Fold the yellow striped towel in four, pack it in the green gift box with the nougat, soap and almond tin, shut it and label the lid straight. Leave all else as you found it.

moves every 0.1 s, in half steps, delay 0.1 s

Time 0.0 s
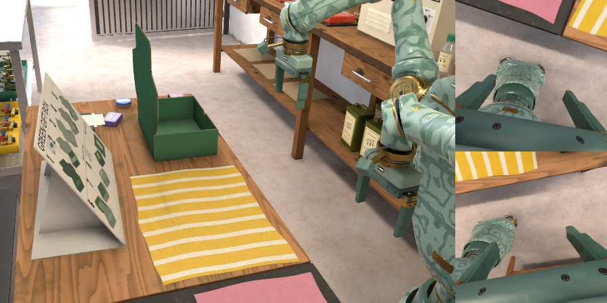C529 R549621545501600500461500592110e615545564 L584639440499600500461500592110e601571371

hold
R503494500 L503494500e504490502
R503484500e503490506 L503484500e512464508
R503470500e502478509 L503472500e522444512
R504460502499500501500e504468510 L503458503499500501500e525436512
R504450502e505460509 L501448501e526434514
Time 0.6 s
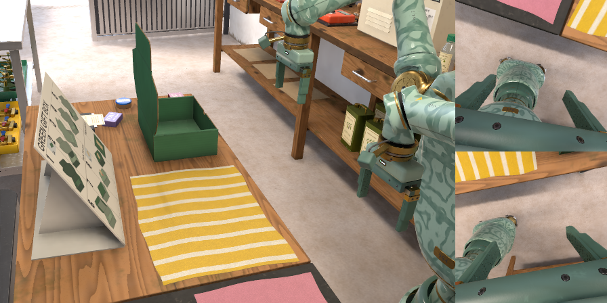C529 R550616545501600500461500592110e616543565 L584634440499600500461500592110e604564372

R501448501e503458506 L503448500e526436511
R500454500e500460506 L501454499e521446508
R500460497e500464508 L500460500e517452506
R500460500e500464508 L500460500e517454506
R501462501e498464507 L500462500e514456506
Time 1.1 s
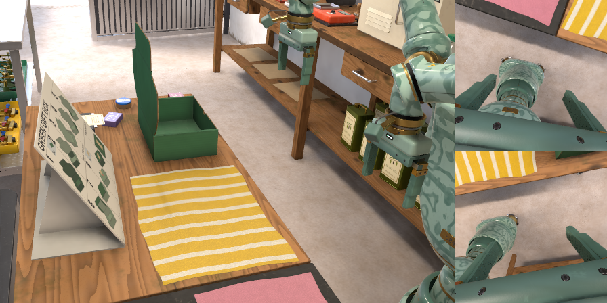C529 R550604545500600500461500592110e616532567 L584621440499600499461500592110e610548375

R501462499e498462507 L500462500e514458506
R500458500e500462506 L501460501e514456506
R500458500e500464506 L500460500e514456506
R500462500e498466507 L500464500e513460505
R500462500e497464506 L500462500e511460503
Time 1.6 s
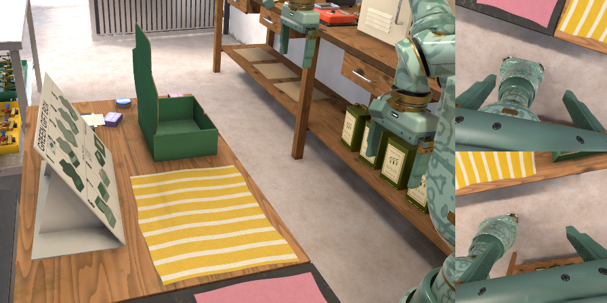C529 R550593545500600500461500592110e616521569 L584611440499600499461500592110e614535377

R499462499e497462506 L500460500e513458505
R499466499e495464507 L500464500501500499500e510458505
R500474500e492468510 L500476500e507464505
R500486500e494484505 L499488499
Re497498503
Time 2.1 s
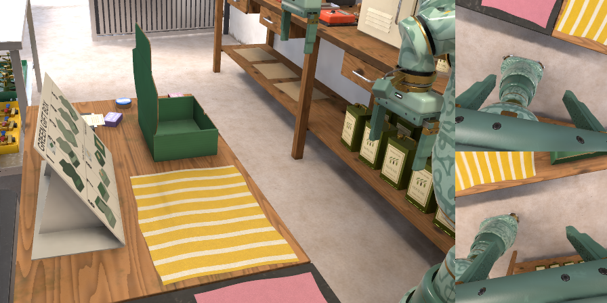C529 R549584545500600500461500592110e615512570 L584602440500600500461500592110e616525379

hold
hold
hold
L503506500500500500483
L502544493500506503500
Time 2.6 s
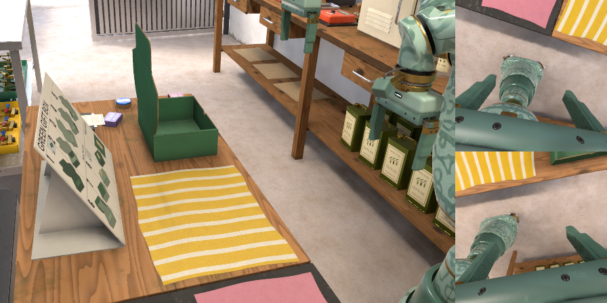C529 R549584545500600500461500592110e614511571 L584603440500600500461500592110e616524379

R500500497501500499500 L502584487500514503465
R500498497 L502602485500518503500
R500498500 L504604483500518503483
L502604485498518504500
L503604486498516504482
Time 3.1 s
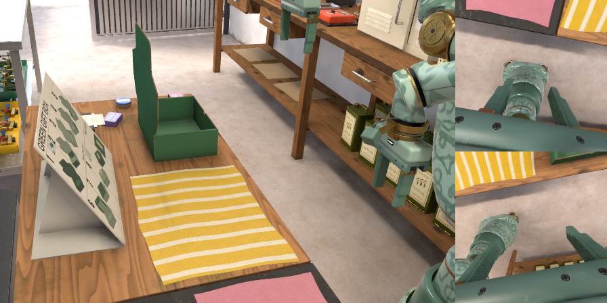C529 R549584544501600501461500592110e614511570 L584627436498600500474500596058e610537377

L503604486501516504500
L502596485501516504500
L502558490500510503500
L500518497
hold
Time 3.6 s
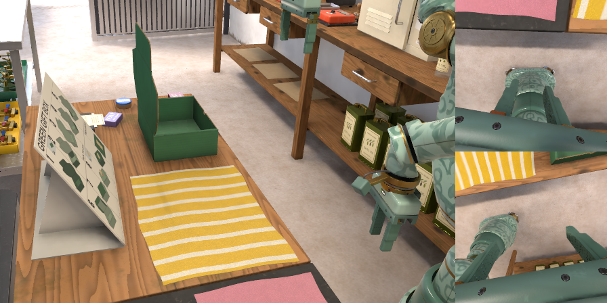C529 R549584544501600501461500592110e614511570 L585649433495600500486500599040e606554376

hold
hold
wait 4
L501498499
R501502499496502501500e504514513
R503510497490504501500e504532531 L500498500
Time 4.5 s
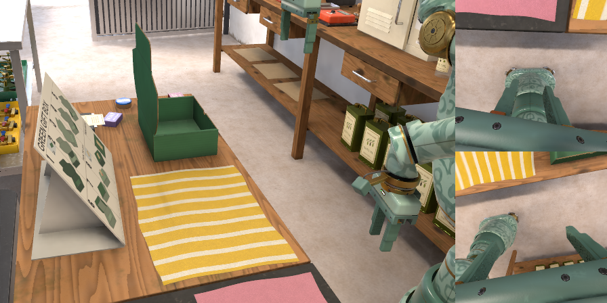C529 R549584545501600501461500592110e614511570 L585649433495600500486500599040e606554376

R503518494484504501500e502552544
R502524487482504501500e499572552
R500530473479504500500e490590555
R495530459476502503500e481604550
R490528444476498503500e468610540
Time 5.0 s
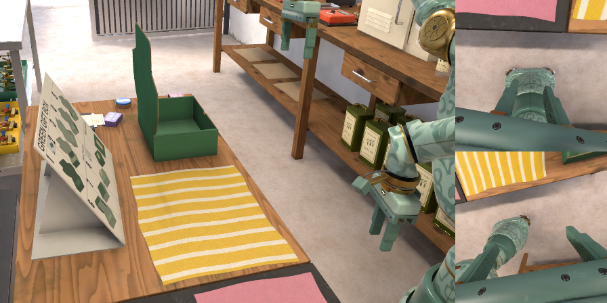C529 R550590541500599485465514593110e614527582 L585649433495600500486500599040e606554376

R486522431479494503500e454608523
R482512424481492506500e444600507
R484504423484492506500e446586498
R488498430487490506500e448564488
R490494444493492507500
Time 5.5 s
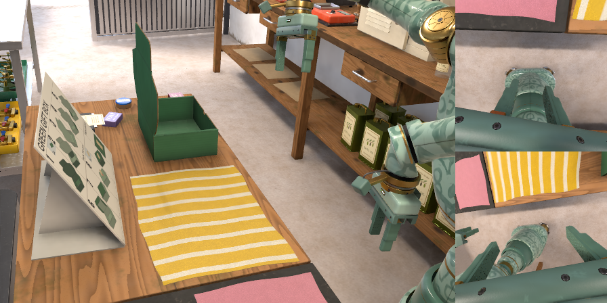C529 R546595522497594466459530586110e601555587 L585649433495600500486500599040e606554376

R493492463496496504500
R498496483497498503500
hold
hold
hold
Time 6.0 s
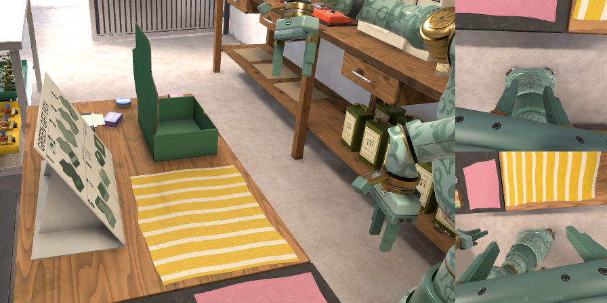C529 R544594514495592462454532583110e595562585 L585649433495600499486500599040e606554376

hold
R499500499
R495506494499502499500
R487518485497508494500
R476534473495512491500
R468548459495516488500e459532475
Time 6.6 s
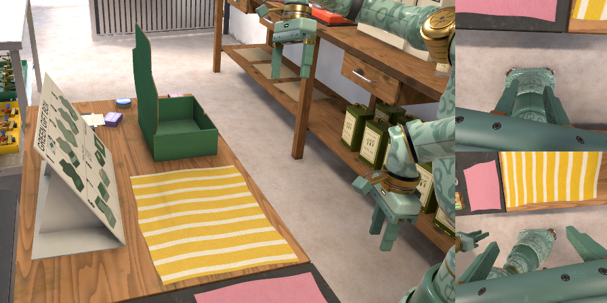C529 R543596512496592461457533584110e593564584 L585649433495600499486500599040e606554376

R464558446496518487500
R461568430499520487500
R463582415501522486500e435546438
R465590399505522487500e431538425
R471592388510520491500e429536410
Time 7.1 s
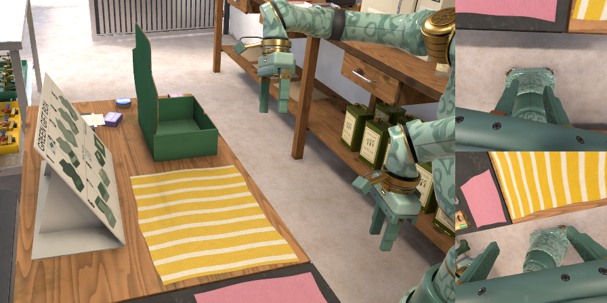C529 R533614495502592460477539589110e578576572 L585649433495600499486500599040e606554376

R479592379516518496500e430532396
R485588373520516504500e436522385
R490582376521512511500e443510378
R494572381520510519500e455500376
R494558389521508526500e465490375
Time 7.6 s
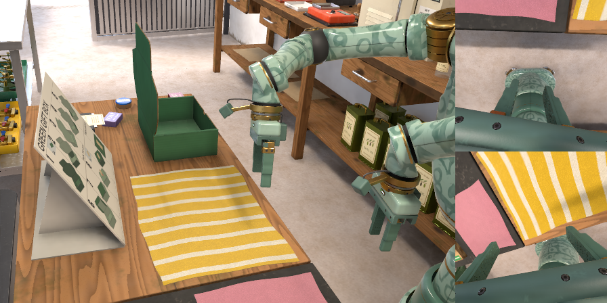C529 R528640463499597475492525597110e560583542 L585649433495600499486500599040e606554376

R489544399520504533500e476482379
R484530409515502538500e487478388
R483516418511500539500e495474396
R482504430508496539500e501474409
R482494438505496536500e506476424
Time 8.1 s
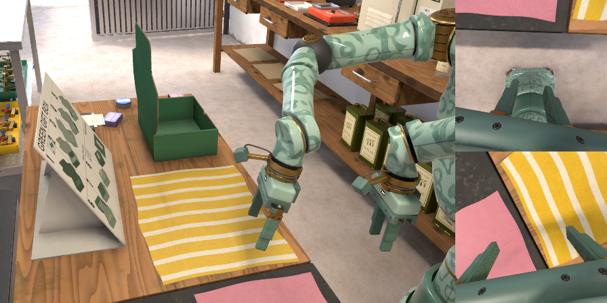C529 R524651437469595492491506599110e554579510 L585649433495600499486500599040e606554376

R484490450503496530500e509478438
R488488463502496523500e508482455
R491488476501496516500e505488473
R495494488500498508500e502496487
hold
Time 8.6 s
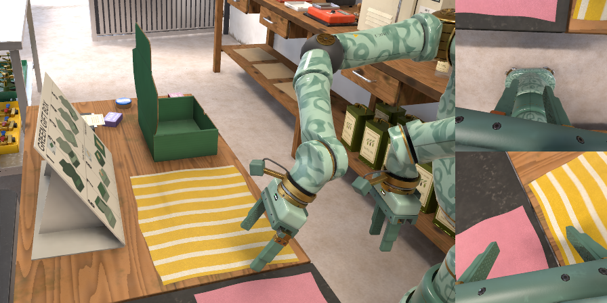C529 R520650424448585493486500599110e556574494 L585649433495600499486500599040e606554376

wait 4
R501498501
hold
hold
hold
B501498501
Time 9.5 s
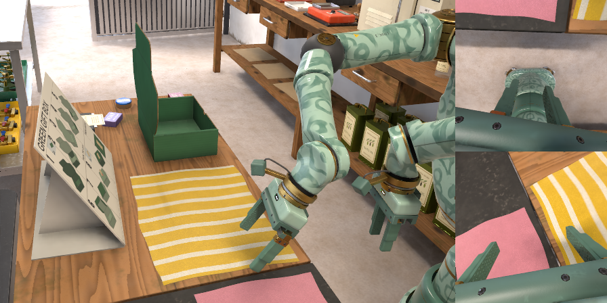C529 R520649424447584492486500599110e556574494 L585649433495600500486500599040e606554376

B502492502
B504482505
B507473507
B509465510
B511457512
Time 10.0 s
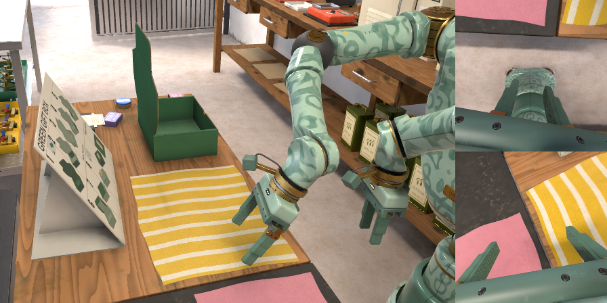C529 R515649429447584492484500599110e551574498 L580649439495600500484500599040e603554381

B513450514
B514445515
R500500503 B516440517
B517437518
B517435518
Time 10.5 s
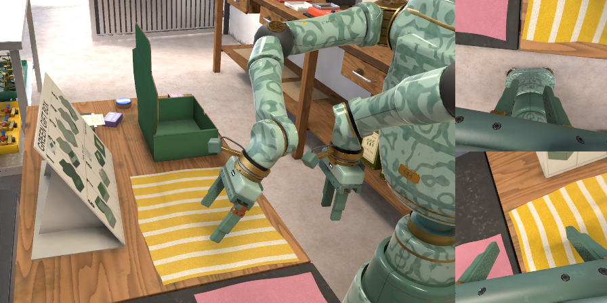C529 R498649444447584488478500598110e532574515 L562649458495600499478500598040e590554400

B517434518
B517434518
B517437517
B516441516
B514446515
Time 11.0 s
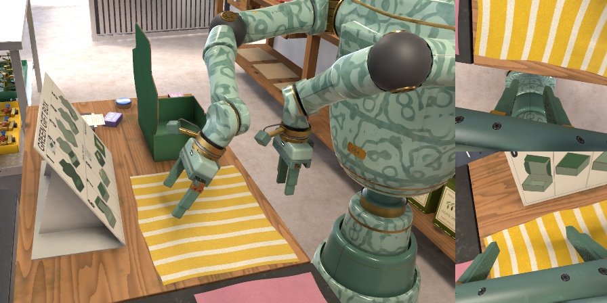C529 R477649462448584485472500596110e506574534 L540649479495600499472500596040e571554424

B512452514
B510459511
B508467509
B507475507
B504484504
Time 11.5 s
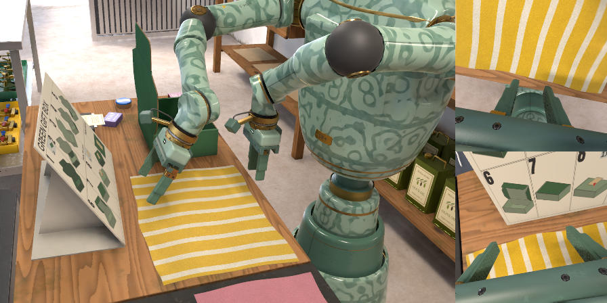C529 R463649472449584482468500595110e487574546 L525649492495600498467500595040e558554439

hold
hold
hold
hold
hold
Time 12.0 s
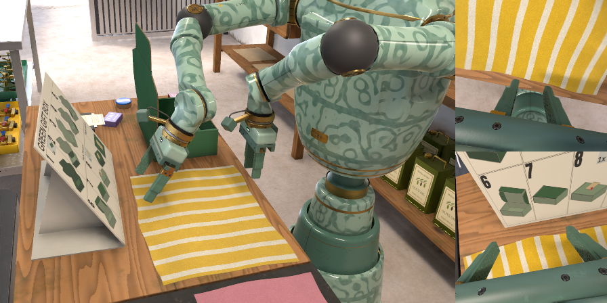C529 R462649473449584482467500594110e484574548 L524649493495600499467500594040e555554442

hold
hold
hold
hold
R497528500500500500472 L497530500
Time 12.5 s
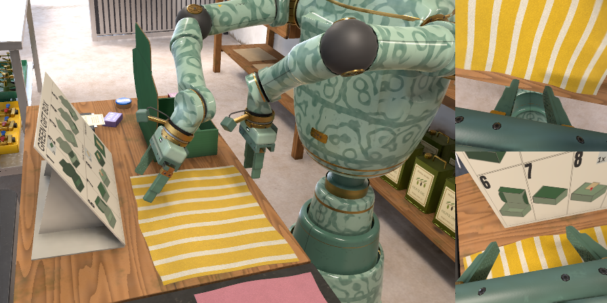C529 R461649473449584482467500594110e484574548 L523649493495600499467500594040e555554442

R496558498500500500460 L494560500
R496572498500500500463 L492572500
R496568498500498500470 L493570501
R497558500 L496562501
R499548501 L497550500
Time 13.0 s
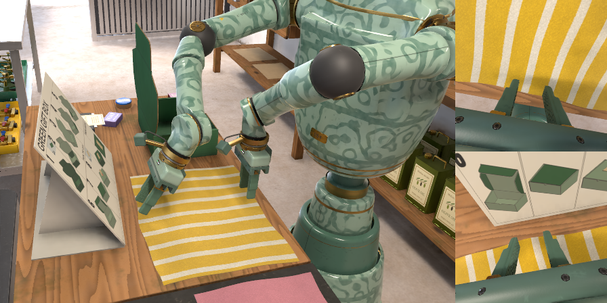C529 R460665472449584482467500594040e487583546 L522666493496600498467500594040e553566444

R500538500 L497540500
R501528501 L499530501
R501516501 L501516501
Re502496496
hold
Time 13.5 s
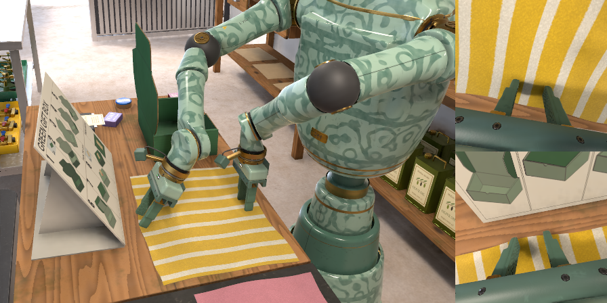C529 R460673472449584482466500594040e490590545 L521673493495600498467500594040e553573445

L503506500500498500500
hold
hold
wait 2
R499502499 L500504500
R499504499
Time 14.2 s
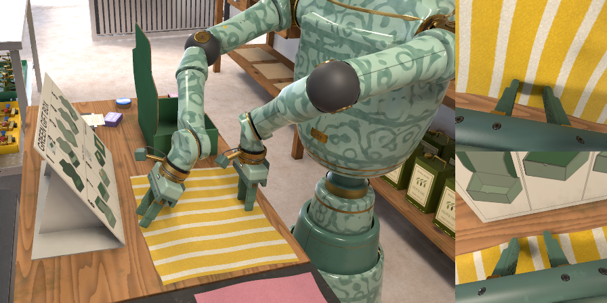C529 R460673472449584482466500594040e490589544 L521673493495600498467500594040e553573446

hold
hold
R500504500499500499490 L500504500500500500491
R501504501499500499490 L499504499
R501506501500500500490 L499504499500500500492
R497506500500502500493 L500504500
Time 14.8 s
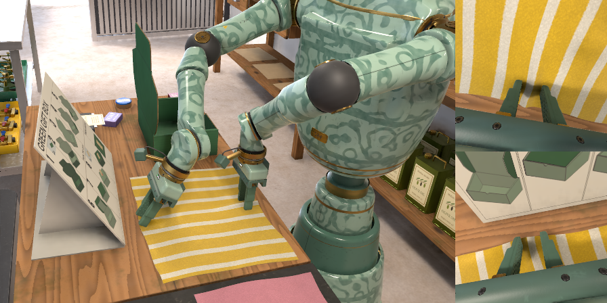C529 R460673473449584482466500594026e490589544 L521673493496600498467500594023e553573446

R499506499499500499490 L501504499500500500492
R500506500 L499504499
R500506500500500500492 L499504499500500500493
L501504499
L503504500500500500495
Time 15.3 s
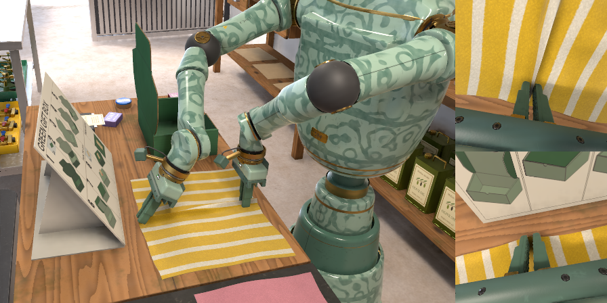C529 R460673472449584482466500594008e490589544 L521673493496600498467500594008e553573446

L500506500
hold
R497508500 L501504499
L503504500
hold
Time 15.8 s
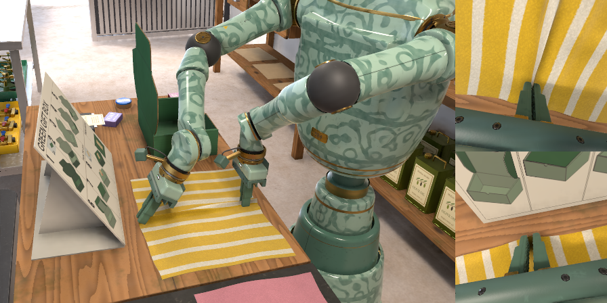C529 R460673472448584482466500594008e490589544 L521673493496600498467500594002e553573446

L503504500500500500500
hold
hold
hold
R499508501500500497504
R501508501
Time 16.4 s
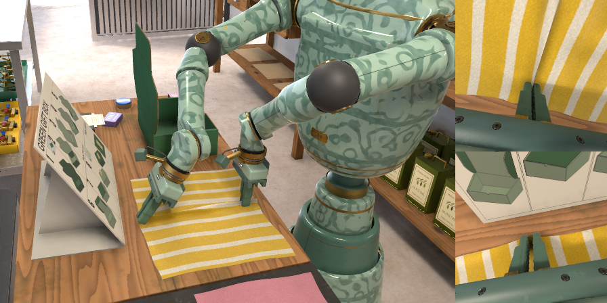C529 R460673472449584482466500594008e490589544 L521673493495600498467500594002e553573446

R501508501500500500494
R499506501500500500494
R496506501500500500495
hold
R499506501
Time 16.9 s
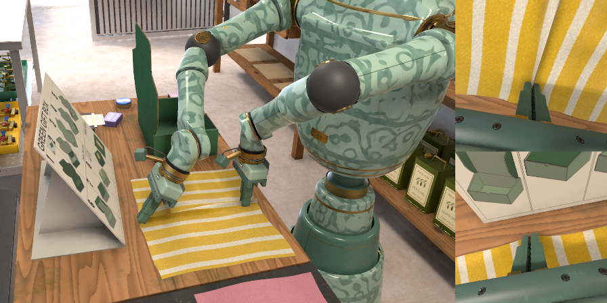C529 R460673472449584481466500594003e490589544 L521673493495600498467500594002e553573446

hold
hold
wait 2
R503468489 L508466485
R508428476501500499500 L513428472
R511408468 L514408468
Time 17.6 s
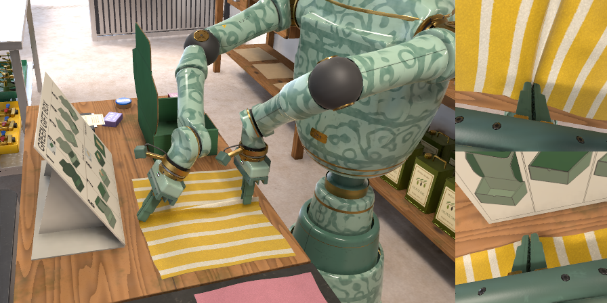C529 R460668470449584481466500594002e490588544 L522668491495600498467500594002e553571444

R514408468e496446484 L516408470
R513410467 L514410468
R513414467 L513414467
R516416461 L515418460
R518420457 L516420455
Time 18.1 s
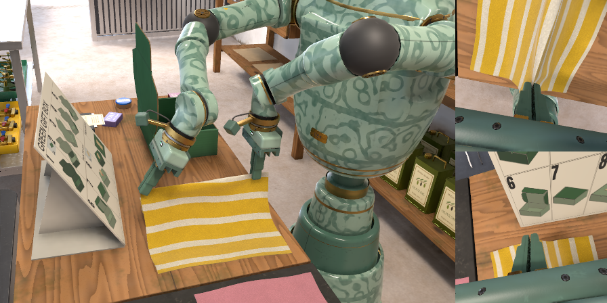C529 R464642460449584482466500594002e490572538 L526642481495600498467500594002e564548432

R519426453 L519424453
R518432451500500500500 L519428450
R519434450 L518430448
R519434450 L518434448
R519438453 L519438453
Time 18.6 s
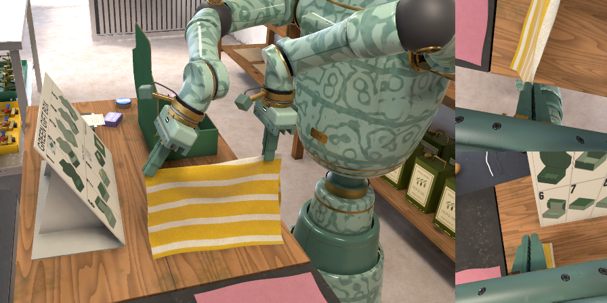C529 R468624447450585482467500594002e496566530 L530624469495600499467500594002e577538424

R516448461 L517446460
R506480483 L508476482
R495512507e494498505 L497510508
R487540528 L489540529
R484554542 L485556540
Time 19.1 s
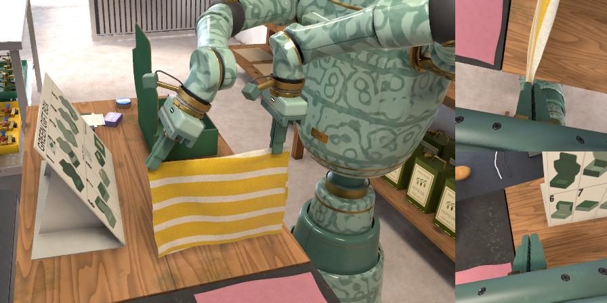C529 R470619442449584482467500594002e503563523 L532619464495600498466500594002e585534421

R484560547 L485558546
R484558547 L485556549
R484556550 L485556552
R482554552 L483556553
R482554552 L482554554
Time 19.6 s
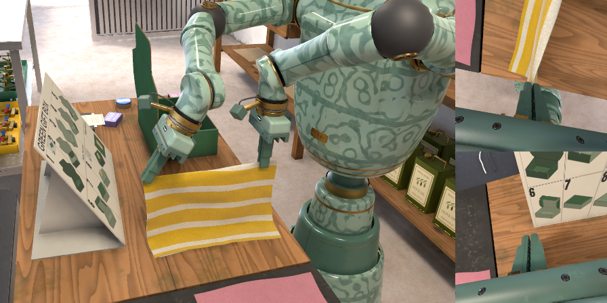C529 R466635455449584482467500594002e493569534 L528635477496600498467500594002e570542428

R482554552 L483554553
R482554552e477516537 L485554552
R482556552 L483554553
R482554552 L483554553
R482554552 L483554553
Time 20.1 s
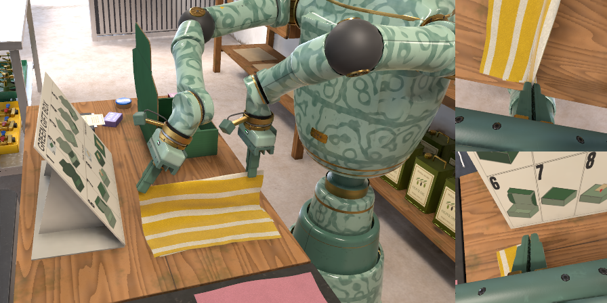C529 R460650470450585482466500594002e486575545 L522650491496600498467500594002e557554439

R482554552 L483554553
R482554552 L483554553
R482554552 L483554553
R482552552 L485550552e485560543
R482542546 L485540549e494564532
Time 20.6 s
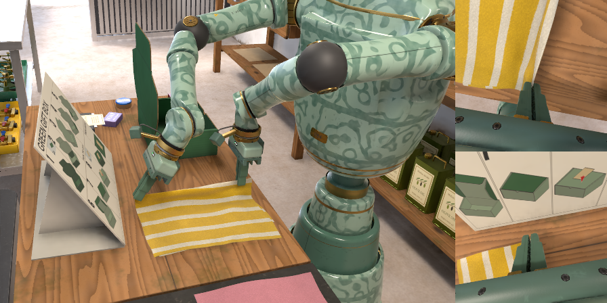C529 R456666484450585482466500594002e482582555 L517666505496600498467501594002e548567453

R485530540 L487530542e497558527
R492516527 L493516525
hold
L501500501
hold
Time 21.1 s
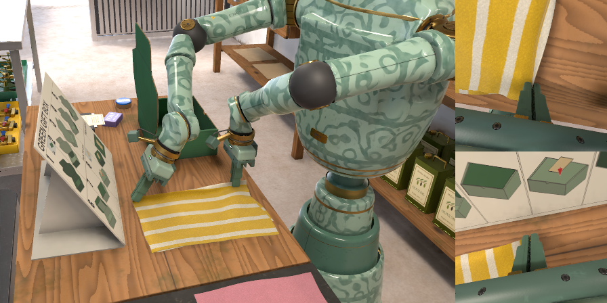C529 R453671491450585482466500594002e481585562 L515671512495600498467500594002e547578459

hold
R495478507500500503528e494480508 L498480510501500499528
R495456515501498501500e486464521 L497458511501502499500
R505446517506486497500e483458529 L495444494500512500500
R516448515512472495500e484456533 L494442470500524500500
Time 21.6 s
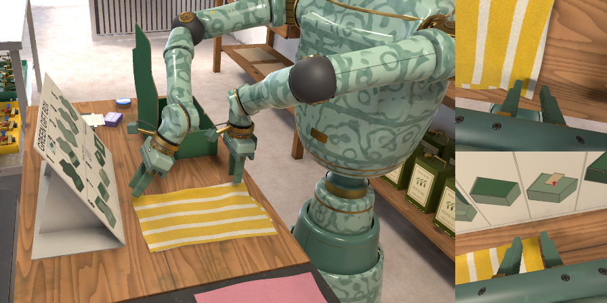C529 R453665493450585482464499593030e479581564 L514665513496600499468500595030e547575460

R523464514515462492500e487462528 L493460447499536499500
R529484514517456492500 L490486433499544499500
R529496514517454492500 L490498430499546499500
R528500515517456492500 L490500430499546499500
R530502516517456492500 L492500429499548499500
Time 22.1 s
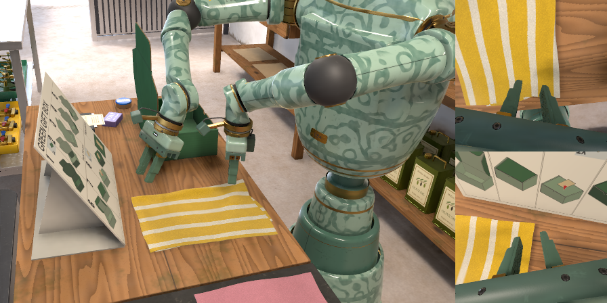C529 R459659497464590478432490573030e476573571 L512658498496600499505501600030e552571447

R532500514517454492503 L491500427499548499500
R532502511517454489500 L489500432499548499500
R532502511519454491506 L487500436500548500506
R535502509517456492500e500488492 L484502438500548500500
R537502505517456492506e502490485 L483502443499548499506
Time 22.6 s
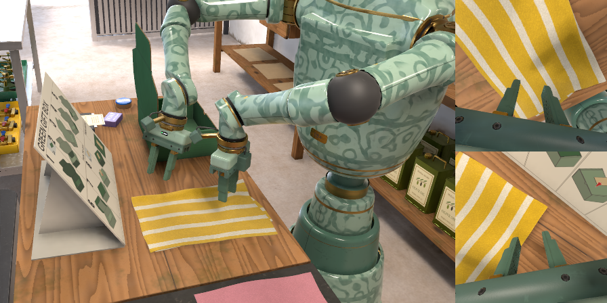C529 R468660501480596481407488535036e476570574 L509659478498600500549501587036e559574436

R540504502517454492500e502496482 L478504447499546499500
R541506500517454492506 L477506451499546499506
R541504498519456491500 L477504451500548500500
R543504496519456491507 L477504451499548501507
R544504498517454492500 L475504452499548501500
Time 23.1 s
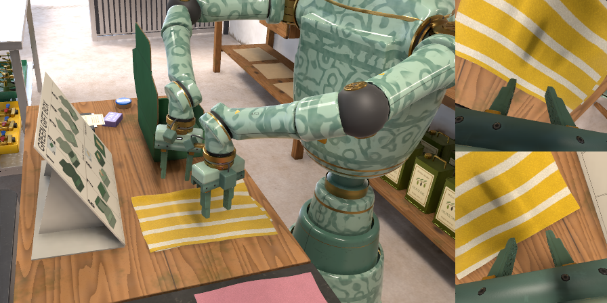C529 R478661501494599492401493491055e476569568 L503660464500600501582500557056e563578432

R538504498515458492500 L477504456497544500500
R523502498509474495500 L487502474499528499500
hold
hold
hold
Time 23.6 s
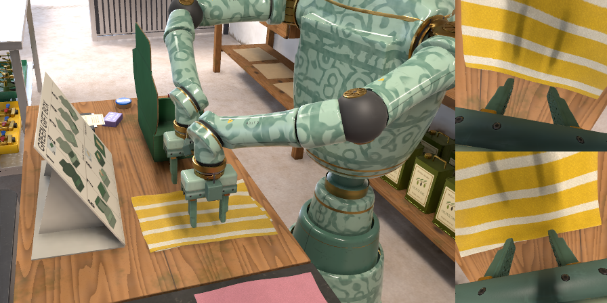C529 R485662500499600500406499467055e478571563 L500661456501600500594499533055e563581433

L500500500
hold
R504512502500502500500 L500512506500502500500
R513536502500506500500 L499534517499506501500
R514546503500506500500 L498544521499506501500
R507538502500504500500 L498538513
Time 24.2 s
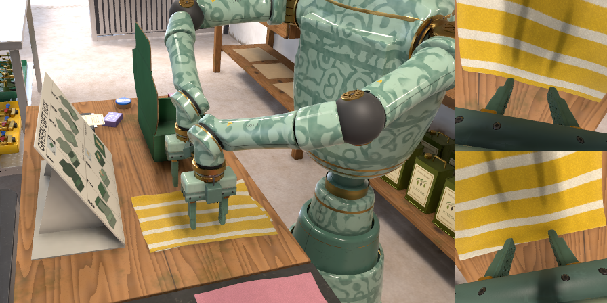C529 R486667501499600500405500469055e478575562 L499666458501600499595500531055e562585436

R504530502 L500530506501502501500
R503526500 L501526504
R503518500 L501518501
L500508500
hold
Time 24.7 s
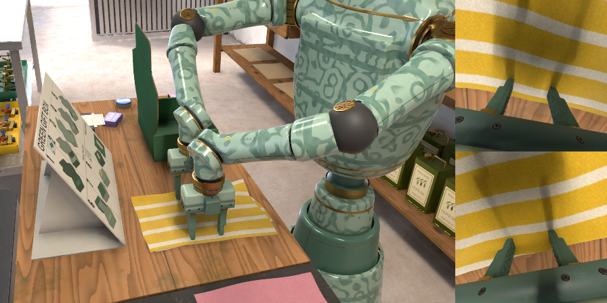C529 R487674501500600500405500470055e479579561 L499673460500600500596500530055e562589438

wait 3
R500502500
L501504499
R500504500
hold
hold
L500504500
hold
R499504501
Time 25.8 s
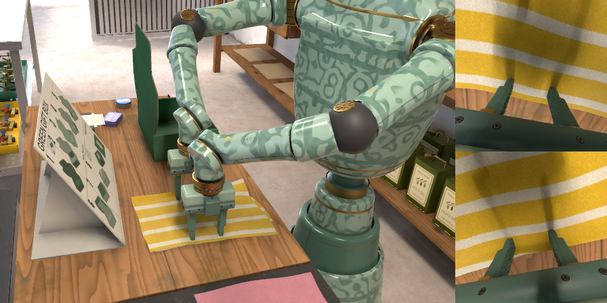C529 R487674501500600500405500470055e480579561 L499673460500600500596500530055e562589438

hold
R500504500500500500490 L501506501500500500490
R501506499500500500490 L500506503500500500490
R500504497500500503493 L500504503500500500490
R499504501 L501506499
R499506501500500500492 L503506497501500499493
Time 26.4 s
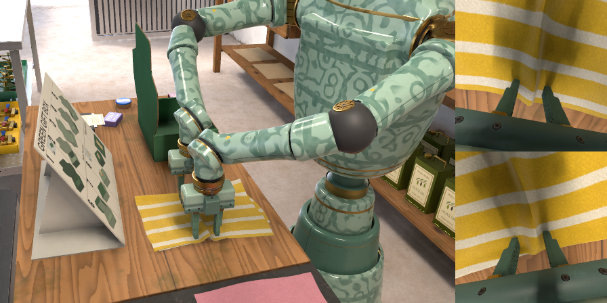C529 R487674501499600500405499470039e480579560 L499673460500600499596501529038e561589438

R499506499 L500506500
R499506499500500500492 L500506500500500500491
R499504501 L501506499
R499506501499500501490 L503506497499500499492
R500506500499500501490 L503506500
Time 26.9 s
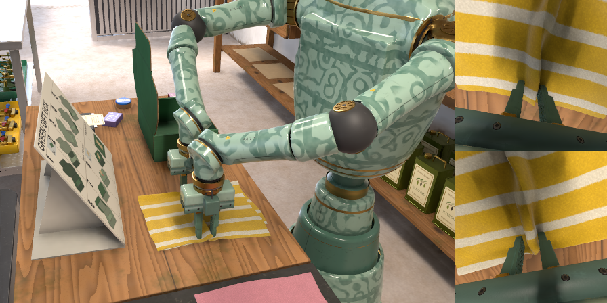C529 R487674501500600500404500470015e480579560 L499673460500600500596501529015e561589438

R500504500500500500494 L503506500501498499493
R499506501 L503506497
R500506500500500500494 L503506497500500500494
R501504499501500501494 L503506500500500500494
R500506500501500501495 L503506500501500499495
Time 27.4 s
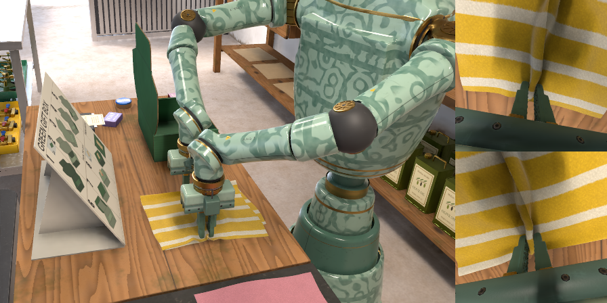C529 R487674501499600500405499470011e480579560 L499673460499600500595501530011e561589438

R500506503500500500495 L503506497501500499495
R500506503500500500495 L503506497499500499495
R500506503
hold
hold
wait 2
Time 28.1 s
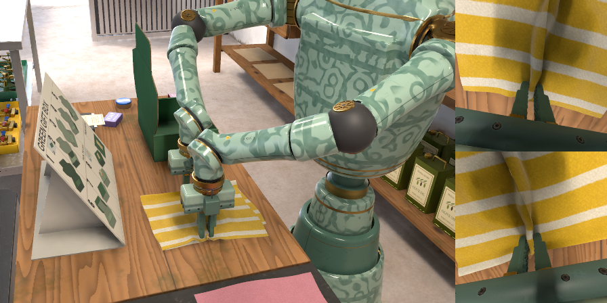C529 R487674501499600500405499470010e480579560 L499673460500600499595500530011e561589438

R500504503500502500510 L503506497501500499510
R500504500500502500504 L501504501501500499504
R501504499500500500490 L501504501500500500490
R500504503500500500493 L503506497500500500493
R500504503500500500494 L502504496500500500494
R500504503500500500494 L502504496499500499494
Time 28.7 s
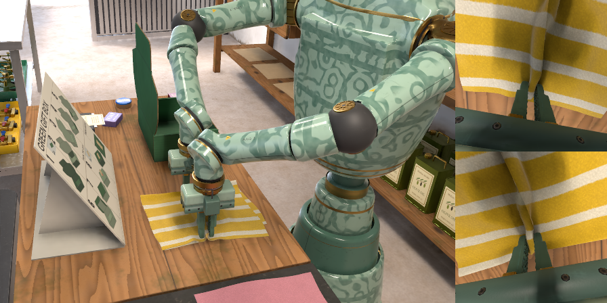C529 R487674501499600500404499471012e480579561 L499673460500600500596500530011e561590438

R500504503500500500494 L502504496499500499495
R499504501500500500495 L503504497500500500495
hold
hold
hold
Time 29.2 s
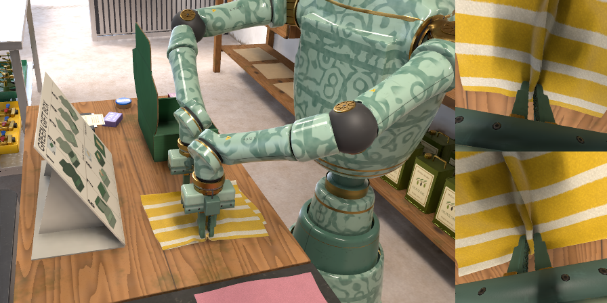C529 R487674501499600499404499471010e479579561 L499673460500600500596500529010e562589438

hold
R504464504 L507464499
R508422506 L511422501
R514402506 L514402501
R515402508503500500500 L515402502
R514404506503498500500 L517402504
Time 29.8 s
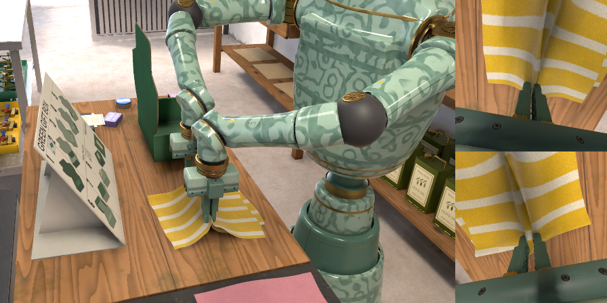C529 R489660501499600499404499471010e477570564 L501660460499600500596501529004e563581432

R517406506 L521404505500498497490e511430479
R531412513501492499500 L541410512500492497500
R544422519501486499500 L566420519500486497500
R560444524503478500500 L594442528497478497500
R571462525503474500500 L610460535497472497500
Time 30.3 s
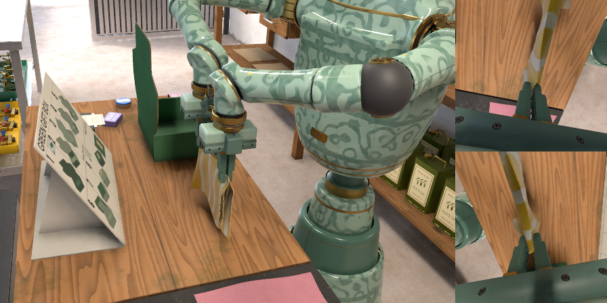C529 R496636504499600499406499465010e477553569 L510635464499600500594501535004e569564425

R575474526501472499500 L619472538500470497500
R572478526501472499500 L613478538502472496500
R546488518503482500500 L573486523499482496500
L528494507
R500502503500498500500
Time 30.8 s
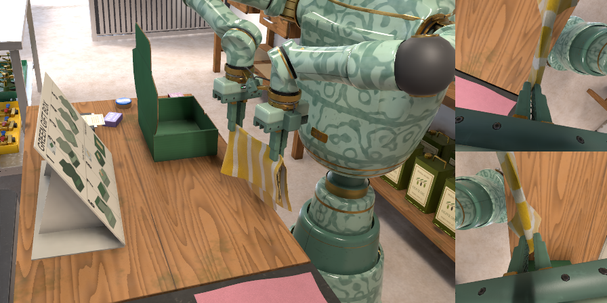C529 R513628510499600500417499445010e478547568 L536627474499600500583501555004e578553419

hold
hold
hold
L503500497
B499497499
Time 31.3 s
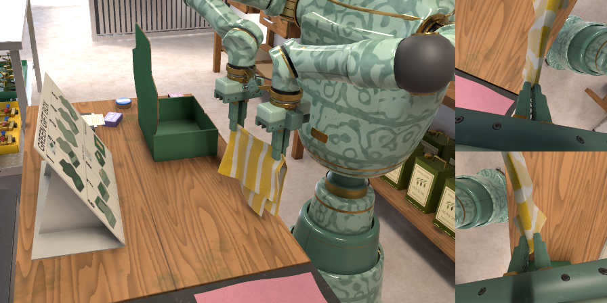C529 R514628510500600500417499444010e478547568 L536627474500600500583500556004e578553419

B497491496
B495484493
B493479491
B491473489
B490468486
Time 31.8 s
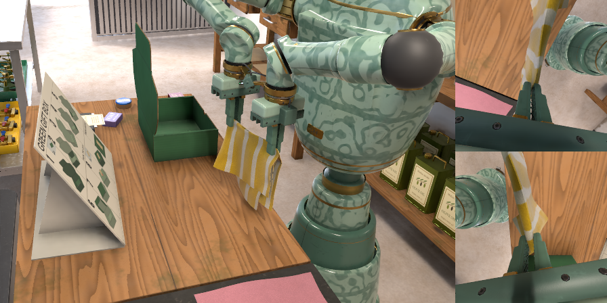C529 R511629520500600500416500446010e476547581 L532628484500600500584500554004e572553429

B488463484
B486459483
B485456481
B485453480
B484451480
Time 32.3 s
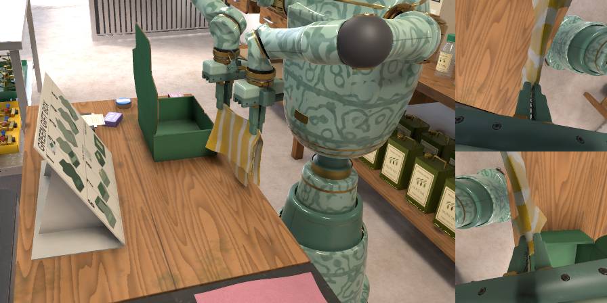C529 R504629545500600500413500451010e474547605 L524628507500600500587500549004e561553449

B483451479
B483451479
B484451479
B485453480
B485456481
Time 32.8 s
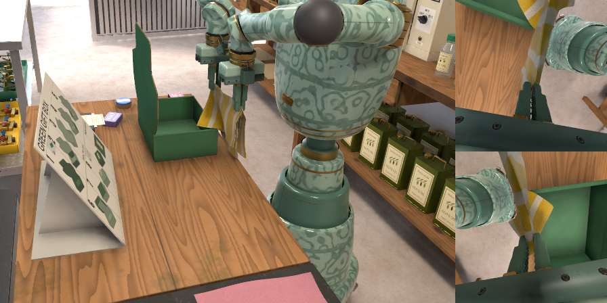C529 R498628580500600500409499458010e472547643 L514627541500600500591500542004e547553480

B486459482
R500500500 B488463484
B489467487
B491472489
B493479491
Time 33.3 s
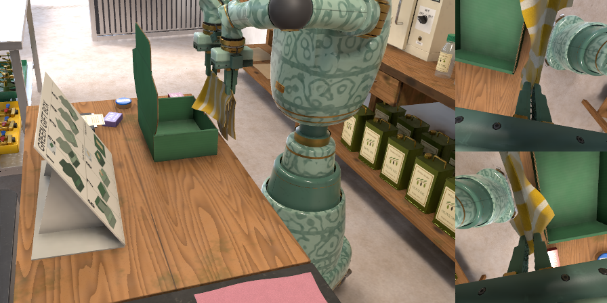C529 R494629611500600500407499464010e473547676 L508628571500600500593500536004e536553509

B495485493
B497491496
hold
hold
hold
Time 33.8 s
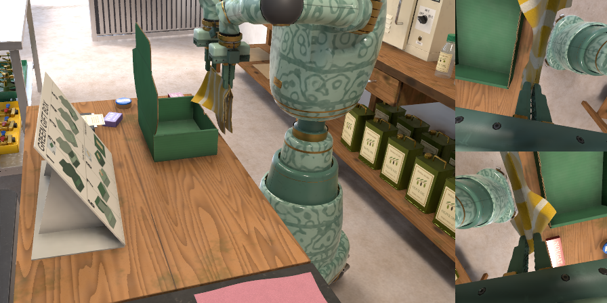C529 R494629618500600499406499466010e474547683 L507627578500600500594500534004e534553514

hold
hold
R501500501500500500500 L501500501500500500500
hold
R500500500
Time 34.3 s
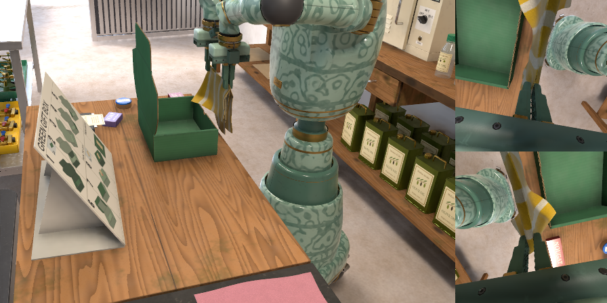C529 R494629618500600500406500466010e474547682 L507628578500600501594500534004e534553514

R497500500 L500498497
R479508492498500504500 L481506488497500503500
R453520481498500507500 L453518478497500508500
R436526472497502508500 L438526473497500508500
R432528470497502511500 L433526469495500510500
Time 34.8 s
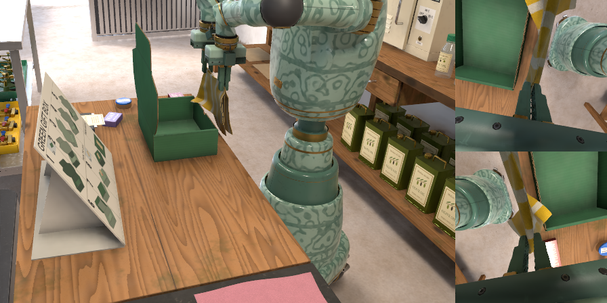C529 R490630616497600499406497466010e474549681 L502629576498600500594502534004e534555514

R433528471495500513500 L435526470495502513500
R435530473495500513500 L436528472495502513500
R437538476495502513500 L439538475495500513500
R443548479494502514500 L444548478495500515500
R450556481494500517500 L450552481495500518500
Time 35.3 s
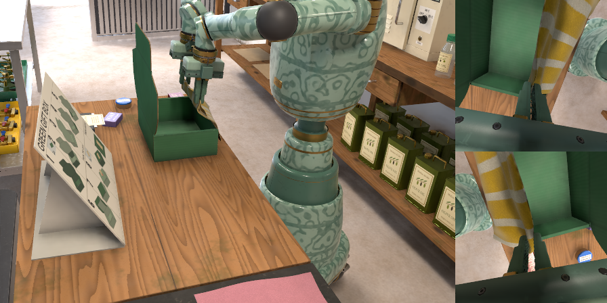C529 R472639608488599496407487467010e473557677 L485638568489599496594512533004e532562515

R453558484494500517500 L455554484495500518500
R457556485494500517500 L460554485494500517500
R461552487494500517500 L462552486494500517500
R462550488494502517500 L464548487495500518500
R465548488494502517500 L467544487495500518500
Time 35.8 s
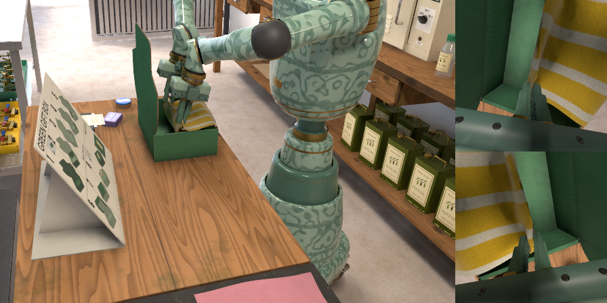C529 R460654604474596490410472468010e473569674 L473653564475596491591527532004e531574518

R464546487493500520500 L464542487493500520500
R459542488493500520500 L461540487493500520500
R455538487492500521500 L460536485492498521500
R454534485492500521500 L457530482492498521500
R468522489495500515500 L469520487495500515500
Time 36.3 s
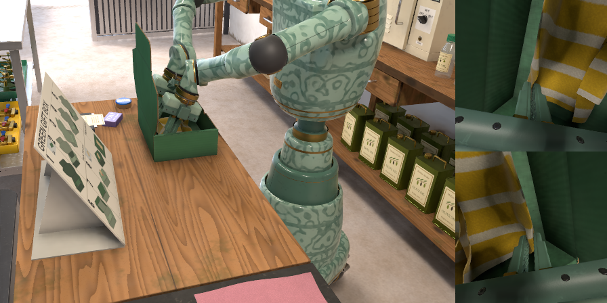C529 R449666600459590485415456470010e474579670 L463665560459590485585543530004e530584521

L487506495
L499500499
hold
hold
R499500501
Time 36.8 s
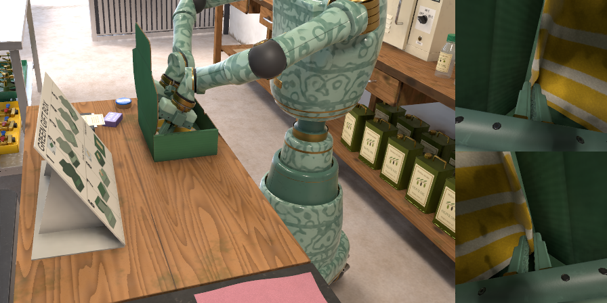C529 R445669598453586483419450471010e475583669 L459667559453587484582549529004e530586523

R499494501500500500510 L499492499499500501516
R496474498 L494474497
R497454500 L497454497
R508438509e489454518 L513438499e502458479
R522430518e489446526 L530428500e508450471
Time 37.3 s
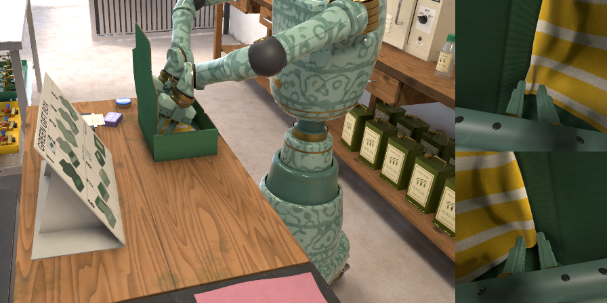C529 R444664598453586483419450471020e474580670 L458662558453587483582550529020e530584521

R534424526e491446535 L543426499
R538424530e494446538 L550426498
R538424533e497446538 L550424498
R534434528500500500500e500452533 L544434498
R520464517 L527462500
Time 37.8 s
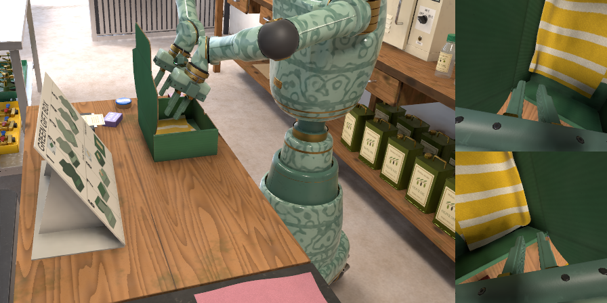C529 R452643605453586483419450471020e472565680 L469642558452586483581550529020e535570512

hold
hold
R500500500
hold
hold
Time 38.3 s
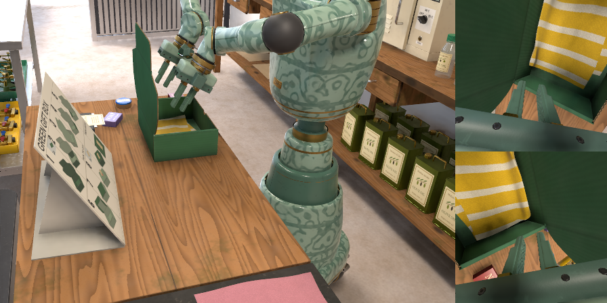C529 R455639607453586483418450471020e472561682 L472637558453587483582550529020e536567511

R501498501 L501498501
hold
hold
R512514546498496483516 L518494478513488499500
R521530592496492466532 L535488455527474500500
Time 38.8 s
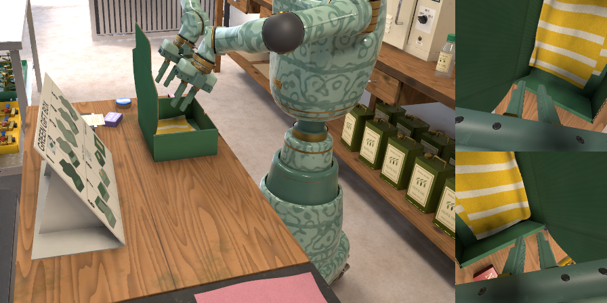C529 R455639608454587482418451471021e472562687 L472637558453587484581549531020e538567508

R525534610495490462500 L539484448531470499500
R526532612493490460516 L538484447531470499500
R525532610495492459500 L539484445533468497500
R526534609495492459513 L539484445533468497500
R526538603495492462500 L538484447531470499500
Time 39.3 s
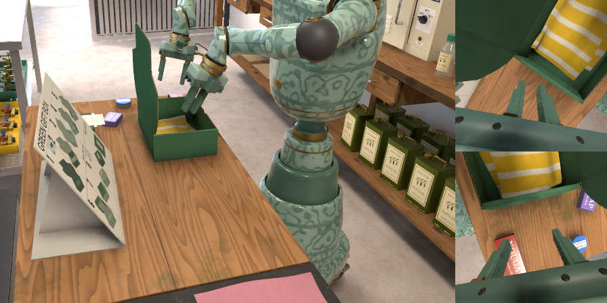C529 R461647635486596476408479466068e480565713 L482633544457590496569536562020e555567497

R521546589494492467500 L536484448531470499500
R513562556497494479500e515524519 L535484446531470499500
R505570523499498490500 L537486445531470499500
R501546504 L537486445531470499500
L534484448528472498500
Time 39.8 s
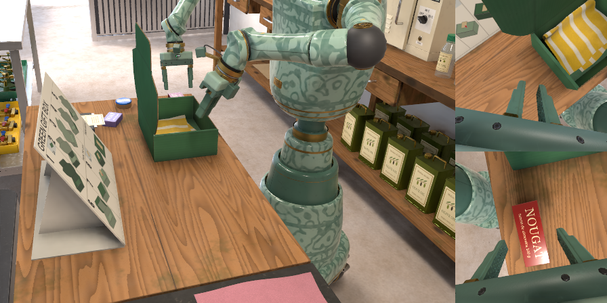C529 R465662653512595473408500461081e486571724 L492629530456589510547513587020e578567489

L520488468517482498500
hold
L500500500500500500500
hold
hold
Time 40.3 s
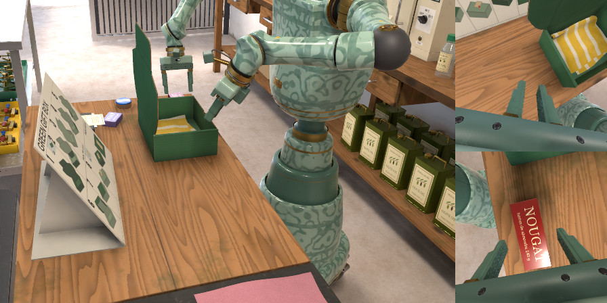C529 R465664654512596473408500462081e486572723 L497627522455588517535500594020e588566488

hold
R503516497
R503532494500502500500
R502536496
R501532499
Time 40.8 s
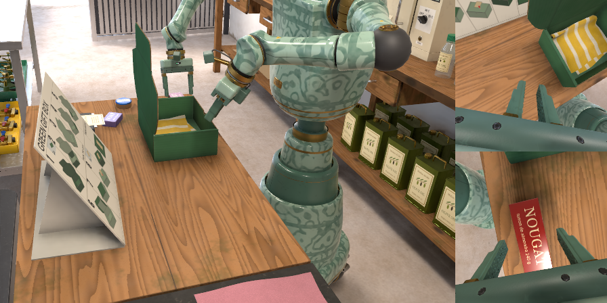C529 R466667653512596473407500462081e485574722 L497627522455588516535500594020e588566488

R501518501
R501506501
hold
R500498500500500500460
R500498500500500500460
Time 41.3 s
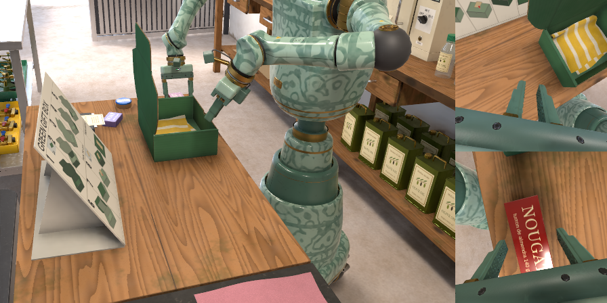C529 R466672653511596473407500462081e485577721 L497627522455588516535500594020e588566488

R500498500500500500470
hold
R500494500
R500462500
R501434501
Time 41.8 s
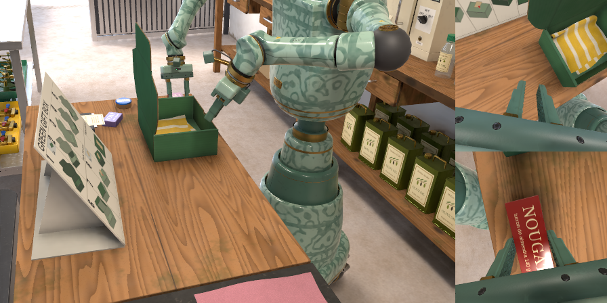C529 R466672653512596473407500462051e485577721 L497627522455588516535500594020e588566488

R501450501
R501480499
hold
hold
R501498501
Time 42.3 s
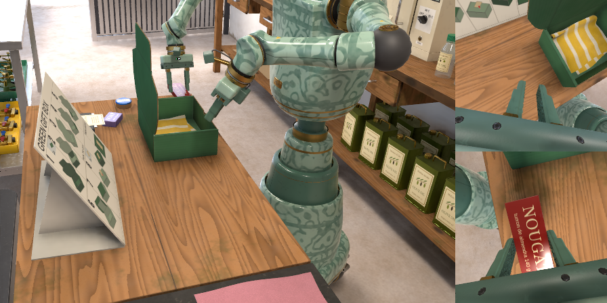C529 R466662653512596473407501462051e486572724 L497627522455588516535500594020e588566488

hold
hold
R499500501
hold
hold
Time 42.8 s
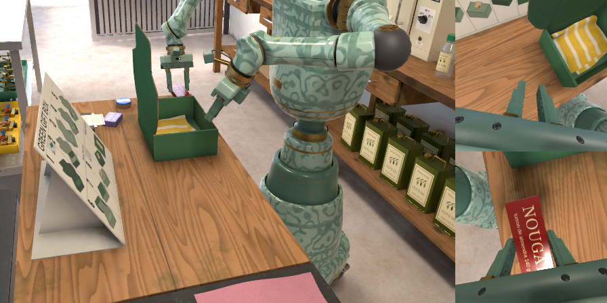C529 R466663653512596473407500462051e486572724 L497627522455588516535500594020e588566488

hold
R489462491497520503500
R478428479496540504500e505462512
R488422460497546503500
R504432439499546501500
R516442423499546501500 L500500500
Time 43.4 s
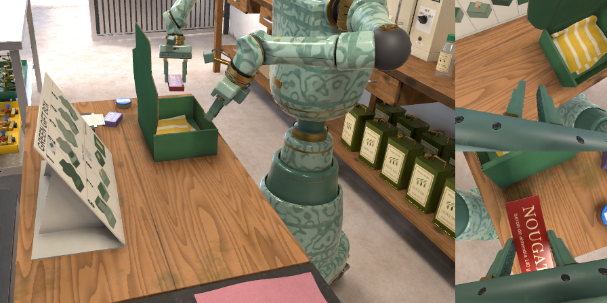C529 R463651648502595469401498486051e486566725 L497627523455588516535500594020e588566488

R522452415497546500500
R526460406496546498500
R527468402497546497500
R526476401499548499500
R526482401499548499500
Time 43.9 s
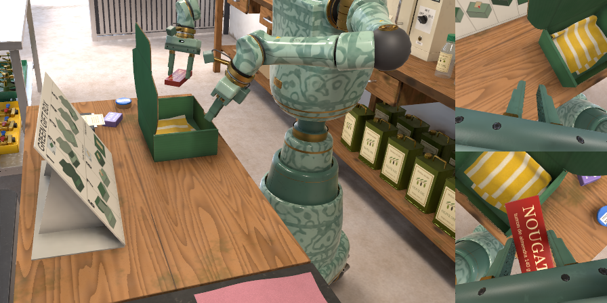C529 R468639624489595470404498529051e477559707 L497627523455588516535500594020e588566488

R523490401497548497500
R517496400497548497500
R516504402497546497500
R512510403497546497500
R504516407499548499500
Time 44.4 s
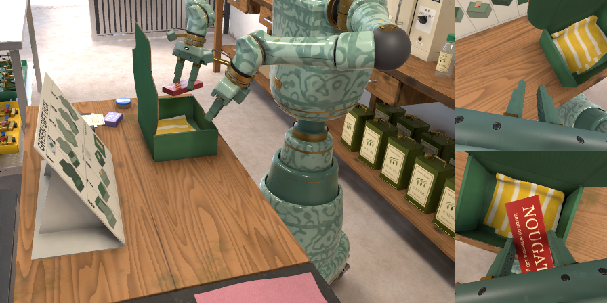C529 R473637597478595478427499568051e473556674 L497627522455588516535500594020e588566488

R500522411500548497500
R495534415500544497500
R495550423499540499500
R494566452497528500500
R495578480497514500500e521554464
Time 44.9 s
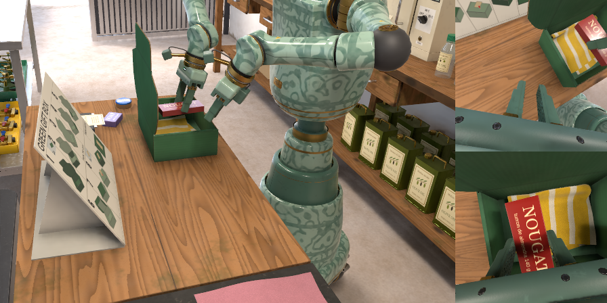C529 R473646573473596489461499592051e481563644 L497627522455588516535500594020e588566488

R497584497
R500580503
R498568504500500500500
R498548504
R498526504
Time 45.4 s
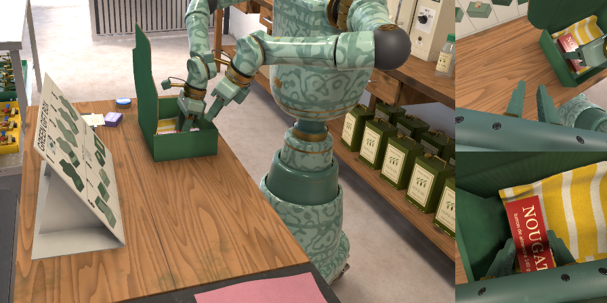C529 R473667569472595490467500594051e486578638 L497627522455588516535500594020e588566488

hold
hold
hold
R500502503500500500513
hold
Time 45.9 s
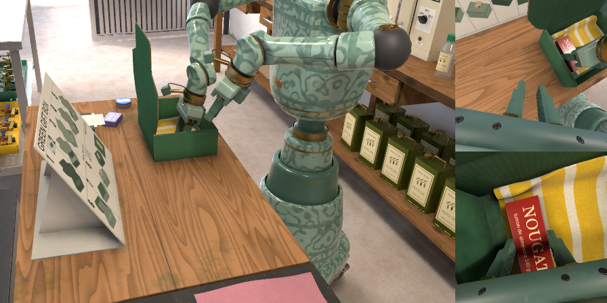C529 R473670570472595490467500594051e487581637 L497627522455588516535500594020e588566488

hold
hold
R500494500
R500476500
R500454500
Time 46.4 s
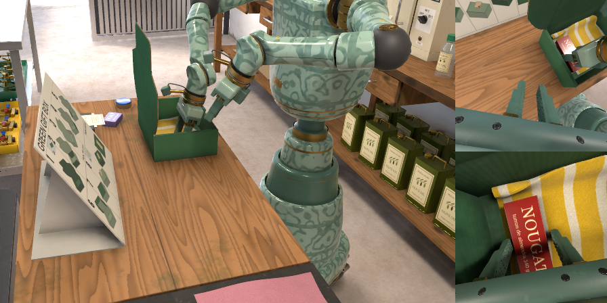C529 R473670570472595490467500594064e487580638 L497627522455588516535500594020e588566488

R501430501
R501414501e485434508
R501408501
R501414501
R500446500
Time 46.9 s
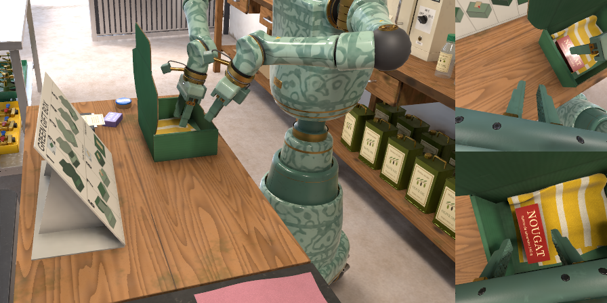C529 R473651570472595490467500594064e483566640 L497627522455588517535500594020e588566488

R500480500
hold
hold
hold
hold
R500500500
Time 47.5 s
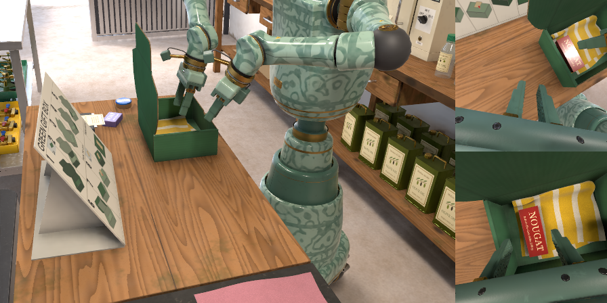C529 R472644570472595490467500594064e482562641 L497627522455588516535500594020e588566488

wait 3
B500499503
B502495512
B505490525
B507486538
B509481549
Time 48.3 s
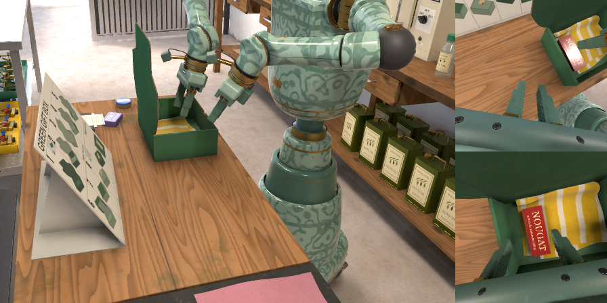C529 R473644567472595489464500593064e480562639 L500627521454588515531500595020e592566490

B511478559
B513476566
B514473572
B515472574
B515472574
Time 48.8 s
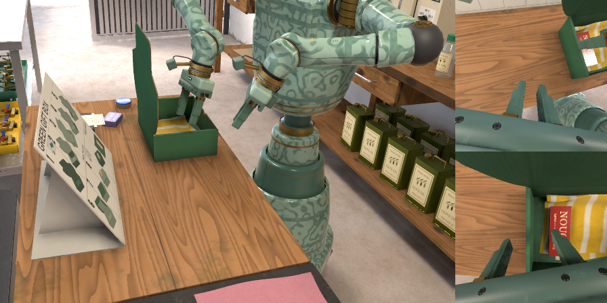C529 R479644552475595483443500582064e470562623 L516627513452588504509500600020e613566504

B514473571
B513476566
B511478559
B509481549
B507486538
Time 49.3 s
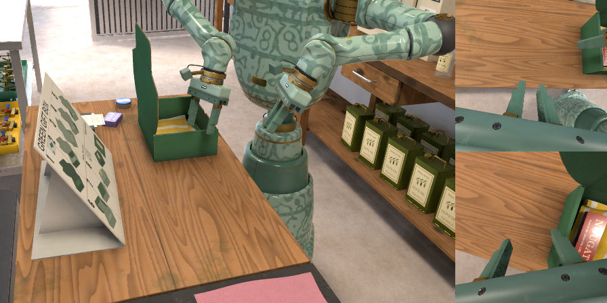C529 R490644537481595477424500565064e463562604 L535627509453588491483500598020e631566525

B505491525
B502496511
hold
hold
hold
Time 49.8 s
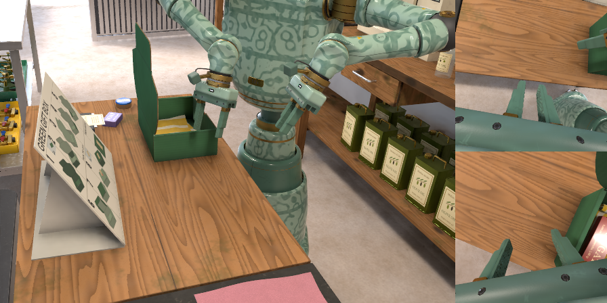C529 R494644533483595476419500558064e462562597 L542627509454588488475500597020e636566533

hold
hold
hold
R494466544504498499500
R486434586507496496500
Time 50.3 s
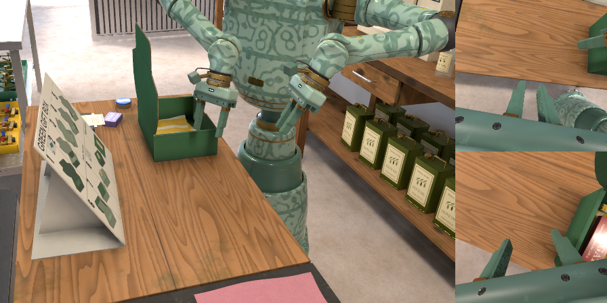C529 R494644534483596476419500558064e462562597 L542627509454588488475500597020e636566533

R483422603509494495500
R483424603510494496500
R477428599511496498500
R471430599513496496500
R461432600513494496500
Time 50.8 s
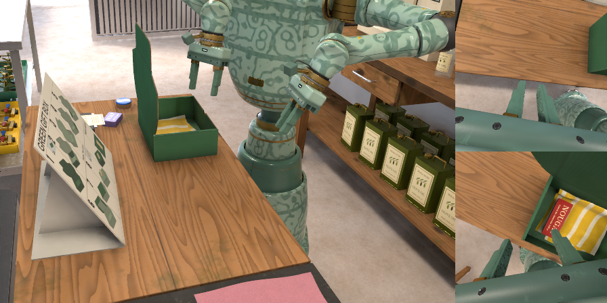C529 R489623561488598483416499555064e445543611 L542627509453588488475500597020e636566533

R450434600512494495500
R443440598512494495500
R438444595510494496500
R429448592511494498500
R422454590511494498500
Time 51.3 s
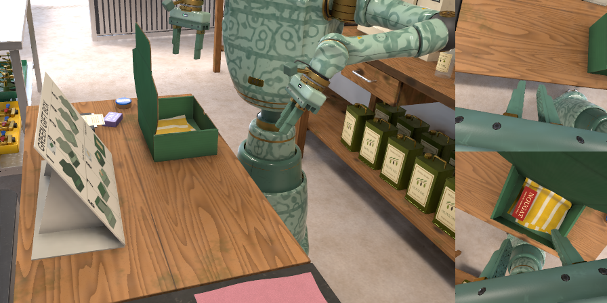C529 R472605589493599491413499549064e428532645 L541627509453588488475500597020e636566533

R414462587510494496500
R407468582510492496507
R402474576509492498500
R396482570507492496506
R392492566507492496500
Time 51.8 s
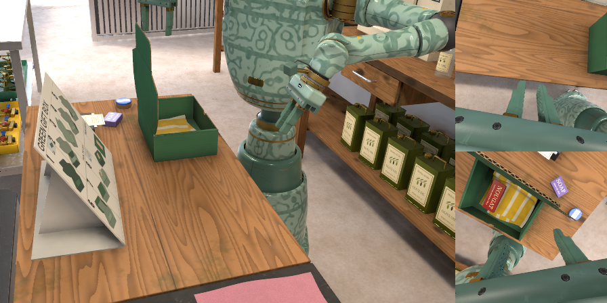C529 R449597608498600496410500543077e421538673 L541627509454588488475500597020e636566533

R390502560507490499500
R387514551506490500500
R386528541504490499500
R390546530503488500500
R397564518500486500500
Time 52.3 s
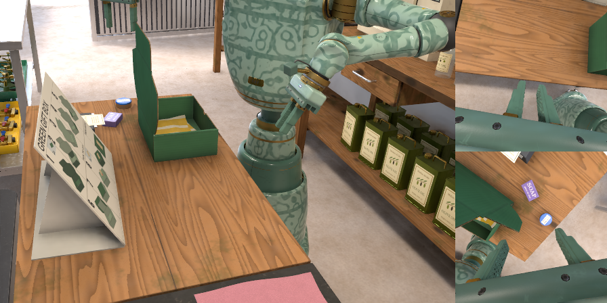C529 R419601622502600500406502534077e422552693 L542627509454588488475500597020e636566533

R415584502499486501500
R437600484496486504500
R466610469493486504500
R495612459493486504500e488516463
R522610453491488505500e488514457
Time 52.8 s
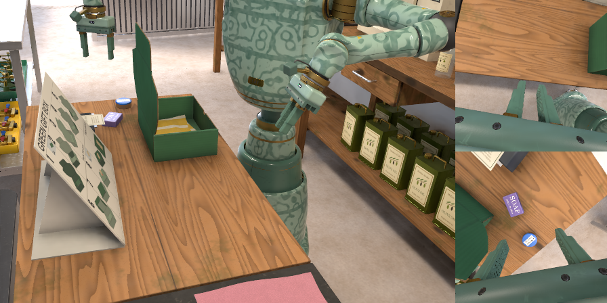C529 R403627618502600497402502521077e420559690 L541627509454588488475500597020e636566533

R541604449491490505500
R548602451493490504500
R543600455493492504500
R528596472494496503500
R512586489496498501500
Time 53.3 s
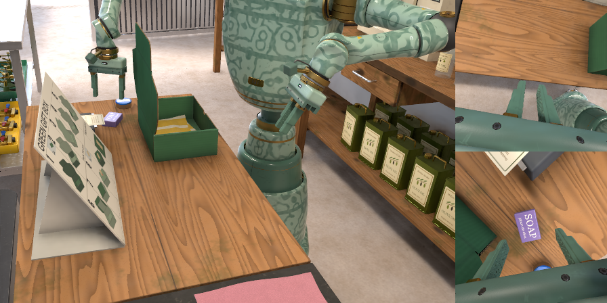C529 R413655606499600492401500512077e417565676 L541627509454588488475500597020e636566533

R504552499
R501518501
hold
hold
R500516503
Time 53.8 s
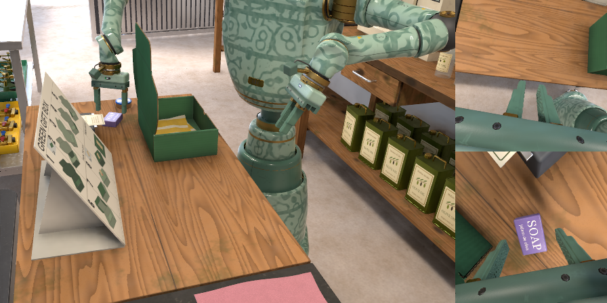C529 R414664606498600490401500511077e417570671 L541627509454588488475500597020e636566533

R500532503500502500500
R499536501
R500532500
R500518500
R501506501
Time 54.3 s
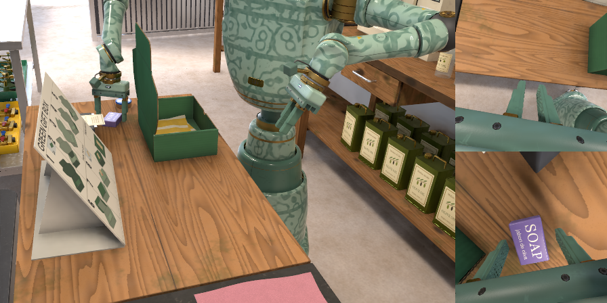C529 R414672606499600491401500512077e417573669 L541627509454588488475500597020e636566533

hold
R501498501500500500460
R500498500500500500460
R500498500500500500476
hold
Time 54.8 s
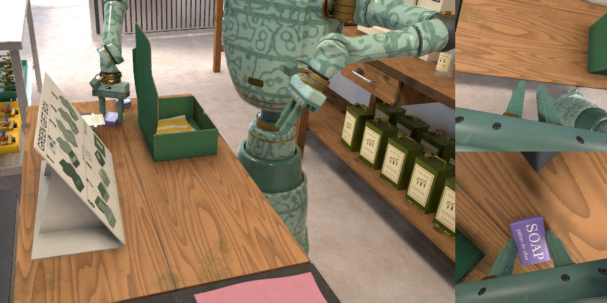C529 R414672606498600490401500512047e417574669 L541627509454588488475500597020e636566533

R500494500
R500462500
R501434501e499466525
R500450503e499474517
R501482501e500490503
hold
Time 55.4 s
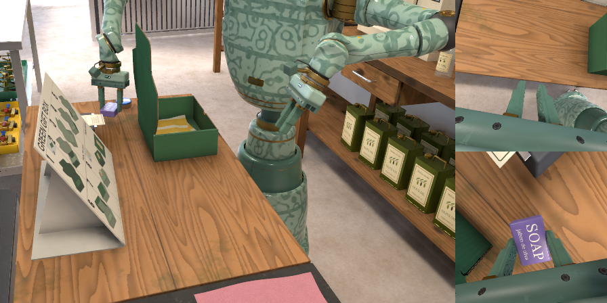C529 R414663606498599490401500512047e417569672 L542627509454588488475500597020e636566533

hold
R488476546509504495500
R476454592517508492500
R474446611520510490500
R479446611523510490500
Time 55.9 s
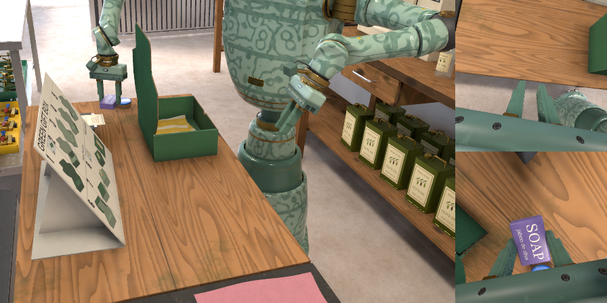C529 R411658615501600496401502515047e418567680 L541627508454588488475500597020e636566533

R489442607526512490500
R505436604529516490500
R528432596530520491500
R552432580530524494500
R579440547526526498500
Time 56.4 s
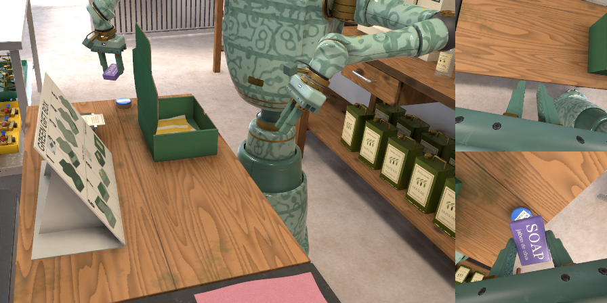C529 R412640645511597520405504532047e425564702 L541627509454588488475500597020e636566533

R599452513521528502500
R607468484517530506500
R606482462510530508500
R603492447501528510500e472472434
R601500435497528511500
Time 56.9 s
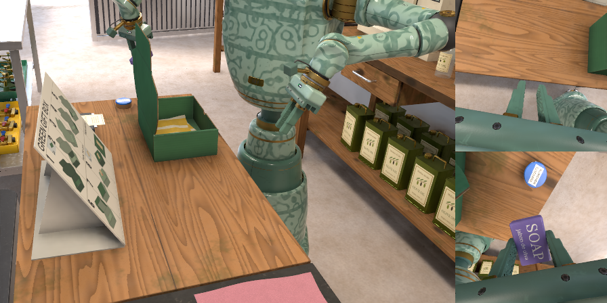C529 R439630644513594530418493556047e421561694 L541627509454588488475500597020e636566533

R594506425494530514500
R587514418489530515500
R579522412484530515500
R572528407481532515500
R561532404477534516500
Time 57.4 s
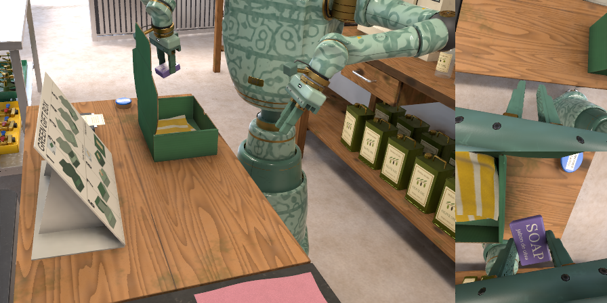C529 R460633625505597522435487575047e417555668 L541627509454588488475500597020e636566533

R550538403472536517500
R537548407472534517500
R526558419474530516500
R514572447481520509500
R507582475489508502500
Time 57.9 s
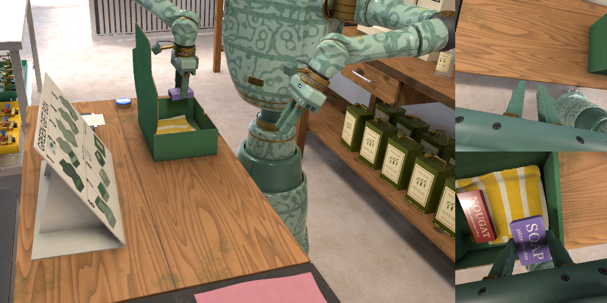C529 R472646600492600501463496593047e423560638 L542627509454588488475500597020e636566533

R502586493
R501582499
R501566499499502501500
R500548500
R501524501
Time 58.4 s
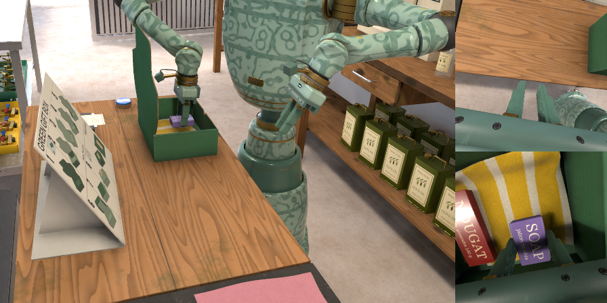C529 R472667597491600497467500594047e426576633 L541627509454588488475500597020e636566533

R501506501
hold
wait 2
R499502501500500500513
hold
hold
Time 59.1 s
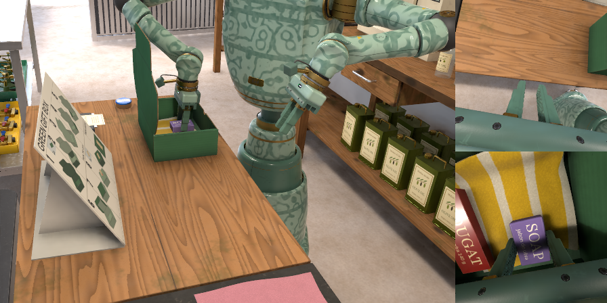C529 R472671597490599497467500594059e426578633 L542627509454588488475500597020e636566533

hold
R501486501
R501464501
R500442500
R501422501
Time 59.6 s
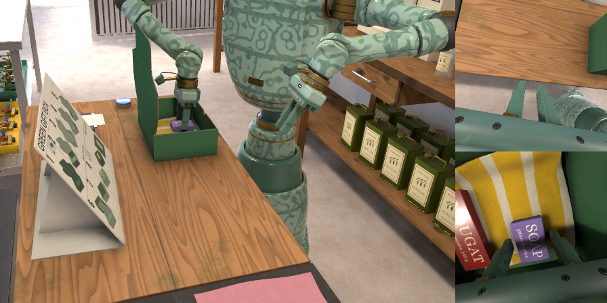C529 R472667597490599497467500594060e426576634 L541627509454588488475500597020e636566533

R501410501
R501406501
R501428501501498499500
R500468500
R499492501
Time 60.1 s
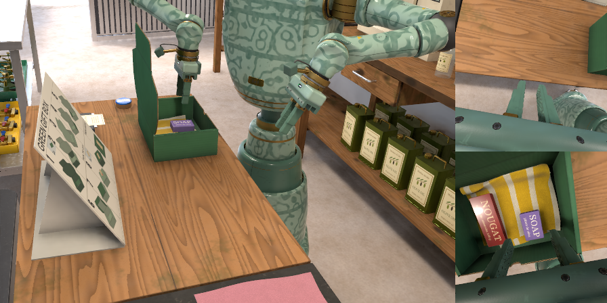C529 R473645597491600496467500594060e424560637 L542627509454588488475500597020e636566533

hold
hold
B499501497
B498505488
B496511475
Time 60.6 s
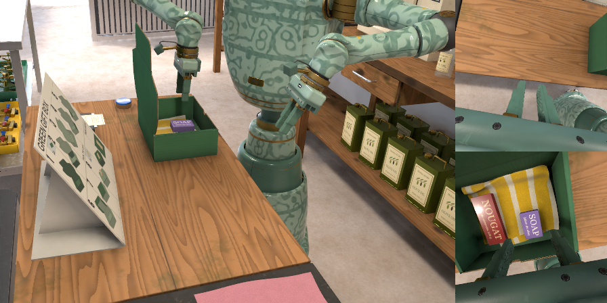C529 R472644597491600497467500594060e424559637 L541627509454588488475500597020e636566532

R503500500 B493517462
B491522451
B490526442
B489530434
B489533428
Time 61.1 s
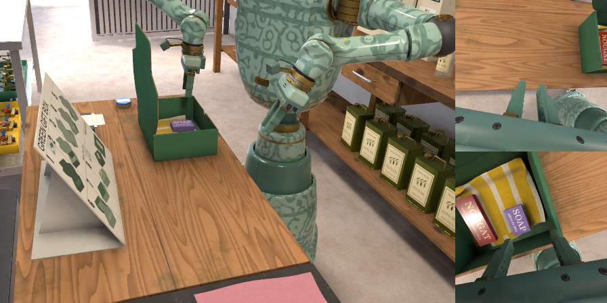C529 R476644608491600498482500598060e434560654 L530627509452588495491500600020e628566518

B488533426
B488533426
B488532429
B489530433
B490527441
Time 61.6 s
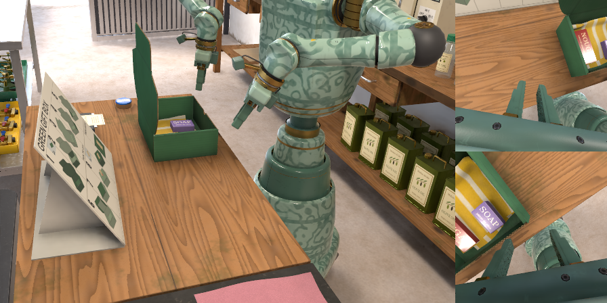C529 R487644624491600501510500600060e459560680 L512627514453588508518500598020e608566496

B491523450
B493517461
B496511474
R499500501 B498506488
hold
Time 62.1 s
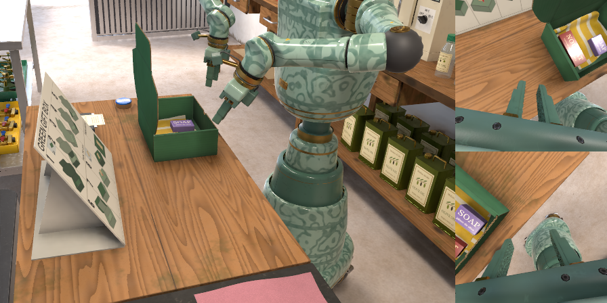C529 R496644632491600503527500596060e479560693 L501627520455588517535500594020e592566485

hold
hold
hold
hold
R455492516501490501500
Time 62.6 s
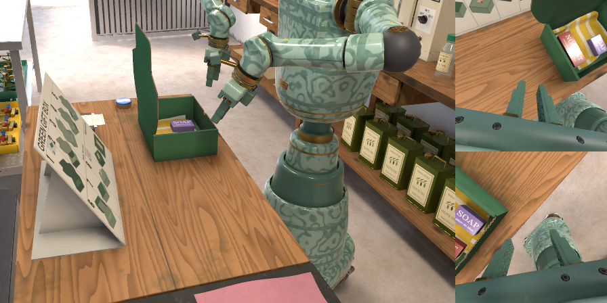C529 R496645632491600503527500596060e479560692 L501627520455588517535500594020e592566485

R409484531501478504500
R392486536501476504500
R391492535501478504503
R392498533501478504500
R392504530501480507518
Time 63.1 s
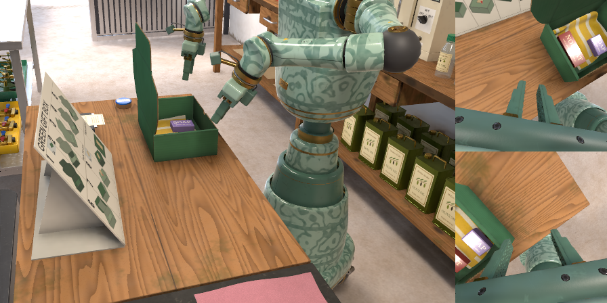C529 R471642640488599502509499600063e482559704 L501627520455588517535500594020e592566485

R391508529501480507500
R390510525498480507503
R390514519497480508500
R390518516498478510500
R391522505499476511500
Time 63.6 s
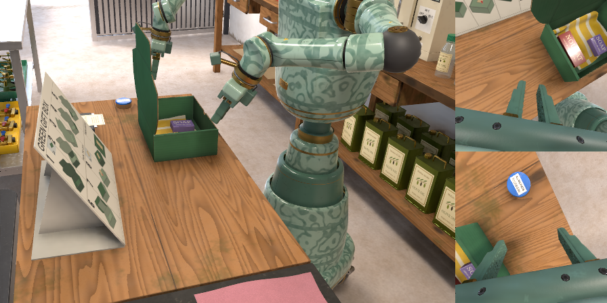C529 R441646646482598498489500599084e483565707 L501627520455588517535500594020e592566485

R394528491498476513500
R408538470495476515500
R428548457495478515500
R460562468497486511500e494540449
R488568487
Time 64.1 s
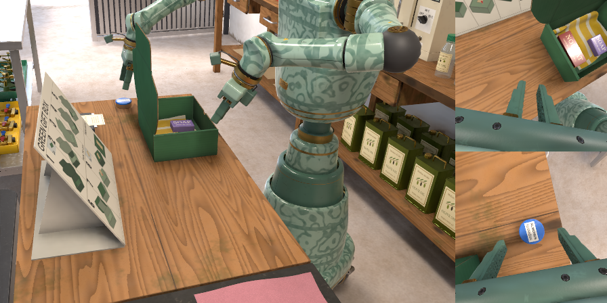C529 R416656641474596491468500595084e480575694 L501627520455588517535500594020e592566485

R502546496
R503516497
hold
hold
hold
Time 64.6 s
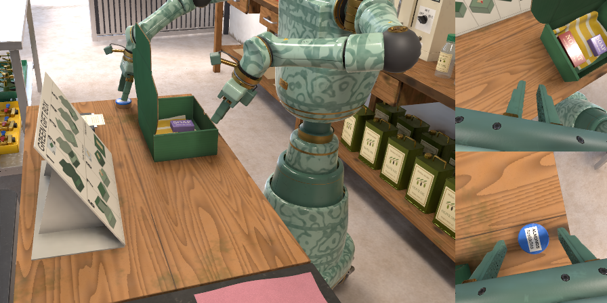C529 R416664640472596490467500594084e480581690 L501627520455588517535500594020e592566485

R507514505
R510528508
R508536506
R504534502
R500520500
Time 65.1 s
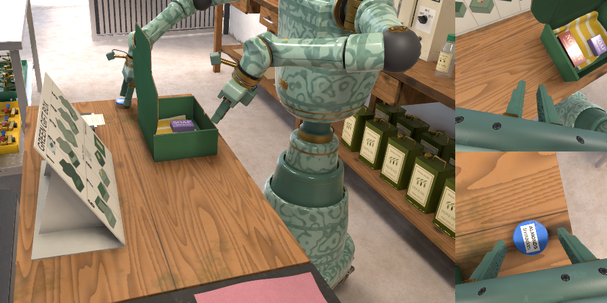C529 R417670641472596490467500594084e480583690 L501627520455588517535500594020e592566485

R500506500
hold
R503500500500500500460
R500500500500500500460
R500498500500500500462
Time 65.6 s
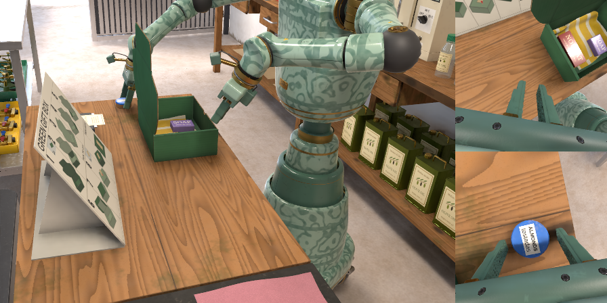C529 R417672641472595490467500594064e481585689 L501627520455588517535500594020e592566485

hold
R501492501
R501462501
R500434500
R500450500
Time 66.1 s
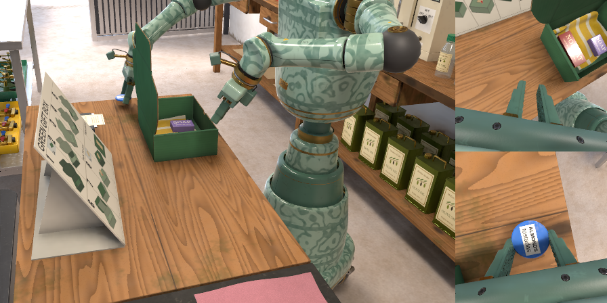C529 R417667641472595490467500594053e480583690 L501627520455588517535500594020e592566485

R503482500
hold
R500498500
R507494502
R540472515496498501500
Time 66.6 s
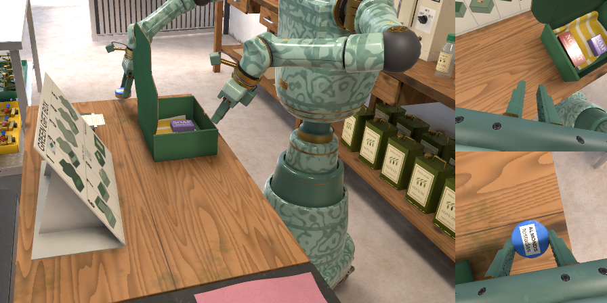C529 R417663641472596490467500594053e480580692 L501627520455588517535500594020e592566485

R575448523494498503500e519454589
R592436500494498500500e517450569
R592434465496498498500
R582440433
R570450414
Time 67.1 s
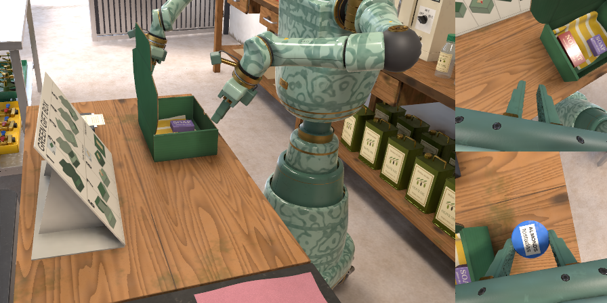C529 R438648638471595485466504594053e483570707 L501627520455588517535500594020e592566485

R561462401501500499500
R554474393
R545488386503500497500e477486394
R534500383504500499500
R524516386503502500500
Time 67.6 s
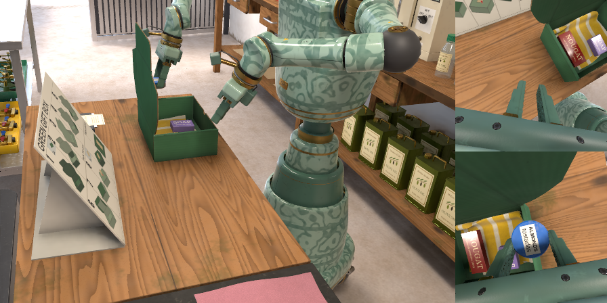C529 R452641610472595488466502594053e478565688 L501627520455588517535500594020e592566485

R517534397503502500500
R510558431
R506580465500500500500
R501590489
R500588500
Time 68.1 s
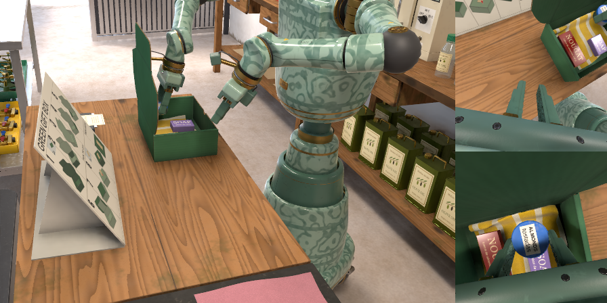C529 R456656590473596491467500594053e479574663 L501627520455588517535500594020e592566485

R500572503
R500552503
R498528504
hold
hold
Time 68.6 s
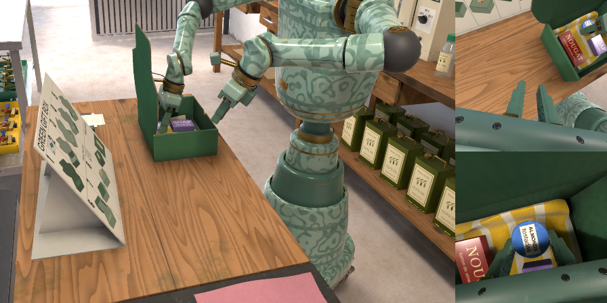C529 R455670590472596490467500594053e482585660 L501627520455588517535500594020e592566485

hold
R501498501500500500513 L484494509501508501500
R501494501 L464490517503516500500
R500470500e493474501 L458488516503520500500
R500440500 L458484511504520502500
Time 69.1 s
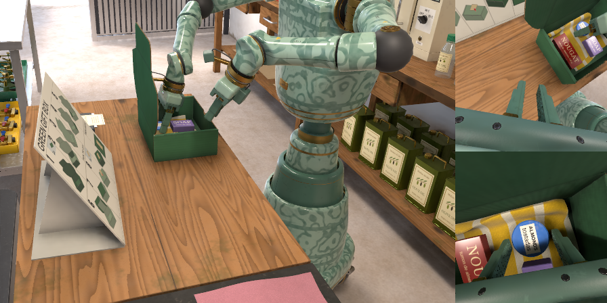C529 R456669591472596490467500594066e482585660 L496626522457587521543499591020e588566485

R501414501 L460482507504518502500
R501400504500498500500 L463482504503518503508
R498402518497488503500 L463482501503520503500
R497412535494478503500 L465482497506520503510
R492430556491466505500 L466484496504518504500
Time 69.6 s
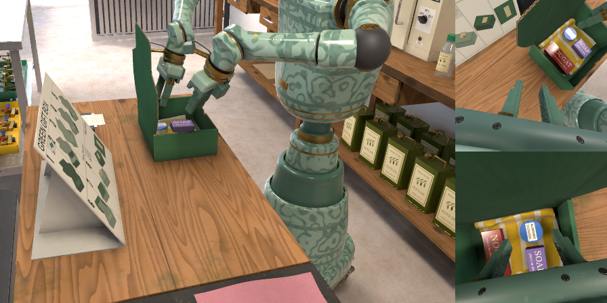C529 R455646593471595486461501592066e478570667 L485622523460586532559497581038e578566487

R485446570488458508500 L468484497504518504500
R478454580487454506500 L469486499503518503500
R472456579487452506486 L469486496503518503500
R468458575487452506500e530496608 L473488495504518504500
R466460572488452508485e533498589 L475490496504518504503
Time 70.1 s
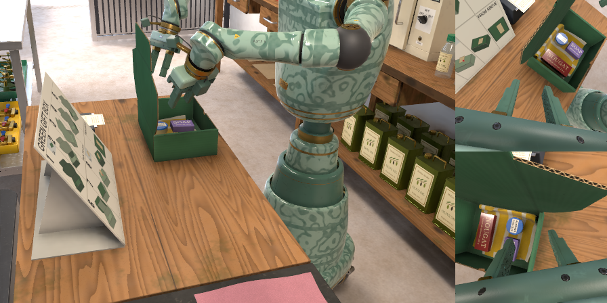C529 R450632613476590465427508568052e480566697 L476618521464583542572496569038e568567490

R462462565488452508500e529504568 L475492496504518504500
R462466559487452506500 L476494497504518504500
R461470549487452506500 L479496498504518504500
R463472539488452508500 L480496499504518504500
R465476527488452508500 L480498499505518506500
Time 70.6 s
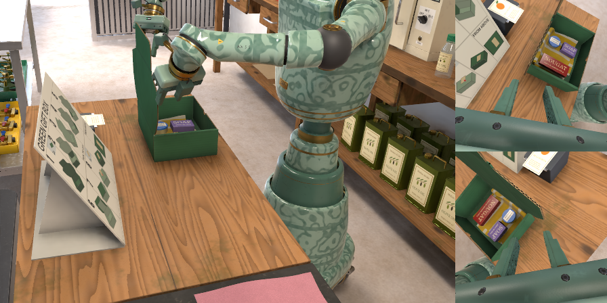C529 R439622628491584446405509529040e487567715 L470616520470580552584496555041e560569494

R468480516488452508500 L482500501504518507500
R472486502488452508500 L484502504503518506500
R472490490488452508500 L486504505504516504500
R476496476488452505500 L487506504504516504500
R482500468490456507500 L489506502503516506500e471520524
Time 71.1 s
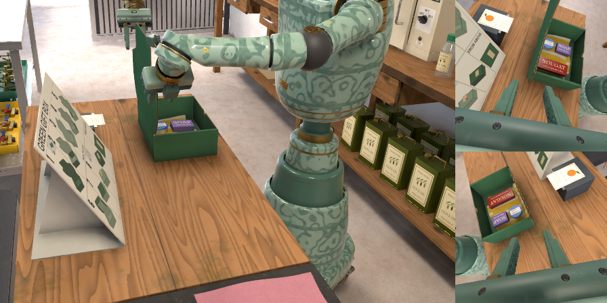C529 R430618630513577438402503483040e483572707 L465617521476576560592498539041e551572500

R491502478494474505500 L494502503501510504500
R499500493
hold
R501498501500500500500 L501498501500500500500
hold
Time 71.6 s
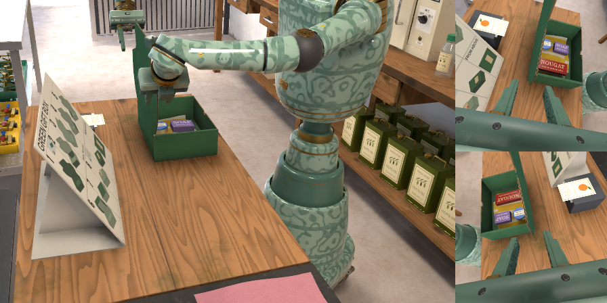C529 R429618626522575438406500467040e480574695 L464618522478575562594500534041e547574503

hold
hold
hold
hold
R503498500
hold
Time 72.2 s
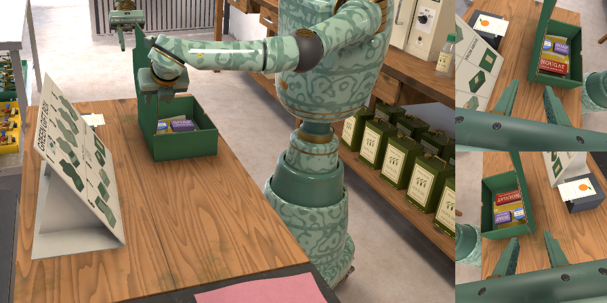C529 R428618626522575438406500466040e480574695 L464618522478575562594500534041e547575503

hold
hold
R506514486496500498500 L497512514504500502500
R510528472492500497500e502534490 L492526529508500503500e494532511
R511532468489500497500e503540486 L488532535510500502500e492540515
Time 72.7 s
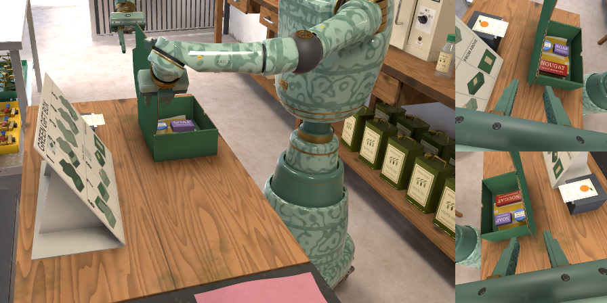C529 R430620624523574436406500466040e480575695 L463620524477574564594500533041e546575503

R511530468489500497500e505532487 L489532532508500503500e494536517
R511528468490500498500e505532485 L490530534510500505500e494536517
R513528469492502497500e506536483 L491528532510500505500
R508518482 L495516521
R503504494497500500500 L498504507
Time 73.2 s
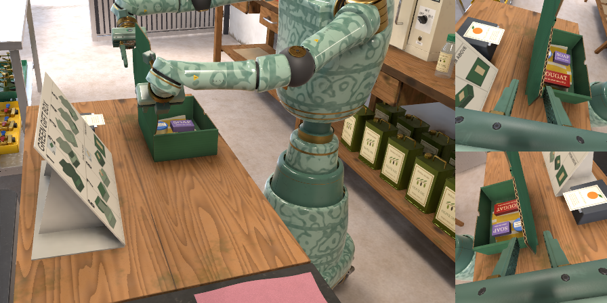C529 R433629615525567430406500467040e481585690 L460628533475567570594500533041e544585508

hold
hold
R500500500500500500460 L501498501501500499460
hold
hold
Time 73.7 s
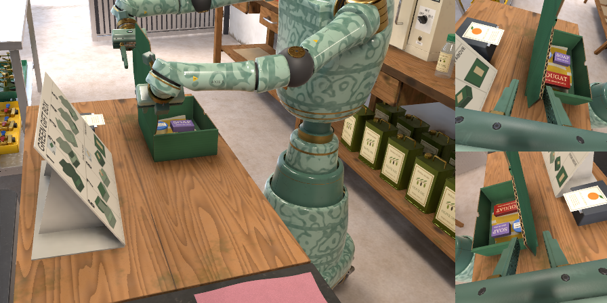C529 R433629615525566430406500467008e481586690 L460628533476567570594499533012e544586509

hold
R503498500500502500500 L501500499499496501500
R507498502500516500500 L506500500500484500500
R513498502501530501500 L513500505500472500500
R517498504500534500500 L517500506500464500500
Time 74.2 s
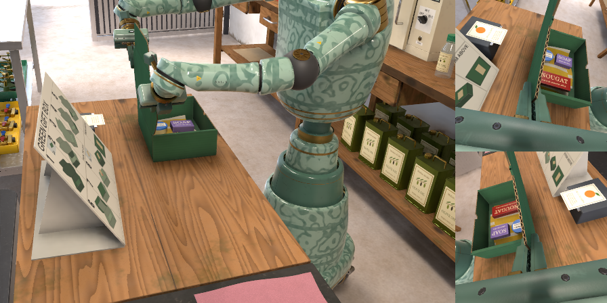C529 R433629615519567428403500475002e482586693 L460628533470567568591500541002e547586506

R517498504500534500500 L518500508500464500500
R515498502500536500500 L515500508501464499500
R514498501501536499500 L514500509501464499500
R514498501501536499500 L515500511500464497500
R516500499501536499500 L514502512500466497500
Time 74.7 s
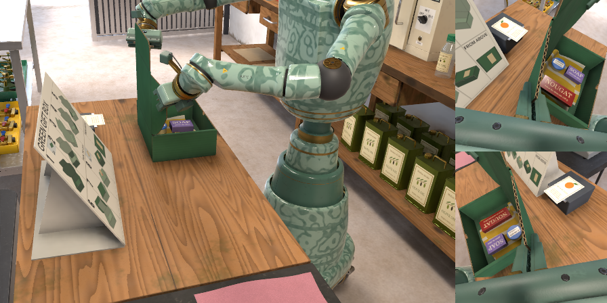C529 R438629615491567426401500511002e488586712 L464628536446567551569500572002e565587495

R516500499500536500500 L514502512500466500500
R516500499501536501500 L512504513500466500500
R516500496500536500500e504486513 L512504513500466500500
R516502496500536500500 L513504515500466500500
R516502496499536501500 L512506516500466500500
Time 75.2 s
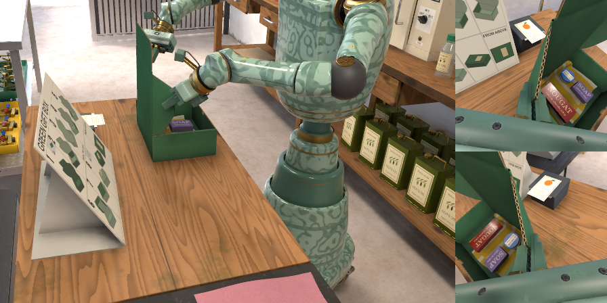C529 R442629614468565432409499541002e490583717 L467628539431565532544502590002e570585492

R516502496499536501500 L512506516500468500500
R514502495497534503500 L509506516501466501500
R515504492496534504500 L509508516500466503500
R515504492496536504500 L508508515501466504500
R515506492494536505500 L506510516501466504500e482536522
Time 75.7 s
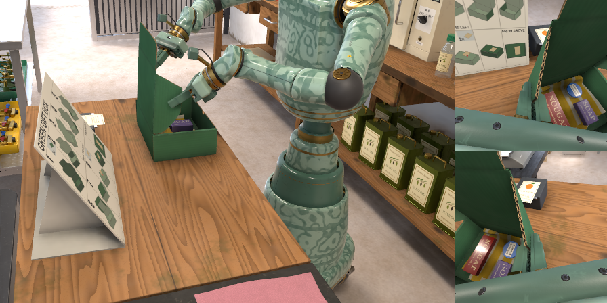C529 R447629613444562445428497569002e492590714 L470629543421561507512504599002e570593495

R515506492494534505500 L506510516501468507500
R515506492493534507500 L506510516501468507500
R515508492491532508500 L506512516502468509500
R515510492490532509500e512548457 L508514515502468511500
R516512494490532512500 L508516515502468514500
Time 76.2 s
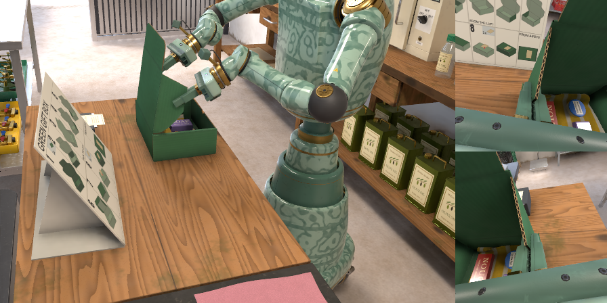C529 R451631610424552461453498588002e494604705 L471630548417552482480503598002e566605503

R517514495490530512500 L509516513502472517500
R518518499488522519500 L514522509500478521500
R520522504488514525500 L517526506496484525500e516532523
R521524508490504528500 L520530504493494528500
R517524509493498528500 L521528500490500525500
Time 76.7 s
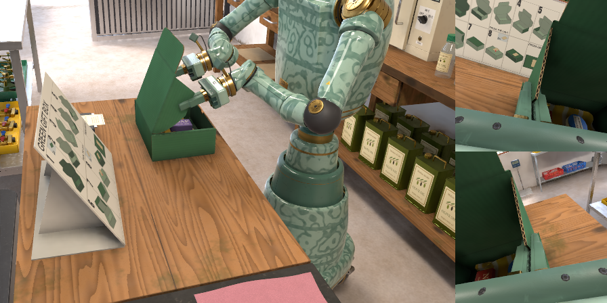C529 R456635609409531472471503596002e501617696 L475634552412531465462498593003e566617514

R510516508496498517500 L517520498492500515500
R504506504
L502506496
hold
L500500500500500500500
hold
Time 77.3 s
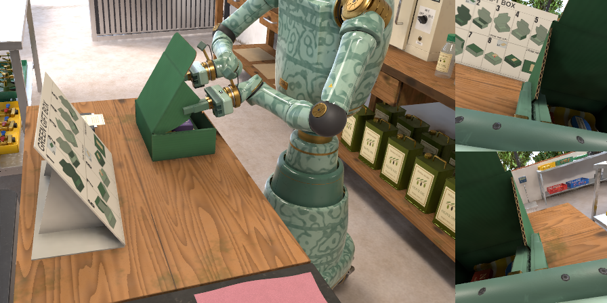C529 R459638610407520469469502595002e504619699 L477637553408519465465499594002e570619514

L501500499
hold
L500498500500500500500
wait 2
L501500501
L501500501501500501522
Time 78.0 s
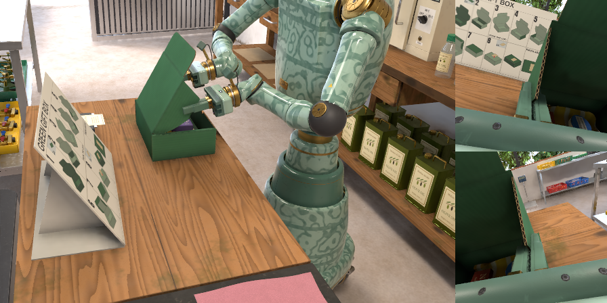C529 R458638610407521469469502595002e504619699 L477636553408520466465500594002e570619514

hold
hold
hold
hold
L511498501501498499500
L531498504
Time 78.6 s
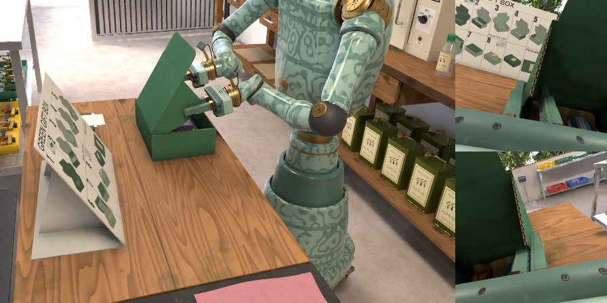C529 R458638610407520469469502595002e504619699 L478637553408520466465499594024e570619514

L548498502499500496500
L557498494495502491500
L540506464492502483500e530474462
L506520429490502474500e514450447
L479520411489508467500e504432439
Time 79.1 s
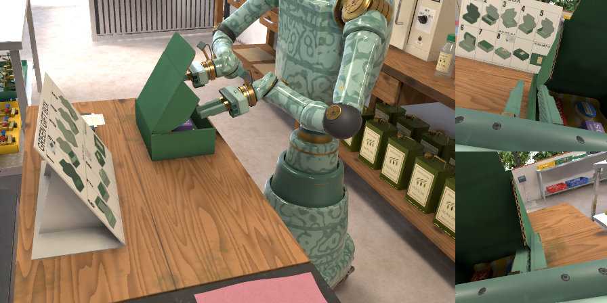C529 R458638610407521469469502595002e504619699 L488637548410528466466506594024e578618509

L467508414493514460500e497416438
L463482436502522458500
L459456464509532459500
L458440487516536461500
L459430500519538464500
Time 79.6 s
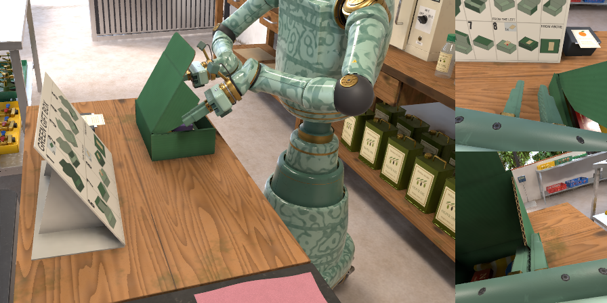C529 R458638610407520470469502595002e504619699 L478634531421559483490514598024e576595494

L460426504520538466500
L460426504521538464500
L460424507520538463500
L461424508519540464509
L467428520516542467500
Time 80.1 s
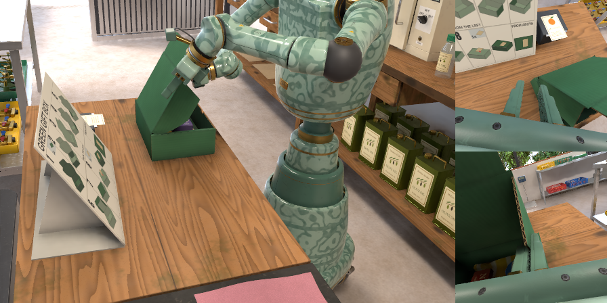C529 R458638610407520470469502595002e504619699 L466612531450583524529490595024e561572493

L470434538508546471526
L475446561497548479500
L481464583488548490518
L487478593480548496500
L491484597477548499518
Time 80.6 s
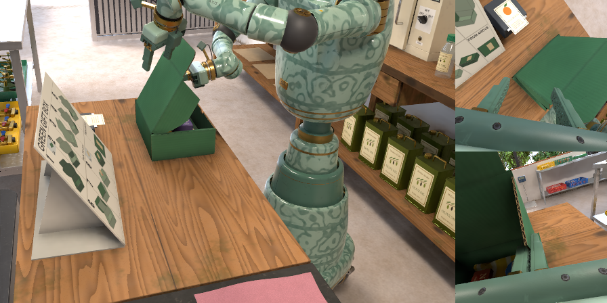C529 R458638610407520470469502595002e504619699 L460600546477590536562485577068e543564506

L490486599476546500500
L488486597477546502519
L488486597479546500500
L488486597479546500500
L492490572483534502500
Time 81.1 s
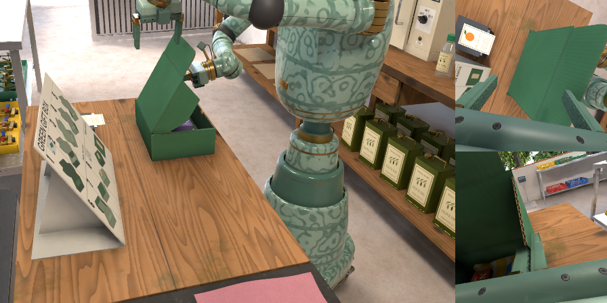C529 R458638610407520470469502595002e504619699 L456596573491597523590497544106e526558527

L497494532493514501500
hold
L500500497500500500500
hold
hold
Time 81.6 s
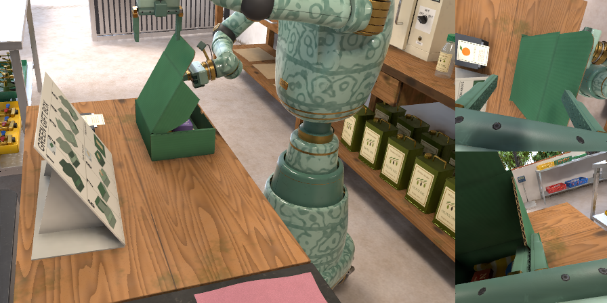C529 R458638610407520470469502595002e504619699 L455595580494598519594500533106e522555538

L507514505
L516534512
L526546517500498500500
L536544516
L536546513
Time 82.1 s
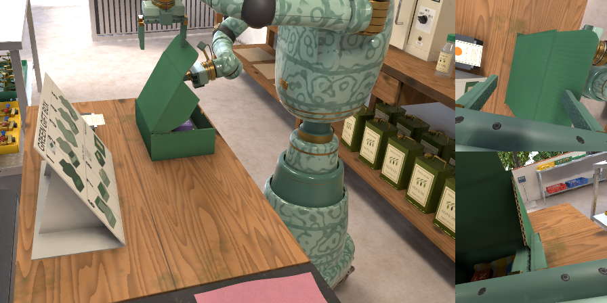C529 R458638611407520470469502595002e504619699 L460602582493598518594500534105e523559535

L531554510
L520560507
L508562503500500497500
L500554500503502489500
L497544500507502478504
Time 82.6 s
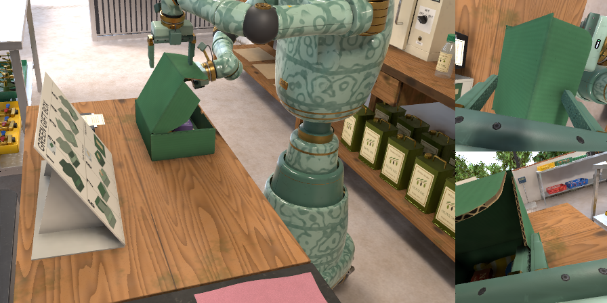C529 R459638611407520470469502595002e504619699 L465616584496598519594497534105e525567530

L496538498510500472500
L494536497511500471479
L492536497508500476500
L486538497505500487500
L489530497502500496500
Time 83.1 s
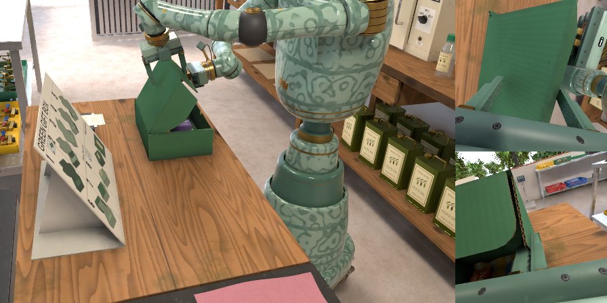C529 R458638611407521470470501595002e504619698 L463626583520594528590471532088e521573542

L494516497
L497504497499500501500
hold
hold
R501498499499500501522
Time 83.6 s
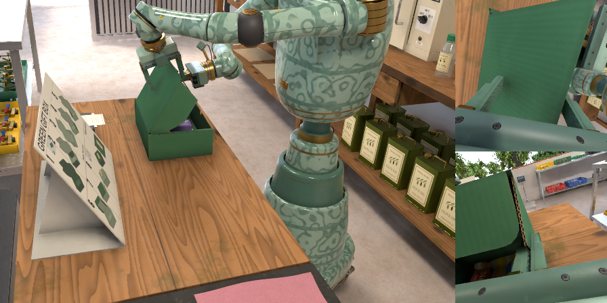C529 R458638611407521470470501595002e504619698 L462628583522593529590469532088e520574547

hold
hold
hold
hold
R504500502
R511498506
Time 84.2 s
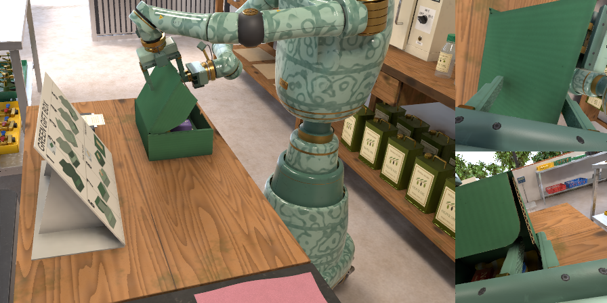C529 R458638610407520470470502595024e504619698 L462629583521593528590470532088e520574547

R532492517501500499500
R558484528
R548486543513494502500e512490543
R510494559529486506500e487452566
R481498566539482507500e478430577
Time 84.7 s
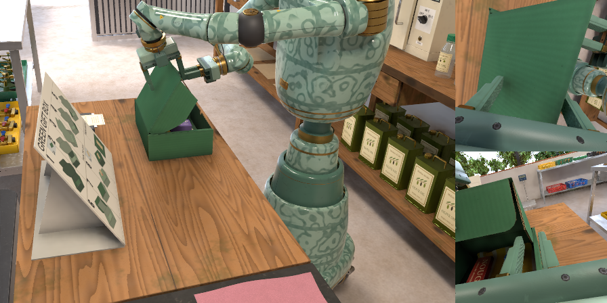C529 R468635618408522468466495594024e507619705 L463628583521593528590470532088e520574547

R474500564541480506500e482422576
R473500554541480506500e487424563 L506510503497500508500
R468500542541480506504e488430549 L517524506493502522500
R463500528542480505500 L525532507490504531500e526516419
R460498518542480505503 L527536505490504534503
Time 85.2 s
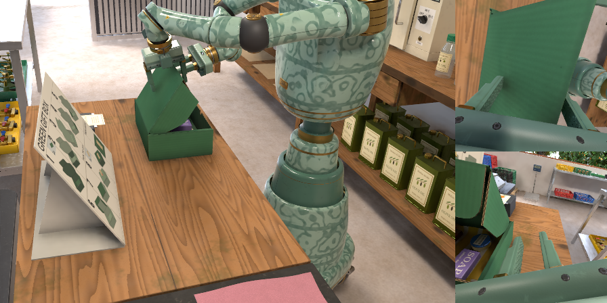C529 R459636634414531460450455574028e502597724 L465632584508597523593485532089e523576536

R456498508542478505500 L525538507490502534500
R453498499542478505503 L524538505490500531500
R452498498542480505500 L521538505490500531500
R452498495541480506503 L518540505492500529500
R454498494541480506500e474460486 L518538505496500517500
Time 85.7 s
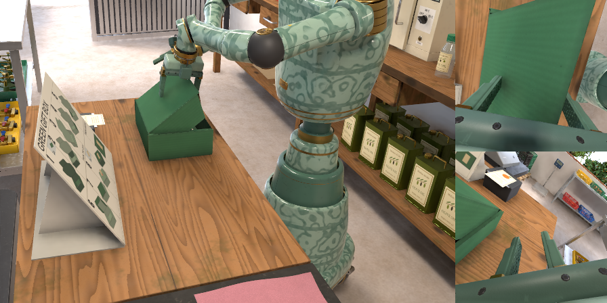C529 R446636634420542458442429539036e497586724 L470642586476596513593519531093e530582524

R452498495542480505503e473460482 L520536507500500497500
R449498495542480505500 L515528505503500489500
R452500495542480505503 L508516503
R452496495542480505500
R452496495542478505500
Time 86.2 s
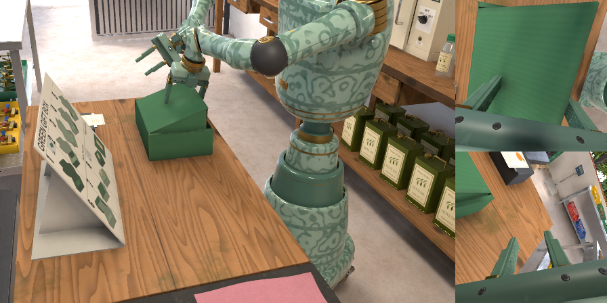C529 R434636633425553461442418501042e491579720 L473646587477596513593518531093e531585524

R465498497530484503500
R484498501513494502500
hold
hold
hold
hold
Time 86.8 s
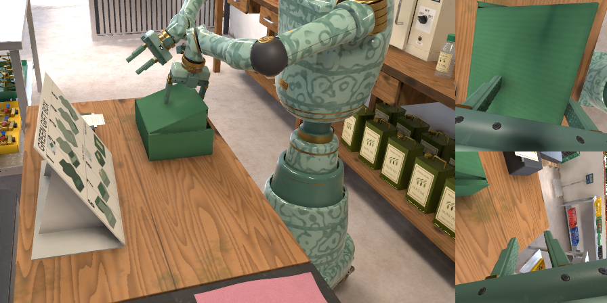C529 R428635633427558464445418481042e488574715 L473646587477596514593518531093e531585524

hold
R500502497
hold
R499502499
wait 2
R500498500 L508500503505500482508
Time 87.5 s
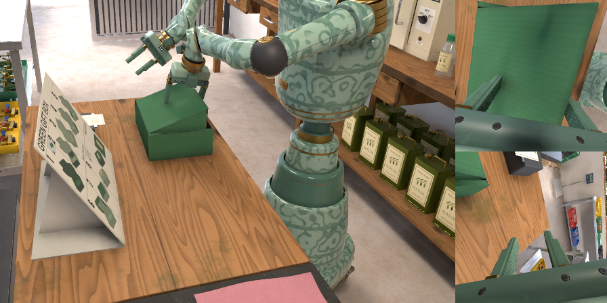C529 R427636632427558464445418481042e487574715 L473646587477596514593518531093e531585524

L515494505510500466515
L517490506513500461500
L515490505512500462500
L513504505508500473500
L511520503503500486500
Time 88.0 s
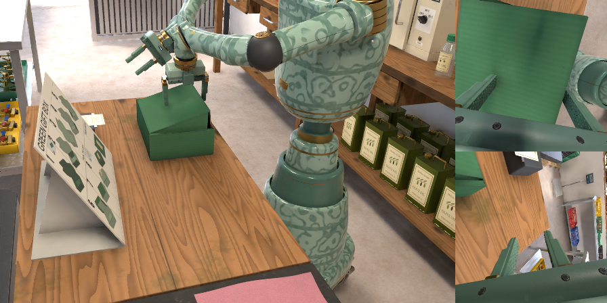C529 R427636632427558464445418481042e487574715 L476645588501598521594492532108e528583528

L508528503
L506528503
L504518502501500499500
L503508500
hold
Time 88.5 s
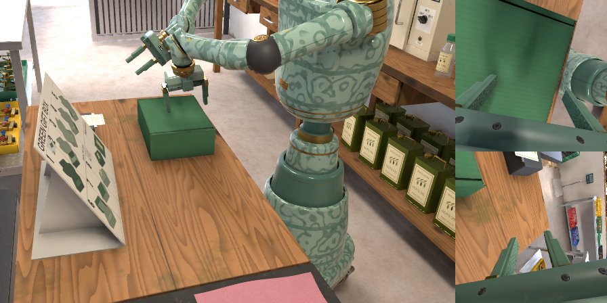C529 R427636632427558464445418481042e487574715 L477650588507597523594486532108e528586530

hold
hold
L501464499
L500428492500500497476
L492430461500500503500
R502500493 L485454433501500507462
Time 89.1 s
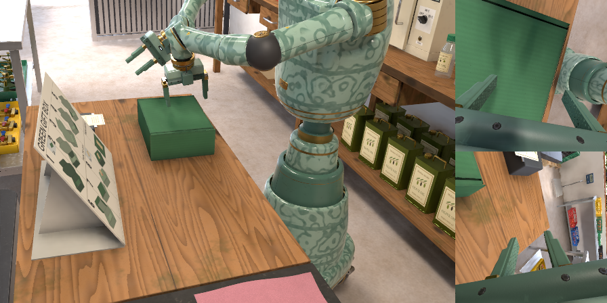C529 R427636632427558464445418481042e487574715 L477642587507597523594486532094e528582528

R496506455e479502459 L480472416501500510500
R491512416e465508423 L480482410501500510472
R491514398 L477486407501500510500
R491516395 L479484408498500510472
R491516395 L480484410498500510500
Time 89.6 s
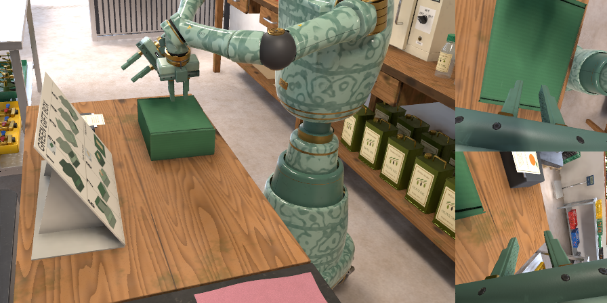C529 R425638617427558464445418481042e482576701 L472634565499597524595494532028e535578516

R491516395499500499500 L480486416499500511500
R491514395e492514393 L488492448
R494516395e501512391 L498496483
R492516396
R492514405
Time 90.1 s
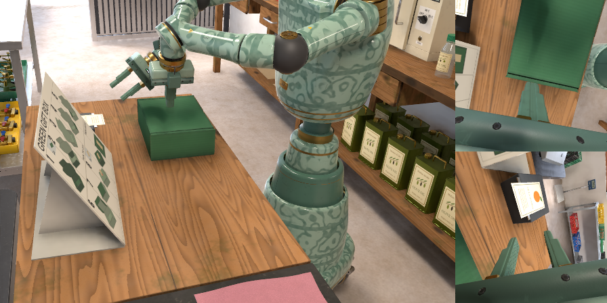C529 R422643588427558464445418481042e479581672 L468631548492597524595500531000e540578510

R497508440
hold
R501498501500500500500
R500498503
hold
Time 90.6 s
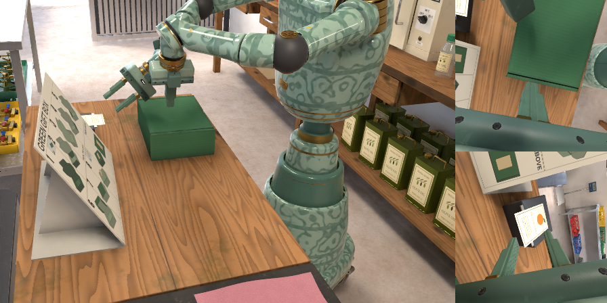C529 R421645575427558464445418481042e482584658 L468631548492597523595500531000e540578510

hold
hold
R489516494
R475534488499498501500
R472536485500498503500
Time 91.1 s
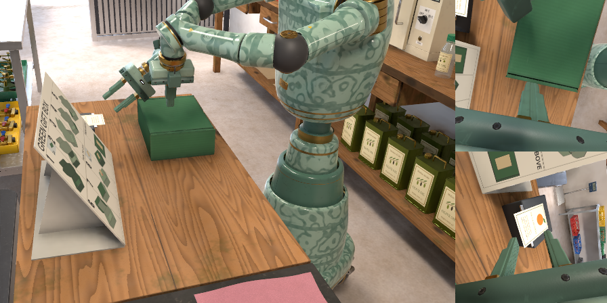C529 R420646574427558464445418481042e483585656 L468631548492597523595500531000e540577510

R475532488
R476524489
R479518489
R488508492499500501500
hold
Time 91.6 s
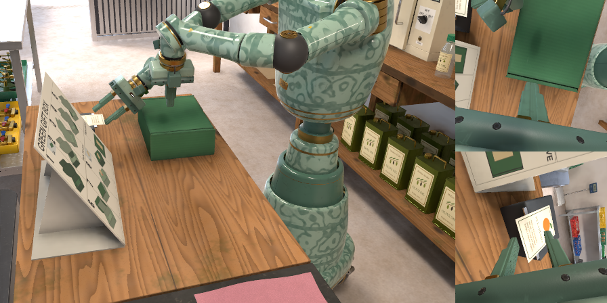C529 R413654570426557463447418481042e489591645 L468631548492597523595500531000e540578510

hold
R501498501500500500460
R500500500500500500460
R500500500500500500462
hold
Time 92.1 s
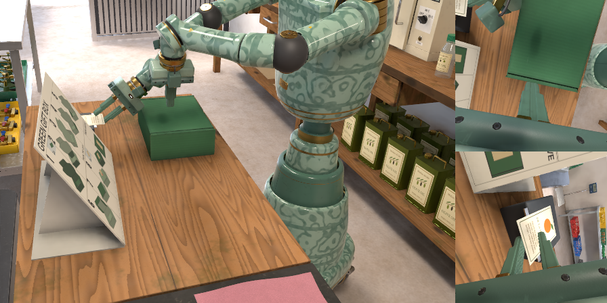C529 R413655570427557463446418481008e490592644 L468631548492597523595500531000e540578510

R496508504
R497498506
R498482504500502497500
R500456506498502504500
R506432503497500508500e474462534
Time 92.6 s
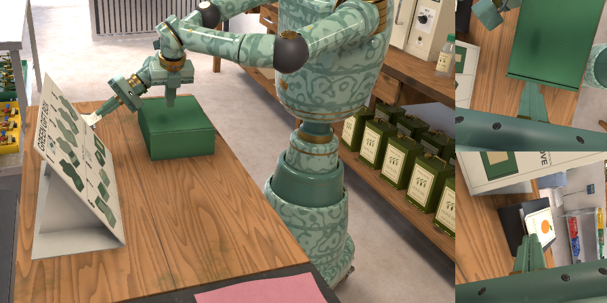C529 R412651570426555463448417481000e488590646 L468632548492597523595500531000e540578510

R508424503497500511500e476460533
R506430503497500511500
R501458501
R500486500499500501500
R500498500499500501500
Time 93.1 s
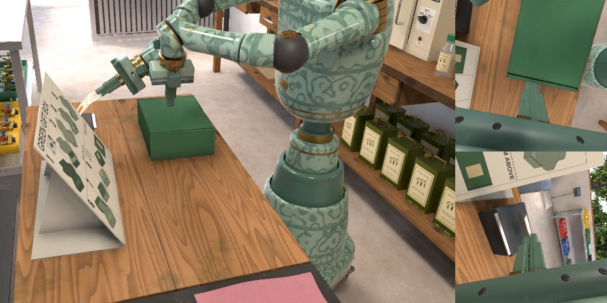C529 R413635571421548462454413484000e483582654 L468631548492597523595500531000e540577510

hold
hold
R542498510498500507500
R585496520498502513500
R598492524495502515500e495522551 L501498501
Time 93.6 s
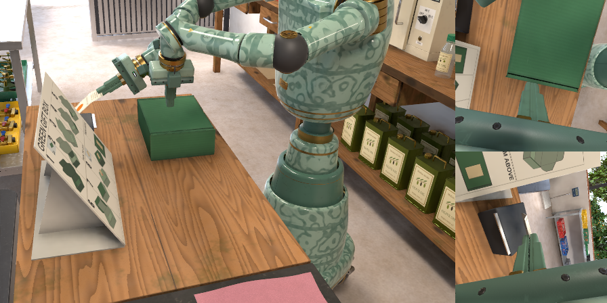C529 R417635571420546461456411484000e482583656 L468631548492597523595500531000e540577510

R598492524495502515500e500526541
R599494523495502515500e506536533
R599496523495502515500e512544525
R599494523495502515500e518548519
R599494523495502515500e521552514
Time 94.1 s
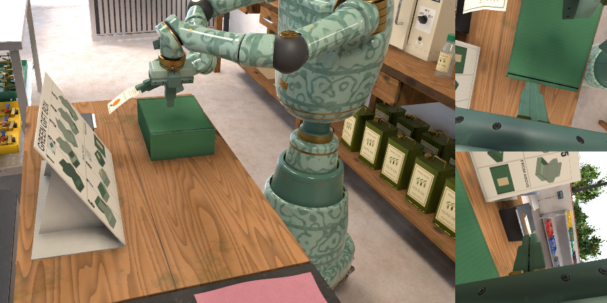C529 R444634578415534460468406489000e482591668 L468631548492597523595500531000e540577510

R601496524495504515500e525558510
R598498524497504514500e532562506 L498502507
R590508521497502514500e537562502 L487508542
R577522519495502513500e537558499 L475518582
R550540514497502508500e531544496 L469524599
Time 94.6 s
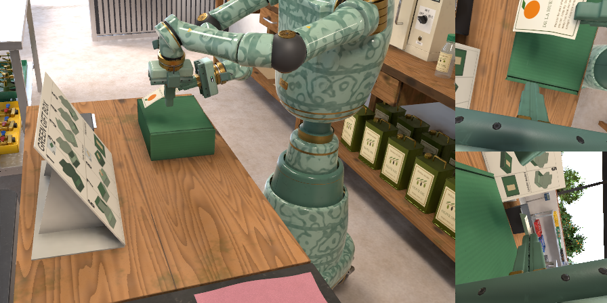C529 R470633584411521460480402493000e490606670 L467632552492597524595500531000e538578512

R524554505e523528493 L469524599500502500500
R508560500 L472530591
R503554500 L475540577
R501534501 L485550546
L495556518
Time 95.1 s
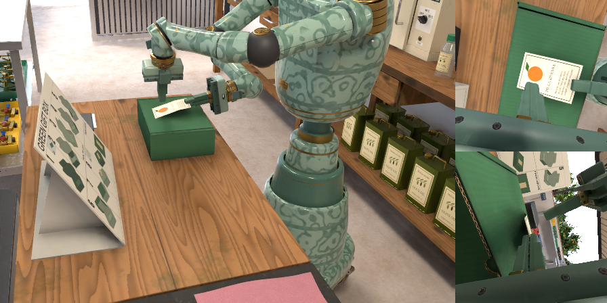C529 R477647586410517461484401495000e496615669 L458641577493597524595499530000e527582532

R501500499 L500550503
L501538499
L501520499
hold
hold
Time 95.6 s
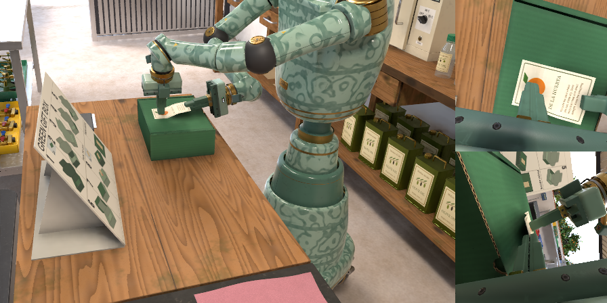C529 R477648586410517461484401495000e496615669 L458652579493597524595500530000e527588536

R518492508500500500512
R534484520500500500518
R533480543
R520478566499500501511e495498556 L500502500
R500478584e485482573
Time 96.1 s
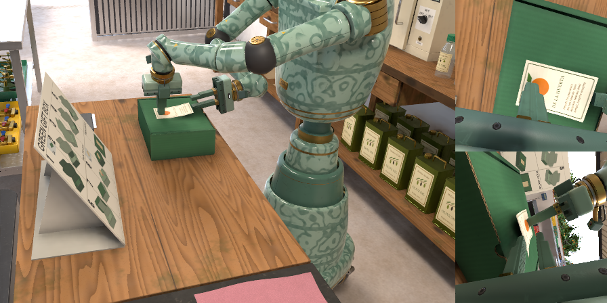C529 R482646591410518460483402494018e498617673 L458652579492597524595500530000e527588536

R482476593499500501510e482468587
R474476599e483458594
R474476599501502501511e489450594 Le499494499
R474476599e493444593
R476478592e499442588
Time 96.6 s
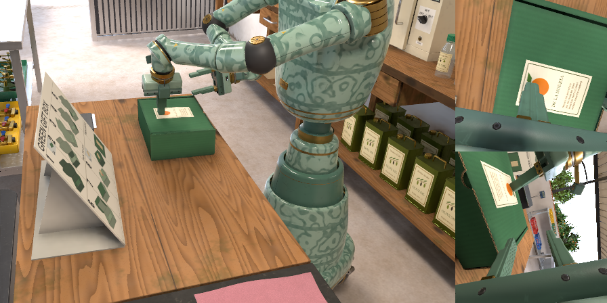C529 R479640616410517460483402495050e493608697 L458652579493597523595500530000e526588536

R485486557499500501500
R493494520
hold
hold
L500486500
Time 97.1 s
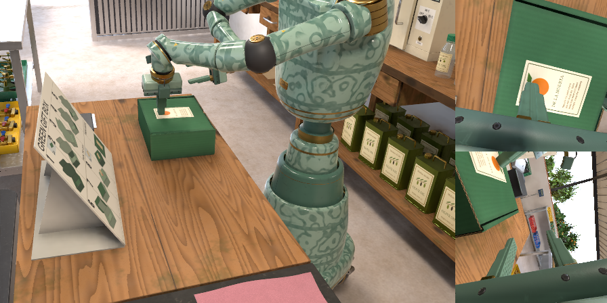C529 R475637629410517460484401495050e493599709 L458652579493597523595500530000e526587536

L507470502
L536474510
L564494517
L550518514
L518532505
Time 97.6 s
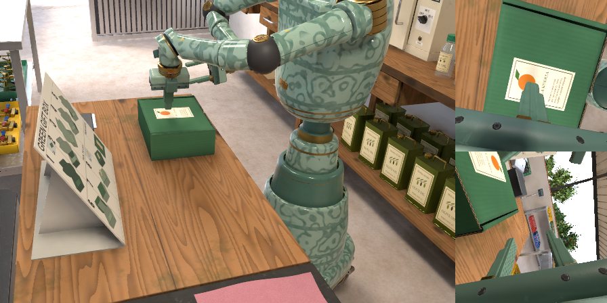C529 R475637629410517460484401495050e493599709 L465648581492597523595501530000e529586529

L501524501
hold
hold
L501484501
L507468502
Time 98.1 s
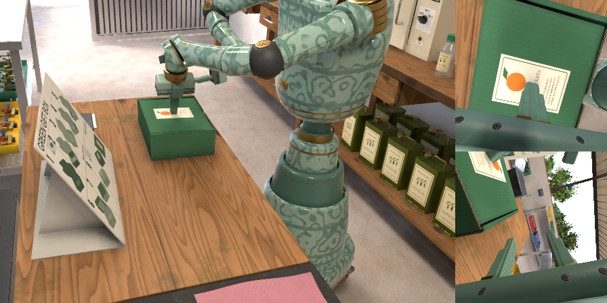C529 R475637629410517460484401495050e493599709 L467652582492597524595500530000e530589529

L536474510
L566494519
L549518515
L517534506
L501528501
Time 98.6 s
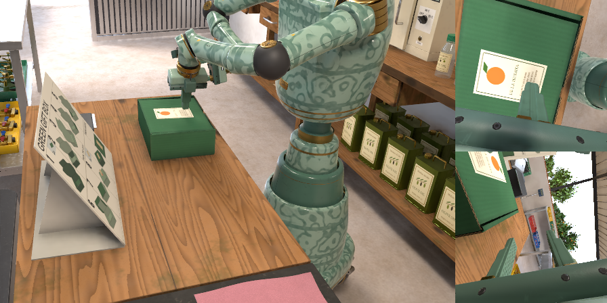C529 R475636628410517460484401495050e493599709 L476649585492597523595501530000e533588523

hold
hold
hold
R498494510 L501462499
R495490518 L503424494500500500510
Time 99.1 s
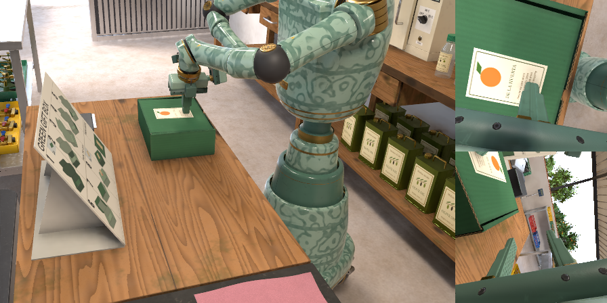C529 R475637629410517460484401495050e493599709 L476652585493597523595500530000e533589524

R493488522 L510412475500500500508
R493488522 L516424453500500500507
R495488521 L522446429
R495488521 L527464416499500499511
R495488521 L528472409
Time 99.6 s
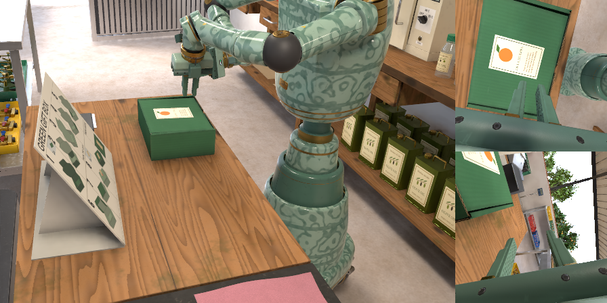C529 R473634635410517460484401495050e494595715 L480633573492597523595501531028e537579514

R493488522 L528474409501502499511
R493488522e503476519 L530474408
R495486521 L530472408500500500510
R495488521 L528472409
R495490521 L527476416
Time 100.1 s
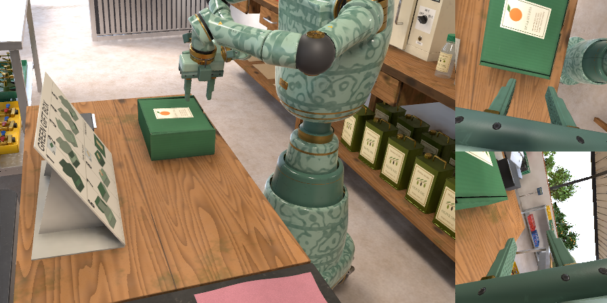C529 R471630641410517460483401495050e495588721 L488626548492597524595501530050e553574499

R497492514 L518484448
L506494483
hold
L500500500
hold
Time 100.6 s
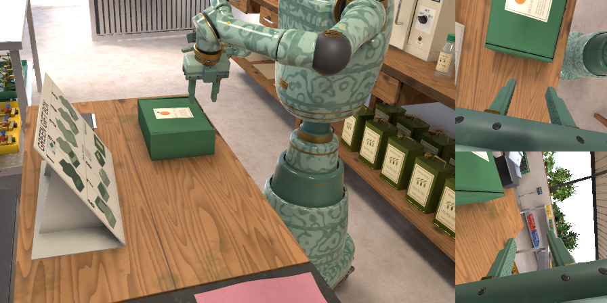C529 R470629643410517461483401495050e497586724 L491623539492597524595500530050e560572494

hold
L500500497
hold
hold
hold
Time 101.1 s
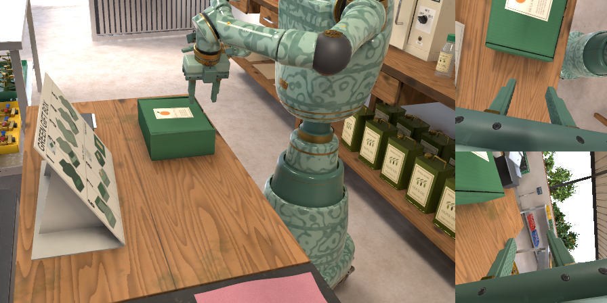C529 R471629643410517461484401495050e497586724 L491623539492597524595500530050e560572494

hold
hold
hold
hold
hold
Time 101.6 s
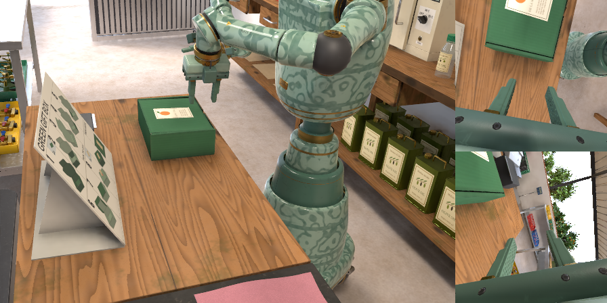C529 R471629643410517461484401495050e497586724 L491623539492597524595500530050e560572494

hold
hold
hold
hold
hold
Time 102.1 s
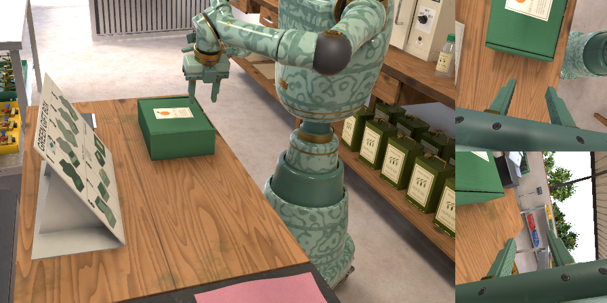C529 R471629643410517461484401495050e497586724 L491623539492597524595500530050e560572494

done
